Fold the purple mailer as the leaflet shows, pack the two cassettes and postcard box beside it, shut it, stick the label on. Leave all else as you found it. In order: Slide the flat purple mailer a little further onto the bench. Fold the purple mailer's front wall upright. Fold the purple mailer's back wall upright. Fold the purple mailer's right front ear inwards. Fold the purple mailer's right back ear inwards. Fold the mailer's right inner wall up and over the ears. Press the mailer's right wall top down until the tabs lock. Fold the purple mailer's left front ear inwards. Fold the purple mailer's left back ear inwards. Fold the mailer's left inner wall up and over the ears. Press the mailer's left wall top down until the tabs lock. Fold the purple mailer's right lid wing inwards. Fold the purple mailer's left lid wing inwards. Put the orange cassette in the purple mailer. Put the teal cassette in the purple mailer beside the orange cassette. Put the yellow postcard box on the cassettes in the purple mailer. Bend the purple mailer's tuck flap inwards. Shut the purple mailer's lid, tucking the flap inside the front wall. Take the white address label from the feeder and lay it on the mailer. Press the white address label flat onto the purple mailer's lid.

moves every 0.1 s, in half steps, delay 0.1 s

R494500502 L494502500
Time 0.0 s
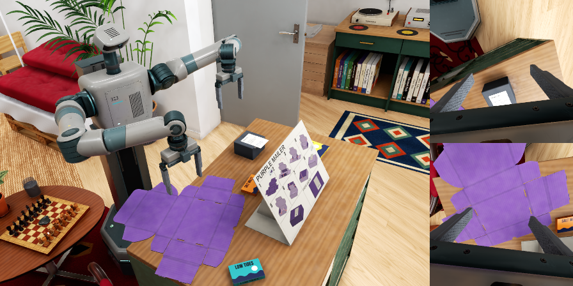C535 R455713488500600499575500566128e365658473 L501709629500600499575500566128e498660707

hold
R496502498 B501498500
B502497501
B503496501
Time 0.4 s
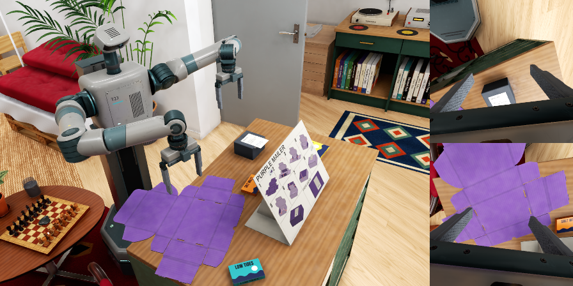C535 R455713488500600499575500566128e365658473 L501709629500600499575501566128e498660707

B504495501
B506493502
B507492502
B507491502
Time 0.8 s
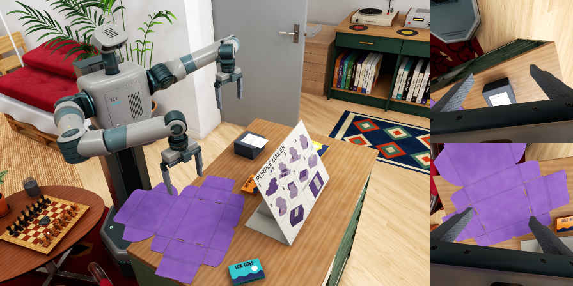C535 R456713487500600499575500567128e367658472 L500708629500600499574500567128e497660706

B507490501
B507489501
B507489502
B507490503
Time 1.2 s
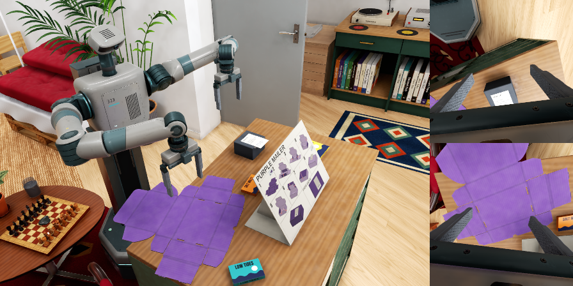C535 R456712484500600499574500567128e369658468 L499708626500600499574501568128e496660703

R508508495 B507491503
L510508495 B507493503
B506495505
B505497506
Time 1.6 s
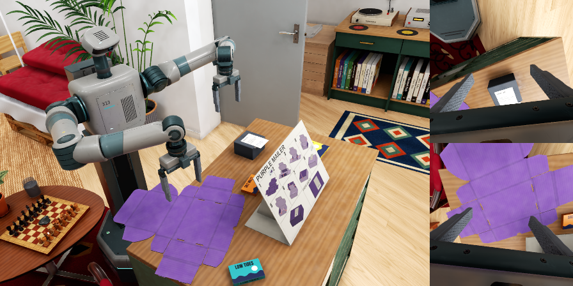C535 R456713478500600500574500568128e371659463 L498708620500600499573500568128e494661698

B503498505
B503499504
B502500503
B501500502
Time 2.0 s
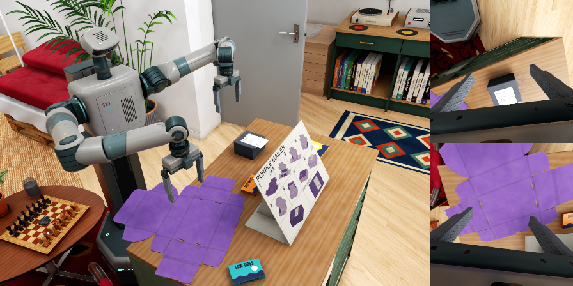C535 R458713478500600499573500569128e373659462 L498708621500600499572501569128e493662698

hold
hold
L500500496
hold
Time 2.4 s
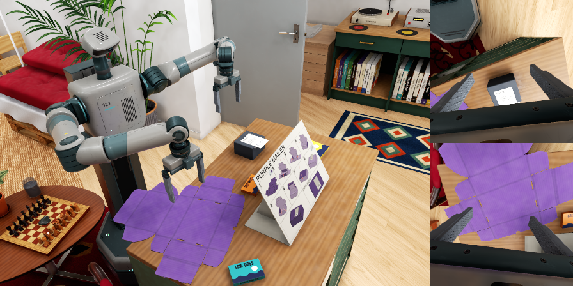C535 R458713478500600499573500569128e374659462 L499708621500600499572501569128e493662698

hold
R500504496 L500504494
hold
hold
L500500496
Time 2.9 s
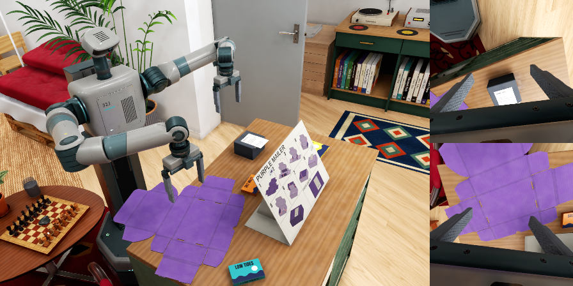C535 R458713478500600499573500569128e373659462 L498709621500600499572501569128e493662698

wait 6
R500504496 L498504496
hold
L500502496
hold
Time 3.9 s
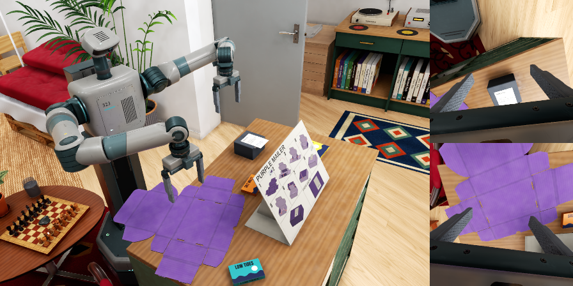C535 R458713477500600499573500569128e373659461 L498709621500600499572501569128e493662698

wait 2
B506500502
B518500506
B532499510
B541499512
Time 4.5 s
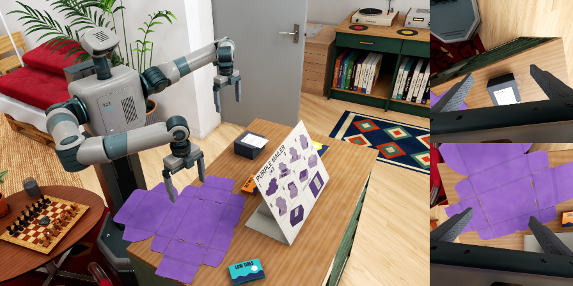C535 R460712477501600499572500569128e377659459 L499708620501600498572501570128e495662697

B543500514
B538501512
B526500507
hold
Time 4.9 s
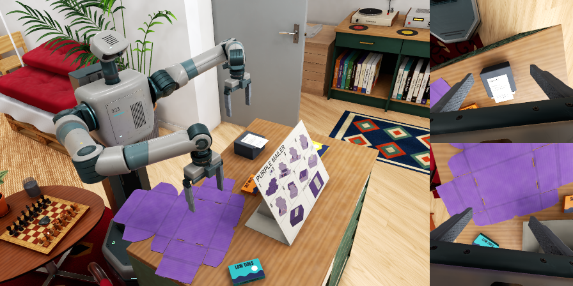C535 R478714466500600500570500572128e394659448 L513709611500600500569500572128e503662689

L492498503
hold
hold
hold
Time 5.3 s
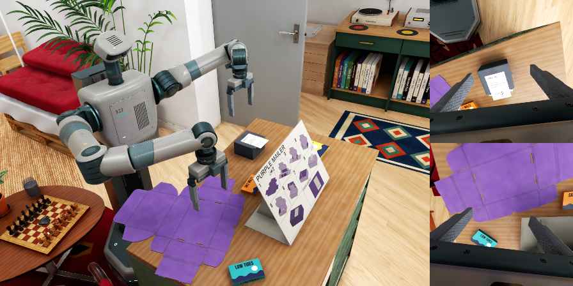C535 R480712467500600499569501572128e396659446 L513709612500600498569501573128e504663689

hold
hold
hold
hold
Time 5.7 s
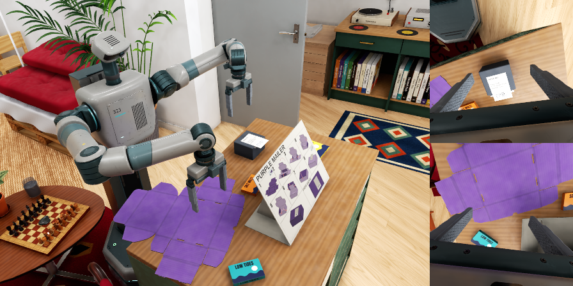C535 R480713466500600500569500572128e396659446 L513709611500600499569500573128e504662688

hold
hold
hold
R500504496 L500504494
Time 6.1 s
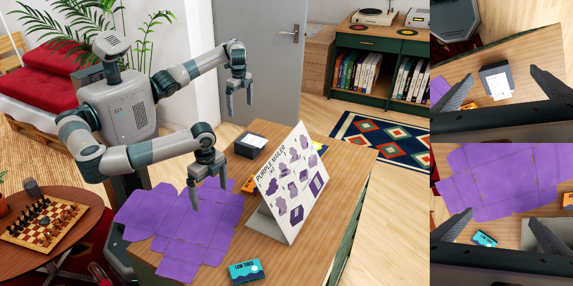C535 R479713466500600499569500572128e396659446 L513709611500600499569501573128e504662688

L502504494
L505502492500500498500
L511502485498500494500
R502504496 L518502477497500490500
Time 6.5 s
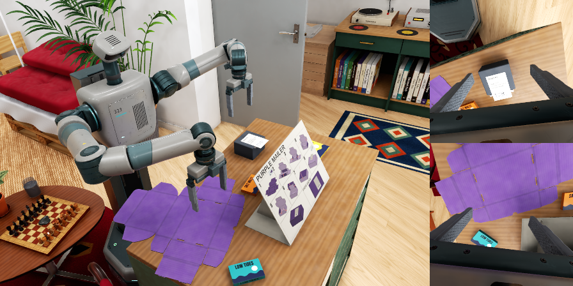C535 R479713466500600499569500572128e396659446 L513709611501600499569500572128e505662688

L526502470497500486500
L533500461495502482500
L539500455494502480500
L544500446492504477500
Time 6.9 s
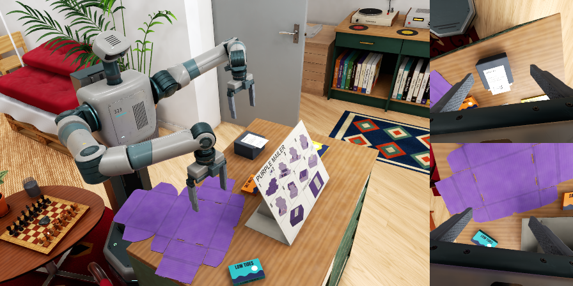C535 R479713466500600499569500572128e396659446 L517709607508600497569497572128e506659686

L549498438490506473500
L553494428488508469500
L554490420487512467500e498498504
L555486409485516465500
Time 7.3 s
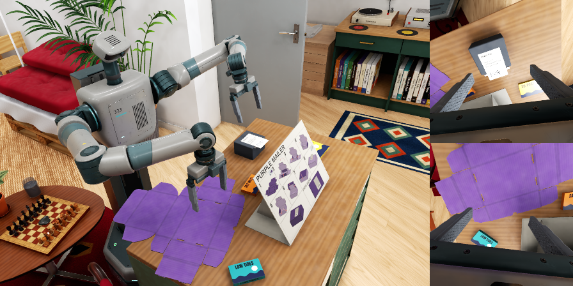C535 R479713466500600499569500572128e396659446 L525709597523597491570490570128e508655681

L552482398483520463500
L545478386481524461500
L538474375481530459500e505494488
L526470364481536459500e507490483
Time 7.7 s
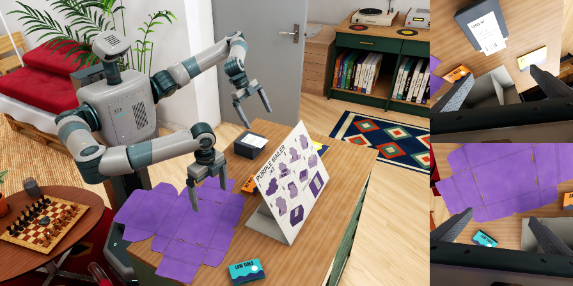C535 R479713466500600499569500572128e396659446 L535706580542588478575480563128e511648673

L509468353479542460500e507490481
L486468343477550462500e508494479
L463470336477556464500e510496475
L437472332477564466500e510498473
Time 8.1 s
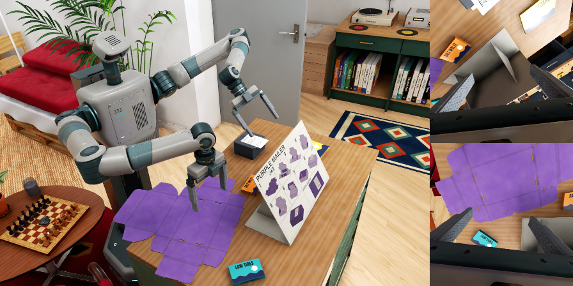C535 R479713466500600499569500572128e396659446 L537700555554573457582468547128e515641661

L407472331475570468500e510500471
L377468333472576472500e510504473
L351456341468578478500e510506477
L333442361465580485500e507510485
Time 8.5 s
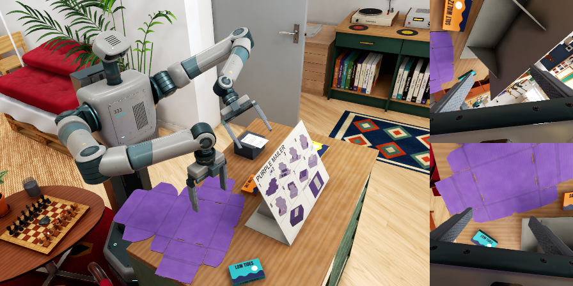C535 R479713466500600499569500572128e396659446 L522695525542554427588455517128e518637647

L320430384463580491500e506512496
L313424412465582495500e504514504
L309428441470582496500e505516508
L309438471473582494500e505516510
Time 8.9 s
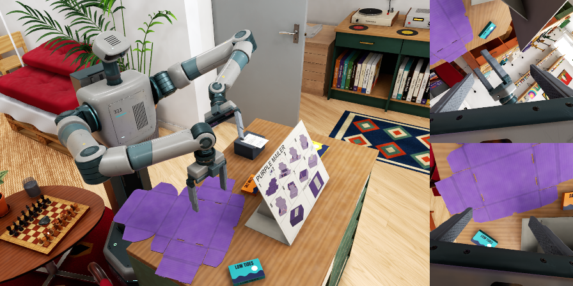C535 R479713466500600499569500572128e396659446 L491683503504534406585449485128e520637636

L311456497481582493500e507518510
L319474522487582489500
L331494543493582487500e506520506
L348512562497580482500e506518506
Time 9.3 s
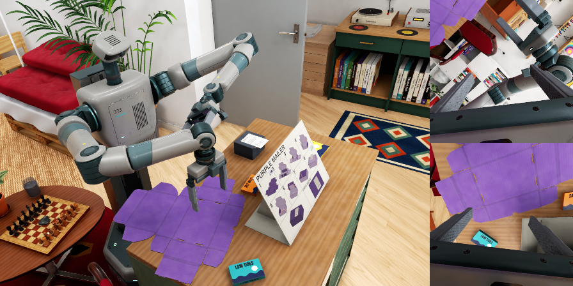C535 R479713466500600499569500572128e396659446 L457674501459524412567442453128e522638628

L370532576504576476500e506518504
L394548584508572471500e506520504
L420564586511566467500e508522503
L447574586513562463500e508522501
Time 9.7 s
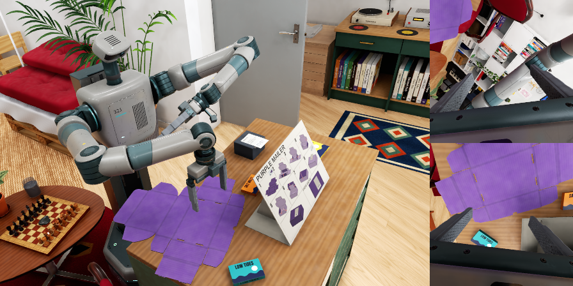C535 R479713466500600499569500572128e396659446 L430679516425535443525435428128e523641620

L472580582515556459500e508522503
L496584577517548457500e506520504
L517584567517542455500e506518506
L534582556516536453500e506516506
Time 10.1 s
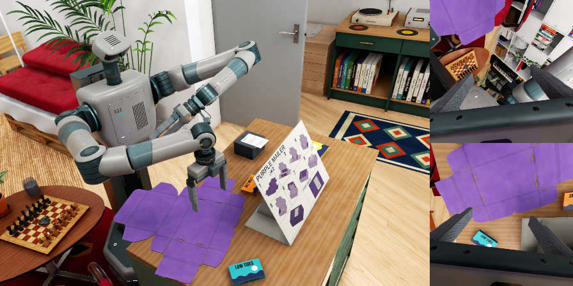C535 R479713466500600499569500572128e396659446 L425691530422555470488440421128e523643615

L550576544514530451500e504516504
L561570533512524451500e505516508
L570562523512520451500e504514506
L575554514510514451500e505512508
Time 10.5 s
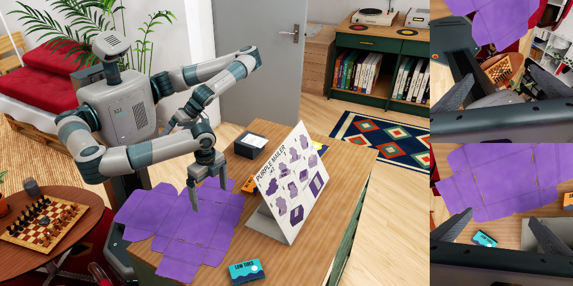C535 R479713466500600499569500572128e396659446 L433704539438578490456455422128e524647609

L579544506508510453500e505510510
L576536502507508455500e505508512
L576528498505504458500e503506514
L572520492503502462500e503508514
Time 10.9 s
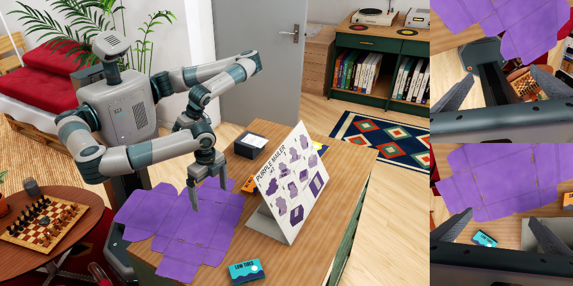C535 R479713466500600499569500572128e396659446 L447713542462592498440474424128e524650604

L567514491503500466500e505508518
L561510489502500468500e505506518
L555506488502498472500e506504520
L547504488500498476500e506504524
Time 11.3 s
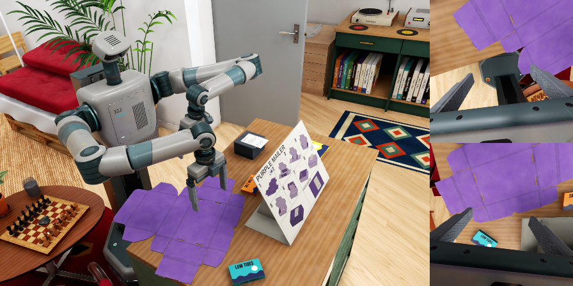C535 R479713466500600499569500572128e396659446 L459715541483599500435489424128e524652601

L539504489500496480500e506502526
L531502492499498484500e504500528
L523502492501498488500e506498530
L518500495499498492500e504498532
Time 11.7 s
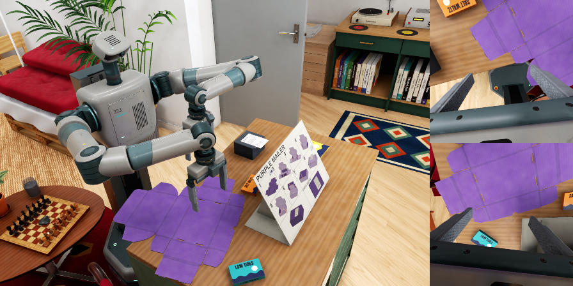C535 R479713466500600499569500572128e396659446 L467716540496600500436497423128e523653599

hold
L504502496500500498500
hold
hold
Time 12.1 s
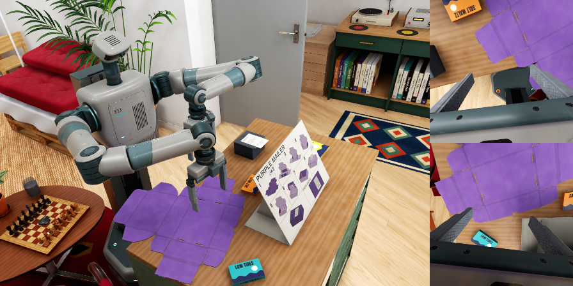C535 R479713466500600499569500572128e396659446 L469715539500600500436500423128e523653598

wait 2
L502504496
L502504494
hold
L500504494
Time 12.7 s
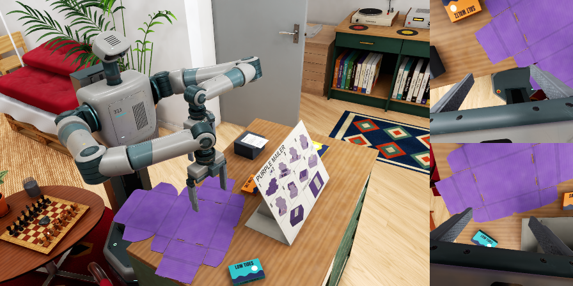C535 R479713466500600499569500572128e396659446 L469715539500600500436500423128e523654598

hold
hold
hold
R513516481500528500460 L497520460500492500494
R525528464500554500460 L494536424500484500500
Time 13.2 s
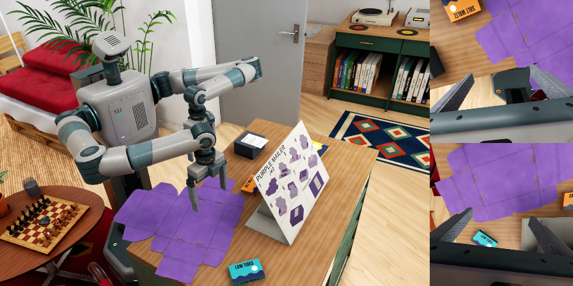C535 R479713466500600499569500572128e396659446 L469716539500600500436500423128e523654598

R534540451500574500460 L492550398502478500500
R536542447502578500460 L492552392500478500500
R536540449500578500460 L490550392500476500500
R536538451500578498460 L490550394498476500500
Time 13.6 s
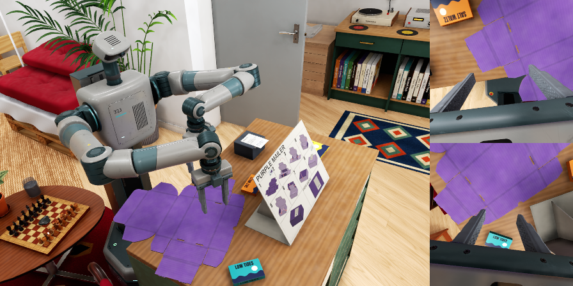C535 R484718459499600500591501540055e400662448 L467723524500600501445501416122e520658584

R536538453498578498460 L492550394498476498500
R536540453500578498484 L492552396498478498500
R536552453500578500500 L492554396498478498500
R537568457500574500500 L492560400498480500500
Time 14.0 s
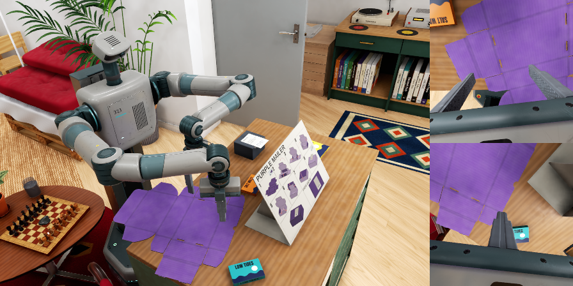C535 R491725451500600500600500492000e406665452 L465731506500600501458501409122e514663570

R530596474498554500500 L494578422498484500500
R521610490498532498500 L496590450498490500500e495538488
R512588501 L500570476
R506544502500504498500 L501536490
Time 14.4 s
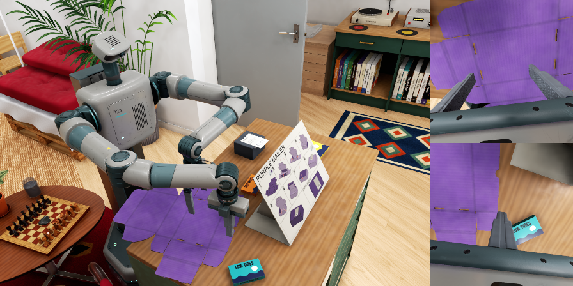C535 R496742446499600500590501456000e412676457 L464746492500600501468501405122e508672559

hold
R500504500
hold
hold
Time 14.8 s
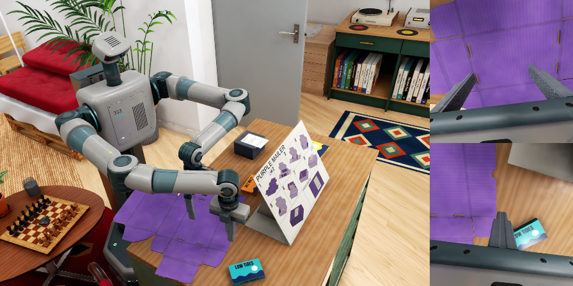C535 R496744447500600500589500455000e412676457 L464748491500600500468500405122e508673559

hold
R502506494 L500506494
R503508492 L502506494
R503508492 L502506494
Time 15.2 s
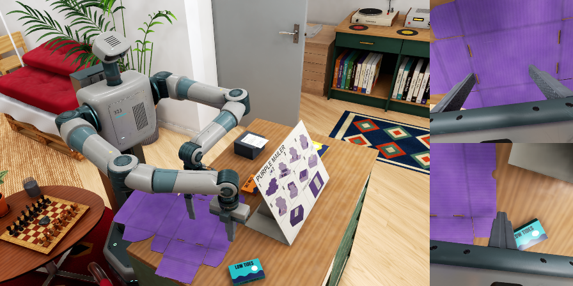C535 R496745446500600500589500455000e412677457 L464748491500600500468500405122e508673559

hold
hold
R502504498
hold
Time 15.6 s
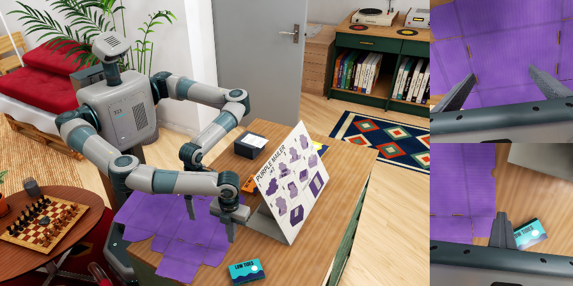C535 R497745446500600500590500455000e412677457 L464748491500600500468500405122e508673559

hold
L498534496
L494562496
L494570496
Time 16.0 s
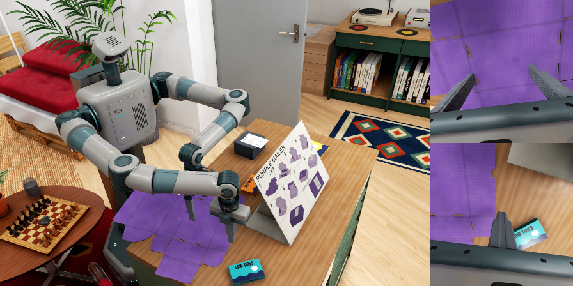C535 R497745446500600500590500455000e413677458 L464751491500600500468500405122e508674558

L498552496
L500530496
R500504500 L500518500
R493508511500506500500 L497518510500508500500
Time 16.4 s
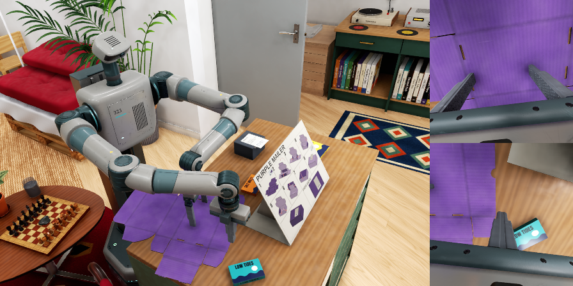C535 R496745446500600500590500455000e412677457 L463758491500600500468500405122e507679558

R484512523500510500500 L492518523502516500500
R476514532500514500500 L489518533502522500500
R473514536500514500500 L487518539502524502500
R473512538502514502500 L487518541502524502500
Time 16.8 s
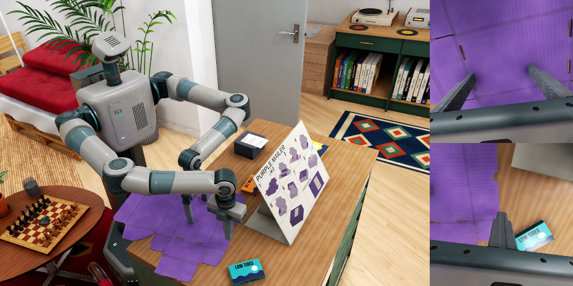C535 R493747451500600500587499450000e409677454 L462758494501600500460500408122e508679559

R473512540502514502500 L487518541502526500500
R473512540502514502500 L487518541502526500500
R471514538502514500500 L489518541502526500500
R473514538502514500500 L489518541502524502500
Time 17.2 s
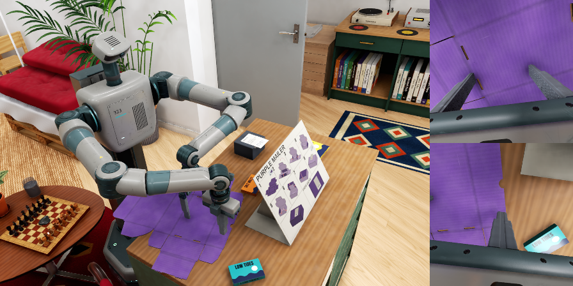C535 R488748459500600500581500442000e403678449 L460758502501600499445500416121e511679563

R475514534502514500500 L489518537502524502500
R484510523e500482498 L492518527
R493506509500506502500
hold
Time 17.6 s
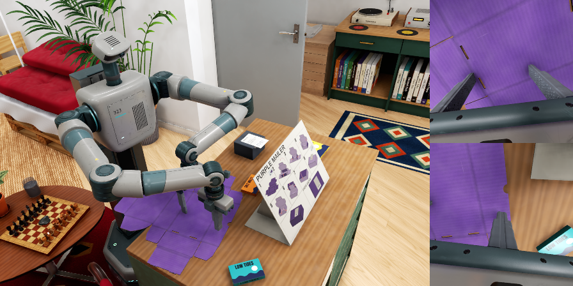C535 R484750464500600500577500437000e400678447 L459758506501600499437500422122e512678565

L498518504
R500504498502500500500
hold
hold
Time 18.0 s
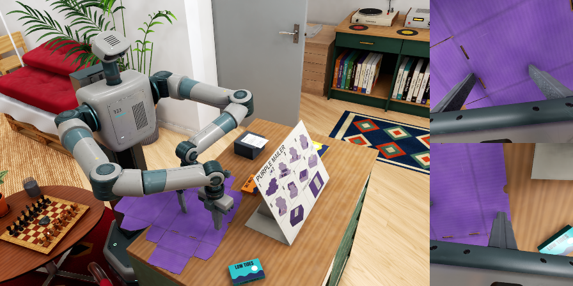C535 R484750464500600500577500436000e400677448 L459758506501600499437500422122e512678566

R502504498
hold
hold
R502502500
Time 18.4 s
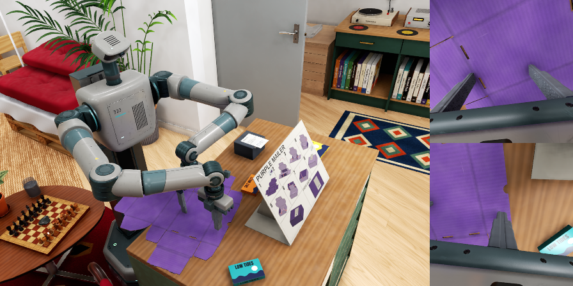C535 R484750464500600500577500436000e400677447 L459758506501600499437500422122e513678566

hold
hold
R502504498
hold
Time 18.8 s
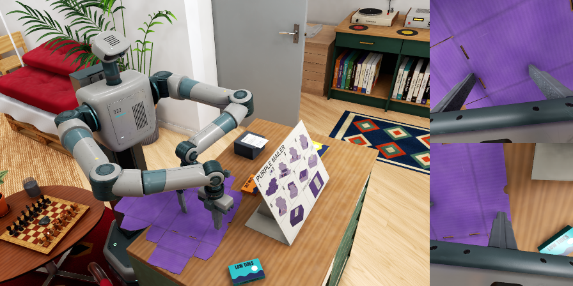C535 R484749465500600500577500436000e400677447 L459758507501600499437500422122e513678566

hold
R546514498500468500500 L500502500
R584524501500442500500 L501490492500494500500
R579540504500446500500 L506488469500470500500
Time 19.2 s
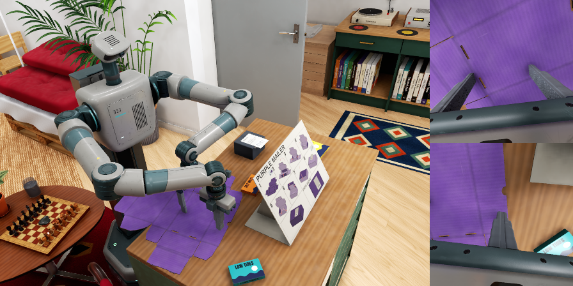C535 R488750465500600500583500444000e402677449 L458758507500600500437500422122e513678566

R542548503 L510492449500446500500
R508544497 L504504454502452502500
R496532494500498498500 L502514470502474500500
R494520496 L501520488e511494517
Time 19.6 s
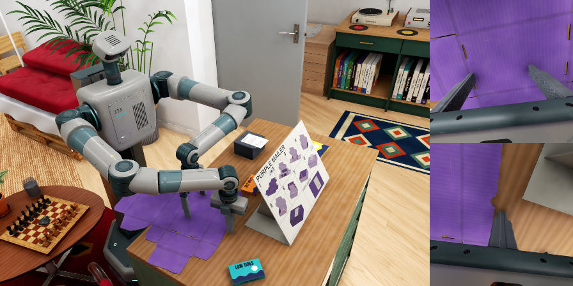C535 R495757466500600500592500460000e411682456 L459756500500600500459500409122e510678562

R490512501 L504522498
R484508503500504500500 L502516504500504500500
R480508502500510500500 L501514508500510500500
R476508496500516502500 L499514512500516500500
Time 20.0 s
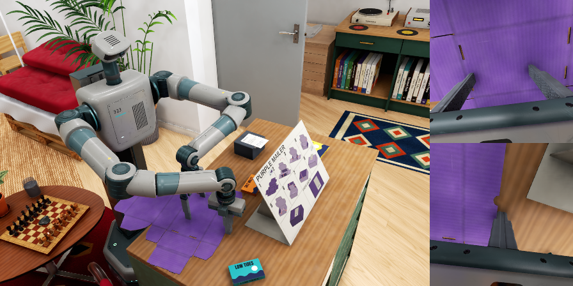C535 R493758466501600500591499459000e409683455 L460758500500600500459500409122e510678562

R469508494502520502500 L497514516500520500500
R465508495502522502500 L497514516502522500500
R463508495502522502500 L495514518500522500500
R463508495500522502500 L495514518500522500500
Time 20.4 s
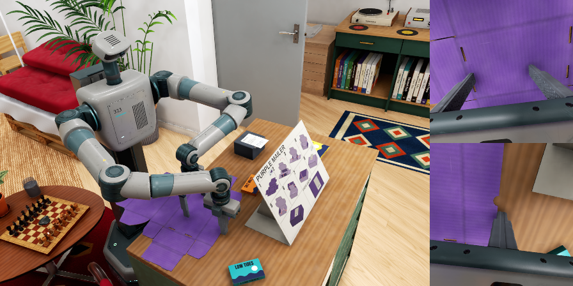C535 R488758465501600500585499447000e403682450 L459758503500600500448500415121e511678563

R464508497500520502500 L495514518502522500500
R466508497502520502500 L497514516502522500500
R468508498502518502500 L497514516500520500500
R478508498
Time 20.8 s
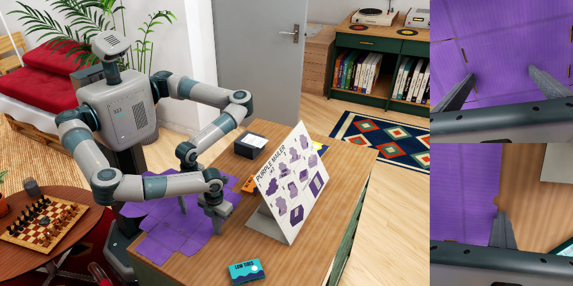C535 R483758465501600500579499438000e399682447 L458758506500600500439500421122e512678564

hold
hold
hold
R506504500502494502500 L498502498502494500500
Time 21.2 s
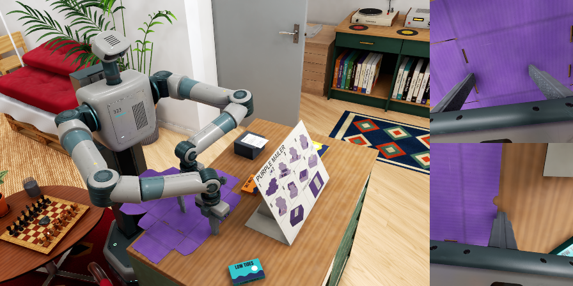C535 R481758465501600500576499436000e397682446 L458758507500600500436500423122e512678565

R514502501500488502500 L494494494502488500500
R516502503 L489498493
R510502501500494500500 L489506493
R502506500 L494524494
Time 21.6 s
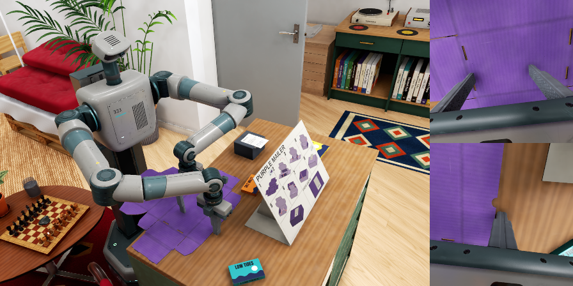C535 R483758466500600500580500440000e399682447 L456757506500600500440501420122e511678564

R496508502 L496536496
R492510505 L498534498500500500500
R492508503 L500534498
R494504500504500504500
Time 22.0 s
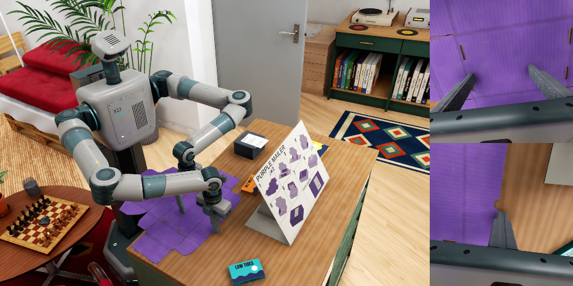C535 R482758467501600499580499440000e399682447 L456758506501600499440500420121e511679564

R494498498509500509500
R496492498514500519500 L500534498
R496486498520500527500
R494480500523500532500
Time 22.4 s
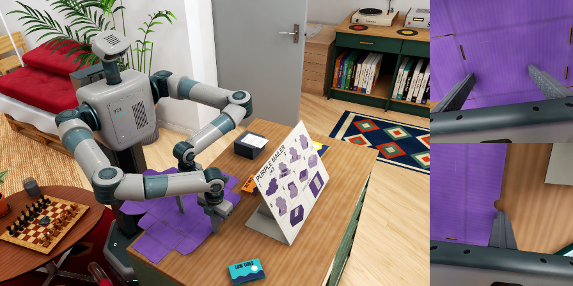C535 R482757467495600504580507440000e400682448 L456758506500600500440500420121e511679563

R490470503525500532500
R485458509520498529500
R475450516516498523500
R462452525511500515500
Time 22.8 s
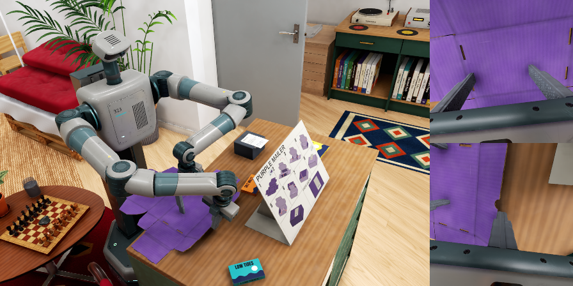C535 R480751468477596517577528443000e409682455 L456758506500600500440500420121e511679563

R452460532
R450476534512504493500
R453492536519508483500
R455502536526510476500
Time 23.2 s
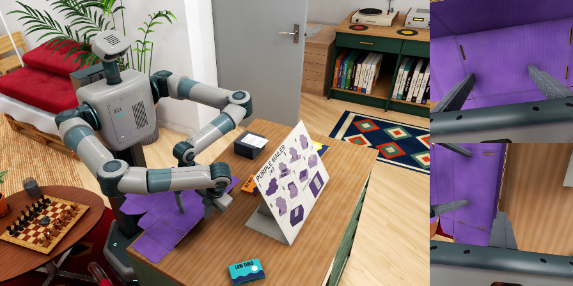C535 R473742474478595522576531443000e405678451 L456758506500600500440500420121e511679563

R459506535528510476500
R462506531530512476500
R464514531530512476500
R466522531530510478500
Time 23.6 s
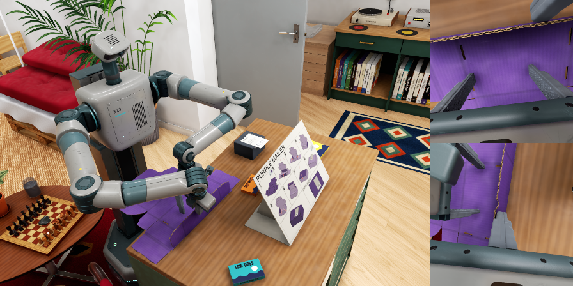C535 R465743480495592538577528442000e387683440 L456758506500600500440500420121e511679564

R468526529529510480500e424534474
R472532524527508482500
R477538520523508484500
R481542516519506488500
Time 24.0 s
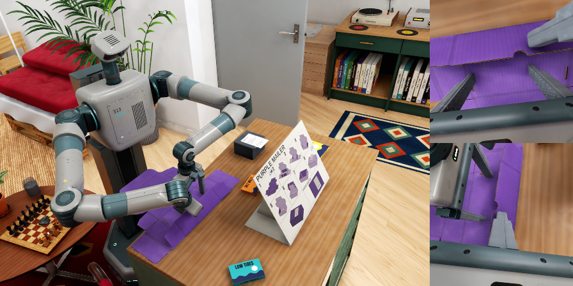C535 R460746485510585552577527442000e370692434 L456758506500600500440500420121e511679564

R485548513513504493500
R487552511
R489558511504498502500
R491558509
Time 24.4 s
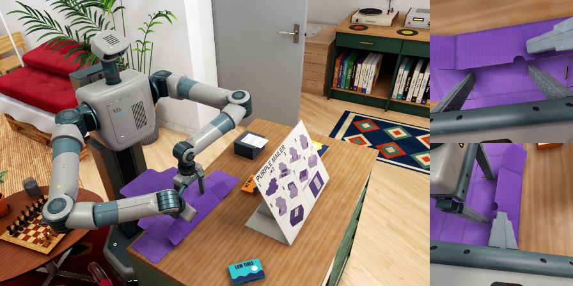C535 R458749486517580558577526442000e362698433 L456758506501600500440500420121e511679564

R492558507
hold
R494554506
hold
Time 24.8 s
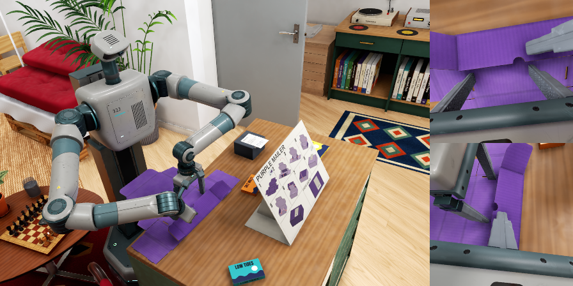C535 R457750487517579559577527443000e362699433 L456758506501600499440500420121e511679564

hold
hold
hold
hold
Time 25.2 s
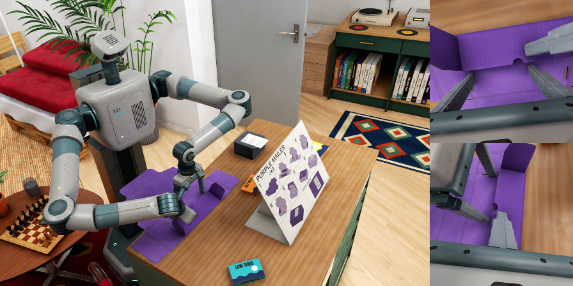C535 R456752487516579559577528443000e362700433 L456758506501600500440500420121e511679564

hold
R477494482485496511500
R451456464473490518500
R424424446463482517500
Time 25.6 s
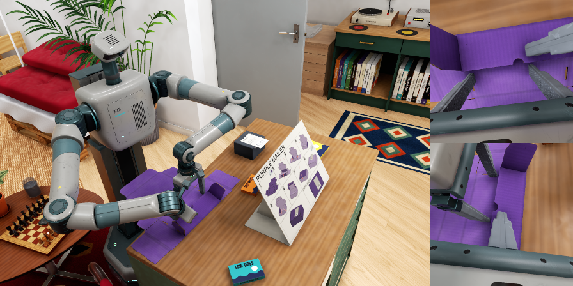C535 R455751487512582556577528443000e363699433 L456758506500600500440500420121e511679564

R413414443462472507540
R414444454467458487540
R417480468473446468538e421460484
R420508480481438457500e401486488
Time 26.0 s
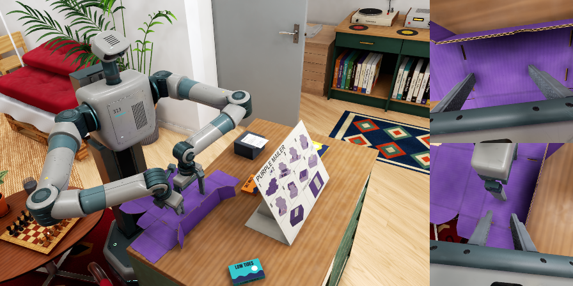C535 R440738479505592538587515453051e356685430 L456758506500600500440500420121e511679563

R423516486484436453500e387502493
R425518490486436451500e384506501
R427518490488436451500e376508508
R427518490488436451500e369504514
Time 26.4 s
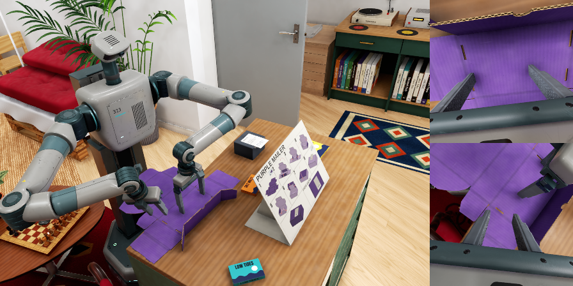C535 R424740477521592532598479496050e328686429 L456758506500600500440500420121e511679564

R427518492486436451500
R425518492486436451500
R427518494488438449500
R433528495492444450500
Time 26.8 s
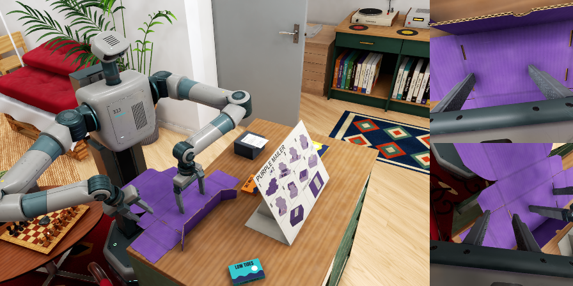C535 R412742476534588534584455531050e308688433 L456758506500600500440500420121e511679564

R446538500498452452500
R468558502507468457500
R488568505515482465500
R498556502514494477500
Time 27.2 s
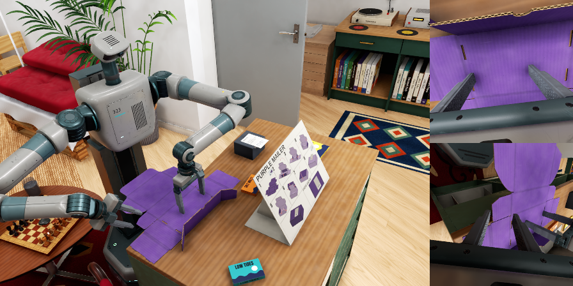C535 R403749477548576545557434550050e288688441 L456758506500600500440500420121e511679564

hold
hold
hold
R502506494
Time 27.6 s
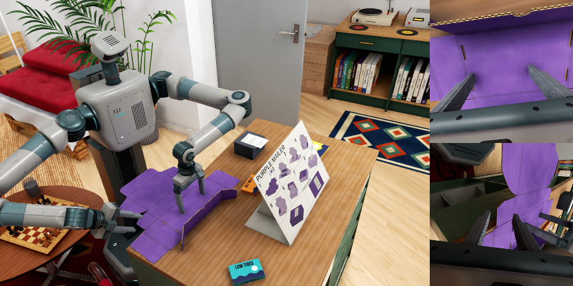C535 R403754478553569549551428547050e285690443 L456758506500600500440500420121e511679564

R502508496502500500500
R500516504509502491500
R503524516517504485500
R514522529519504481500
R529512536517502483500
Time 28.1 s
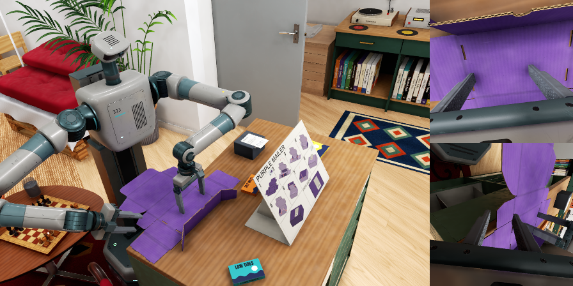C535 R403755479556565551548424544050e284691444 L456758506500600500440500420121e511679564

R532490530511498487500
R527474516508496493490
R521478506504492498500
R520494502502488500475
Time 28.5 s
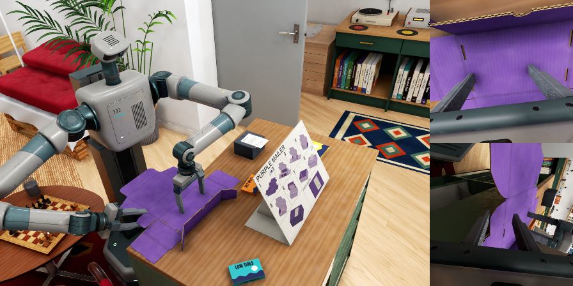C535 R408753486561555556541417537040e287694443 L456758506500600500440500420121e511679564

R518514505500486500500e533508485
R517524507500486504500e535506483
R512516505509494515500
R512500499520504527485
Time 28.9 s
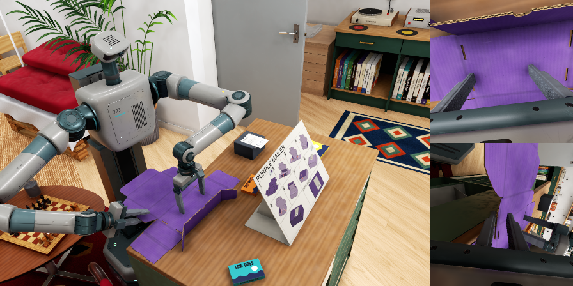C535 R411753487557555561538417540024e291697441 L456758506500600500440500420121e511679564

R513490491531518536500
R517486491539530541500
R521486488546540547500
R525486488552546548500
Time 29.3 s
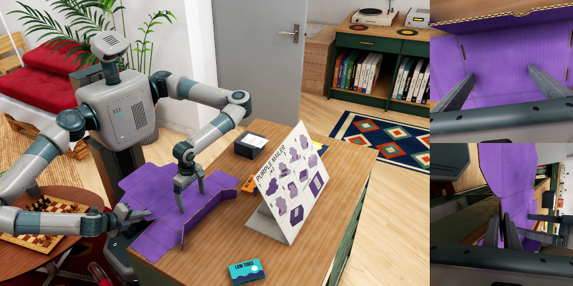C535 R412752487551556566557421523010e296697439 L456758506500600500440500420121e511679564

R529488492558548552500
R536490497562550551500e513494493
R549490506562548551500e527494488
R559490515558546548507
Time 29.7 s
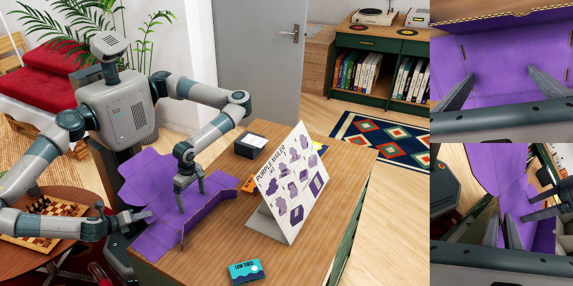C535 R414750485551551569580443482012e299697438 L456758506500600500439500420121e512679564

R562494523549538542500
R556500526541532537500
R548504526537528537500
R534506521533528538500
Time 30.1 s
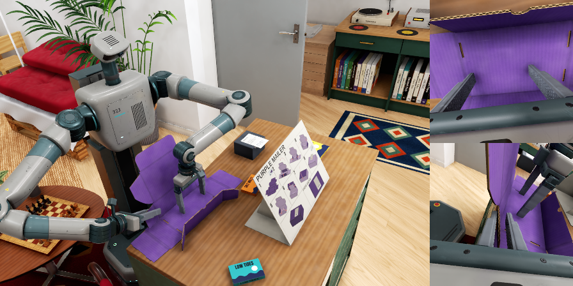C535 R423748489554544572584477451020e306699436 L456758506500600500440500420121e512679564

R517508509524520528500
R508506501511510513481
R506506496504504504500
hold
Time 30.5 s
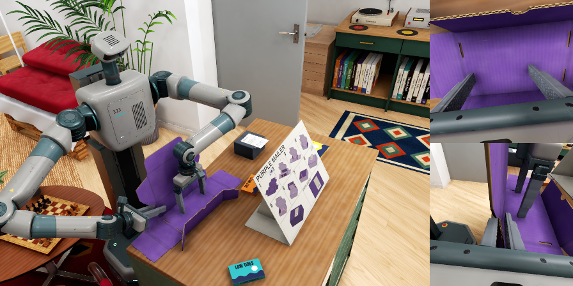C535 R427748493556542571579500439004e309699435 L456758506501600500440500420121e511679564

hold
hold
hold
Re506488496 L506494502502506502460e518474529
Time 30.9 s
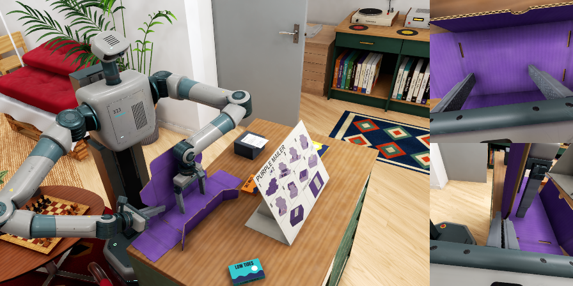C535 R428748492557542570578500437003e308699435 L456758506500600500440500420121e511679564

L516452505500510504460
L539412507501510508460
L557392508499506510460
L580406502499502508460
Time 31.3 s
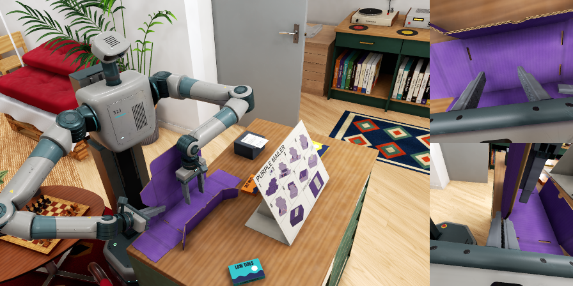C535 R428748492556542571579500438002e309699435 L460748507497600500436498423057e514674567

L602430490496500502460
L616454475496500496467
L626470466495500492500
L629478460495500490500
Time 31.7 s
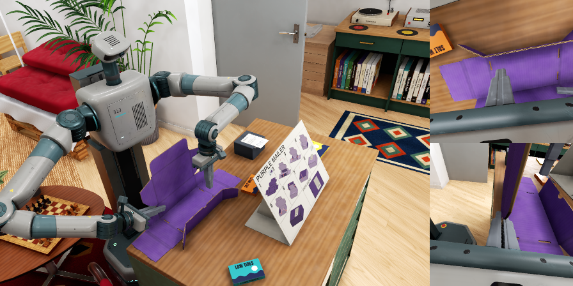C535 R428748493556542571578500438002e309699435 L478735506496600497436495424000e519667578

L625488460495500490500
L598524470495500492500e515496539
L565566483e517518541
L534602495e517540537
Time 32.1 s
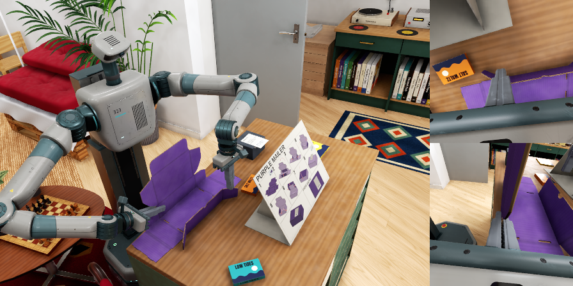C535 R428748492556542571579500438002e309699435 L498735500500600495436496424000e520666581

Re504492498 L511610507496500500500e520554547
L491590541492500505500
L474558574487500513500
L458528585479500520500
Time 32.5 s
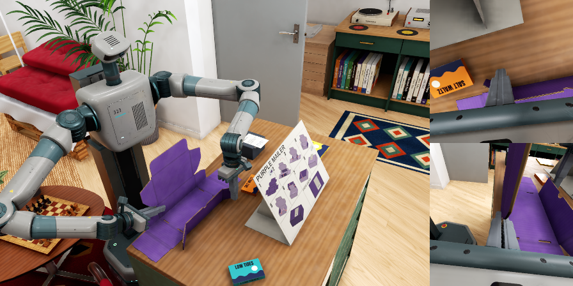C535 R428748492556542571579500438002e309699435 L500751504499600492436493424000e522675585

L444510575476500528500
L425512546472502532500
L411514515471502534500
L400512478469502535500e504544572
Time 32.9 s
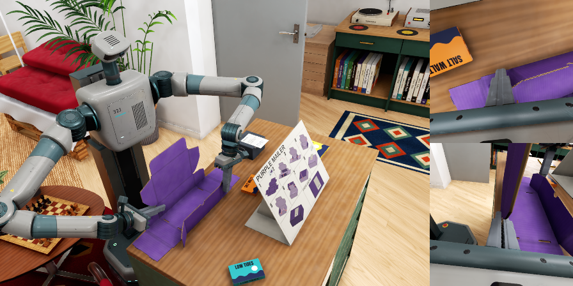C535 R427748493555542572580500440003e309699435 L490752516484596476438471427000e527681606

L396512446469504535500e499548542
L432514419472502530500e495548514
L459514405474504526500e494544498
L469510414483506519500
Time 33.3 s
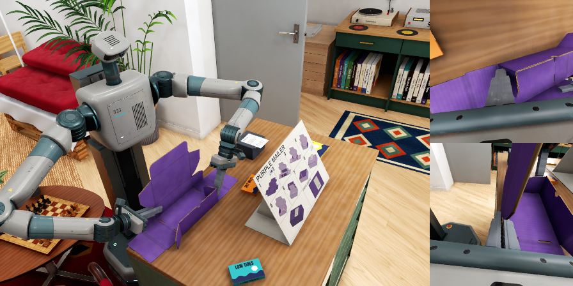C535 R424748491555542572578504438005e306698435 L480753507468585457447447434000e527691612

L469508436
L467506460
hold
hold
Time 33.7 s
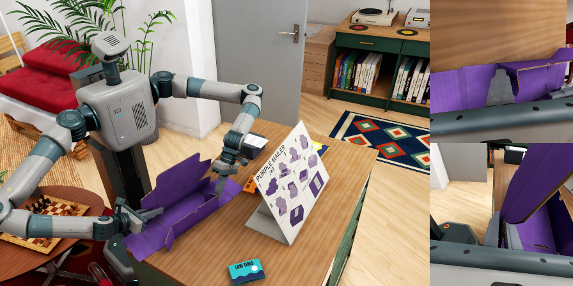C535 R425748491557543570577503436010e306698435 L480753501467583455448444435000e526692608

hold
hold
hold
hold
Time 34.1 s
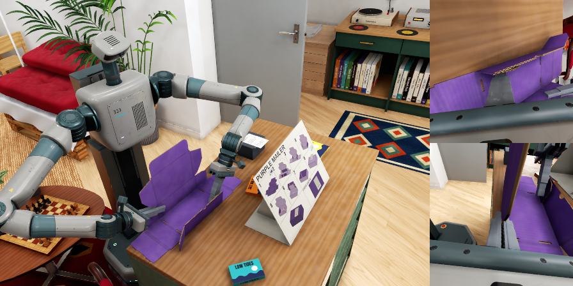C535 R428748492557543570578500437003e308698435 L476753499463582455448442437000e526694606

hold
L482474525492502507500
L466442559485506513500
L473414590483516515500
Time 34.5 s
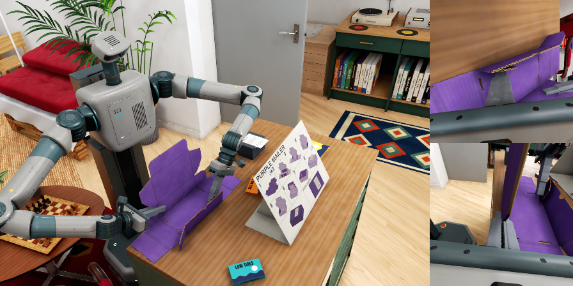C535 R428748492556542571578500438003e308698435 L473749504460578453449438441000e527693612

L496412609485526515500
L516436625491532511500
L523470639495534508500
L517500645498532506500
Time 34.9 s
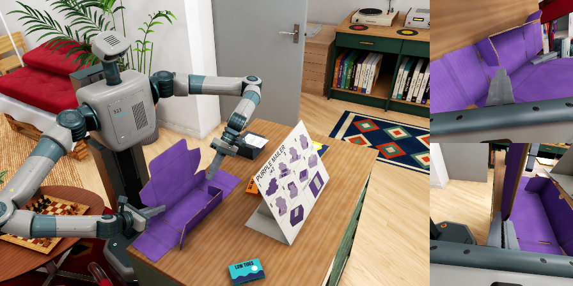C535 R428748492556543571578500438003e309699435 L474737522449572454446431453000e527691629

L505518646498528504500
L474532630500522502500
L444542605502516502500e465492617
L422554550502512502500e480500558
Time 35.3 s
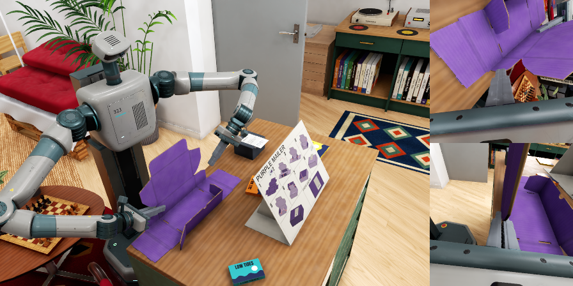C535 R428748492556543571578500438003e308699435 L473739548441571461440429463000e523691651

L425562494
L459556441
L505540409502500500500
L542532398500496500500
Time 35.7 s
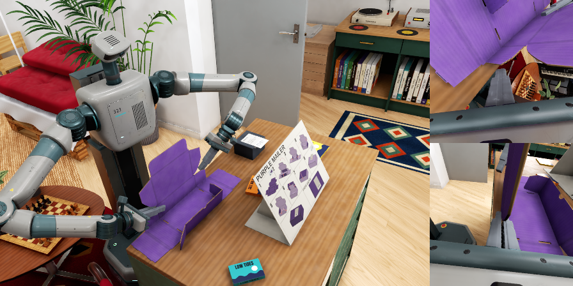C535 R428748492556542571578500438003e309699435 L463749546439570464439429464000e523695650

L552530398500494500500
L528522392500494500500
L489512385
L444506398
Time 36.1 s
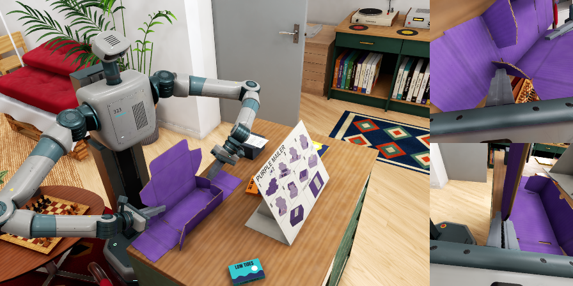C535 R428748492557543570578500437003e308699435 L469753528439570463441429463000e525700634

L420504426e502500442
L431502463e502492480
L455502489
L480502502
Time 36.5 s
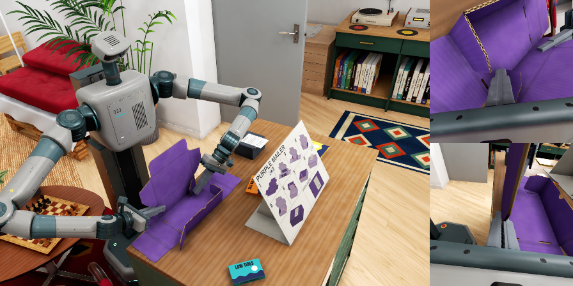C535 R428748492556542571578500438003e308699435 L457753516440571463440429462000e525702617

L492502503
hold
L504500496502498500500
L527482482504486496500
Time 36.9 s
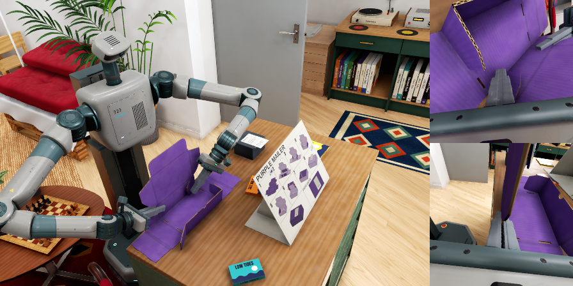C535 R428748492556542571579500438003e309699435 L455753517440571462440429462000e525702617

L554456474509472489500
L577428490515462481500
L588414519522458476500
L597428559530466470500
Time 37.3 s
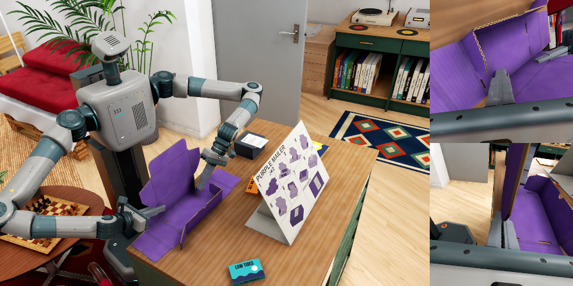C535 R428748492556542571579500438003e309699435 L467742516456579457443439445000e528689619

L605456586537476465500
L609492606541488465500e502422572
Re504490498 L609516616543496465500e498438572
L608532620545500464500
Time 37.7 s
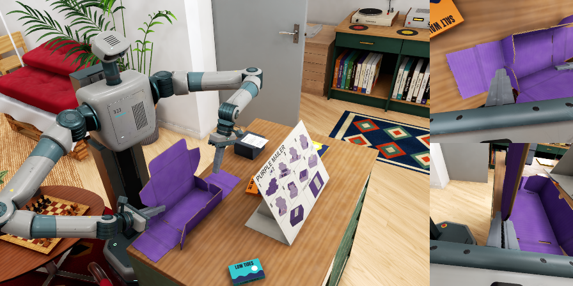C535 R428748492556542571579500438003e309699435 L484736531476592470441462429000e528678625

L601546615545500464500
L575574582540500469500
L544600547530500478500
L517596517519502486500
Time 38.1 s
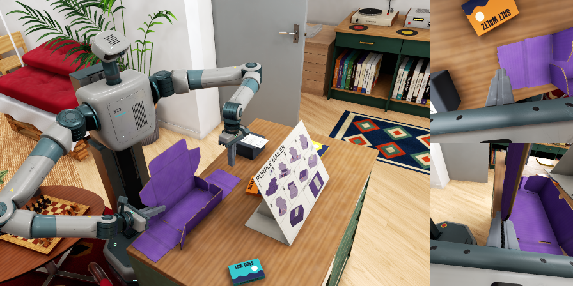C535 R428748492556542571579500438003e309699435 L500745549495600494437492423000e528674629

L506570504
L500536498
hold
hold
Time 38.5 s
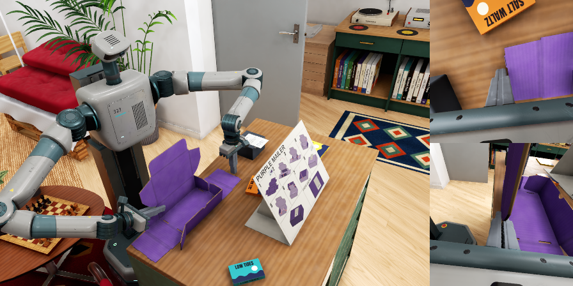C535 R428748492556542571579500438003e309699435 L501756550500600500436499423000e528680625

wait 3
L502502498
L500502500e499484536
Le499484538
hold
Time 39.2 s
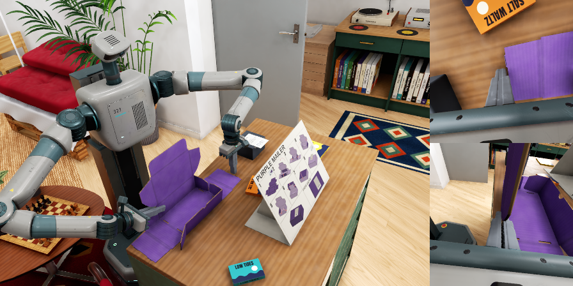C535 R428748492556542571579500438003e309699435 L501757551500600500436499423000e528679625

hold
hold
L492512505502496500500
L485520509502492500500
L482520503
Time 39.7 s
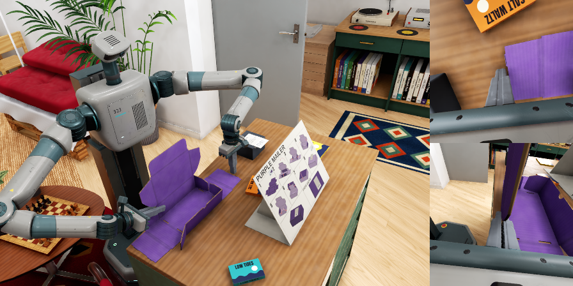C535 R428748492556542571579500438003e309699435 L500757551500600500437500422000e528679626

L483512489
L489504485
L493502487
L497494492494500504500
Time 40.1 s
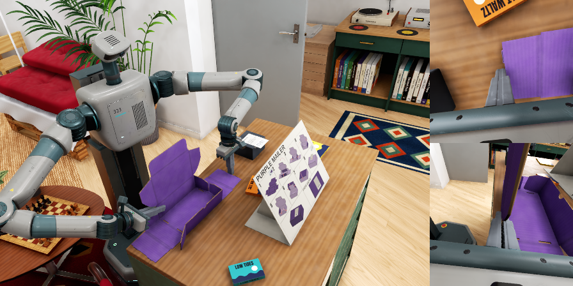C535 R428748492556542571579500438003e309699435 L497758551500600501439501421000e528680624

L497486492489500509500
L495478492479500518500
L495472492470500524500
L493468488458502533500
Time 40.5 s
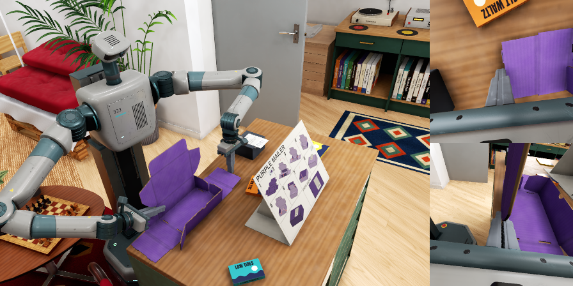C535 R428748492556542571579500438003e308699435 L497756551494600493439490421000e528680629

L491464485449502540500
L486462479441500545500
L482460471437498547500
L475460462439498545500
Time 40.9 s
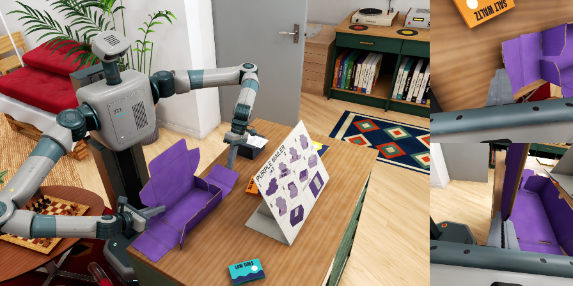C535 R427748492556543571579500438003e308699435 L495749549470588463446452431000e524683650

L470462454445498540500
L466476446458498531500
L461492441470500522500e490518521
L457506437483500513500
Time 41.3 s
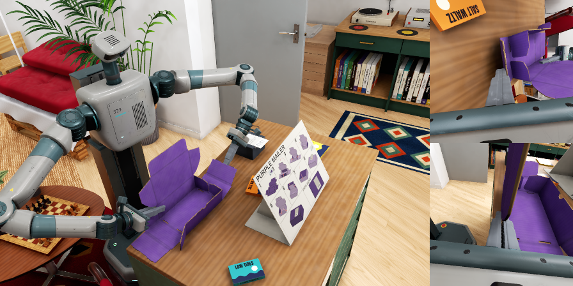C535 R427748492557542571578499438003e308699435 L489742540452561438462421452000e520690661

L455514435
L460516445
L467514456
L480510473
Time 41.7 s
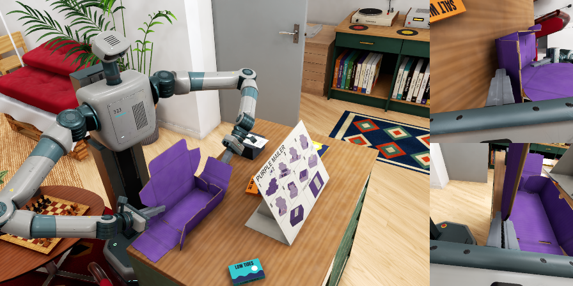C535 R428748492556542571578500438003e308699435 L482744531450558436465418454000e522692655

hold
hold
hold
L495498486498502502500
L490492475496502502522
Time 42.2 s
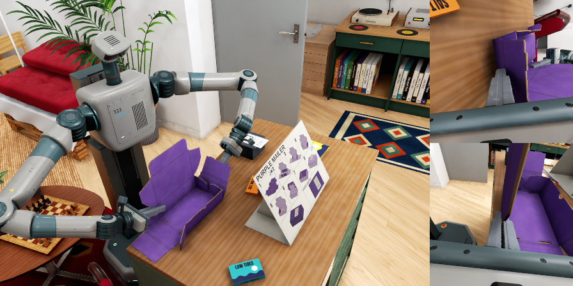C535 R428748492556542571578500438003e308699435 L481745529450558435465418454000e523693652

L486486469
L484482469
L482480471
L480482471502500500533
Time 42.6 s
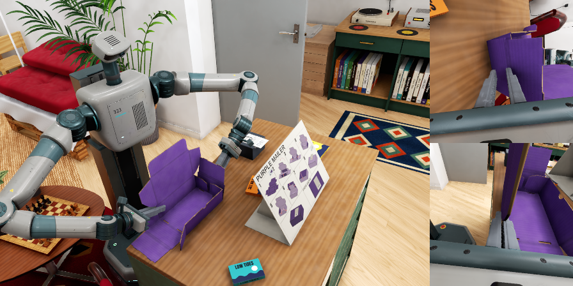C535 R428748492557541571578500438003e308700435 L478742525449556435465417456022e524693648

L477486468508500495500
L473494466515500489500
L473504464521500484500e515450457
Re511478491 L473512466525502482496e512448447
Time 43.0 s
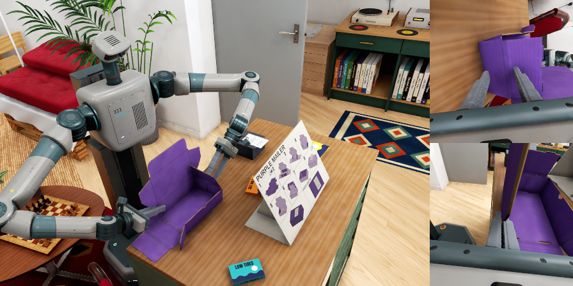C535 R428748492557541571578499438003e308700435 L475739521451560437463420453054e526690640

L480520473530502478500
L489526483534500473492
L497530490536500471500
L502532496536500471493
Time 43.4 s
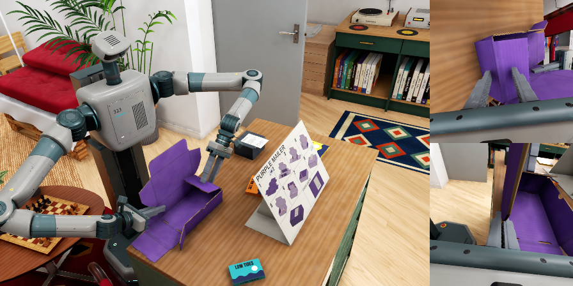C535 R428748492557543570578500438003e308698435 L471741516461578451451437439046e528679621

L504532498538500471500
L506530502540498469494
L506528502542500467500
L504528502542500467496e479438409
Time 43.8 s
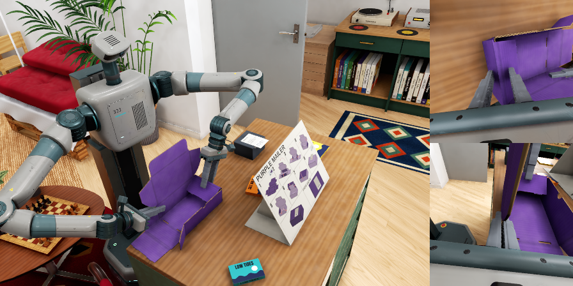C535 R428748492556543571578500438003e309698435 L471745516474591467443458429034e528674608

L502526500542500469500e475444410
L502522500538500471500e471454416
L502514498527500480500e482468453
Le495478492
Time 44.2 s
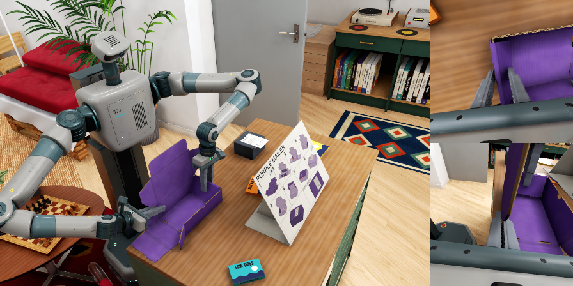C535 R428748492556543571578500438003e309698434 L471748517492599490438487422030e522666587

L504506500
hold
hold
hold
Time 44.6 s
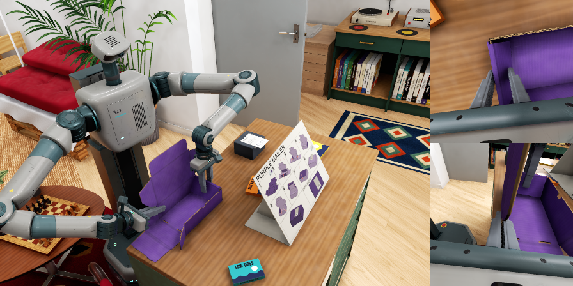C535 R428748492556543571578500438003e309698434 L471749517496600496438494422031e520664583

L500512494510500493500
L497518492519500484505
L498524494523500482500
L502522498521500484500
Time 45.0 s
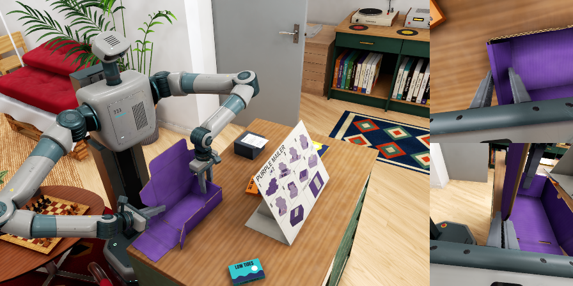C535 R428748492556543571579500438003e309698434 L471750517500600500438500422036e518664578

L506518502513500491500
L508512503506500496492
L508508505
L509506507500500500485
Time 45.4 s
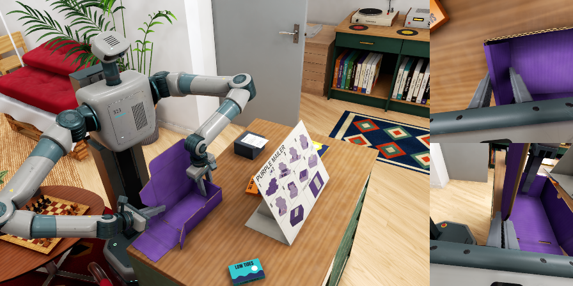C535 R428748492556543571579500438003e309698434 L472752517507599509438512422036e515663571

L509506507
R500508496500500502527 L509508507504500496490
L508508505506500496490
R502504496502500500500 L506508504508500495490
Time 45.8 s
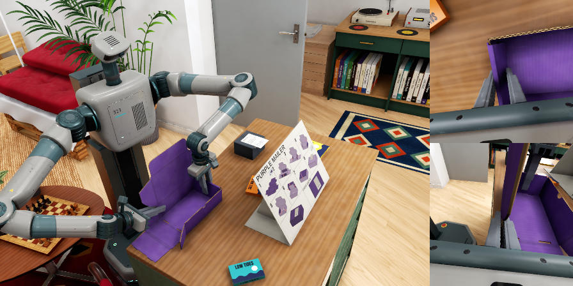C535 R428748492556543571579500438020e309698434 L472752518505600507438508422021e517663575

hold
L502508500506500496496
R500504496
R495502490 L502508498504500498496
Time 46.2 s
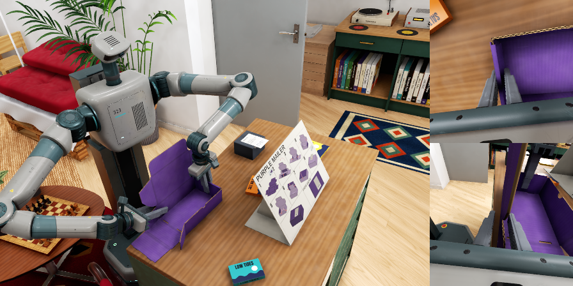C535 R428748492556542571579500438030e309699434 L473752519506599508438510422014e517663574

R471484460 L502508498504500498505
R444466422
R424452396
R421448390502500502500
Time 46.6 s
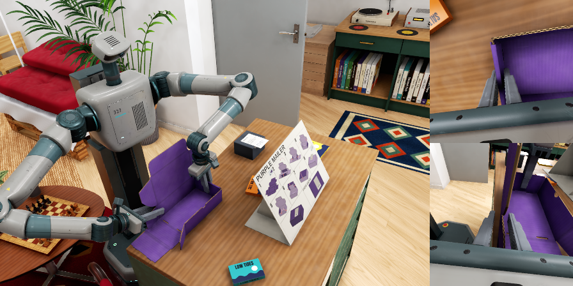C535 R423745487556542571578500438030e304696436 L473752519506599508438510422013e516663574

R434452399509506513500
R453458413516512527500
R483472437527522544500e494462498
R509486461535528558500
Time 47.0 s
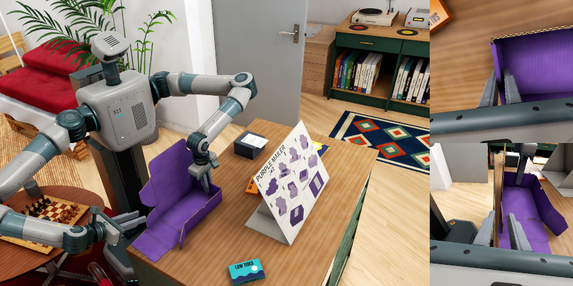C535 R411736469556543571576508435030e294689439 L473752519506599508438510422013e517663575

R526494476539532565500
R533498481539534567500
R533496483539534567500
R533496485539534567500
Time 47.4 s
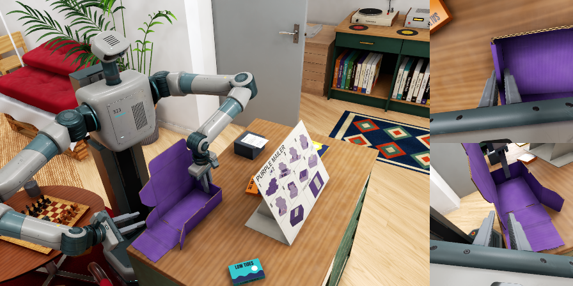C535 R413733464552547571552548430030e299686436 L473752519506599508438510422013e517663574

R537496487539534567500
R543496491539534567500e559468479
R556494500539530569500
R571494513535526567471
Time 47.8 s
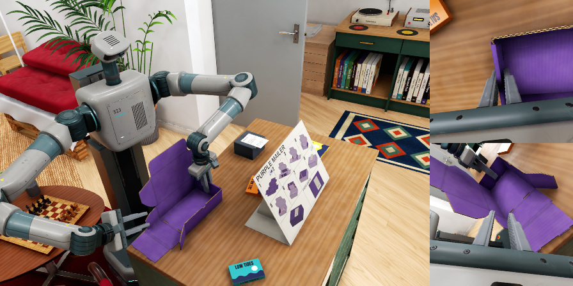C535 R420731463547550573511579439030e308684433 L473752519506599508438510422013e517663574

R593496535522510550500
R609498556508492529500
R618498571497480512500
R612498572494476504500e646474499
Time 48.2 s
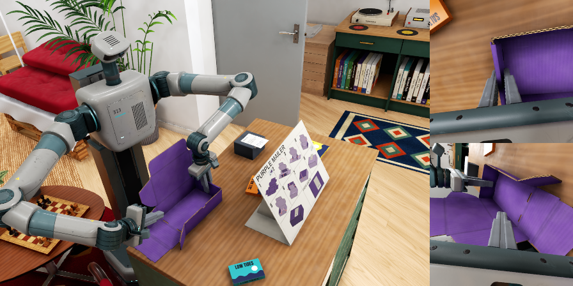C535 R435730468536552578479586453000e329682428 L473752519506599508438510422013e517663575

R578500550496482500500 Le503486512
R538502521498492500500e550480504 Le505486514
L500508498
hold
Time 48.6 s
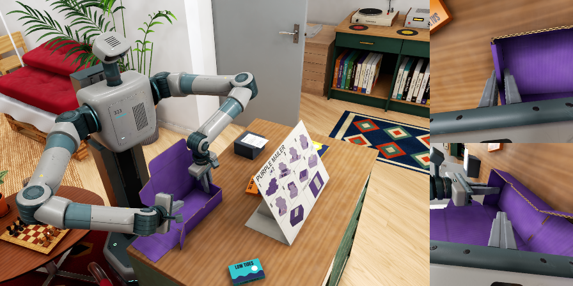C535 R450729479526555580483584448000e349680429 L473752519506600508438510422013e516662574

hold
hold
hold
hold
hold
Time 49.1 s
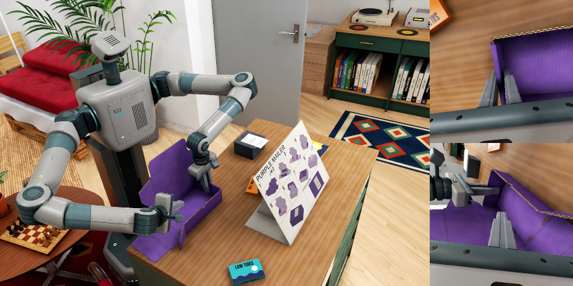C535 R450729478526555580483584448000e349680429 L473752519506600508438510422013e516663574

hold
R540504525500494500500
R579506558500486500500
R607508588504486500500
R610512598508490499500e631504534
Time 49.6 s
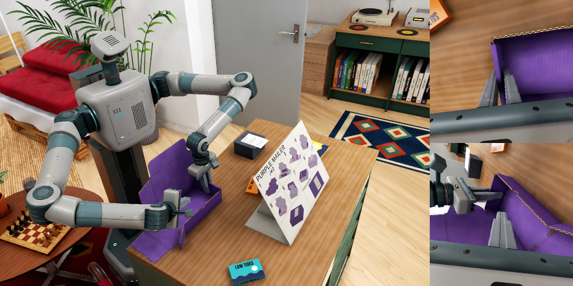C535 R458729485522554581486584447000e357681430 L473752519506600508438510422013e517663574

R604514602510494497500e615508537
R598516599512496495500e610514542
R581530582510498497500
R561542557508500497500
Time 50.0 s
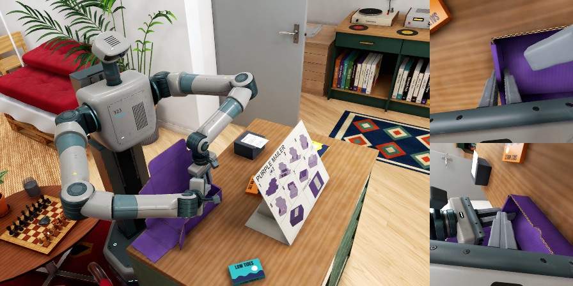C535 R477731503519549585489587452000e378685436 L473752519506600508438510422013e516663574

R534548529 L502510500
R515540509 L502512500
R506532498 L502516500
R504534496 L502518500
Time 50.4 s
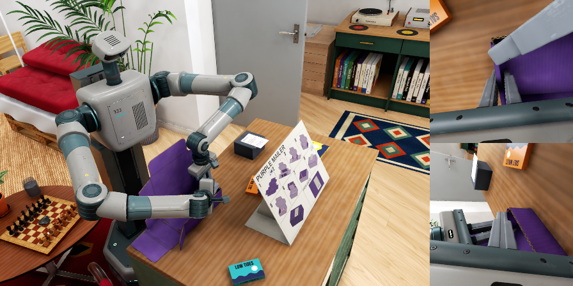C535 R482737509519547586490588455000e386691441 L473752519506600508438510422013e516663574

R504538498 L502520498
R504538498498500502500 L502520498506500498510
L502514498
R504528498 L502506500
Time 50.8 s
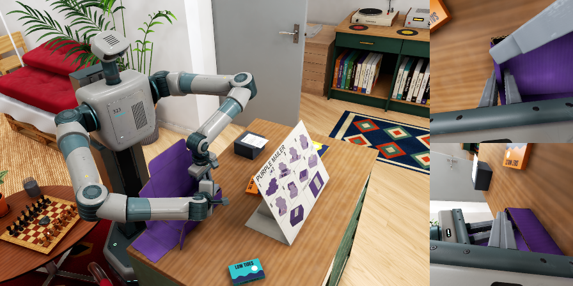C535 R482738509520545587491589456000e386694441 L473753519506599508438510422023e516663574

R502508498
R500490500 L500494496500502498490
R500496502
R500506502
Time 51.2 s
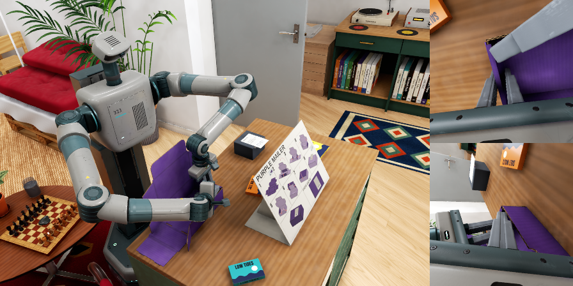C535 R483739509519546586490589455000e387693441 L473753519507599509438512422016e516663573

R500522500 L500502498502500500500
R500530498
R502528496
R502524498 L502500494500502498505
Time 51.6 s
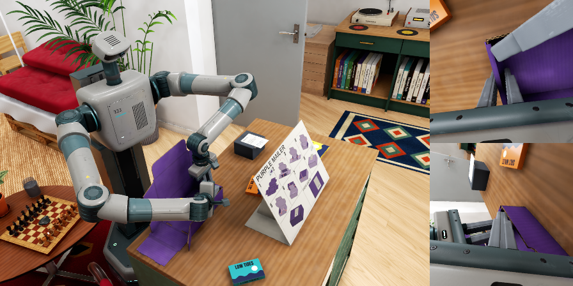C535 R483741509519547586490588454000e387694441 L473753519506599509439511422016e516663574

L499502490492502507500
L497502488483500513500
L497504490485500513500
R500512500
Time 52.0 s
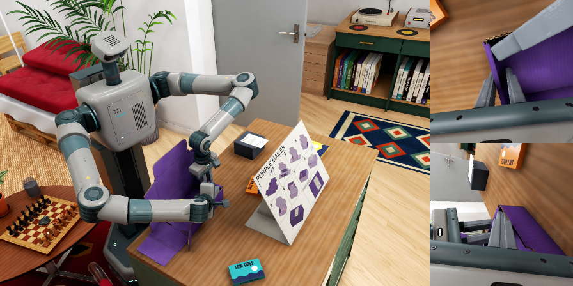C535 R483742509519546586490589455000e387695441 L472753518502600502438503421021e518664577

R500496500
R500478498 L502504494500500500500
R502454498
R502444496
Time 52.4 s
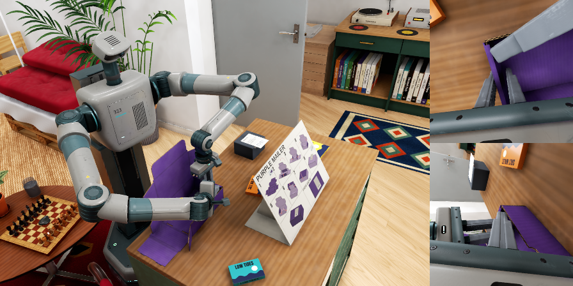C535 R483739510519547586490588454000e387694441 L472753518500600500438500422021e519665580

R500460496
R500482496
hold
hold
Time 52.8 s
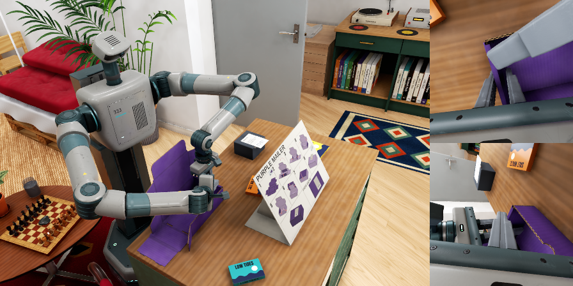C535 R483732510519547586490588454000e386689440 L472753518500600500438500422021e519665580

R502504496
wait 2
R484498445477508508500 L502504500500500500479
R466492394451518516500e464360477 L502504502
R453484353433524521500 L502504502
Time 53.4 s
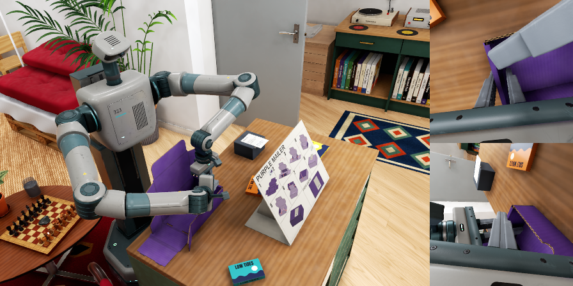C535 R482732508519550585488587452000e385687439 L472753518500600500438500422013e519665580

R446484346430526526500 L502504502500502500500
R448490342430528529500 L508504497
R450498341431530535500 L512504493
R450510343431532541500 L511508491
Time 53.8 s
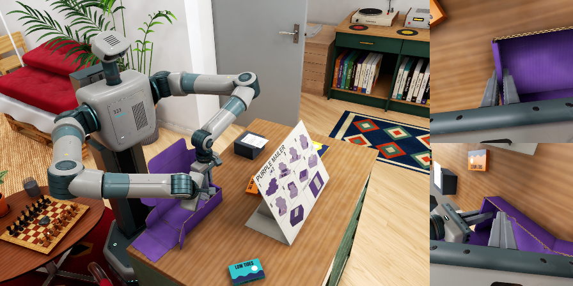C535 R473729482521582554467557425000e376660436 L473753519500600500437500422009e520665581

R450522351435534545500e544384555 L505512492
R458548377449530538500e554426548
R469578408464522527500e548480528
R480608445479512516500e535530505
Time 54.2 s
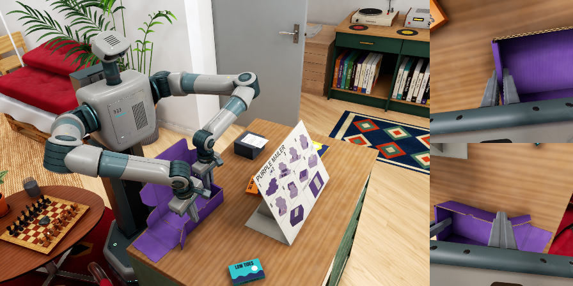C535 R464732457505599516442516420000e379643441 L474753518500600500437500422009e520666581

R482622473492506507500e518546495
R454598498504502496500 L502512496
R419564510511500487500
R404530524518500479500
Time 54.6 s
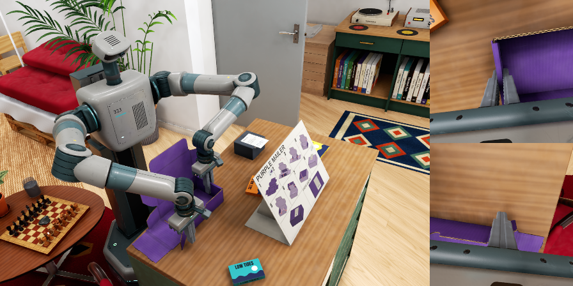C535 R459751450499600508437506423000e381652439 L474753518500600500437500422009e520666581

R413516537524502474500
R441510561530502472500
R468506583534500469500
R500506598536500469500
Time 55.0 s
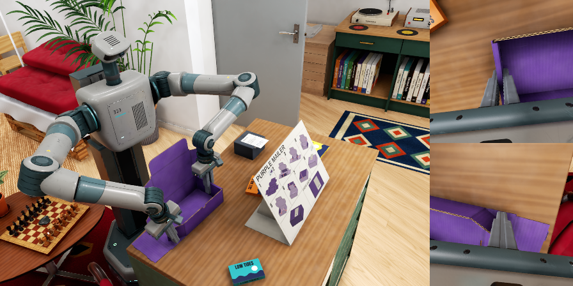C535 R442754459517596523439528426000e352658430 L474753518500600500437500423009e520666581

R528506596536500469500e467536491
R561506565532500473500e506540496
R580506528529500480500e532542500
R572504502519500486500
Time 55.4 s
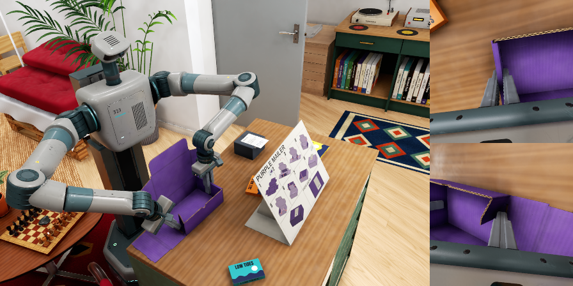C535 R446755473532586539446551433000e348666429 L474753518500600500437500423009e520666581

R548502496510500493500
R524500496
hold
hold
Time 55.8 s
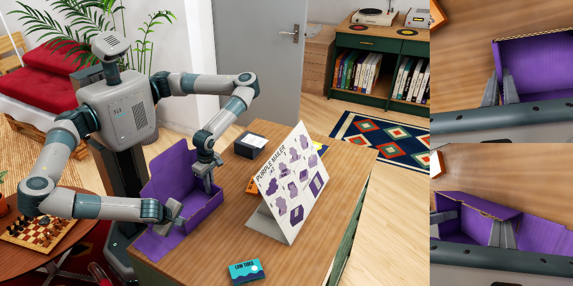C535 R455754474536581546449559437000e353672429 L474753518500600500437500422009e520666581

hold
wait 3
R502506494
hold
hold
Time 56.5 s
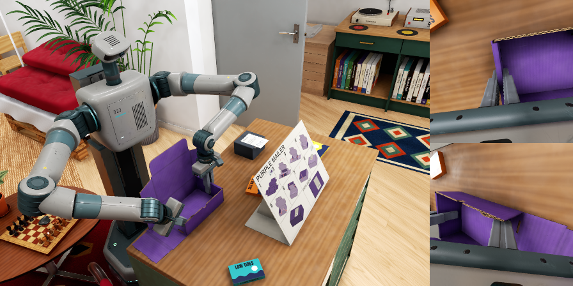C535 R456754474537581546449559437000e353672429 L474753518500600500437500422009e520666581

hold
R471470512506498496500
R438436523513492491500
R410408509517482489500
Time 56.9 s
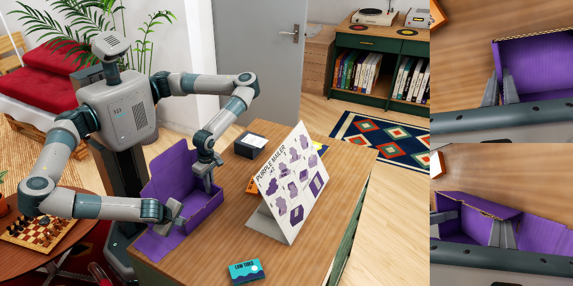C535 R453752476537580548451561438000e346671428 L474753518500600499437499422009e520666581

R398408480517472489500
R384434453513468493500
R369468442510466495500
R357500445508468497500e401498514
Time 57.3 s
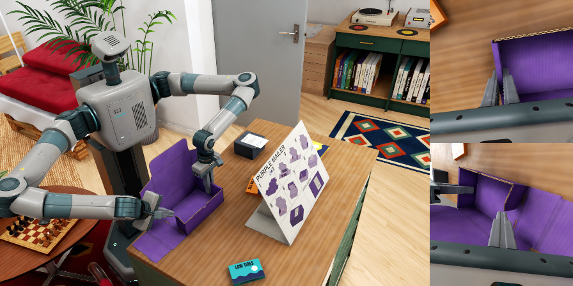C535 R437738474535573558463568437000e331671428 L474753518500600500437500422009e520666581

R356518457506472500500 Le508490523
R365530492504478502500e407504519
R384540529502484502500e410508523
R430558560502490502500
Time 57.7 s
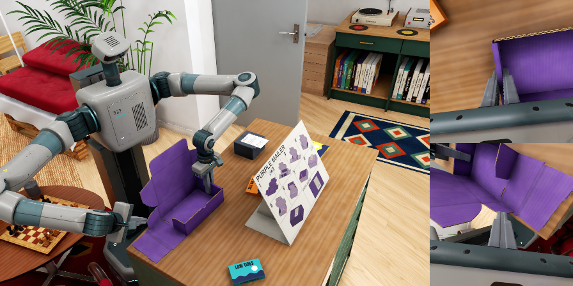C535 R412738467526571565474570434000e313673431 L474753518500600500437500422009e520665581

R487564569502494500500
R548554546
R587540513500500502500
R607532478500504500500
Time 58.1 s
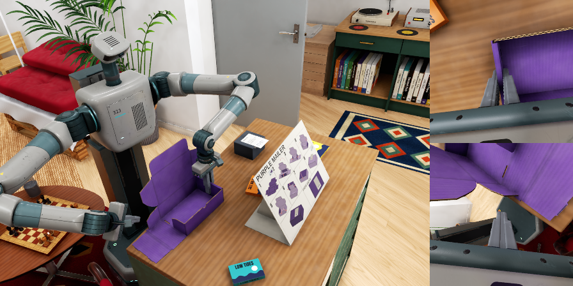C535 R406748478523571567477571433000e310677432 L474753518500600499437500422009e520665581

R608532466500506500500
R608526492e601494488
R607514530500504500500
R586508572
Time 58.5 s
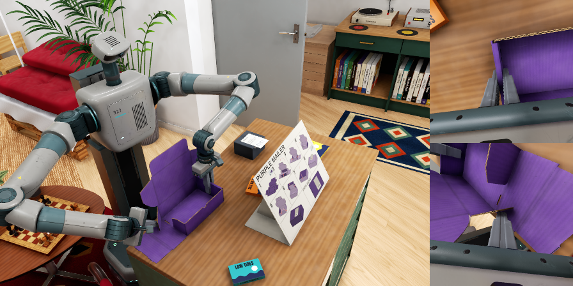C535 R424753475524570567476571434000e328681428 L474753518500600500437500422009e520665581

R553504590
R520502573
R501502544
R493504515
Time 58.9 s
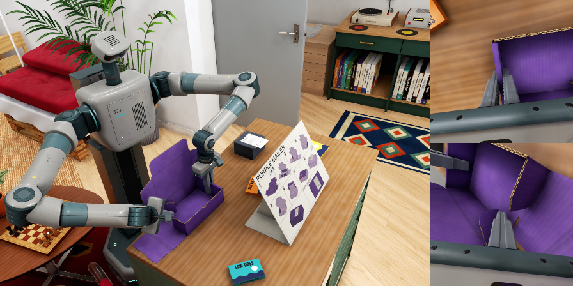C535 R436753489524571566475570434000e341680428 L474753518500600500437500422009e520665581

R494504502
hold
R502500494500502500500
R520482474494514502500
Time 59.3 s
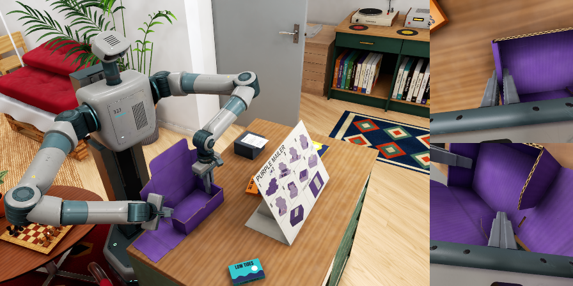C535 R435753492525571566475571434000e340680428 L474753518500600500437500422009e520665581

R536458449488528507500
R526428422479538512500
R499414404471540516500e473366510
R461428389464532523500
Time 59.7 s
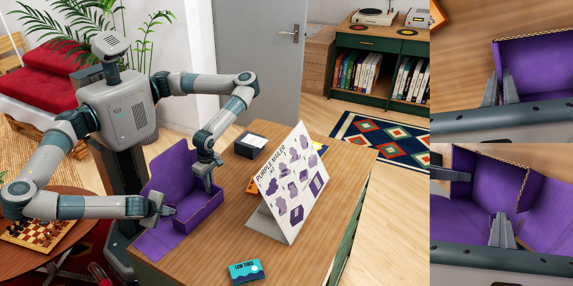C535 R439744482532578555460563433000e336667428 L474753518500600500437500422009e520665581

R436456375458522529500
R417492366456512533500
R409514361456506533500e483428517
R405534363457502535500e485462509
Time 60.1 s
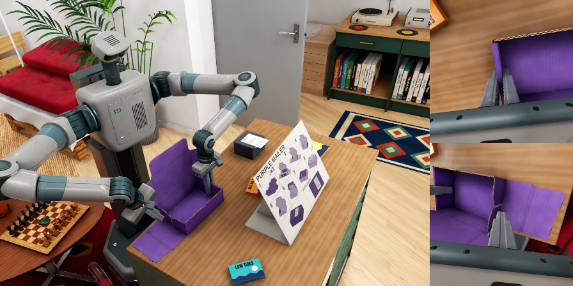C535 R429736464525591532444541428000e331655430 L474753518500600499437500422009e520665581

R410546371457500535500e496482504
R434576405462498531500e520510496
R461600443470498524500e537530491
R486596477483498515500e541530491
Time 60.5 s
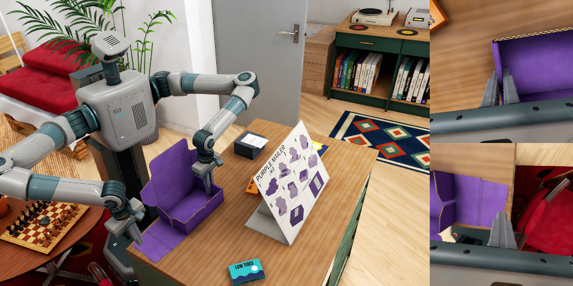C535 R412745441505600506438507422000e330656430 L474753518500600500437500422009e520665581

R497570492
R502538496496500502500
hold
hold
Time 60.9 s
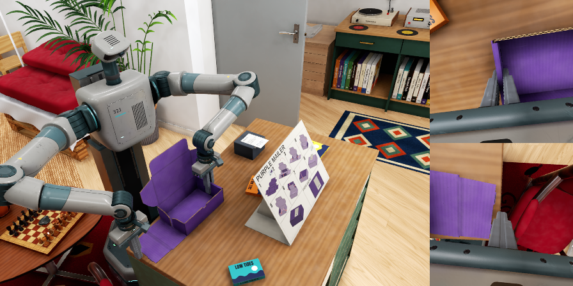C535 R411756440500600500438500422000e333660429 L474753518500600500437500422009e520665581

hold
hold
hold
R502514502502500500500
R502522506
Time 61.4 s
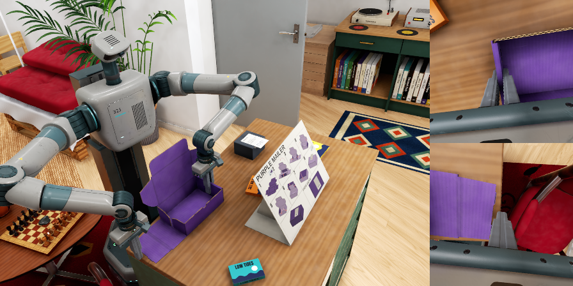C535 R411756440500600499438499422000e333660429 L474753518500600499437500422009e520665581

R507522512
R511512513
R511508511
R509506509
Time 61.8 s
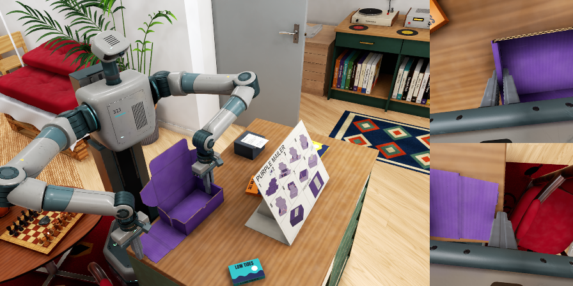C535 R412758442500600499438500422000e335661429 L474753518500600500437500422009e520665581

R506498504506500496500
R504490502511500491500
R504480502523500484500 L500512496
R506474502532500475500
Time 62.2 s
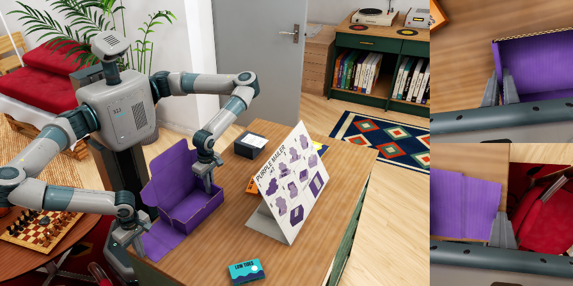C535 R413757443502600502438502422000e333661429 L474753518500600500437500422009e520665581

R508470505544500467500
R511466509551500460500
R517464515559500453500
R524462522562500451500
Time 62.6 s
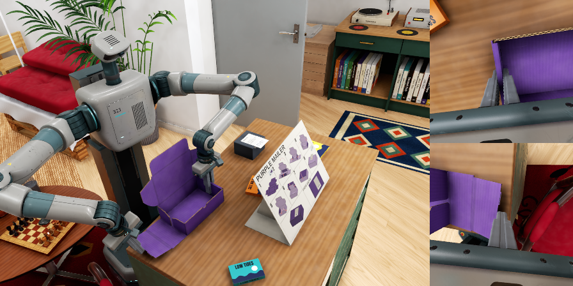C535 R413752444519595525441531426000e320667430 L474753518501600500437500422009e520665581

R530462530560502451500
R537464537555502456500e468536506
R542476545542502467500
R546492551530500476500
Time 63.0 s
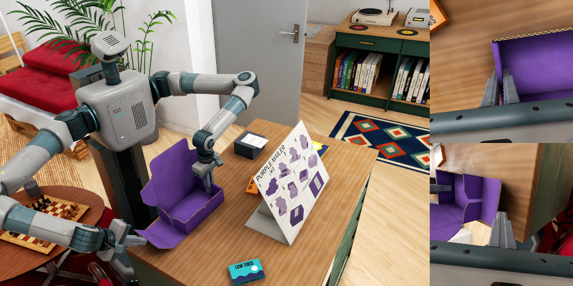C535 R419743450546568557457573447000e310678432 L474753518501600500437500422009e520665581

R549506556519500486500
R549520556510500493500
R542526549
R533524538
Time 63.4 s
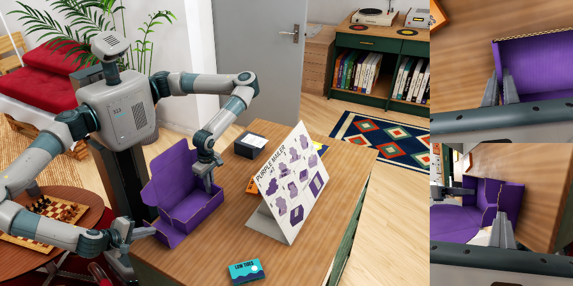C535 R426742459552557563464582455000e313681431 L474753518501600500437500422009e520665581

R519512519
R508508505
hold
hold
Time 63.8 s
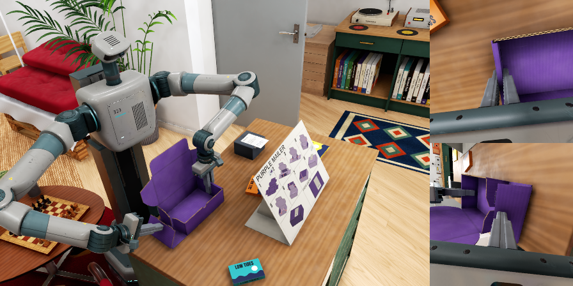C535 R430745464552557564464582455000e316682430 L474753518501600500437500422009e520665581

R486478477498498502500
R468454452494498506530
R444448420491498509500
R428468403487498511540e451452514
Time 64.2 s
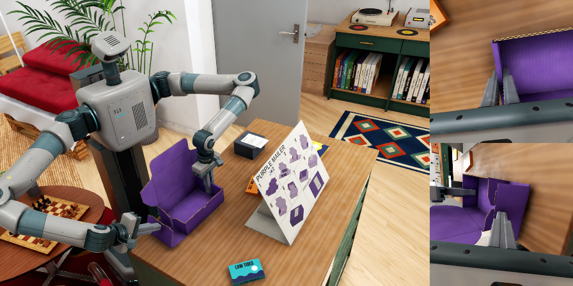C535 R428741461550559563463581454003e314680431 L474753518501600500437500422009e520665581

R437500415479498516520
R459522441475500520500
R484526471479500518500
R495518486
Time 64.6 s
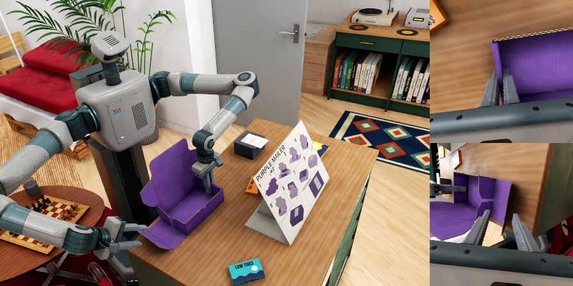C535 R417738447545570556457572445050e309674432 L474753518501600500437500422009e520665581

hold
hold
hold
R515524513498500502500
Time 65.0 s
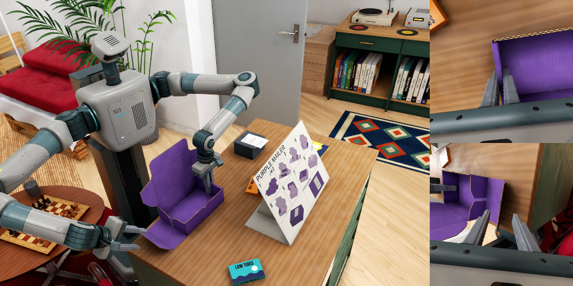C535 R416739446542574553454567442050e309673432 L474753518500600499437500422009e520665581

R528544528498500502485
R533554536498500502500
R526550530500500502465
R515532517
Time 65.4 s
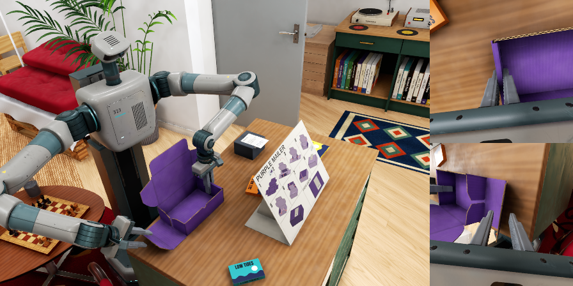C535 R420746451541575552453566441021e313675431 L474753518500600499437500422009e520665581

R506518506500500500500
hold
R506508506500500500500
R511492511490500507500
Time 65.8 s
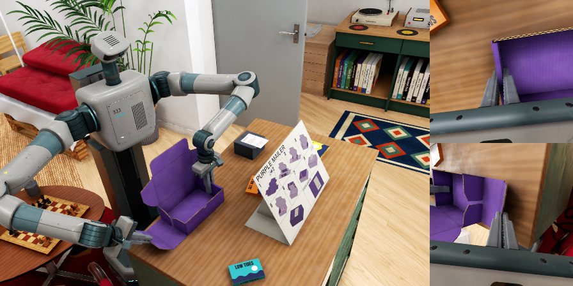C535 R421747452540576551452565441002e314675431 L475753518501600500437501422009e520665581

R517472519477498518500
R529446532464498529500e568394497
R537428543457498535500e602372500
R547428557451498538500e639356511
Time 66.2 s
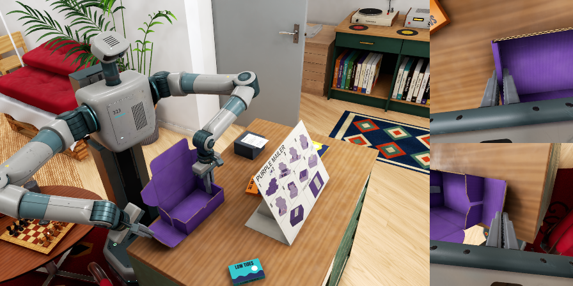C535 R423741455528589536444546431003e320667430 L475753518501600500437501422009e520665582

R553436566449498540500e673350529
R560452572451498540500e703360551
R560468572453498538500e707398562
R553486564462498531500e684432566
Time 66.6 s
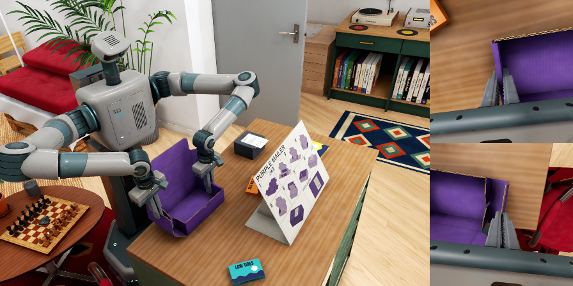C535 R432729466502600504437504422004e348643433 L475753518501600500437501422009e520665581

R542498549472498522516
R522502526
R502498500502498498527
R480478469521500482500e424484482 L496512494
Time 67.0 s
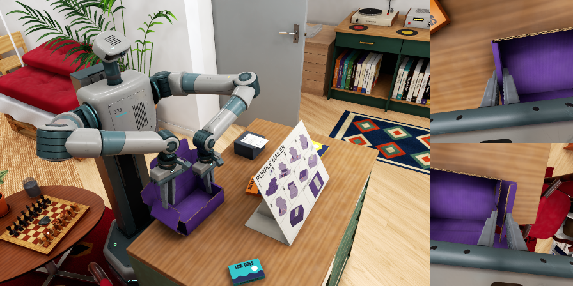C535 R438727475488598486439482423035e374635443 L475753518501600500437500422009e520665581

R464466449538500469500e356504459
R451464434549500462515e314526452
R442482420553500460500e302556459
R435504411553500460500e309580473
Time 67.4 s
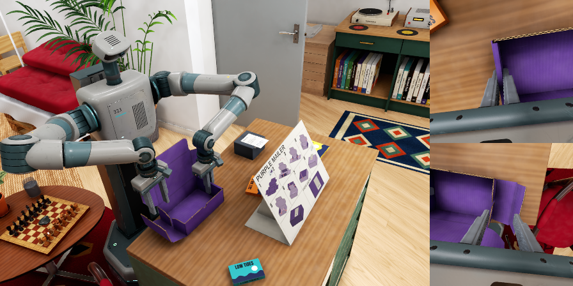C535 R431721466506599508438510422055e351638435 L474753518501600500437500422009e520665580

R433534407557500457500
R435558411561500453495
R448586428561500453500e376612508
R466606448557500453500e424600508
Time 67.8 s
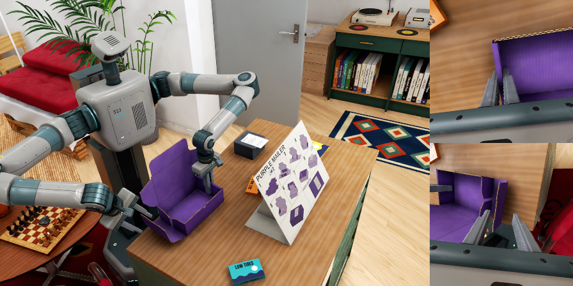C535 R419727450532585542447553434050e317659431 L474753518500600500437500422009e520665581

R495608484551500458505
R537588539543502465500
R566560581534502471500
R580526598521502482500
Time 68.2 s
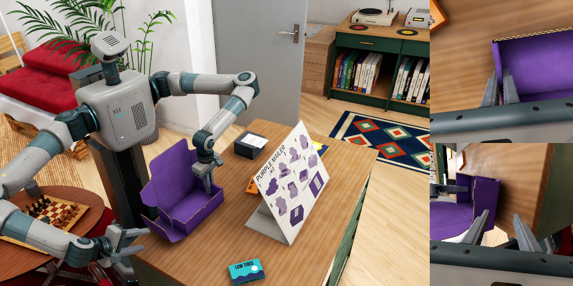C535 R422745453551555566465583457055e312681431 L474753518501600500437500422009e520665581

R571502587509500491500e535500491
R555482568502500498500
R542474549496500502500
R531472536492500507500
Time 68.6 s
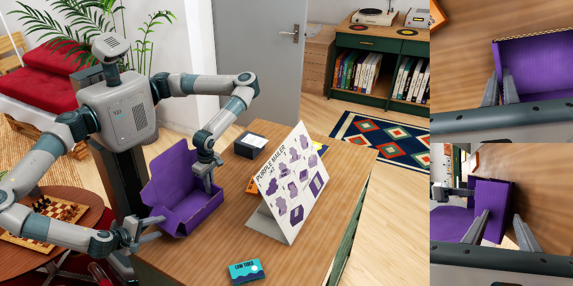C535 R432743466554551567468586460055e317682430 L474753518500600499437500422009e520666581

R526480530489500511500
R526490530485500513500
R528500528479500516500
R526508528477498518500
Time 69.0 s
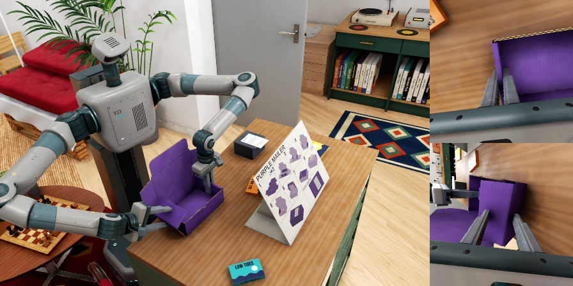C535 R437739473550559563463581454055e322676429 L474753518500600499437500422009e520666581

R522516522474498522495
R515524515470500524500
R508526505466500527496
R502528498466500529500e587400515
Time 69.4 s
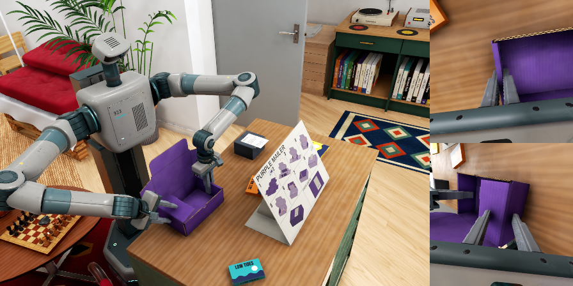C535 R440741477541575552453566441047e333665429 L474753518500600499437500422009e520666581

R499528492464500529493e588414517
R499528490462500529500e590432519
R499528490460498531494e596442523
R499526492460498531500e602452526
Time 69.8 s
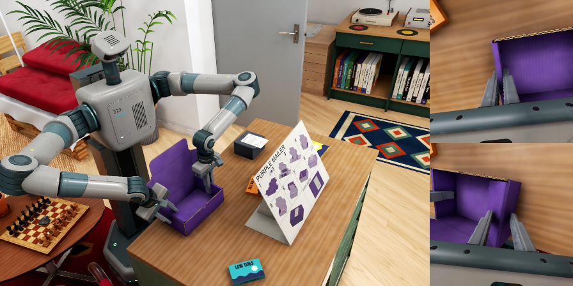C535 R440745477526591533444542429034e346653431 L474753518500600499437500422009e520665581

R501524492460500531496e613446535
R502522494462500531500e622436547
R502516496468500527500
R502510496479500516500
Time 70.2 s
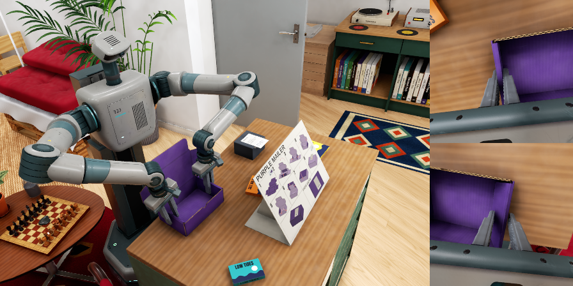C535 R440749476508599511439513422030e362647435 L474753518500600499437500422009e520665581

hold
R500506494498500502500
hold
R502504496
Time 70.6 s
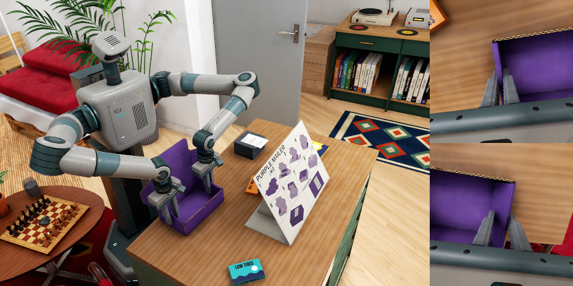C535 R440749476503600504438505422030e370643438 L474753518500600499437500422009e520665581

hold
R502506498496500502500
R502514496489500509500e548490520
R502520496481500516506e568498527
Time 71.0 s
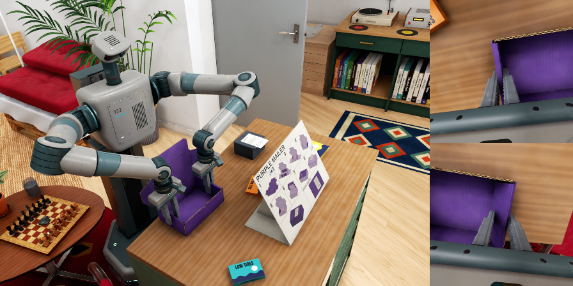C535 R440749476502600503438504422030e371643438 L474753518500600500437500422009e520665581

R500524494479500518500
R497520492483500513500
R495514488
R493508487496500504492
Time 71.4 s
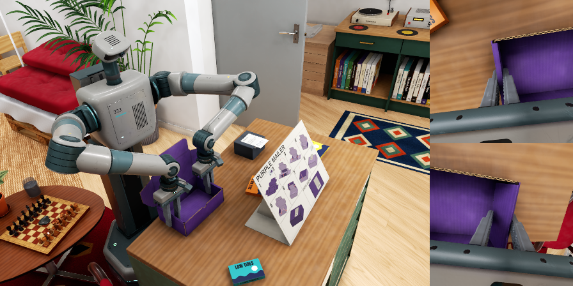C535 R439752476493599491438489422036e380645441 L474753518500600499437500422009e520665581

R493506487
R493504487500500500492
hold
R495504488498500500490 L502512500502500500527
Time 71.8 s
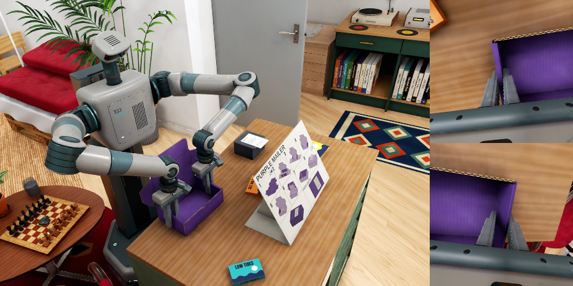C535 R438753474493599491438489422022e379645441 L474753517500600499437499422009e520665581

R495504490498500502490
R498504494498500502493
R500504496 L502504496502500500500
L500486498
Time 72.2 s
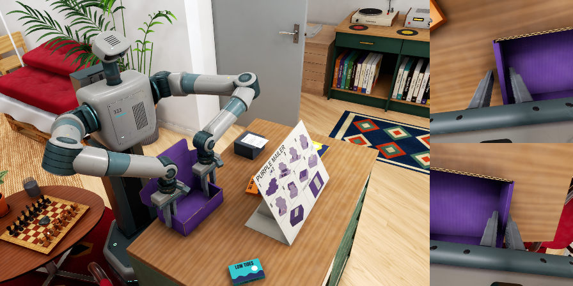C535 R438753474494599492438490422014e377645440 L474755518500600500437500422036e520666581

L498446498502500498500
R500506496496498504496 L498408498504498498500
R500504498496498504505 L496386500
R500504498 L495390492500502502500
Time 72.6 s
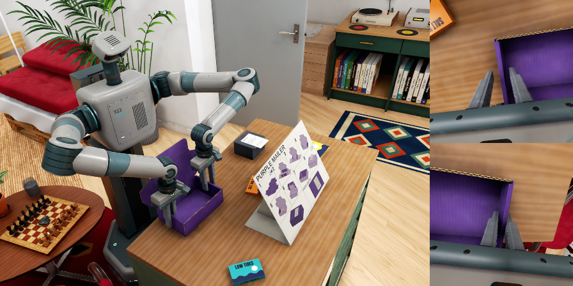C535 R438753473494599492438490422013e377645440 L474744518501600501438501422036e519661581

L494408472489510511500
L490438447476518526500e521490567
L486470419463524539500
L478494399456530550464
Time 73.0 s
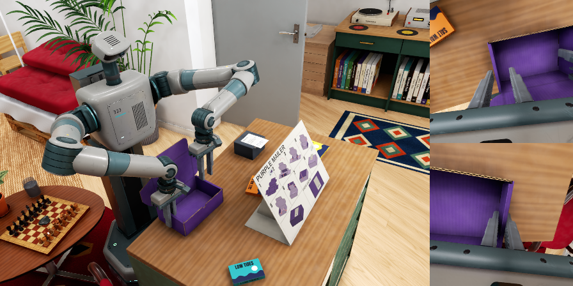C535 R437752473493599492438489422013e378645440 L472728513491599492433488427036e519653585

L469504386452534556500
L458508377452536558500
L444510370452532560500
L432514367457528562500
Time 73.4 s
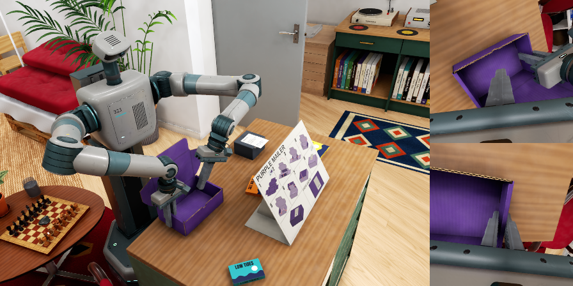C535 R438752474493599492438489422013e378645440 L466727493456585472431447451000e523670588

L422520368461522561500
L429522387468514553500
L454516427479506534500
hold
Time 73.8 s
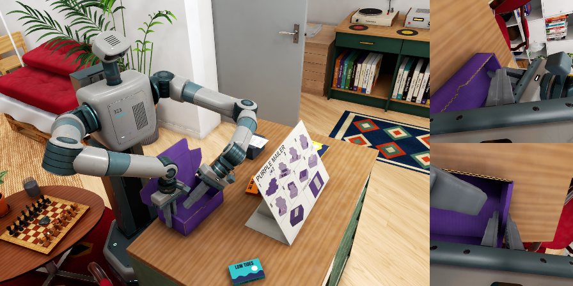C535 R438753473494599492438490422013e378645440 L453730472426557464449418473000e517696577

L495504490
hold
L500504498500500500500
hold
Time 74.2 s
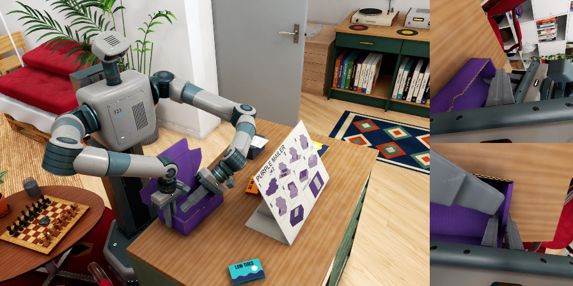C535 R438752474493599492438489422013e378645440 L451730470424553462452415476000e515701576

hold
L490526479497502508500
L481546465493504515500
R500508496 L482554469
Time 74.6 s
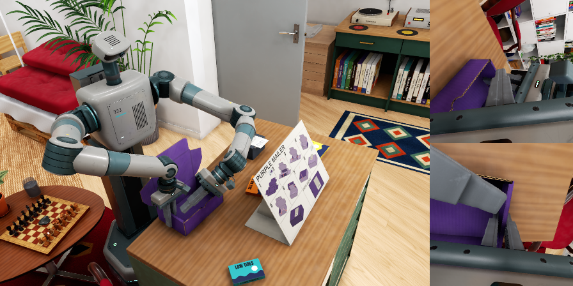C535 R438752474493599492438489422013e378645440 L451732469423551462454414477000e514702575

R500510496 L490542481
R500514496 L497532492
R500512498 L500532496
R500510498 L502534496
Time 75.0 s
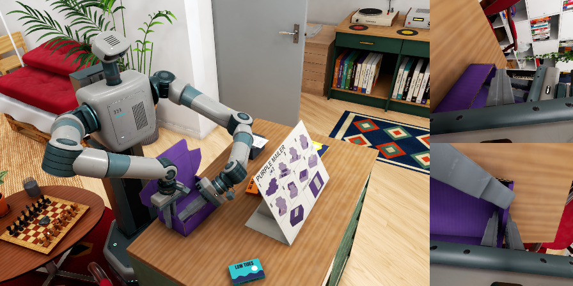C535 R437754473494600492438490422013e378646440 L449737466420546462458411480000e510709572

R500512498496500504510 L502538496
R500506498
R502498496496500502490 L500524494
L498500494
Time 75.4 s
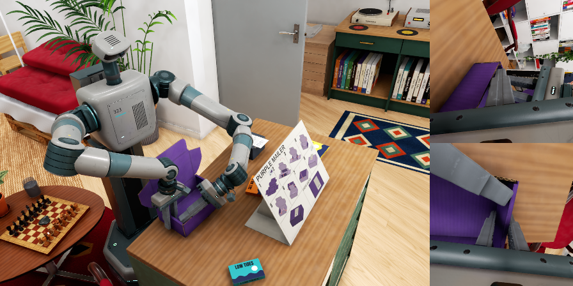C535 R437754473492599491438488422020e378646440 L449740467420546462458411480000e510711573

R502496498 L496484494
L496490496
L498504496500500500500
L500522498
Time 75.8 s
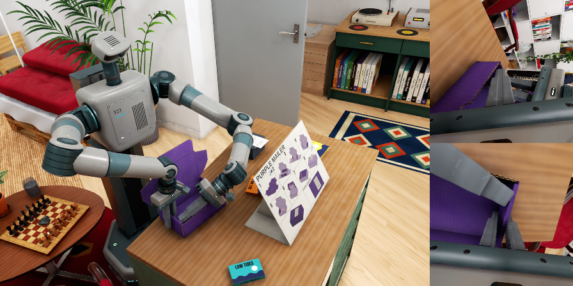C535 R437753473493599491438489423016e378645440 L449739466420547462457412479000e510710572

L500528498
L500524496
R504498498500498500504 L500522494
R508498499510498493500 L498518494
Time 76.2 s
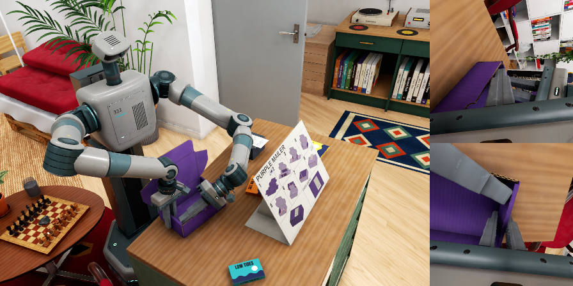C535 R437754474493599492438489423017e378645440 L449741466420546462458411480000e510711573

R508500503517498487500
R508502503515500487500
L498508496
R504504498504500498500 L500492496
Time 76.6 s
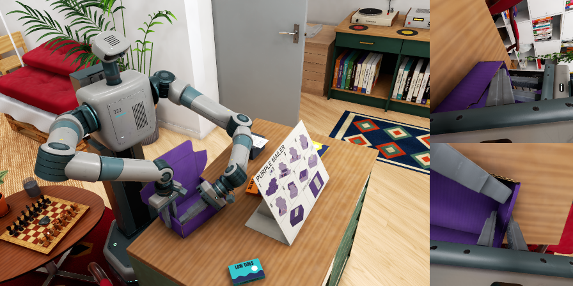C535 R438753474499600499438499422021e372648437 L449742466420547462458412480000e509712573

L500472496
L500450496
L500444496
L500460498
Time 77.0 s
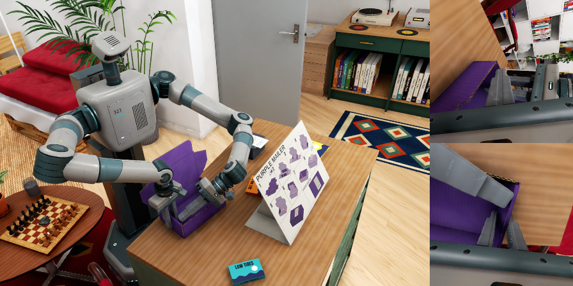C535 R438753474500600500438500422021e371648437 L449736466420547462458412480000e510709572

hold
hold
L502502496
hold
hold
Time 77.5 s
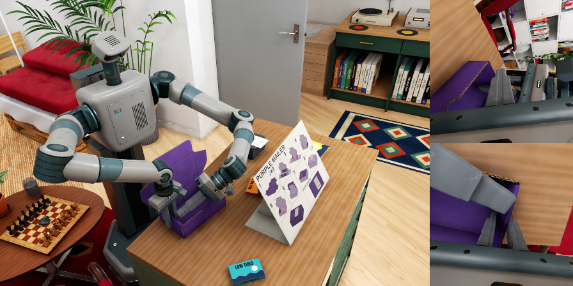C535 R438753474500600500438500422021e371648437 L449732466420547462458412480000e511706572

hold
R500504498
R500504500
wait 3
R500502496494506504503 L499508492500502500500
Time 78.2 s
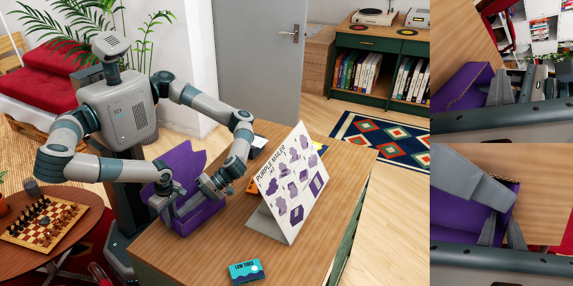C535 R438753475500600500438500422021e371648437 L448732466420547462458412480000e511706572

R498502494489512509500 L495510490500506500500
R495500492485516513500 L493512488500508500500
R493500490487516513490e555462536 L493512488500510500500
R493502488491510509500 L495512488500508500500
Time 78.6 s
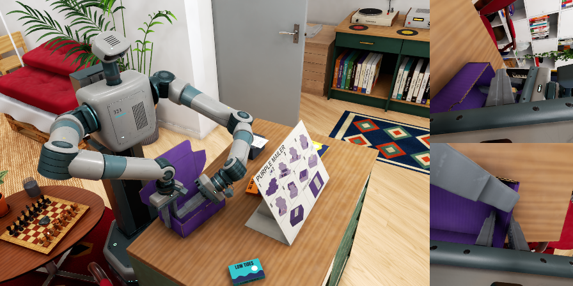C535 R438753474494600494432492427025e377645440 L448733465419547465457412481000e509707569

R493502488494504504494 L493512488500508500500
L493512487500508500500
L493512487500508500500
L497510488
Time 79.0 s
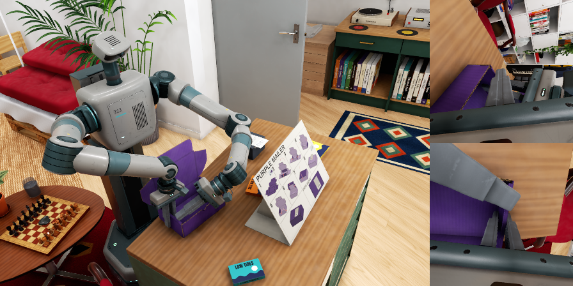C535 R437752473492599492431489429013e378644440 L446734464417547468456412484000e507707566

R500506494498500502497
R500506496498500502497
R500504498498500502506
R500504498
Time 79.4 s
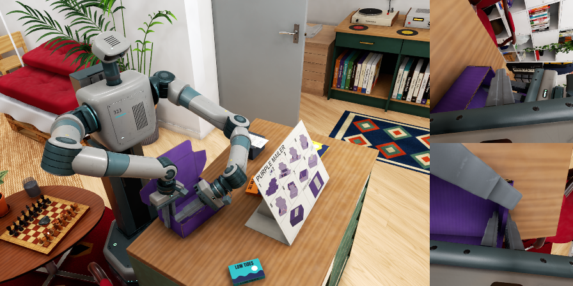C535 R437753473493599493431489429013e377644440 L446735463417547470456412484000e506708564

hold
hold
R500506496
hold
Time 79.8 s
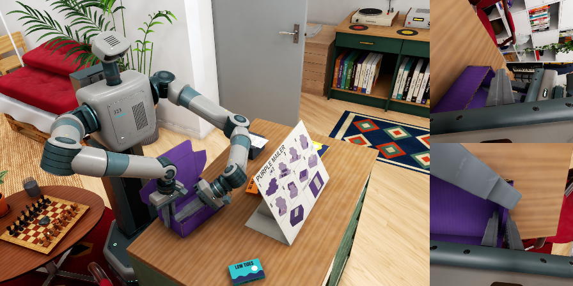C535 R436753473493599493431490429013e377644440 L446735463417547470456412484000e506708565

L502504494
L502506494
hold
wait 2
R500506496 L499512492
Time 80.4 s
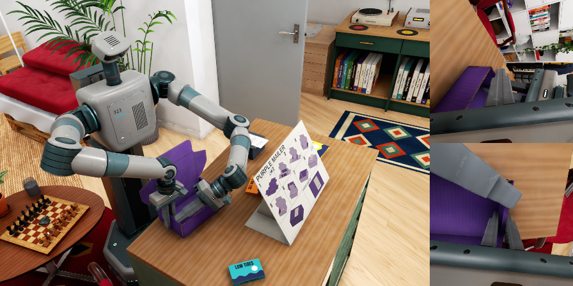C535 R436753473493599493431490429013e377644440 L446735463417547470456412484000e506708564

R500508496 L499522490
R500512496 L499530490
R500512496 L499534490
R500510498 L499534490
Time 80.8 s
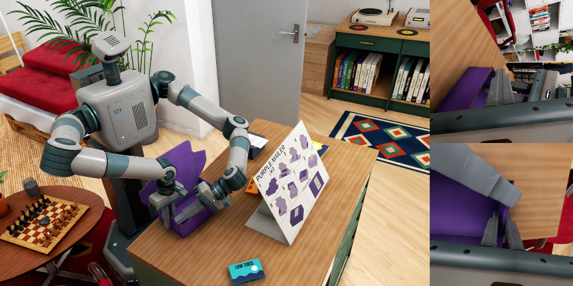C535 R436753473493600493430490429013e377645440 L446737463416546470456411485000e505709564

R502512498496500504510 L499538490502500498500
R502506498
R502498494 L499532492
L502524494
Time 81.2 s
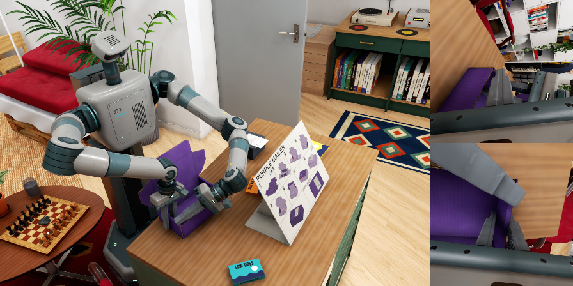C535 R436754473492599492431488429023e378646440 L445737462416545470458410485000e504710563

L504516496
R504502494500500500491 L504520496
L502526494
R502502496 L501534492
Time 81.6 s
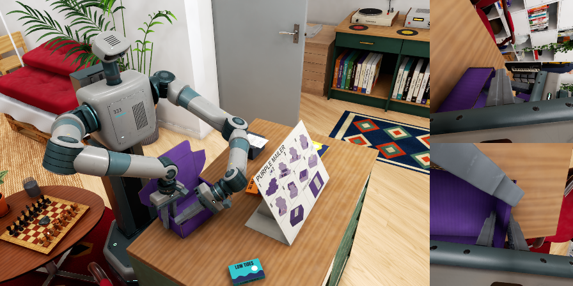C535 R436753473491599491431488429023e378645440 L445737462416545470458411485000e504710563

L501540492
L502542494
R504506496502502500500 L502542494
R504508498511500491503
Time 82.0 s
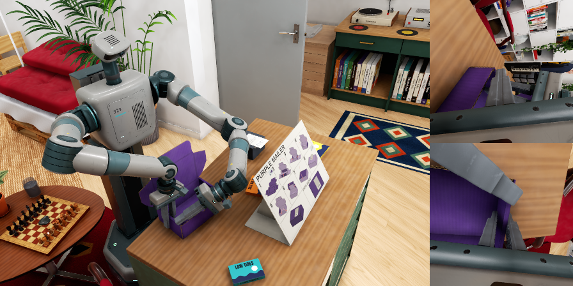C535 R436753473492599492431489429018e378645440 L445738462415544470458410486000e504710562

R506508498517500485500
R504506498515500487500
L502536494
R504504498 L506524498
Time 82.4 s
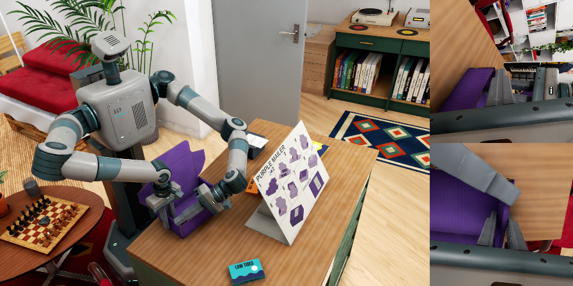C535 R436753473500600499430499429021e371647437 L445738462415544470459410486000e503711562

L508506501
L506484500
L504466496
L502466496
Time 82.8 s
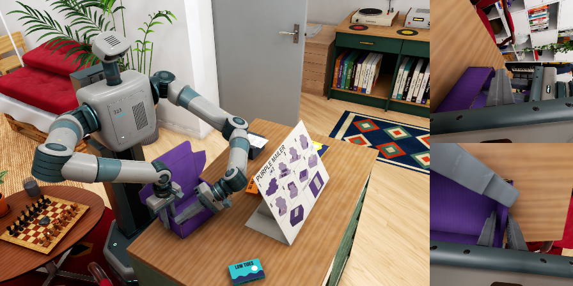C535 R437753473500600500430500429021e370648437 L446736462416546470457411484000e504709563

hold
hold
L502502500
hold
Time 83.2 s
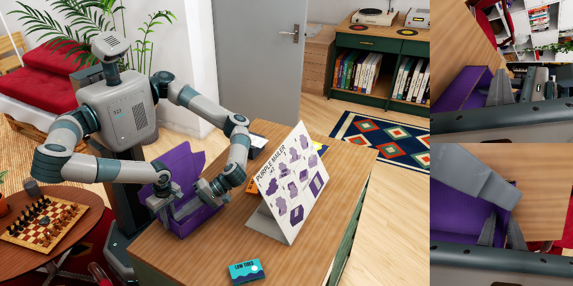C535 R437753473500600500430500429021e370647437 L446732462417547470456412484000e506706563

hold
hold
R500506494 L500506494
L500506494
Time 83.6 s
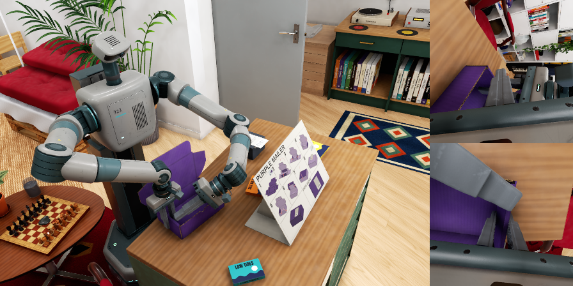C535 R437753473500600500430500429021e370647437 L446732463417547470456412484000e506706563

hold
hold
hold
R498504494500500500493 L495520492
R495502490500502500500 L491534491500502500500
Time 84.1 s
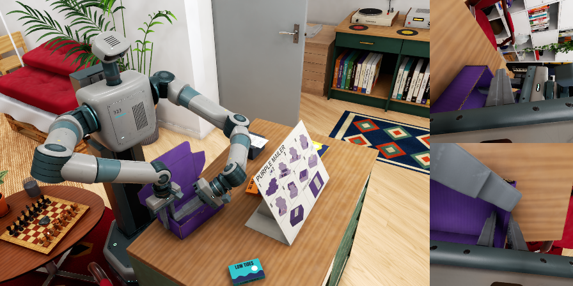C535 R437753473500600500430500429021e370647437 L446732462417547470456412484000e506706563

L491540491
R497502492 L495532492
R498504494498500502500 L500520494
R500504496494500504500 L502516496
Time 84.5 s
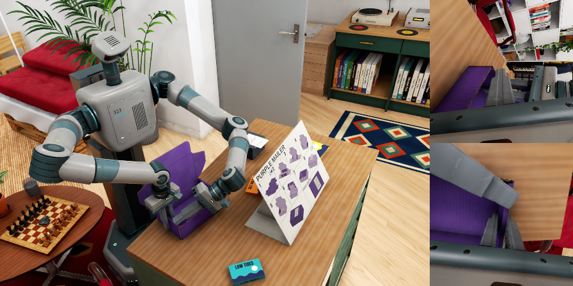C535 R436753472500600500429500429015e369647436 L444737462416547471456412485000e504708562

R500504494492500507500
R500502494495500508500
R500502494494500506500 L500514494
R500502494494500506500
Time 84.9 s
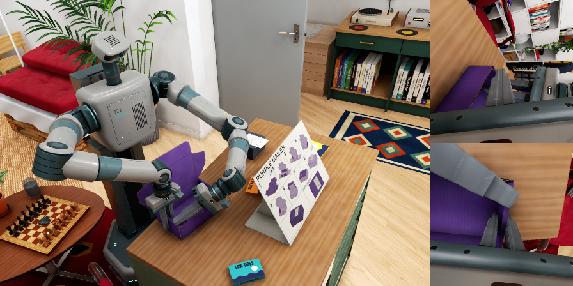C535 R435753472496600496429495429015e372646437 L444737462416546471456411485000e504709562

R500502494494500504500
R500502494494500506500
hold
R500502496496500504500e525488514
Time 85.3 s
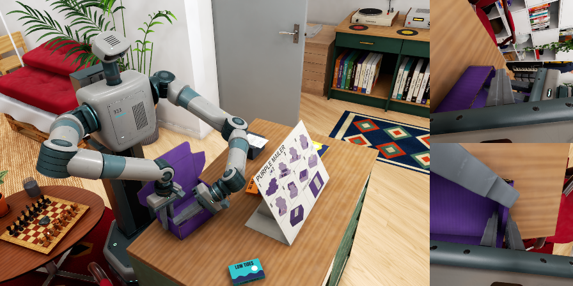C535 R435753471493599493430490430015e374645439 L444737462416546471456411485000e504709562

R500502494496500504500e521494510
R500502494494500506500e525498510
R500502494496500504500
hold
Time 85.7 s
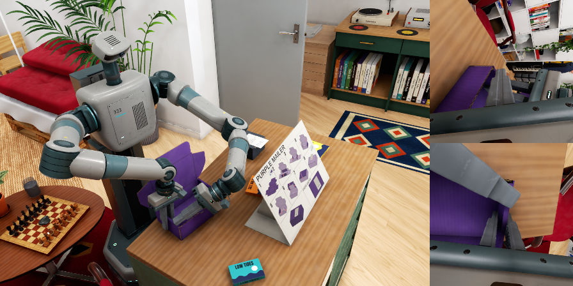C535 R434753471490599490430486430016e376648439 L444737462416546471456411485000e504709562

hold
hold
hold
hold
R502500498
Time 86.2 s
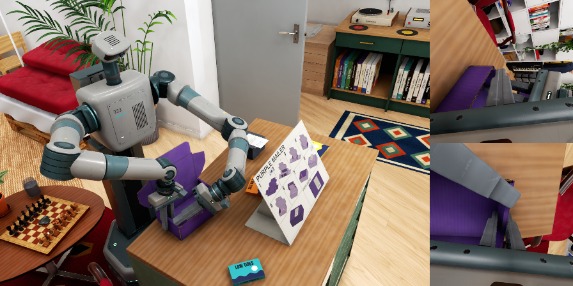C535 R434753471490599490430486430016e376648438 L444737462416546471456411485000e504709562

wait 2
R504500500504500498500 L500516494
R506500502508500493500 L500522494
R506500502508500493500 L498528494
R504500500504500496500 L497534492502500498500
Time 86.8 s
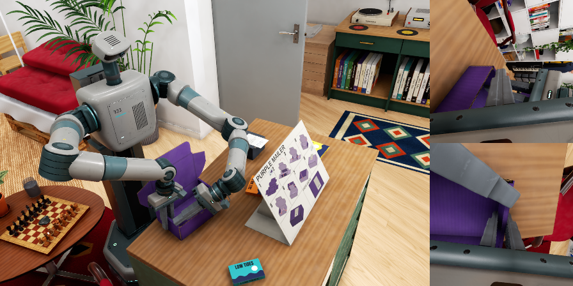C535 R435753471492599492430489430015e374648438 L444737462416546471456411485000e504709562

L497536492
L497538492
hold
hold
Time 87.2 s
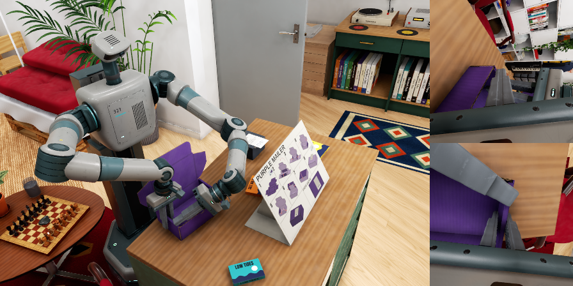C535 R435752472494600494429491430015e372649437 L444738462415545471457411486000e503710561

L497526492
L500516496
L500506496
L500500496
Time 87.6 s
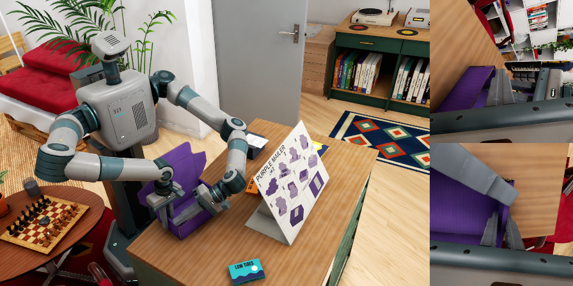C535 R435752472494600494429491430015e372649437 L444738462416545471457411486000e503710562

L500500496
L500504496
L500516496
L500528494
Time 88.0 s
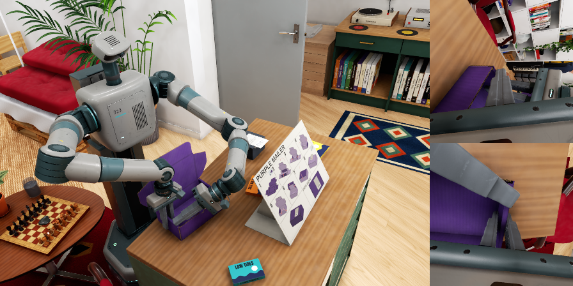C535 R435752471494600494429491430015e372648437 L444737461416547471456412485000e504709562

L498534494
L497540492
L497540492
R502506496502500500506
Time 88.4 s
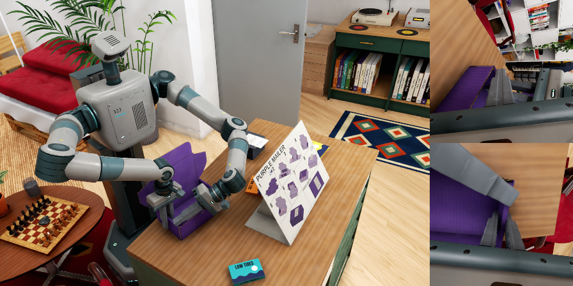C535 R435752472494600494429491430015e372648437 L444738462416545471457411486000e503710562

R502510496508498493500
R502512494513498489500 L497540492
R502510494511498489500
R502506494508500493500 L500536496
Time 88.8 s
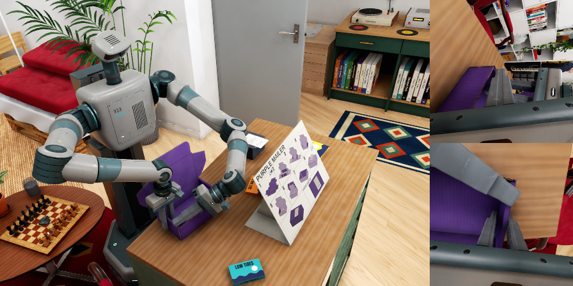C535 R435753472497600497430496429021e369650436 L444738461415544470458410487000e502711561

L504524500
L506506502
L504484500
L502466498
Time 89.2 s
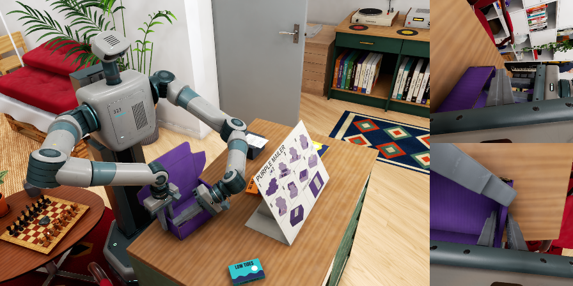C535 R435753472500600500430500429021e366651434 L444738461415545471458411486000e503710561

R500502498 L500464496
hold
L502496500
hold
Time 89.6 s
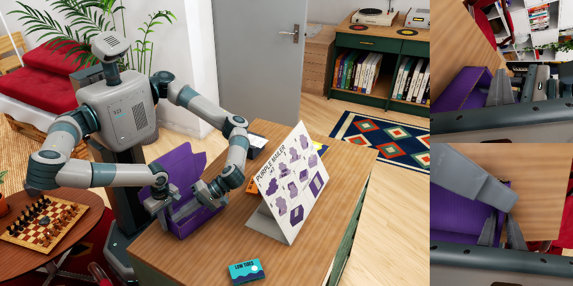C535 R435753471500600500430500429021e366651435 L444732461416547471456412485000e505706562

hold
hold
hold
R500508496
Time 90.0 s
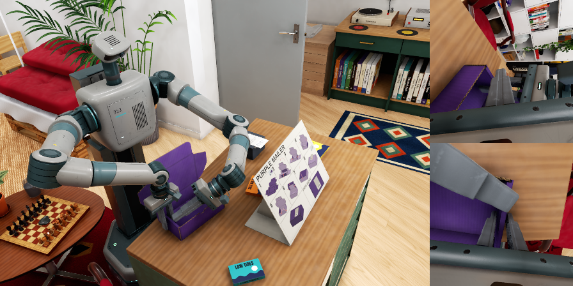C535 R435753472500600500430500429021e366651435 L444732462417547471455412485000e505706562

R500508496
hold
hold
hold
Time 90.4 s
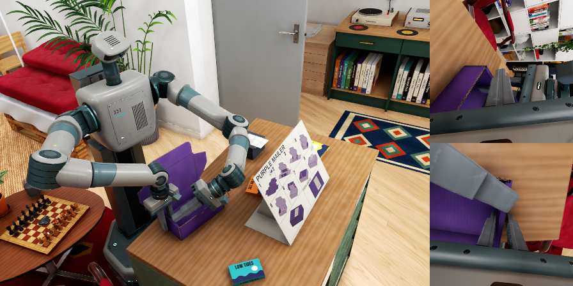C535 R435753471500600500430500429021e366651434 L444732461416547471456412485000e505706562

R502504496500500500479 L535498533503500492500
R502504494500502500500 L570492571507498483500e571452591
R504504494 L598486601508498477500
R504504496500504500500 L601486609508498477500
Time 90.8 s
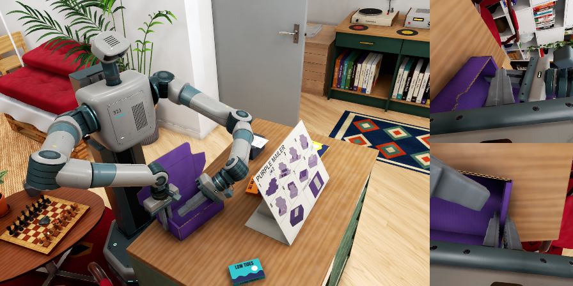C535 R435753471500600500429500429009e366651434 L451731469420553472450415482000e509703567

R504508496 L597486611510498477500
R502512494 L591488611510498477500
R500514494 L581492616510496479500
L572496623509494481500
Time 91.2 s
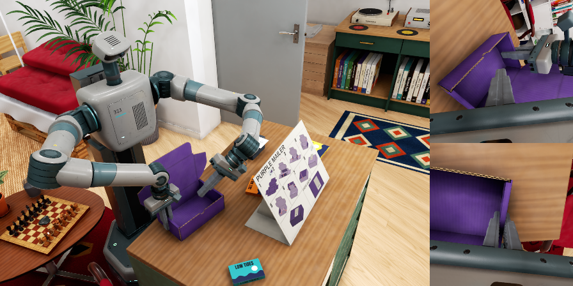C535 R435753471500600500428500430009e366652434 L469728490429565473439424477000e521693586

L562502630509494483500
L554502632509494485500
L550502633509492485500
L542502633509492487500e507464668
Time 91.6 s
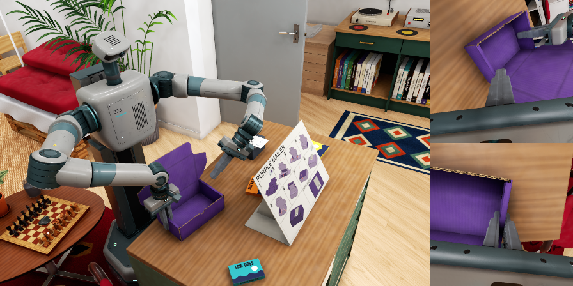C535 R435753471500600500428500430009e366652434 L480727514438573472433432471000e527688609

L518498633505498492500
L484492630504504496500
L443484613500512504500
L410480585499516510500
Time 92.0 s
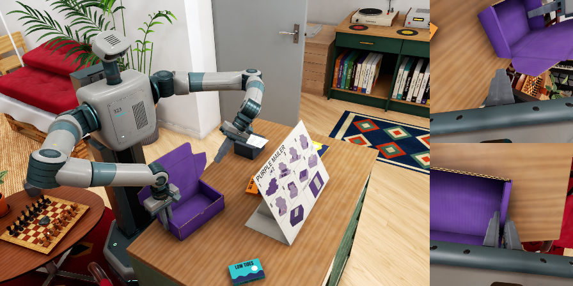C535 R435753471500600500428500430009e366652434 L480725541442577473430436469000e527683637

L403480522497514514500
L419484458497510514500
L466490420497504512500e507502459
L515498415499496508500
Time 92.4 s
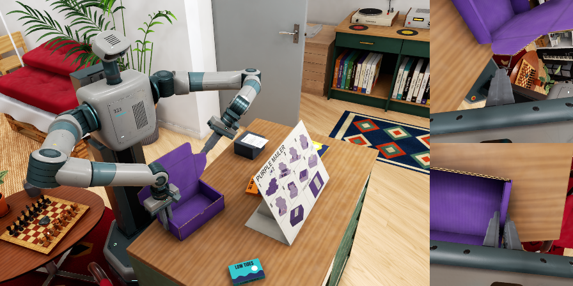C535 R435753471500600500428500430009e366652434 L466722541435572476432431475000e527684637

L544508426500488502500
L547516436500482500500
L529518434502474502500
L508512423504466504500
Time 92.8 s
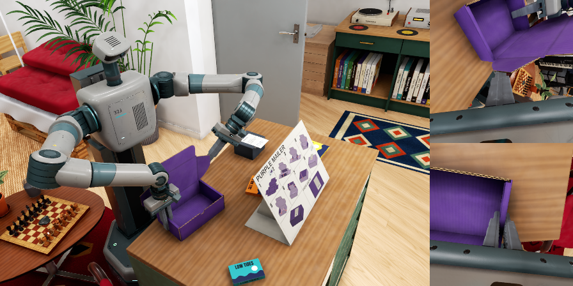C535 R435753471500600500428500431009e365652434 L473724528436571470437429468000e528685626

L493506410511462507500
L483504407515462509500
L460506421521466514500
L442508444523470518500
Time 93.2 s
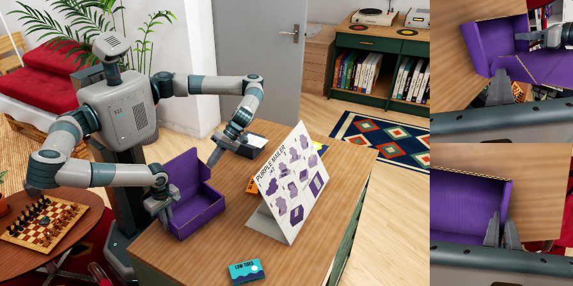C535 R435753471501600500427501432009e365652434 L471724515440571463448430452000e528685619

L425502468519478519500
L419496484515488515500
L426488498
L440484505
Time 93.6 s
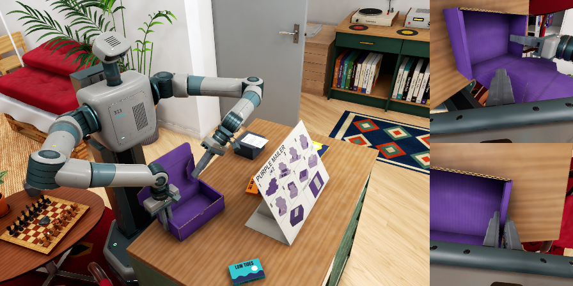C535 R435753471500600500428500430009e365652434 L458723510437569464461432438000e528684610

L464490505
hold
hold
hold
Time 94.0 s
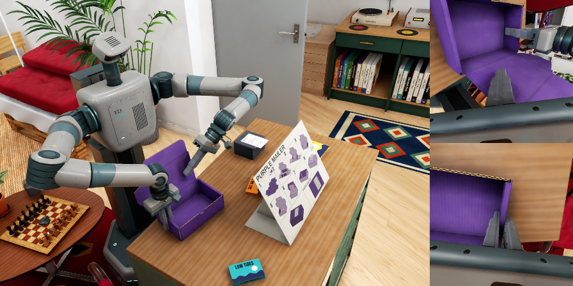C535 R435753471501600500429501430009e365652434 L452721511437569464462432438000e527682608

L537516485500498500500
L574528476500498496500e503504540
L602528470505500488500e504486530
L602520470510504479500
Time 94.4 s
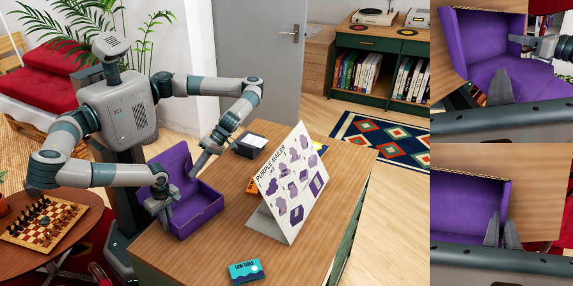C535 R435753471500600500429500430009e366652434 L460724508438570463461432437000e527683609

L584516473522508468500
L566516475531510459536
L553520480540510449500
L547520480544512442500
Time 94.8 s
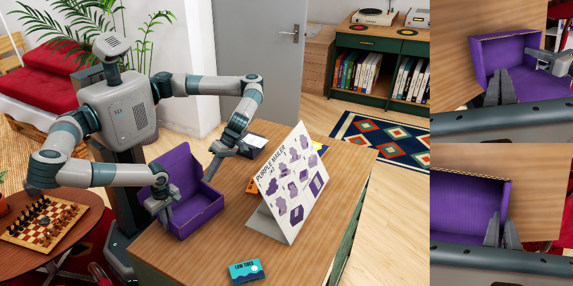C535 R435753471500600500429500430009e365652434 L475727504455587480444455431034e525673595

L543522483546512440500
L539530485546512444500
L527550492535508459500
L514572497520506474500
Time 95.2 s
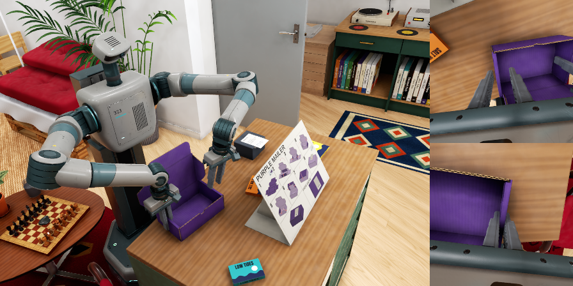C535 R435753471500600500429500430009e366652434 L481731502482598504431490428036e518663578

L502588504
L496592506
L494574504
L496550500500500500471
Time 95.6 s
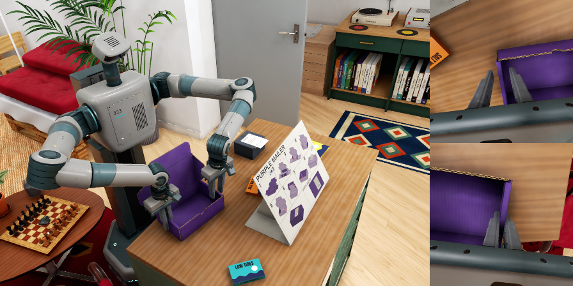C535 R435753471500600500429500430009e366652434 L482745503490599510429500429036e515667571

L498526498
hold
hold
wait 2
L500508494
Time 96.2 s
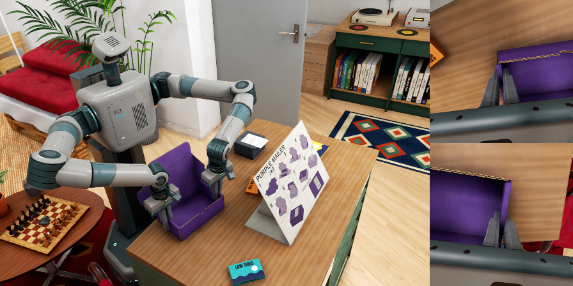C535 R435754471500600500429500430009e366652434 L481749504490599510429500429009e516670571

L498514494
L498518496
hold
L498520496
hold
hold
R500512498502500502527
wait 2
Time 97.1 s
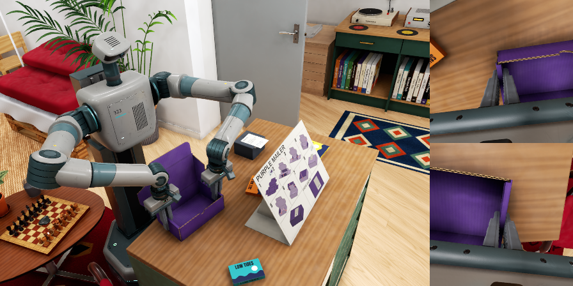C535 R435754471500600500429500430023e366652434 L481749504490599510429500429009e515671571

R504506496
R504478496500500500500
R504436496498500502500
R504394494
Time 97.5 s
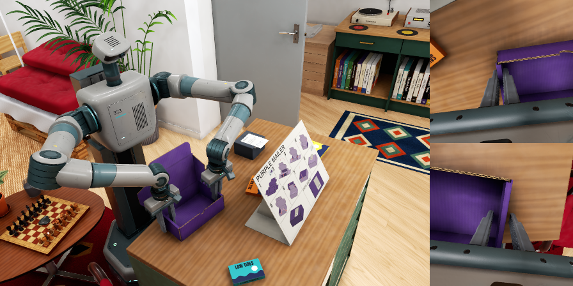C535 R435752471499600500429500430036e366653434 L481749504490599510429500430009e515670571

R502376494496498504500e492406529
R489388485506494496500e455424516
R468414470523486482500e391472490
R440446456540480469500e327522471
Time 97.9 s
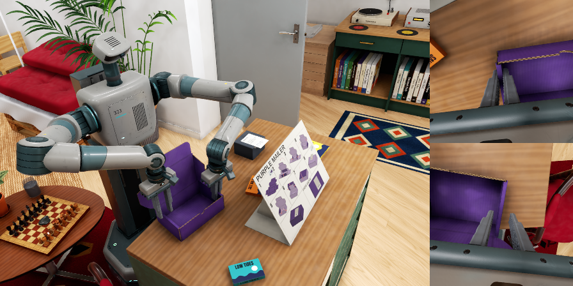C535 R434731470501600500430501428036e361641436 L481749504490599510429500430009e515671571

R422476450553474460500e301564473
R410496457559470457464
R400508472563466459500
R390508499557464463500
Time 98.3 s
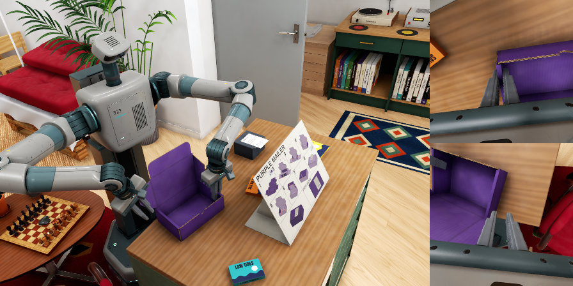C535 R420726462521592533447539425006e326653431 L481749504490599510429500430009e515670571

R387498541544466473500
R406486580531472482500
R454480604521480490500
R507482594518488495500e512488497
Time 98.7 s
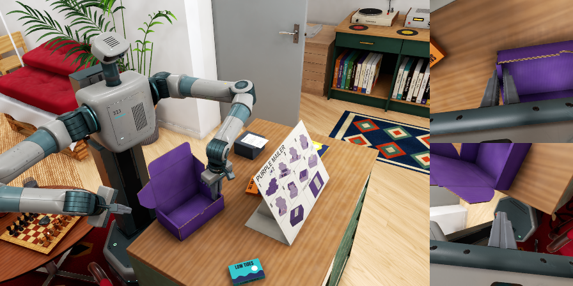C535 R401725471527576560470565430000e301668435 L481749504490599510429500430009e516670572

R558486548512494497500e559476481
R580494496508500499500e577472478
R575510456504506500500
R562520447502516500500
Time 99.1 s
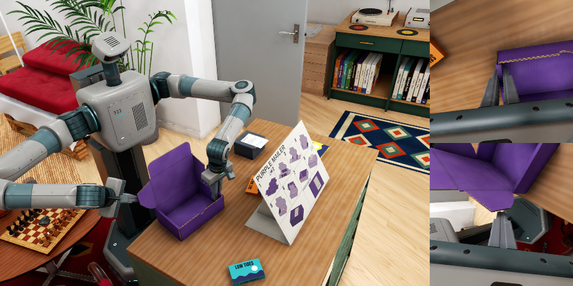C535 R410722479526571565473570434000e307667433 L481749504490599510429500430009e516671571

R563518463502528500500
R575510486502538502500
R591506503507540510500
R594506519511538517500 L500518498500500500497
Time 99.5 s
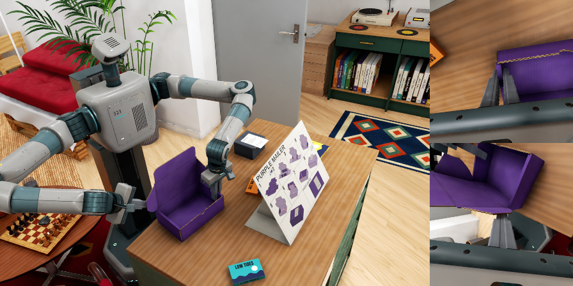C535 R423724474537571560459571442000e315666431 L481749504490599510430500429009e516671571

R579506538518534523500e578460492 L500518498500502500504
R559506558520530525500
R538500573518522521500
R518498583513514515500
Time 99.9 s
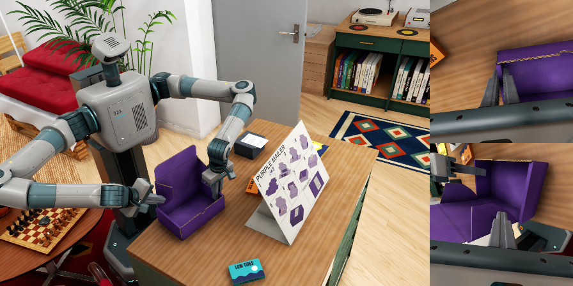C535 R434724481538569561442569458000e324663430 L482749504490599510429500429009e516671572

R501490570509506507500
R494490553
R492494527 L496518496
hold
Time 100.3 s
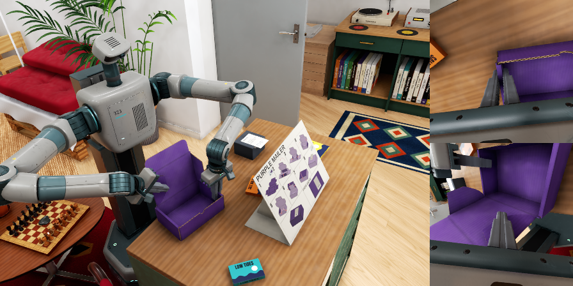C535 R435722494537569563437568463000e329660430 L481749504490599510428500430009e516671571

hold
hold
R515514455498502500500
R527526414496504500500
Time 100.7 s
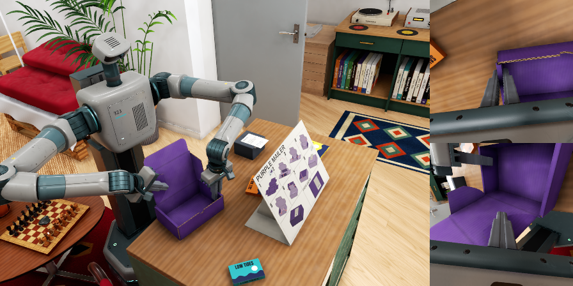C535 R434722494537569563437568463000e328660430 L481749504490599510428500430009e516671572

R537524383490504503500
R545516376488508507540e540474501 L498518496500496502527
R567506380495522514540e560460503
R592504391506540520540 L500510498500498500500
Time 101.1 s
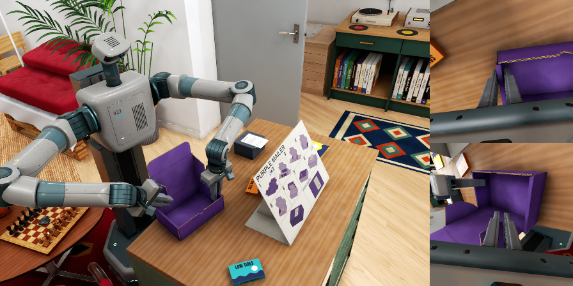C535 R441725475538572558434565462025e331662429 L481751504490599510429500430029e516671571

R611504399514554523540 L506464494496500494500
R617502403518562523540 L509420489493502488500
R619502405520564523518 L511392487491504485500
R619504405520566523500 L515392491491508485540
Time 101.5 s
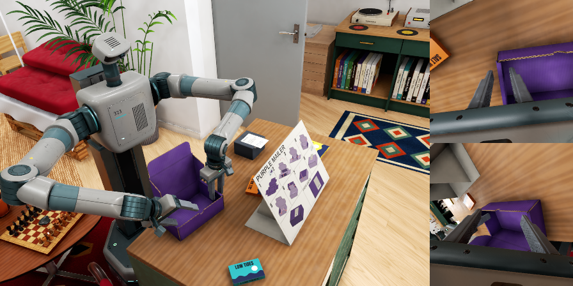C535 R460725457545573551418556492097e345659430 L482743503494600507429501430036e516667572

R619508405522568522500e602470522 L537418505495524488540
R617512405522570524500 L562452521502544496539
R612514413522574524500 L585486540508562501500
R602518422522576526500 L596506551510572503500
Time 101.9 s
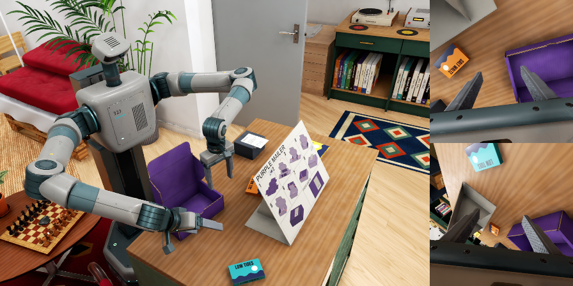C535 R480725441553574541416541534097e363658432 L489728505501600505417504444086e516657576

R591520431524576526500 L601518556512576505500
R581522438524576526500 L601520558512576505500e530508580
R578526444524576526500e588480545 L603520558512576505500
R574530448522576526500e588496543 L603522556512576505500
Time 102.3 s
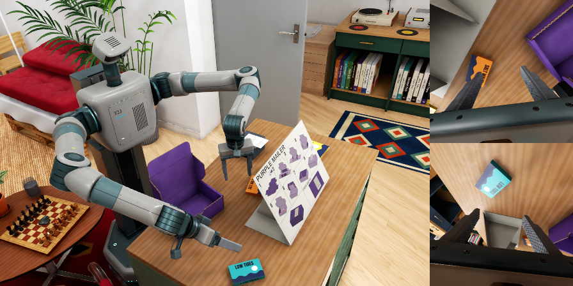C535 R496728430556578528436520574097e380657438 L507731516502599511401503488086e521660586

R567546453520570525500e588514543 L592540551512570503500
R559566457518560521500e580530544 L577562540510560503500
R540590469513540513500e563542533 L550586524506538502500
R523600480507522508500e538542521 L527594510504518500500
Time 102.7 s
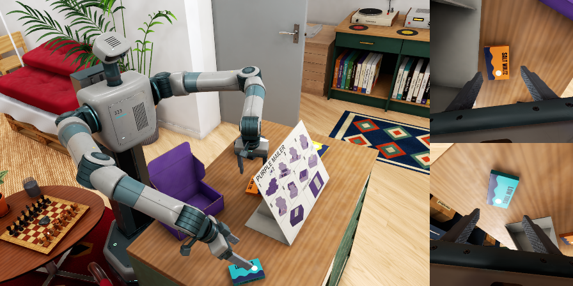C535 R507736423553583516469502595097e395664445 L523738525505599516404500529086e524664593

R509576487 L506570500
R503540492
L500510496
hold
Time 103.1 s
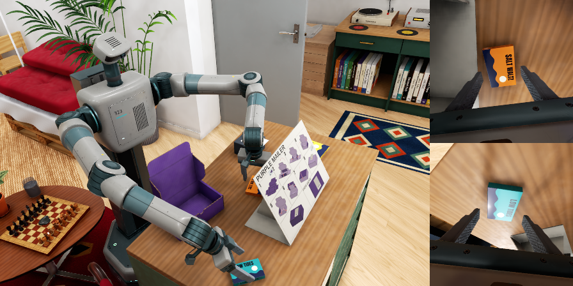C535 R508748421552584514475499597097e400673447 L525749525506598517406500533086e524670594

hold
hold
hold
R504506494 L500502496
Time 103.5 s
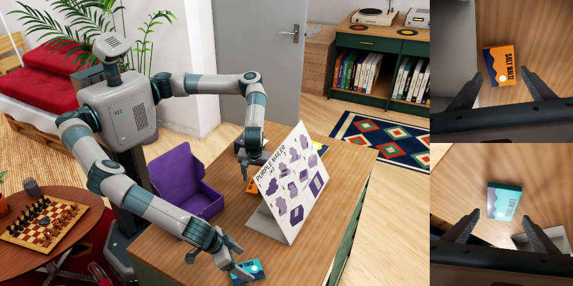C535 R508748422552584514475500597097e400673447 L525749526506598516406500533086e525670594

R504506494 L500502498
hold
hold
hold
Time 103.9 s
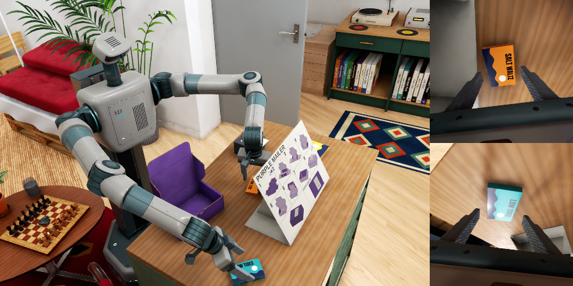C535 R508748421552584514475499597097e400673447 L525749526506598517406500533086e525670594

hold
R504524494 L502524496
R504544494500502498500 L504544496500502500500
R504554494 L504552496
R504544494 L504544496
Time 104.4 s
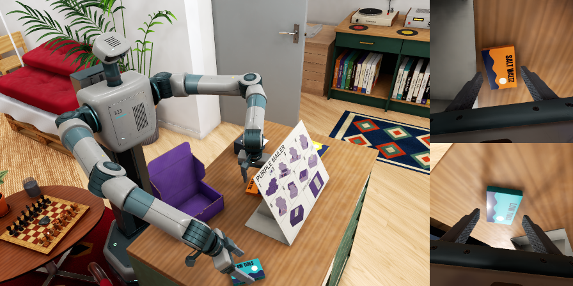C535 R508752421553584513475500597097e400675447 L525753526506598516406500534086e525672594

R503526492500500500500 L502526496
L500514496
hold
R504504498500500500462 L500504498500500500473
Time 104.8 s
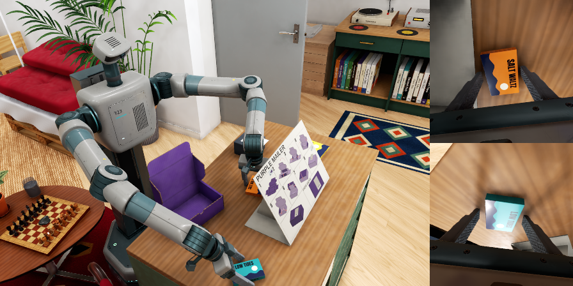C535 R508756421553584513476500597097e400679447 L525757526506598516406500534086e525675594

hold
hold
hold
R504504494 L500500496
R504494494 L500492496
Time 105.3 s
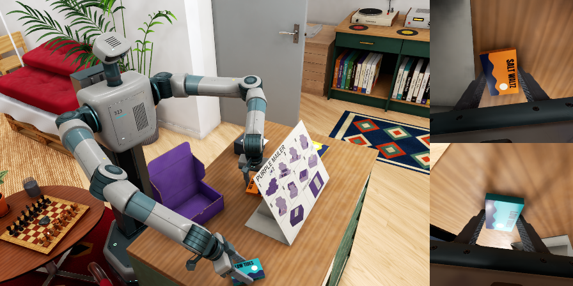C535 R508756421553584513476500597069e400678447 L525757526506598516406500534069e525675594

R504478496 L502474496
R504442496 L502442498
R502412496 L502412498
R502390496 L500392498
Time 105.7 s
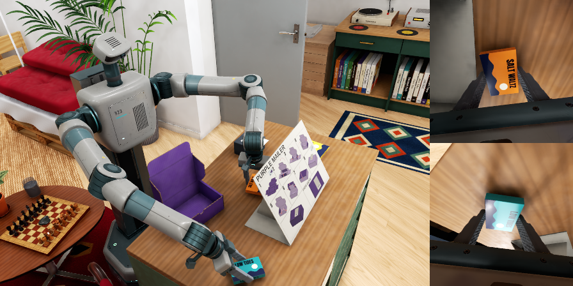C535 R508752421553584513476500597069e400675447 L525753526506598516406500534069e525673594

R500394496 L500394498
R502428498 L502428498
L502468496
L502496494502500502500e504484526
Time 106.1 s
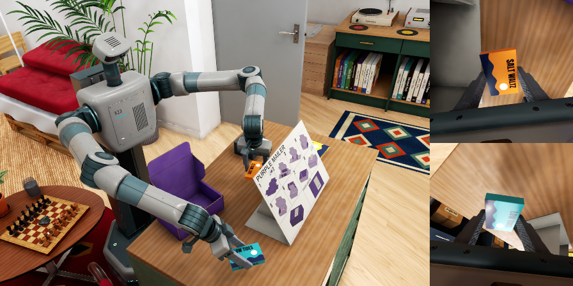C535 R508733421553584513476500597069e397663447 L525734526506599516406500534069e524664595

hold
hold
L500502498
hold
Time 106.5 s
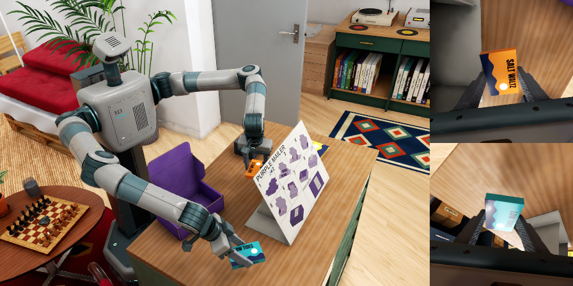C535 R508733421553584513476500597069e398663447 L525733526505598517406499534069e524662594

hold
R504500498 L502502500
R506498498 L502502500
hold
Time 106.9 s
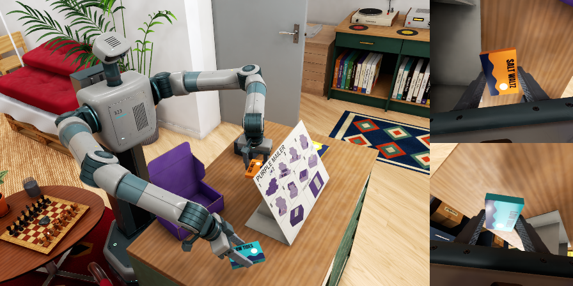C535 R508732421553584513476500597069e397663447 L525733526505598516406499534069e524662595

R504502496 L500502498
hold
hold
hold
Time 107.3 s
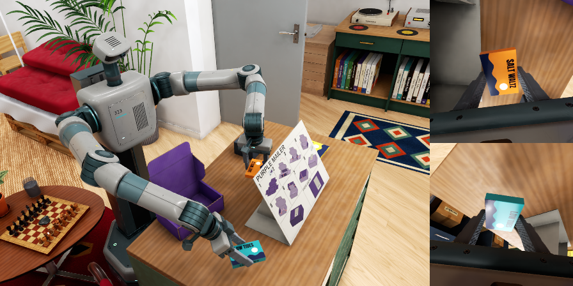C535 R508732422553584513476500597069e398663447 L525733526505598517406499534069e524662595

L459502467500474500500
L417500436500448500500
L385500411500430498500
L380500403500424498500
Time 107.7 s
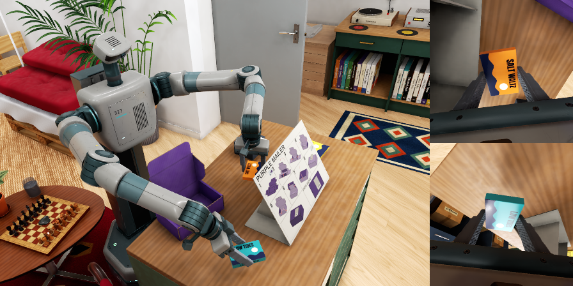C535 R508732422553584513476500597069e398663447 L519733522503599517402499521069e523662590

L380502403500424500500e471486434
R502504498500496500500 L382502407500424502500
R489502509500484500500 L383500409500424502500
R473500518500470500500 L381498413498426500500
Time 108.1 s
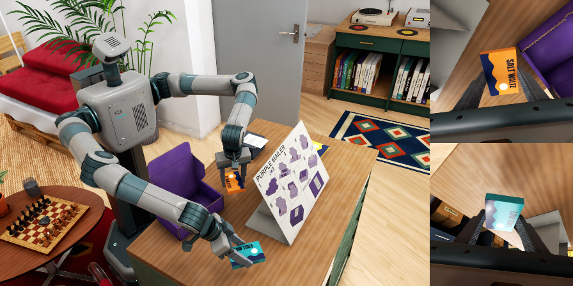C535 R508732421553584514475500597069e398663447 L497733505496598517404500474069e515661573

R464500523500462500500 L375500435500432500500
R460500523502458500500 L373504464500444500500
R460502523502458500500 L390522503500464500500
R460504521502458500500 L416542531
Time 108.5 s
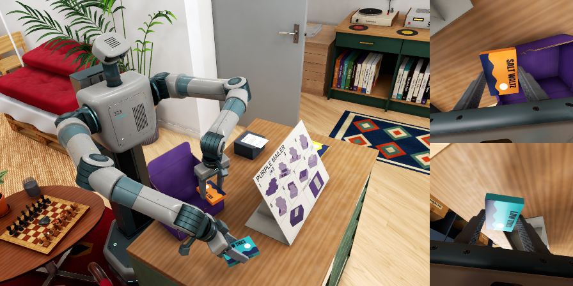C535 R502732425549584524456501590069e394664445 L475732493489598514423501436069e508661561

R458504521500458500500 L452566532
R458504521500458502500 L481580517
R458504521500458502500 L496588500
R457506517502458500500 L502588494
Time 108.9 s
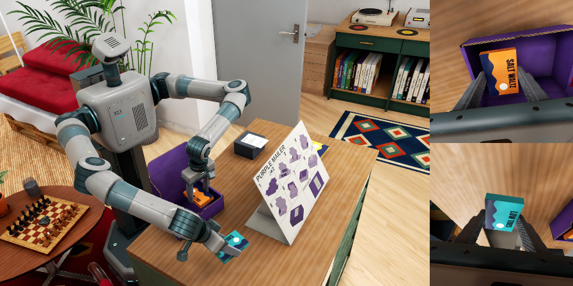C535 R494731430541584536434501575069e393666443 L464742498488599513428500431069e509665561

R457506517502456500500 L502572494
R457504517502456500500 L502550496
R457502519500458502500 L502528496
R457500519500458500500 L502514498498500500510
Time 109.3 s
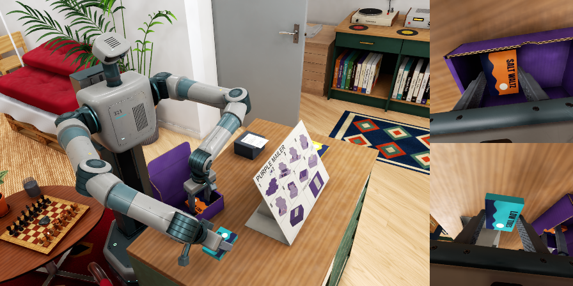C535 R486732434530584546416500555069e393668443 L464755498488598513428500431069e508673560

R455500520500458500500
R453502520500458500500 L500498498500500500500
R453504518502458502500 L500474496
R455504516502456502500 L500444494e510448519
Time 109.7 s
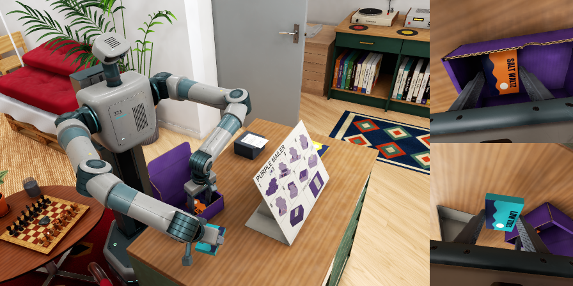C535 R478732438518584551405501531069e393668443 L464756498488599512428500431079e509674560

R455506516502456502500 L502416494
R455504516500458500500 L504402494
R455504516500458500500 L509394489
R457502513500460500500e496470500 L515398483
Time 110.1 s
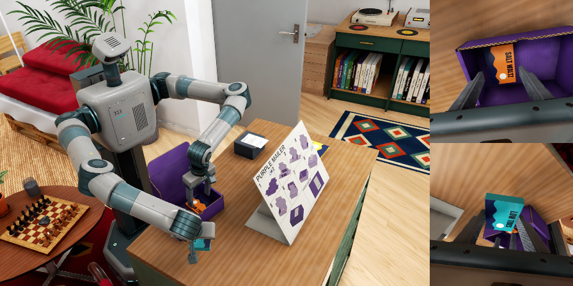C535 R470732442503584555400500505069e394668444 L464743498488599512428500431079e508665561

R473502508500472502500e502472506 L513432485
R488502503e500474504 L507470489
Re500480502
R502504494502500500500
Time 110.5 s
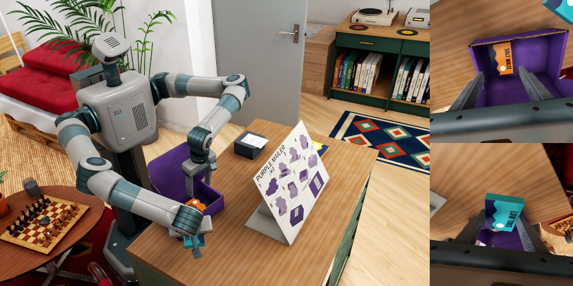C535 R464731445492584554401500486069e394667444 L466729496488599512428500431079e507658561

L500504496
hold
hold
hold
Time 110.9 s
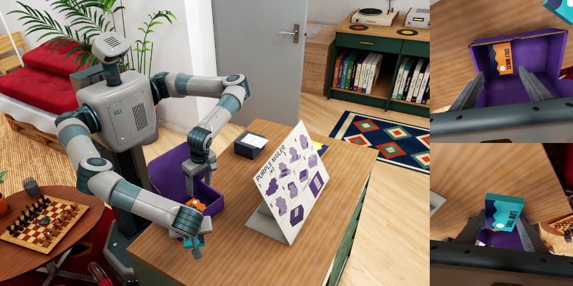C535 R463732445492584554401500486069e394667444 L466729496488598513428500431079e507657561

L502502496
R502504496 L502504494
L501504492
hold
hold
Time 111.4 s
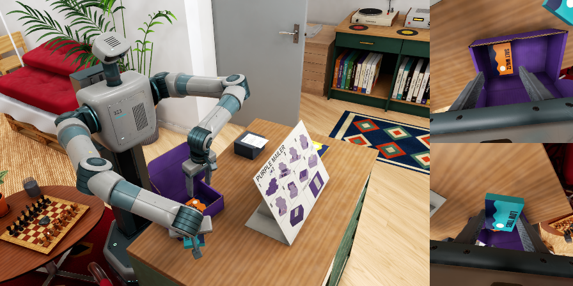C535 R463732445492584554401500486069e394667444 L466729496488598513428500431079e507657560

hold
hold
L547488486500504500500
L593474481498510500521
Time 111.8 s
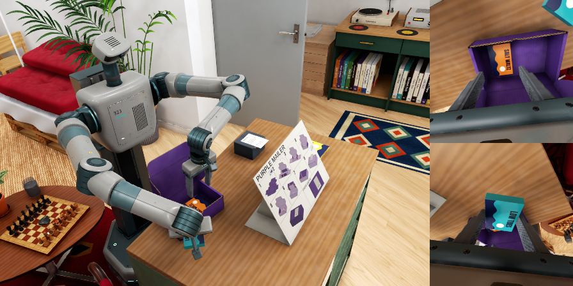C535 R463732445492584554401500486069e394667444 L466729495488598513428500431079e507657560

L619468507496532500500
R502504502500496500500 L612472547492554501500
R491504539500472500500 L599478583490572499500
R480504582500446500500 L590480601490578499500
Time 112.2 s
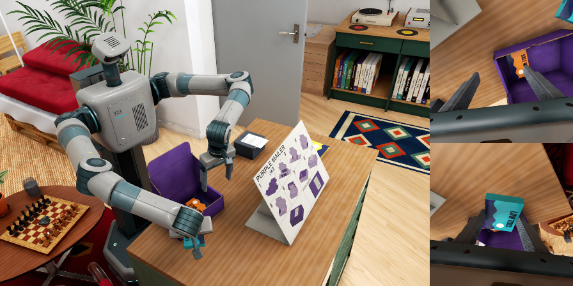C535 R463732445492584554401500484069e394667444 L486723499490599512414498449100e511657567

R472502610500428500500 L585484610490578499500
R469502617500424500500 L585488614492574499528e552496652
R459502614500434500500e516452519 L585494612492566499500e544500657
R448506608502448502500e503452512 L585498610494558500500e534502658
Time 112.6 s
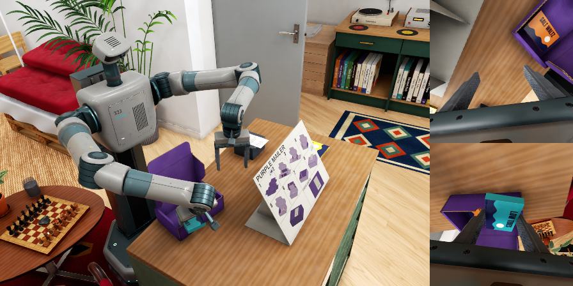C535 R459732465470584545417500445069e396663445 L502720519496600508400497495115e521657589

R443520589502470502500 L585502608496552500500e528514660
R445540564 L585504608496548500500e519514663
R465564535 L587504610496546498500
R485578513 L589504611496544498500
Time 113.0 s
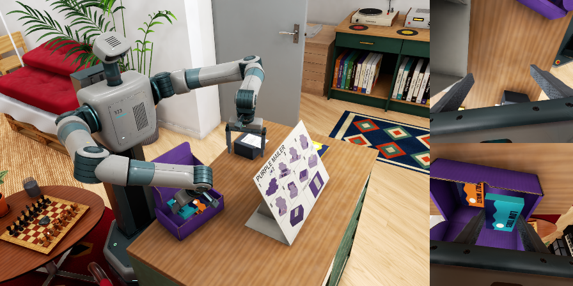C535 R448737482462584538428499430069e392659444 L519720542499600504405498531128e527659619

R500588500 L591504609496540500500
R504588496 L596508605498536500500
R504572494 L602510600498528500500
R502552494500500498500 L604512596500522498500e479516616
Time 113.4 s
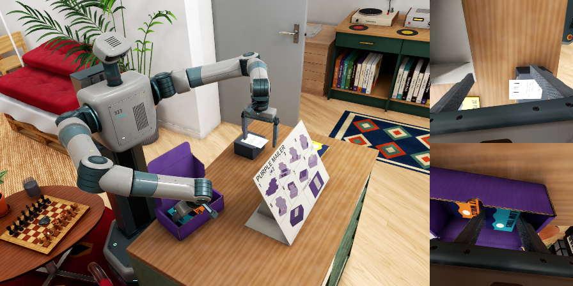C535 R448751482461584539428499431069e394667444 L534720560499600501414499550128e527663635

R502528496 L607512592500516498500
R502514498500500498510 L611514588500510498500
R502506498 L615516583500508500500
R502500496 L620520579
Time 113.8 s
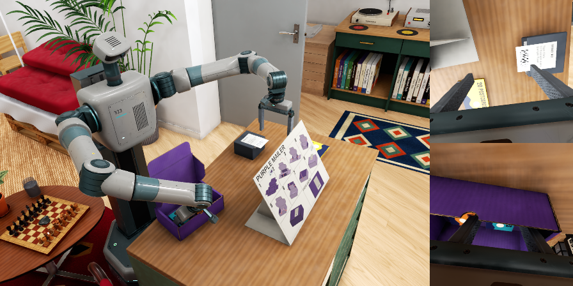C535 R448755482462584539428500431079e395670444 L553722576499600500419499559128e524666649

R502476496 L625524563500504498500
R502444496 L632530542500504498500
R502416496 L633538510e511506459
R503400492 L631548484e518506422
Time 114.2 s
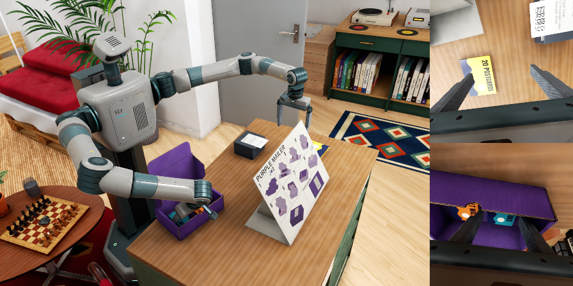C535 R448749482463584539428500431079e394668444 L576726588498600499421499561128e524668651

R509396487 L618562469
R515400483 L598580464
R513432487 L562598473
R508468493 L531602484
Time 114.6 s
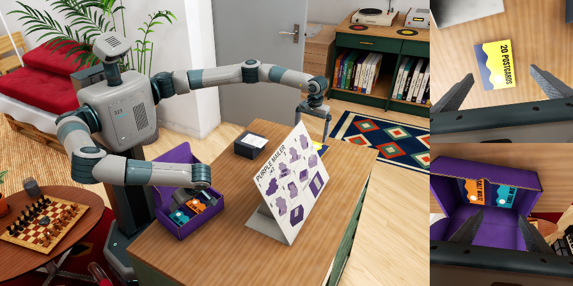C535 R450730480463584539428500431079e392658444 L596738583498600500421499561128e528671632

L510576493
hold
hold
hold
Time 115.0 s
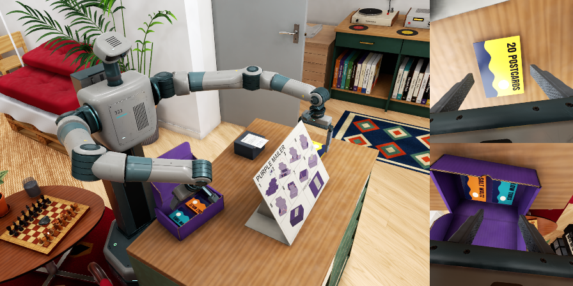C535 R450728480462584539428500431079e392656445 L598749583499600500421500561128e528677627

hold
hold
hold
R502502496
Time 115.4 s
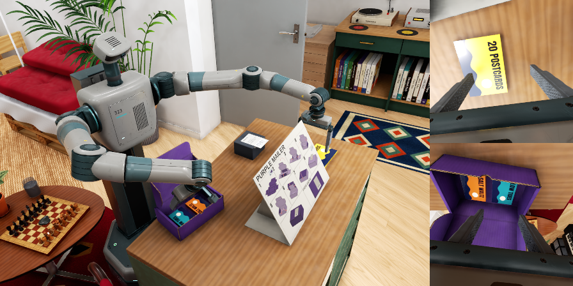C535 R450728480462584539428500431079e392656445 L598749583500600500421500561128e528677627

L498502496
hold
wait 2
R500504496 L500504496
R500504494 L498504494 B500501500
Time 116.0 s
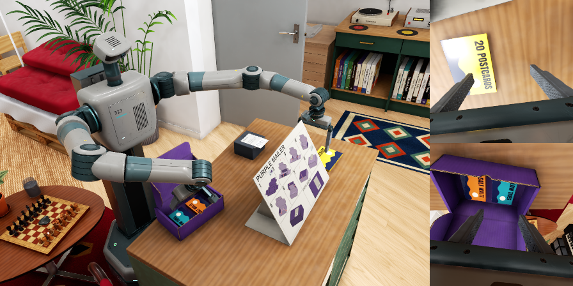C535 R450728480462584539428500431079e392656445 L598749582500600500421500561128e528677628

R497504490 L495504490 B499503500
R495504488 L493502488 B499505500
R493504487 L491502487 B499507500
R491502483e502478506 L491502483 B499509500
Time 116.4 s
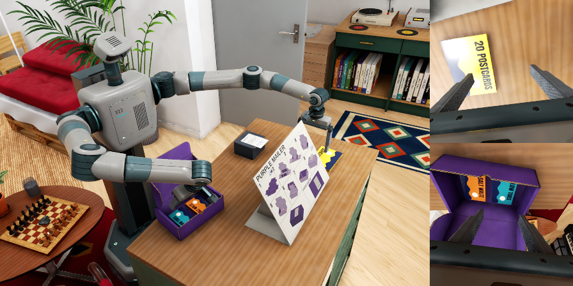C535 R450728480462584539428500431079e392656445 L597749582500600500421500561128e529677629

R488504479e500474506 L488502479 B499510500
R486502475e498476504 L486502477 B499511500
R484504473 L482502473 B498512500
R484502471 L482502471 B498514500
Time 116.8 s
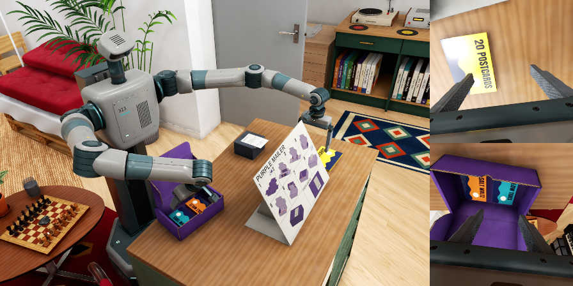C535 R451728480462584539428500431079e393655448 L598749583500600500421500561128e532677632

R482502471 L480502471 B498514500
R480502469 L478502472 B499514499
R471502466 L469494468 B499513498
R463500463 L463484463 B499513497
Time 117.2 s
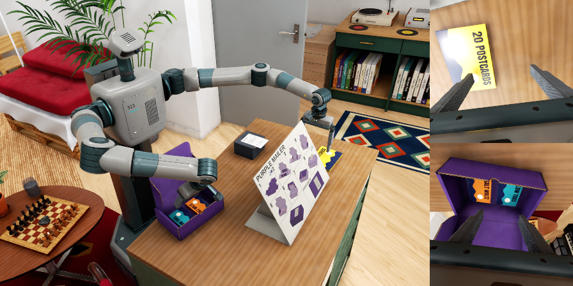C535 R454728482461584538428499430079e392654451 L601752585499600500421499561128e535677639

R461498461 L461484461 B498514499
R463498467 L461488465 B497516501
R472496472 L468496474 B497518502
R476498474 L474502476 B497518502
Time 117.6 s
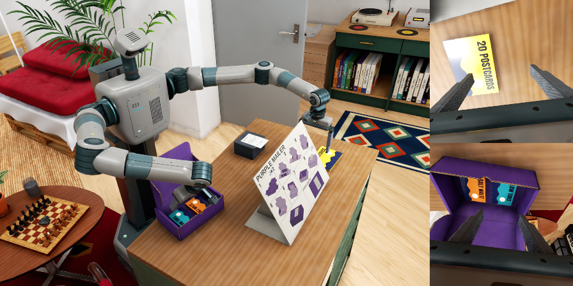C535 R450728479463584540428500431079e387654452 L598749582500600500421500561128e539675643

R480502471 L476504470 B498518501
R478504470 L473502468 B498516501
R478504470 L473498468 B498514500
R478502474 L476498472 B498512500
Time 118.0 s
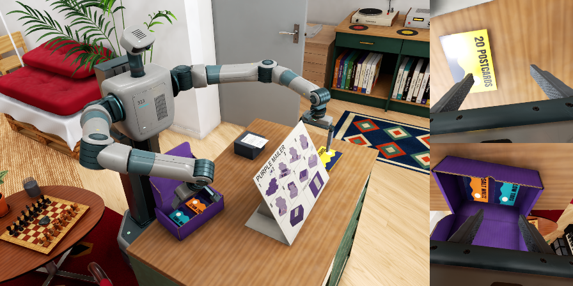C535 R452728481462584539428500431079e388654457 L599750584500600500421500561128e543675647

R480502477 L476498476 B499512500
R484502479 L480500479 B499510500
R486502481 L485502483 B499509500
R487502483 L485500485 B499507500
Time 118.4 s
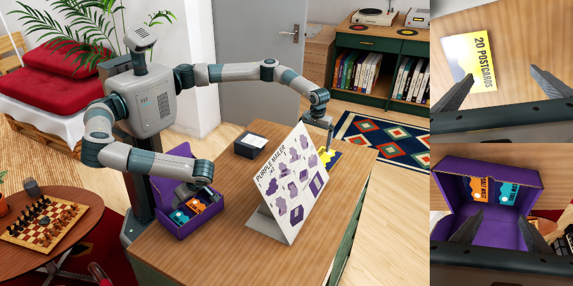C535 R452728481462584539428500431079e389655460 L599750583500600500421500561128e546675649

R487502487 L487498487 B499505500
L489498491 B500503500
R494502494 B500502500
R498502496 L494500496
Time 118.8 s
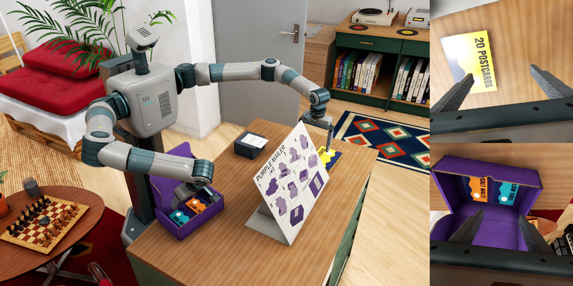C535 R451728481462584539428500431079e389655461 L599749583500600500421500561128e548675650

hold
hold
R487466485500484474471 L516500473
R478430472498468448500 L538500445
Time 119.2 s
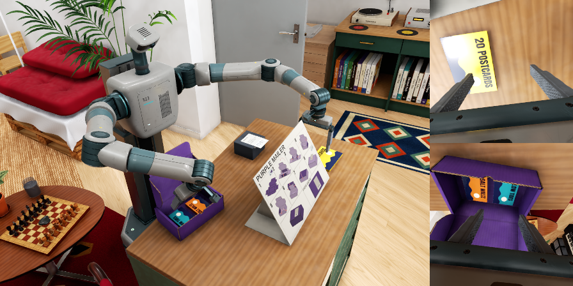C535 R451728480462584539428500430079e389655461 L599750583500600500421500561128e548675650

R471404460497460430500 L548500424
R471406460499458430500 L544500424
R473404462499458430500 L532510445
R475400464498456428500 L514526473
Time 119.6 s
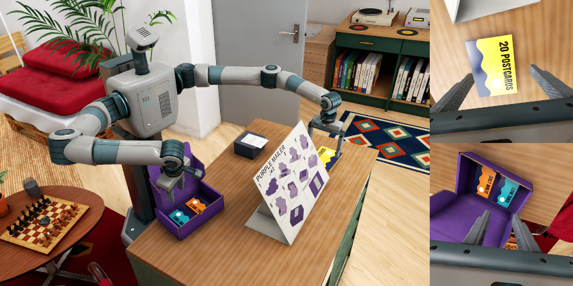C535 R447712474491595531453523415050e366650458 L608749570499600500421499561128e547676631

R470402470498456424500e396496506 L502538494
R460410477498454424500 L494542502500500498469
R449428488498454424500 L494530502
R439444495498454424500 L492516501
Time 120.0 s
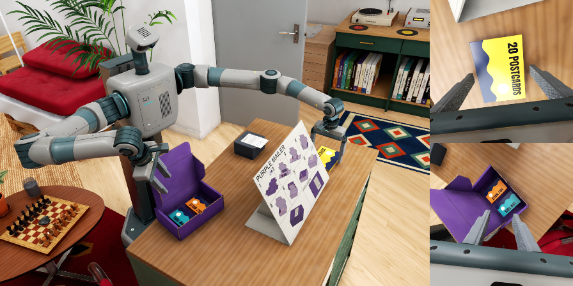C535 R440693469530590532498534406050e332655460 L610756569499600500421499561106e545680624

R430462505498454424500 L492500499
R423474516498454424500 L492488499
R417482522498452424500 L485464509500500498500
R410486527500452424500 L474434522
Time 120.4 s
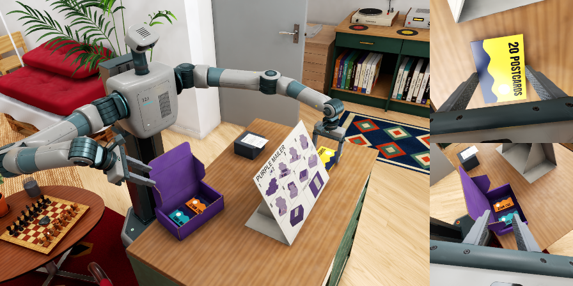C535 R429687471555572542534526410050e313665465 L610755568499600500421499561106e545680624

R404488530500452424500 L461416541
R402488530498454424500 L454416550
R425492520498466442500 L448424558
R460498507500480468500 L446430558
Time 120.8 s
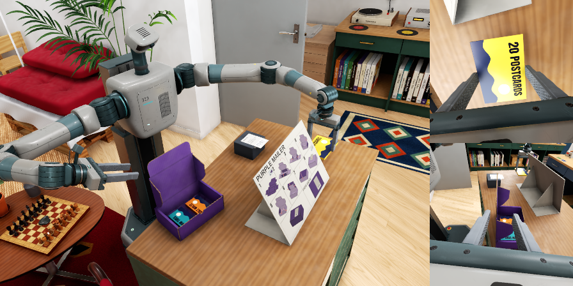C535 R412684477569543558565500424050e292675477 L604742576501600500421501561106e547673637

L457448545
L476472524
hold
hold
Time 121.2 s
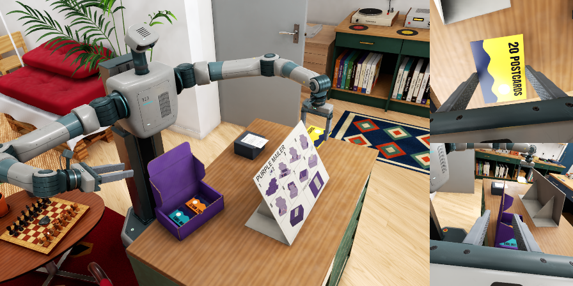C535 R410684477569537562569494428050e289676479 L598734583500600500421500561106e548669650

hold
R496502498
hold
hold
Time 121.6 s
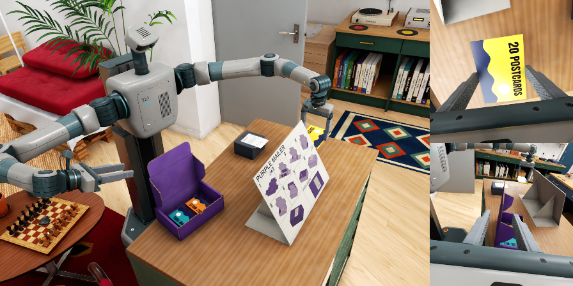C535 R409684477569538562569494428050e289676479 L598734583500600500421500561106e548669650

R494504498
R492504499
hold
hold
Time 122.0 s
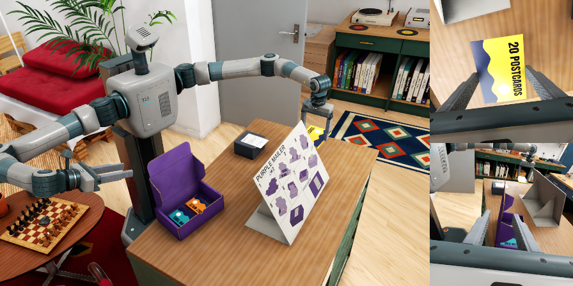C535 R409684477568538562569494428050e289676480 L598734583500600500421500561106e548669650

hold
L444496500500502500500
L392492500
L354488499500504500500e494500581
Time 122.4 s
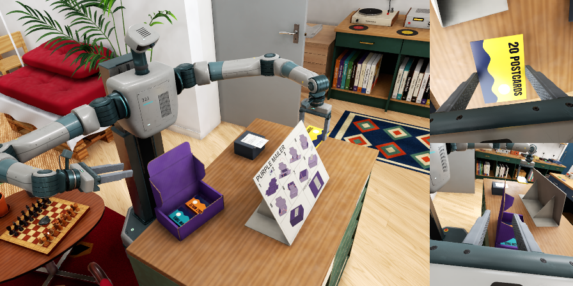C535 R409684477568538562569495428050e289676480 L593734583500600500421500562106e548669651

L345486496500504502500
L346488478500504502500
L354494457502504504500
L368496428502504504500
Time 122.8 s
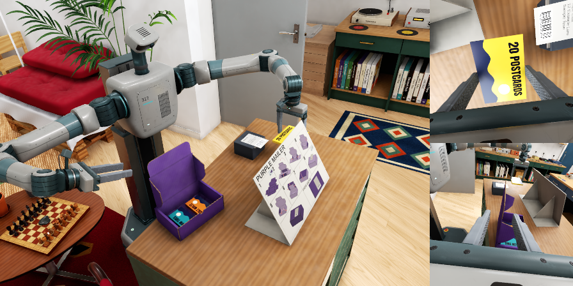C535 R408684478569538562569494428050e289676480 L564731580502600500423502564106e547667659

L380498405500506504500
L393500388500506502500e503502432
L403502381e500502420
L408502377500504500500e496502416
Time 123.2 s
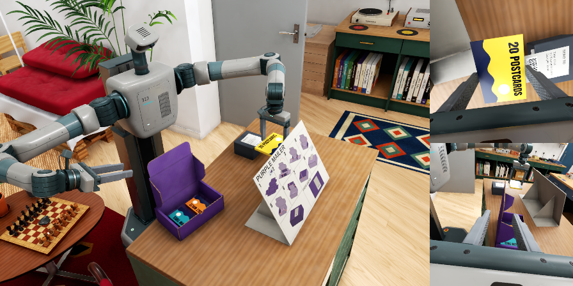C535 R409684477568538562569494428050e289676480 L547731565500600500425500566106e547666647

L410502377498504500500e489502413
L410502377498506500500
L412500376
L412498374498506500500
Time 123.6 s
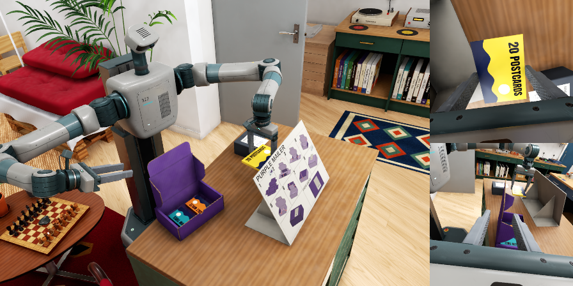C535 R409684477568538562569495428050e289676480 L531731543500600501426500568106e544665623

L412502376
L412502376498506500500
L412502376
L410502379498504498500
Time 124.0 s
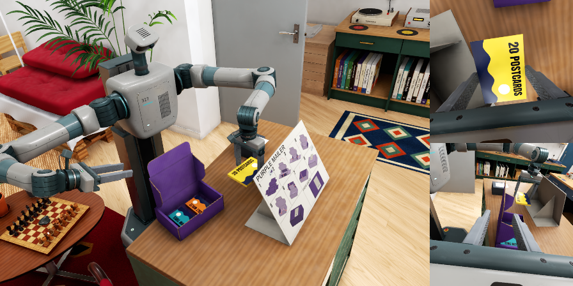C535 R409684477568538562569494428050e289676480 L513731518500600501429499570106e532665594

L407502381500504498500
L401502385
L397502390498504500500
L393502392
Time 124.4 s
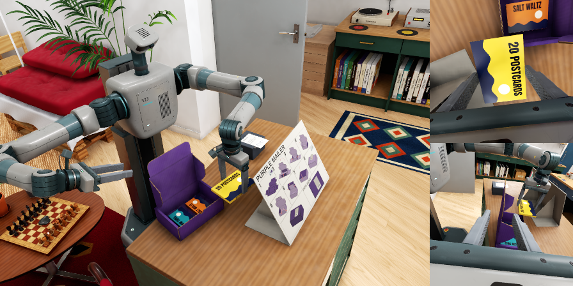C535 R409684477568538562569494428050e289676480 L498732500500600501430499571106e520666578

L390500396
L384500405498502498500
L379502419
L379502471
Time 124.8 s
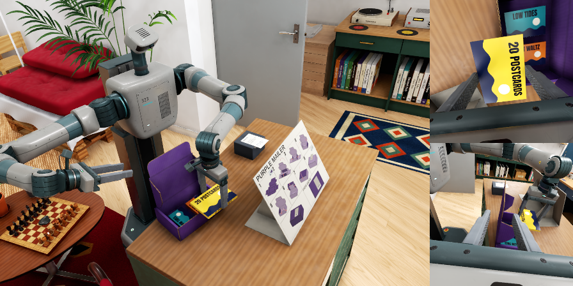C535 R409684477568538562569494428050e289676480 L478732482500600501431499572106e501667560

L386504527
L408520559
L433540561e569508541
L459560539e559522534
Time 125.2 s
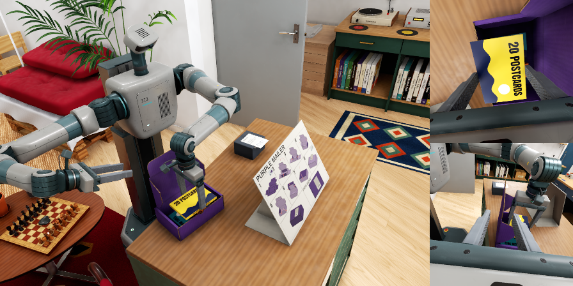C535 R409684478568538562569494428050e289676480 L459733486501600499431502573106e494667556

L481568519e552528530
L492572505
L496570502
L496558500
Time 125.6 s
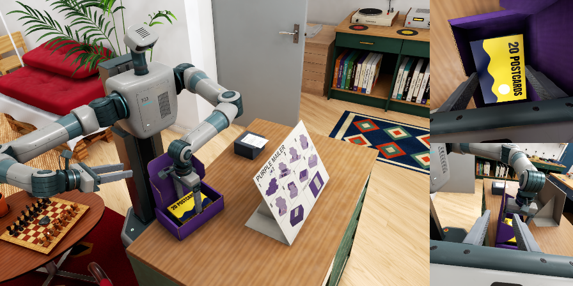C535 R409684477569538562569495428050e289676480 L455745490500600500431500573106e496672557

L498542500
L500524498
L498512498500500500510
L498512498500500498507
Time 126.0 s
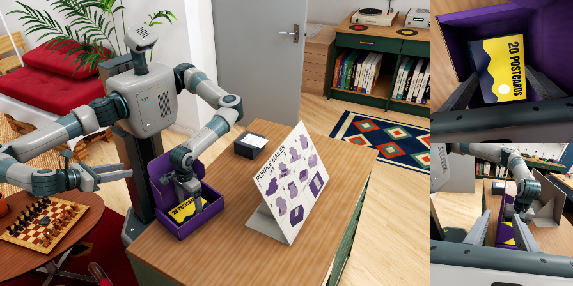C535 R409684478568538562569494428050e289676480 L455751491500600500431500573106e496677557

hold
hold
L498496496
L498472496
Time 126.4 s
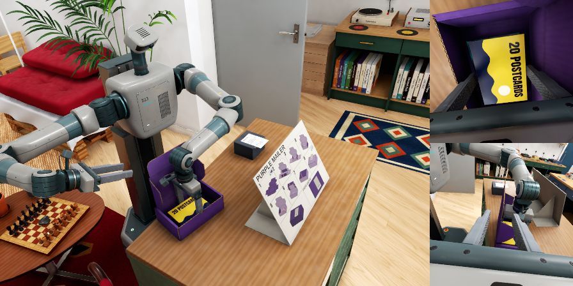C535 R409684477568538562569495428050e289676480 L455752491500600500431500573112e496677557

L498444496
L500422496
L504414494
L507412487
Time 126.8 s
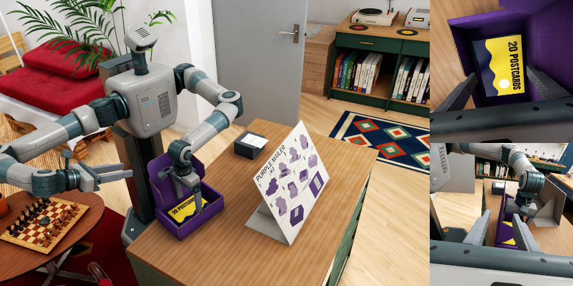C535 R409684477568538562569494428050e289676480 L455742490501600500431500573113e496672557

L511418483
L507444485
L503474492
hold
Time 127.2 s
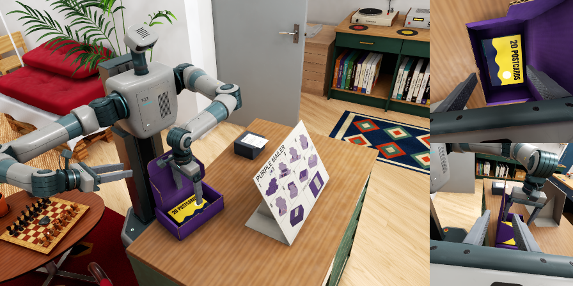C535 R409684477568538562569494428050e289676480 L457729488500600500431500573113e495664557

hold
hold
R517512511 L546498492501476516460
R538522523 L590492493502452532460
R551530536 L622490517501434544460
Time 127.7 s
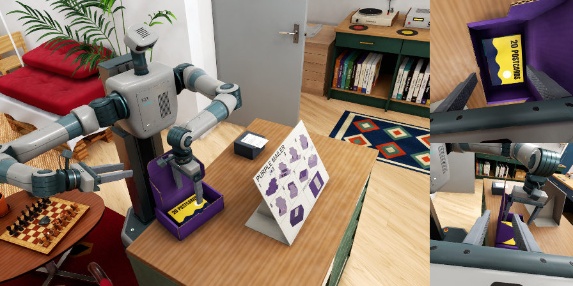C535 R409684478569538562569494428050e289676479 L458728488498600500429499570101e496664557

R551530538 L620492549502432546460
R528520528 L603494580501432544460
L580494600503432544460
R496504500 L543502613504432546500
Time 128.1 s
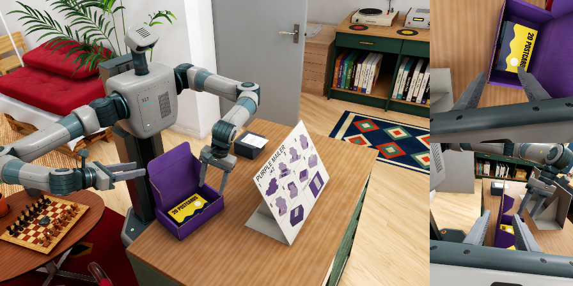C535 R418688484568538563569495428050e292676477 L480727495472596495410476536073e518670574

R496504496 L507512618504432548460
L465522617504432546466
L435528615506434546500
L414530613505438544500e555564696
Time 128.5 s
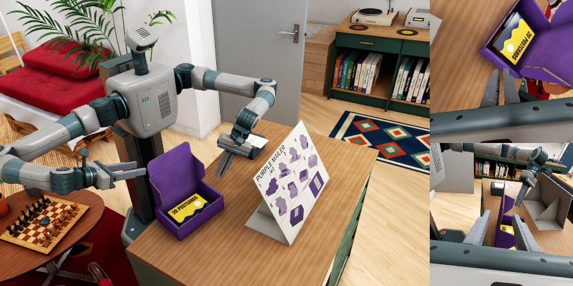C535 R418688485569538562569494428050e292676477 L483729518450583477415447492000e541684612

L406532606503440542500e539558690
L402540580503446538500
L397548546502456532500
L401558494504472522500
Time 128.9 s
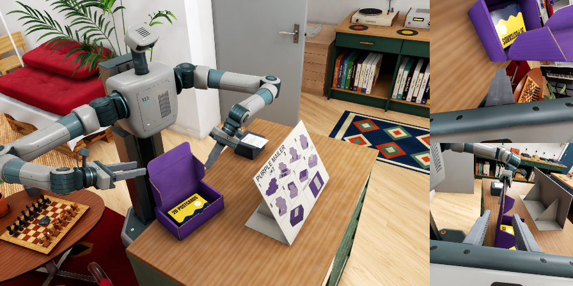C535 R418688485569537562569494428050e292676477 L470733535444572460436431466000e545690630

L410562447
L422564420500496504500
L435560415500498500500e478546454
L469546430e489528483
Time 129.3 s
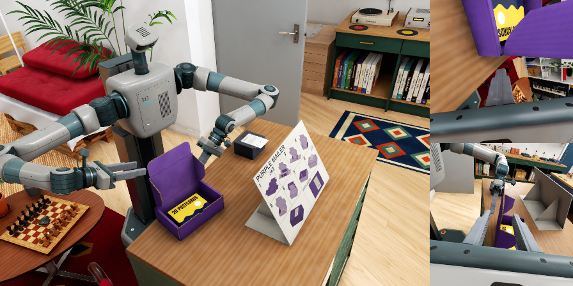C535 R418689484569538562569495428050e292676477 L454744529442567453448426458000e542701621

L498530448e501512512
L514516471e511504537
Le516500545
hold
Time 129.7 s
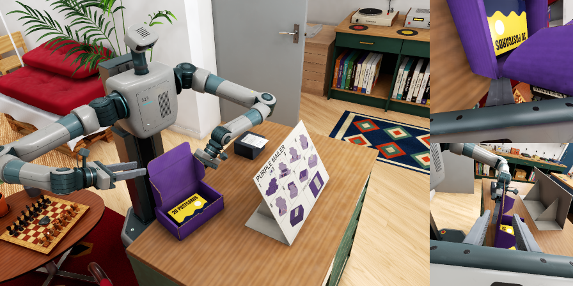C535 R418688485568538562569494428050e292676477 L451750519443567453448426457000e538705613

hold
hold
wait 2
R498506496 L494502500
R500506496
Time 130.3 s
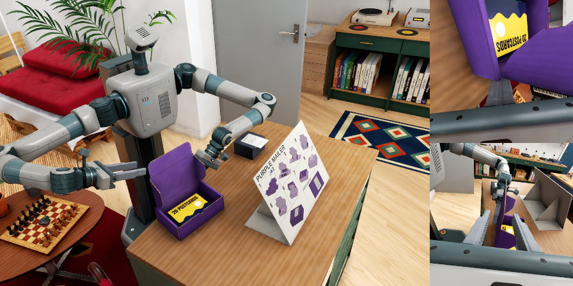C535 R418688485569538562569494428050e292676477 L452750519443567453448426457000e538705613

L492500501500500500500
L494502500
hold
hold
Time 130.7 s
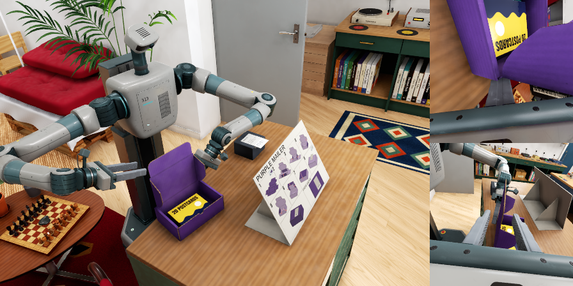C535 R418689484569538562569494428050e292676477 L451750519443567453448426457000e538705612

hold
R517514513502500502500
R536522529
R549530542504500502500e552490466
R549530540502500502490e554490466
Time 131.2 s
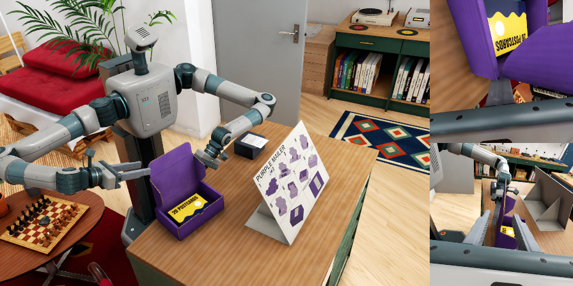C535 R423691488568537563569496428050e294676476 L451750519443567453448426457000e538705612

R537524531e550488468
R521516518500500502482 L496502500
hold
R500506500500500500478
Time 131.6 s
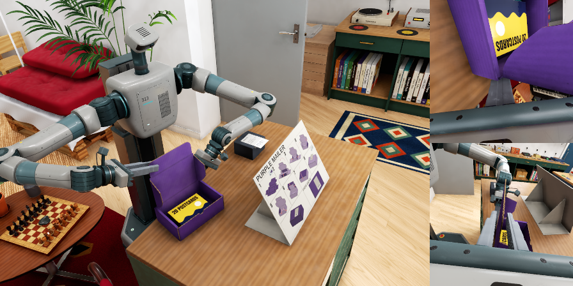C535 R429694493568537563569497428022e297676473 L451750519443567453448426457000e538705613

hold
hold
hold
R500504498504500504500
R505506490517500517500
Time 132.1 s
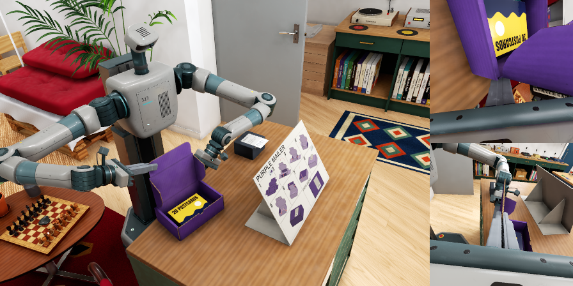C535 R429694493568537563569497427002e298676473 L451750519443567453448426458000e538705613

R515506483535500531500
R520510476552500550500
R522514474565500561500
R520520476576498570500e620490445
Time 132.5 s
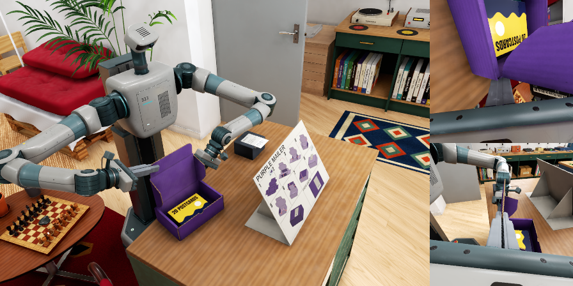C535 R432694491562537569567520429002e304675469 L451750519443567453448426457000e538705613

R518526479580498576500e622494448
R517532483582500578500e615500457
R515536485580500578500e604510466
R509538489578500576500e592516471
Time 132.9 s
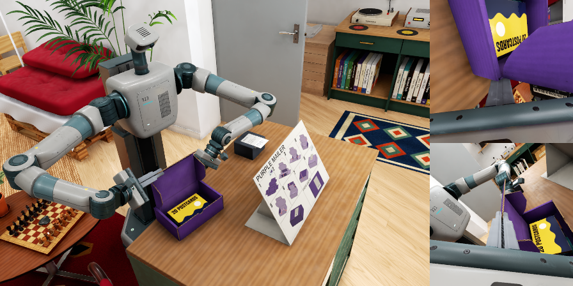C535 R435697487548524584545576453002e321676461 L451750519443567453448426457000e538705613

R506538494574500571500e579518478
R502536498567500565500
R500532500558500556500
R500524500543498541500
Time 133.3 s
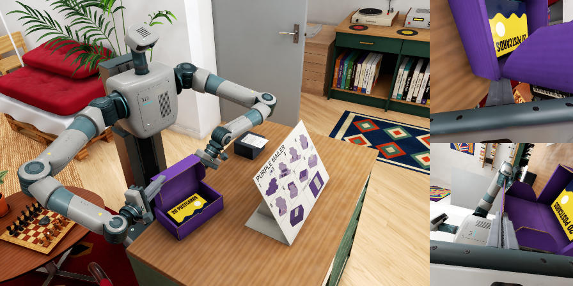C535 R437703485542502591504600496002e331680458 L451750519443567453448426457000e538705613

hold
R500500498489498489500
R500486498459498461500
R500478498437498441500e500460498
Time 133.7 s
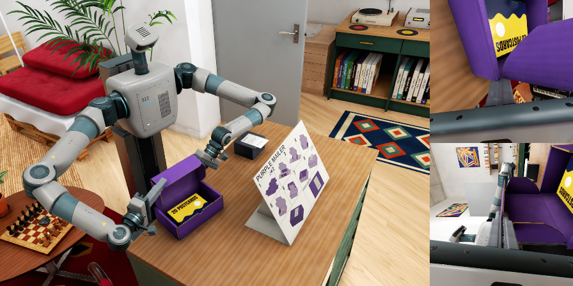C535 R437705485543494590489599512002e333683458 L451750519443567453448426457000e538705613

R500474498433498435528e494456500
R498480500446498448500
R493484490463498463500
R472484452481500481500
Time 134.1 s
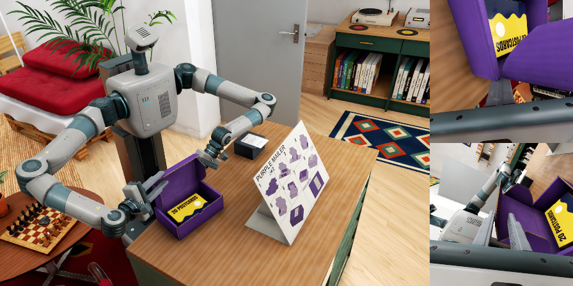C535 R437700485544515589527592471030e328677459 L451750519443567453448426458000e538705613

R457482413487498491540
R469474410475490492540
R499470436453480490515
R530468472435474487500e585424483
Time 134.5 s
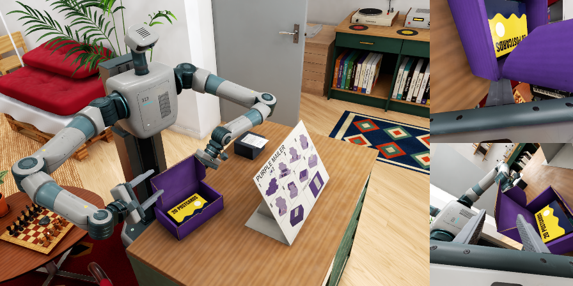C535 R432697474543521588534586463070e328676459 L451750519443567453448426457000e538705613

R548468496425470486500e585410489
R557468508421468486500e588404495
R557468510421468486500e586402501
R555468514421468488500
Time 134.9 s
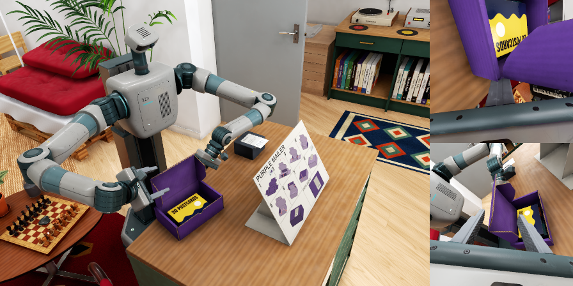C535 R439691472532554578549561438075e339664457 L452750519443567453448426458000e538705613

R550470526421468492500
R535478561430472501500
R516486597439476515500
R493496623452482526500
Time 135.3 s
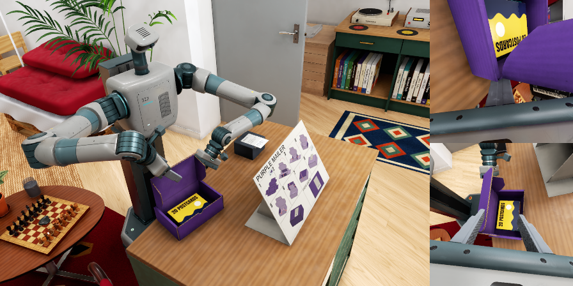C535 R449685477522584549565525428075e347650459 L451750519443567453448426458000e538705612

R480502634460488531500e615390539
R474508636467490535500e630386550
R476512628469492535500
R495532587476494528500
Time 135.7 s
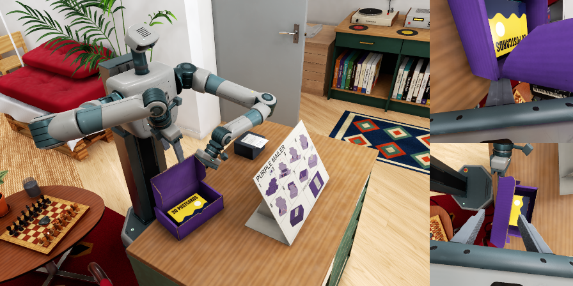C535 R447685500502597525568517428075e357635463 L451750519443567453448426458000e538705612

R513552539485496519500
R516548505
hold
hold
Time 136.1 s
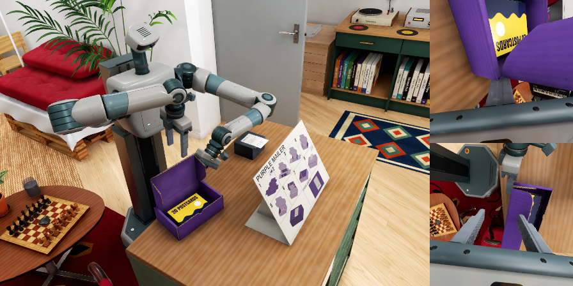C535 R449692511488598513568518428075e371629467 L451750519443567453448426457000e538705612

hold
hold
hold
hold
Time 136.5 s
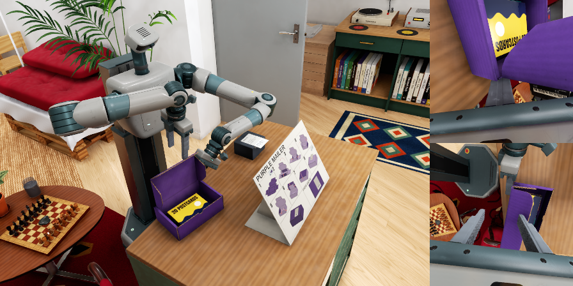C535 R449692512488598513568518429075e371629467 L451750519443567453448426458000e538705612

R498500498
hold
hold
R505510490498502500500
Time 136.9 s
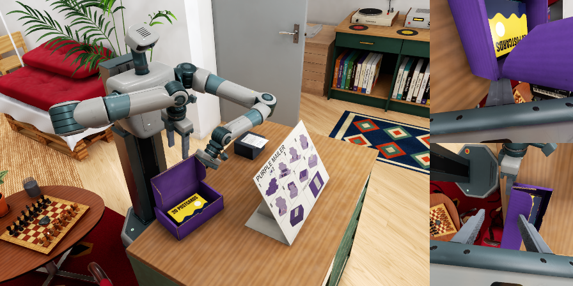C535 R449692512488598513568518429075e371629467 L451750519443567453448426457000e538705612

R514520479
R527530464
R538536453e584500518
R546544444
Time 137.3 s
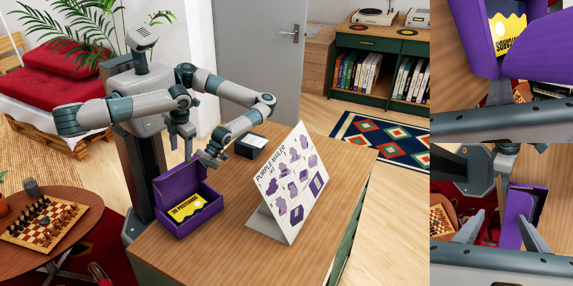C535 R453696508488598513567517428075e373630466 L451750519443567453448426458000e538705612

R550554440
R548564442
R544568448
R531566459502502502500
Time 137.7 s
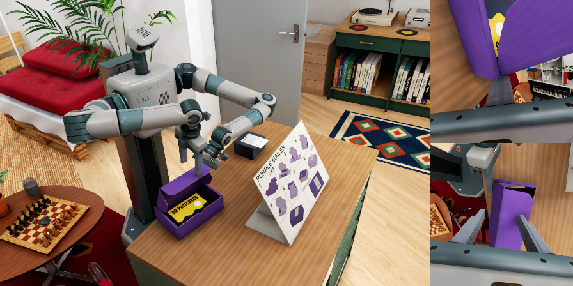C535 R462705498488598513567518428075e380636465 L451750519443567453448426457000e538705612

R520562472504502504500
R507556487506500506500
R500552496507500508500e572514519
R494552500509500507500
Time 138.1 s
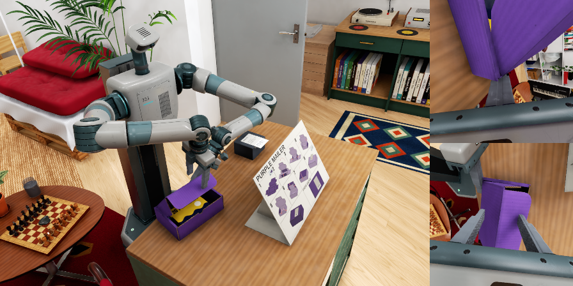C535 R466715493485598516566522428075e386643464 L451750519443567453448426457000e538705612

R492554503509500507500
R492562503
R494564500
R496550500
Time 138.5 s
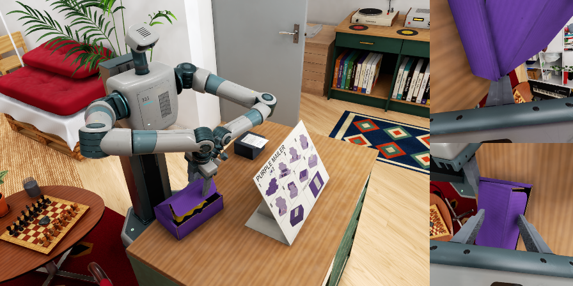C535 R466725493482596520565527429075e389648463 L451750519443567453448426458000e538705612

hold
R494510502
hold
hold
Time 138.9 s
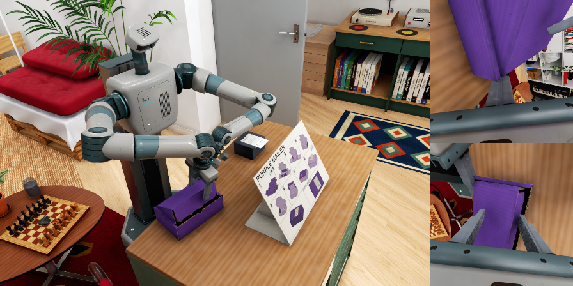C535 R466729493482596520565527429075e389651462 L451750519443567453448426457000e538705612

hold
R496516500
R498528498
R500534496
R500532494500498500500
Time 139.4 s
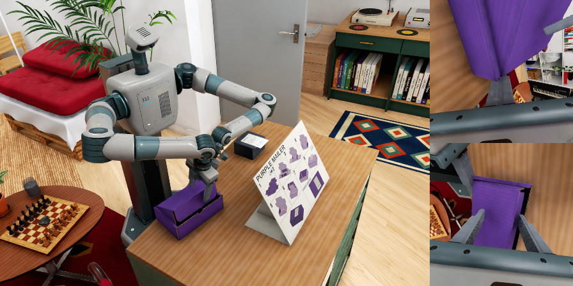C535 R466731493482596520565527429075e390652462 L451750519443567452448426457000e538705612

R501526492493498492500
R503520490485500485500e533478517
R505520488478500480500
R507522487476500478500
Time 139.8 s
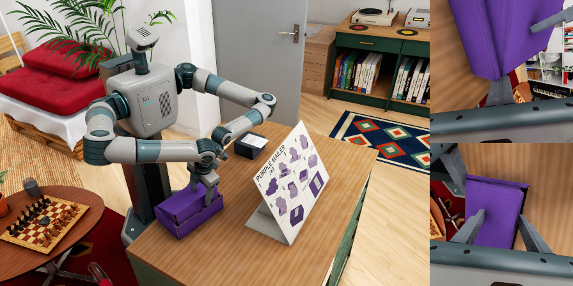C535 R467736492487598514567520428076e389653462 L451750519443567452448426457000e538705612

R507522487476500478500
R507518487481500481500
R505512490
R501508492496500494500
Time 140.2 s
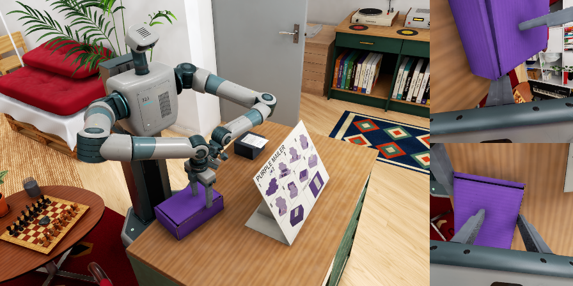C535 R469739490498600502568503427075e386651461 L451750519443567453448426457000e538705612

R502506494
hold
R498504498
hold
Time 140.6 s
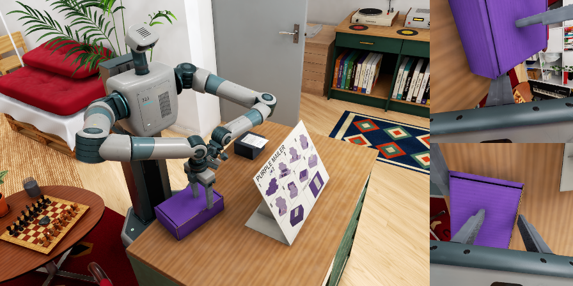C535 R470740489500600501568501427075e385651461 L451750519443567453448426458000e538705612

hold
R488460499500502498500 L504470528500504502500
R472424498502504496460 L514436557498508502500
R430422503509502489460e452454502 L534406574498510502500
R388454507515502483460 L550400576498508504500
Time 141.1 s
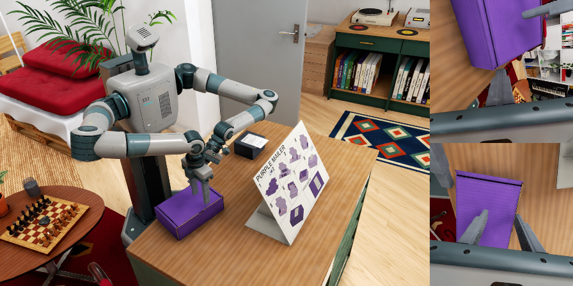C535 R467731489501600501567500426045e382649461 L454743525441566454448425459000e540702616

R358484507520500478478 L566404571496504506500
R360494505520500478500 L576412568493500509530
R402498504515500487500 L590430571487494513500
R452500504 L602448574485490517500
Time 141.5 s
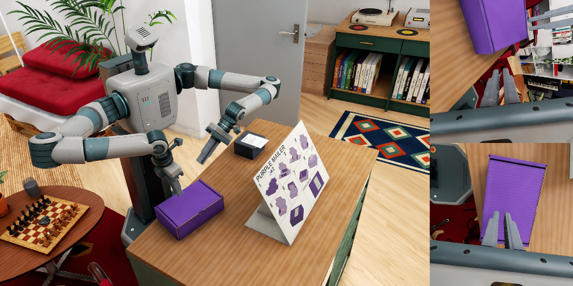C535 R444727491514598512567499425012e351652458 L466726538438562452450422463025e546693634

R490502503504500500500 L614470579485488517500
R500502500 L616486579485488515500
L614494577487490513500e461508690
L610496576487490513500
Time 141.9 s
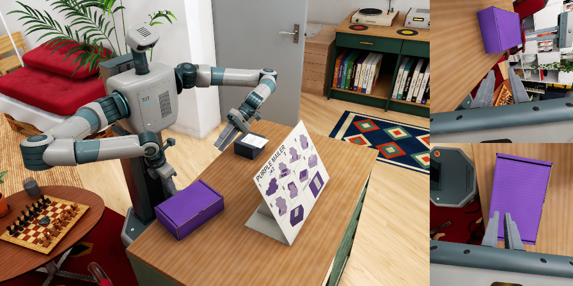C535 R441727492516598514567500425012e343654458 L487720552436551442461414468030e545694664

L612494576489490513500
L614498577489490513500
L616498579489490513500
L614498579489490513500
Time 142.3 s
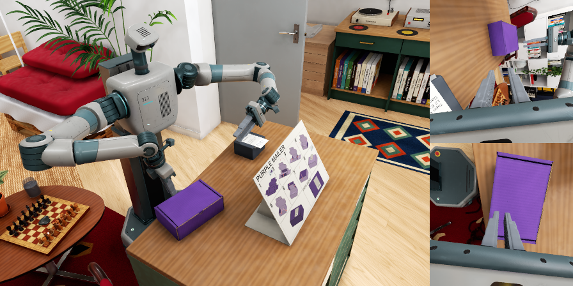C535 R441727491516598514567500425012e342654458 L508719566437541434470409472030e539694688

L614498577489490511500
L614500575489490511500
L612512576487490511500
L610528574487490513500
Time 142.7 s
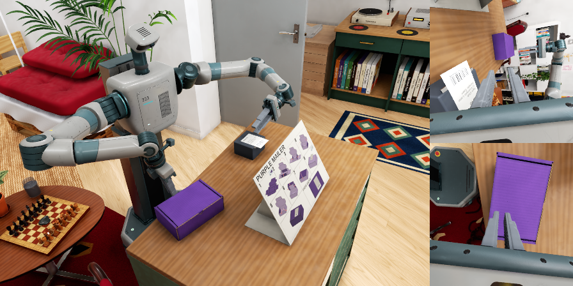C535 R441727491516598514567500425012e342654458 L530718581439530427479405478030e533692702

L599558567489490513500
L580584554489492513500
L540600525489492511500e503548482
L502602498489494511500
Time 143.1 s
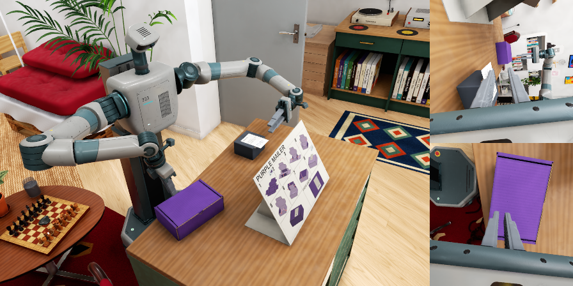C535 R441727491516598514567500425012e342655458 L549731593441518421489402486030e530696705

L485572485
hold
hold
hold
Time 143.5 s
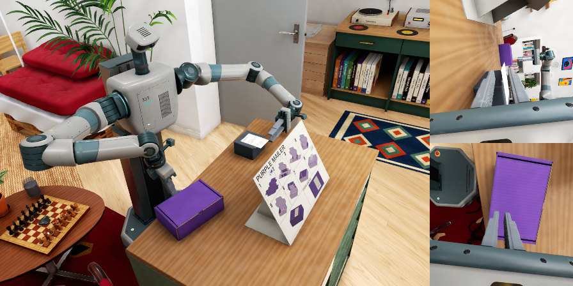C535 R441727491515598514567500425012e342655458 L547739591442513419492401489030e530700703

hold
L471504468500502500500
L451504442500502500492
L447504436
L462502455
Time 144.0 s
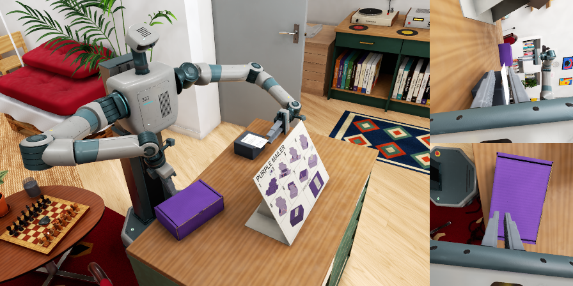C535 R441727491515598514567500425012e342655458 L544740587442513420492401489028e531701702

L480502477
hold
hold
L496500498502502500478
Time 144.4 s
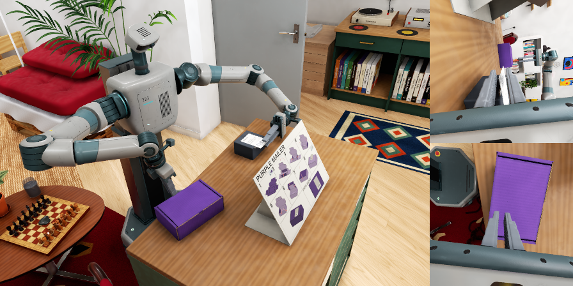C535 R441727491515598514567500425012e342655458 L539740581442513420492401489022e531703700

hold
hold
hold
hold
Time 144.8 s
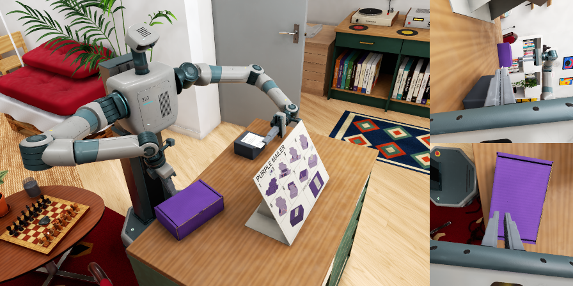C535 R441727491516598514567500425012e342654458 L539739581441513420492401489000e531703700

hold
L496504498
L496494498500500500500
L496478498498500500500
L496452496
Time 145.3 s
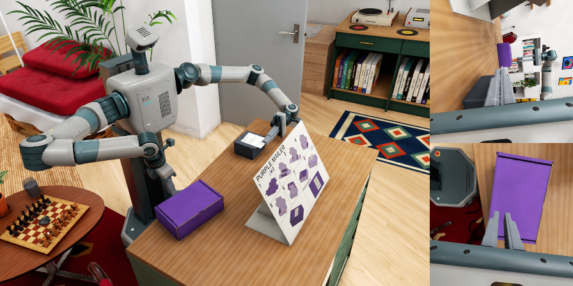C535 R441727491515598514567500425012e342655458 L539739581441513420493401489000e531703700

L496430498502500498500
L496416498
L496418498
L496444496
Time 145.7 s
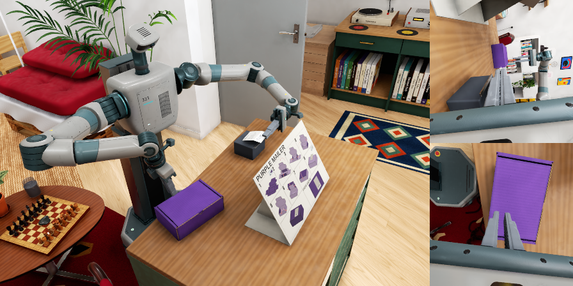C535 R441727491515598514567500425012e342655458 L539728581441513420492401489000e531699702

L496474498
hold
hold
hold
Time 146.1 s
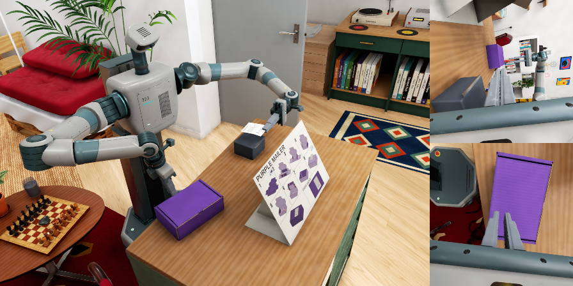C535 R441727491515598514567500425012e342655458 L539721581441514420492401489000e531696703

hold
hold
L496502496
L496500494
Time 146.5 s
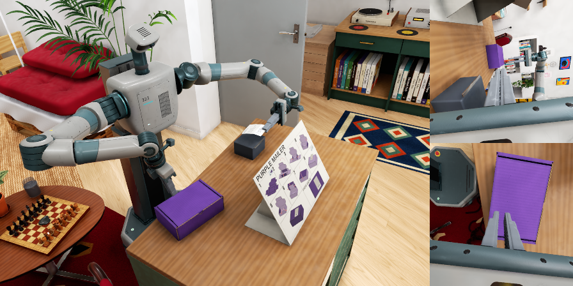C535 R441727491515598514567500425012e342655458 L539721581441513420492401489000e531696703

hold
hold
hold
L467500458502502498500
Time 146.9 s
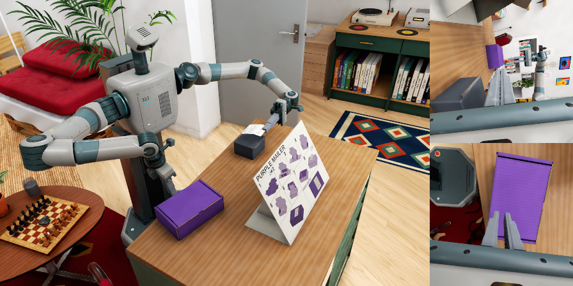C535 R441727491515598514567500425012e342655458 L539721581441513420492401489000e531696703

L437500417504504498500
L413498386504506498500e525530440
L411498381504508498500e527526434
L411496383504508496500
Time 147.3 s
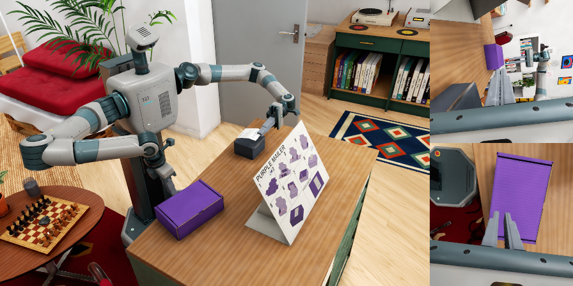C535 R441727491515598514567500425012e342655458 L531720570439515422491401488000e534699696

L409498383504506496500
L409498383504506498500
L409498383504506498500
L411498381504506498500
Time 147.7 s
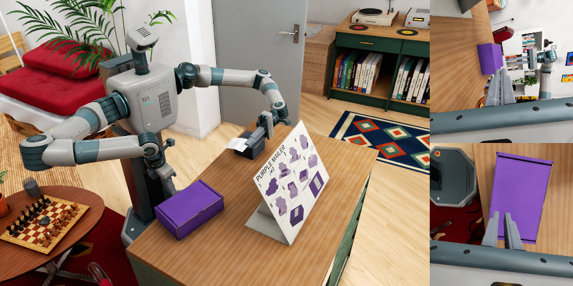C535 R441727491515598514567500425012e342654458 L515720549436517425489401487000e540704679

L411498381504506496500
L411498383504506496500
R498502498 L411496383504506498500
L411496383504506498500
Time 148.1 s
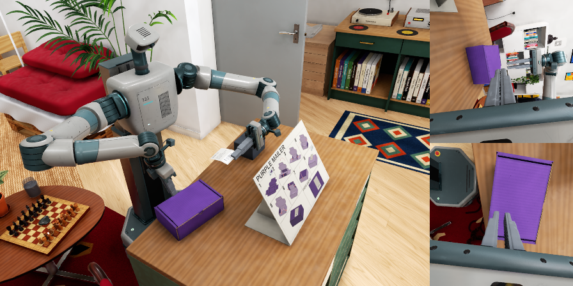C535 R441727491515598514567500425012e342654458 L499719528433520429486402486000e544705657

L411498383504506498500e496498400
L411498383504506496500
L411498383504506496500
L411498385504506496500
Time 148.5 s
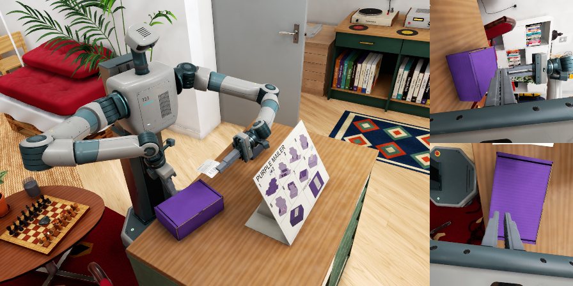C535 R441727491515598514567500425012e342654458 L484718507430522432484402485000e543703632

L417506390504504498500
L437536417502502498500
R502502502498500502500 L462568451
R524510522493500509500 L484580479
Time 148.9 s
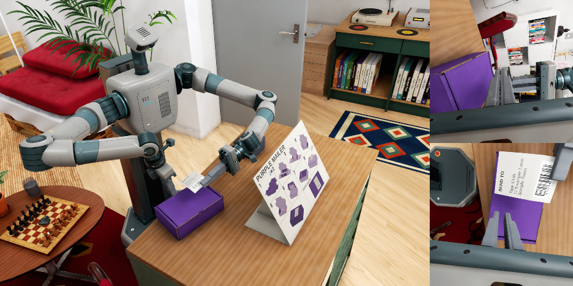C535 R441727491515598514567500425012e343654458 L469719488427524436482403484000e537701609

R547520542485500515500e673438511 L496570494
R556538550483498517500 L502554496
R547550540485500515500 L504544496
R524554524491500511500 L500528496
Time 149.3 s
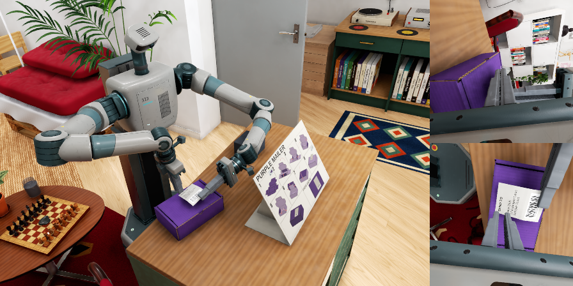C535 R448730497508599507567500426012e359649458 L468732486428524435482403484000e534711607

R507548508494500506500
R498540500
R498530498 L496502498
R498522498
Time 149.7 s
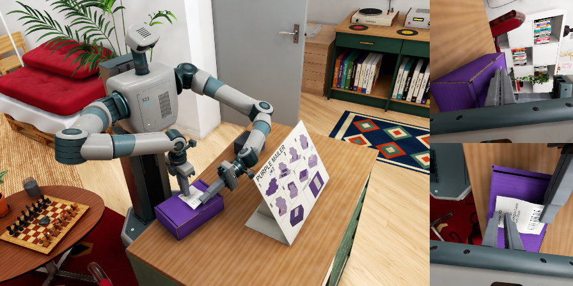C535 R451739500502600502567500426012e370650459 L468735485428524435482403484000e533713607

hold
hold
hold
hold
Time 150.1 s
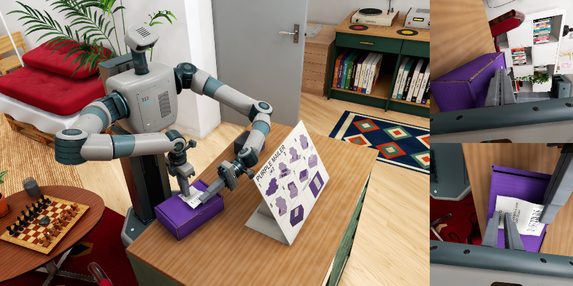C535 R451739500503600503567500426012e370650459 L468735486428524435482403484000e533714607

L498502496502500500513
hold
hold
hold
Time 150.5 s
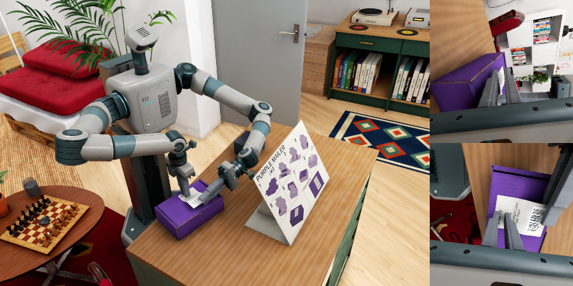C535 R451739500502600503567501426013e371651459 L468735485427524435483403484013e532714607

L502500496
L523498482
L546494474500500498507
L570488501
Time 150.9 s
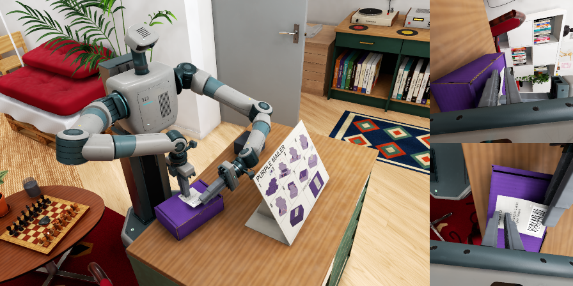C535 R451739500502600502567501426012e371651459 L469735485427524435482403484013e532713606

L577478540500500500510
L562460579
R498512498 L536442602
R504496494 L508426610
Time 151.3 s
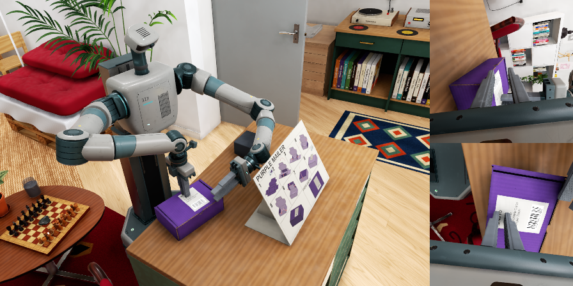C535 R451739500501600502567501426013e371650459 L482731490428524435482403484030e536711613

R511482487500500498500 L496426605
R534482469498500500500e578470522 L491446571
R547494456494500502500 L491474535
R539520461
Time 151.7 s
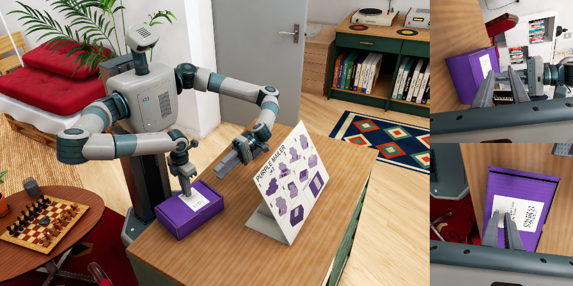C535 R454737498501600502567501426012e372650459 L484718508428524435482403484030e543703630

R520538476
hold
R498512496
R503492492
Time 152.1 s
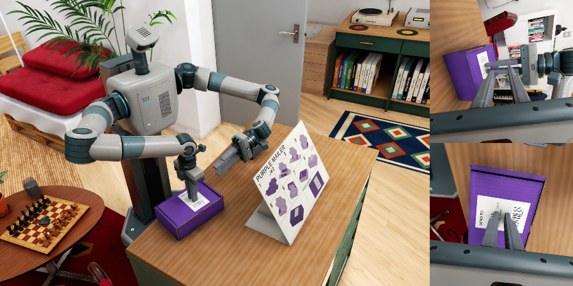C535 R459740494500600500567500426013e377650460 L483717509428524435482403484030e543702631

R511476483
R527478464
R538496453
R531524459
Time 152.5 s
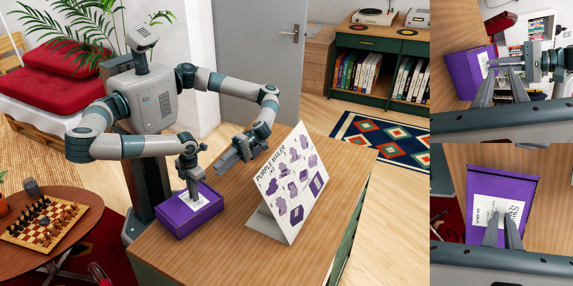C535 R462737491500600500567500426012e378650460 L483718509427524435482403484030e543702631

R516538477e571506517
R501530492e562496517
R498510498
R498490498
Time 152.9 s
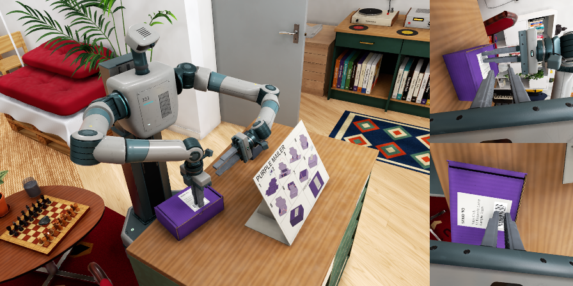C535 R466740486500600500567500426012e381652460 L483717509427524435482403484030e543702631

R496466496
R487432491
R471410482502500496538
R443418464506500494500
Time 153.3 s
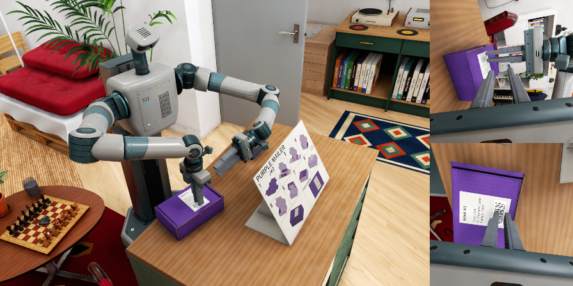C535 R466735486500600500567500426012e379649460 L483718509427524436482403484030e543702631

R418436446509500491500e432476497
R403452433513500489500e415488497
R398456430513500489500
R400456431513500487500
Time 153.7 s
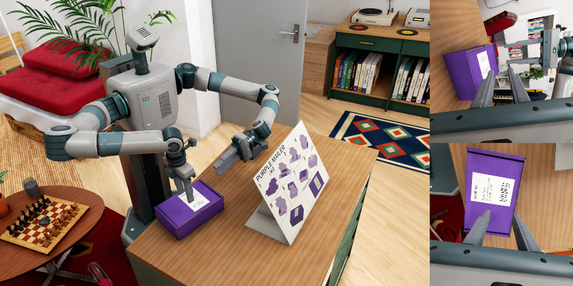C535 R451720476507600506567500426050e353648459 L483717509427524435482403484030e543702631

R407458437511500489500
R434472457
R466488479504500498500
hold
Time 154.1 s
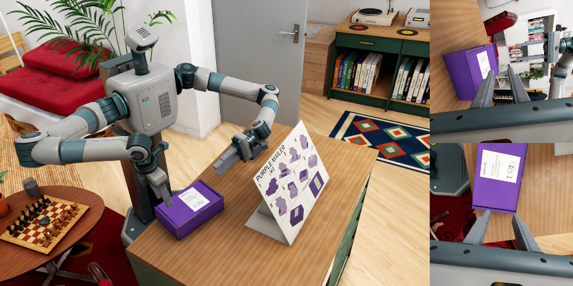C535 R437714467513599511567500426050e338652460 L483717509428524435482403484030e543702631

R500502498
hold
hold
hold
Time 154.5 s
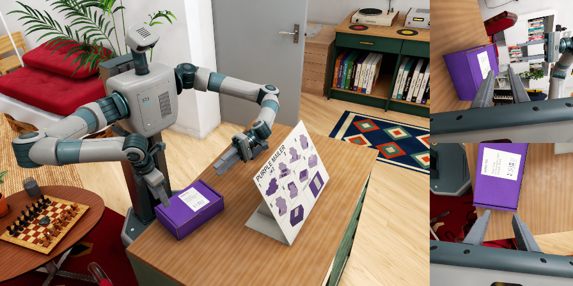C535 R436713466513598512567500426050e337652460 L484718509427524435482403484030e543703631

hold
hold
hold
hold
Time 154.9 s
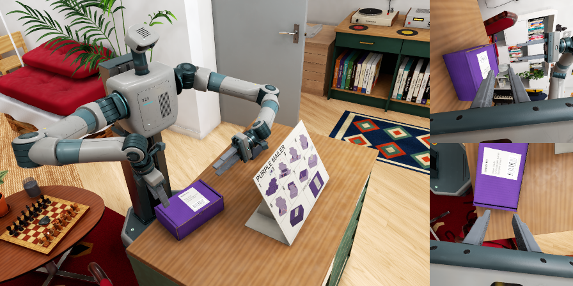C535 R436713466513598512567500426050e337652460 L483717509427524435482403484030e543702631

hold
hold
hold
hold
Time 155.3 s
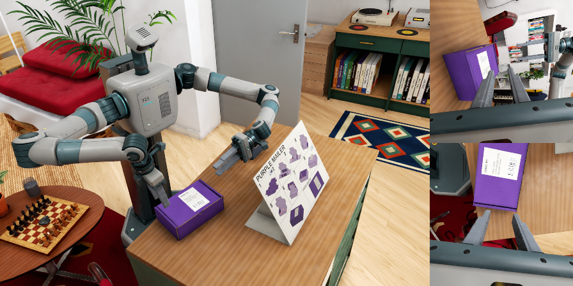C535 R436714466513598512567500426050e337652460 L483717509427524435482403484030e543702631

done
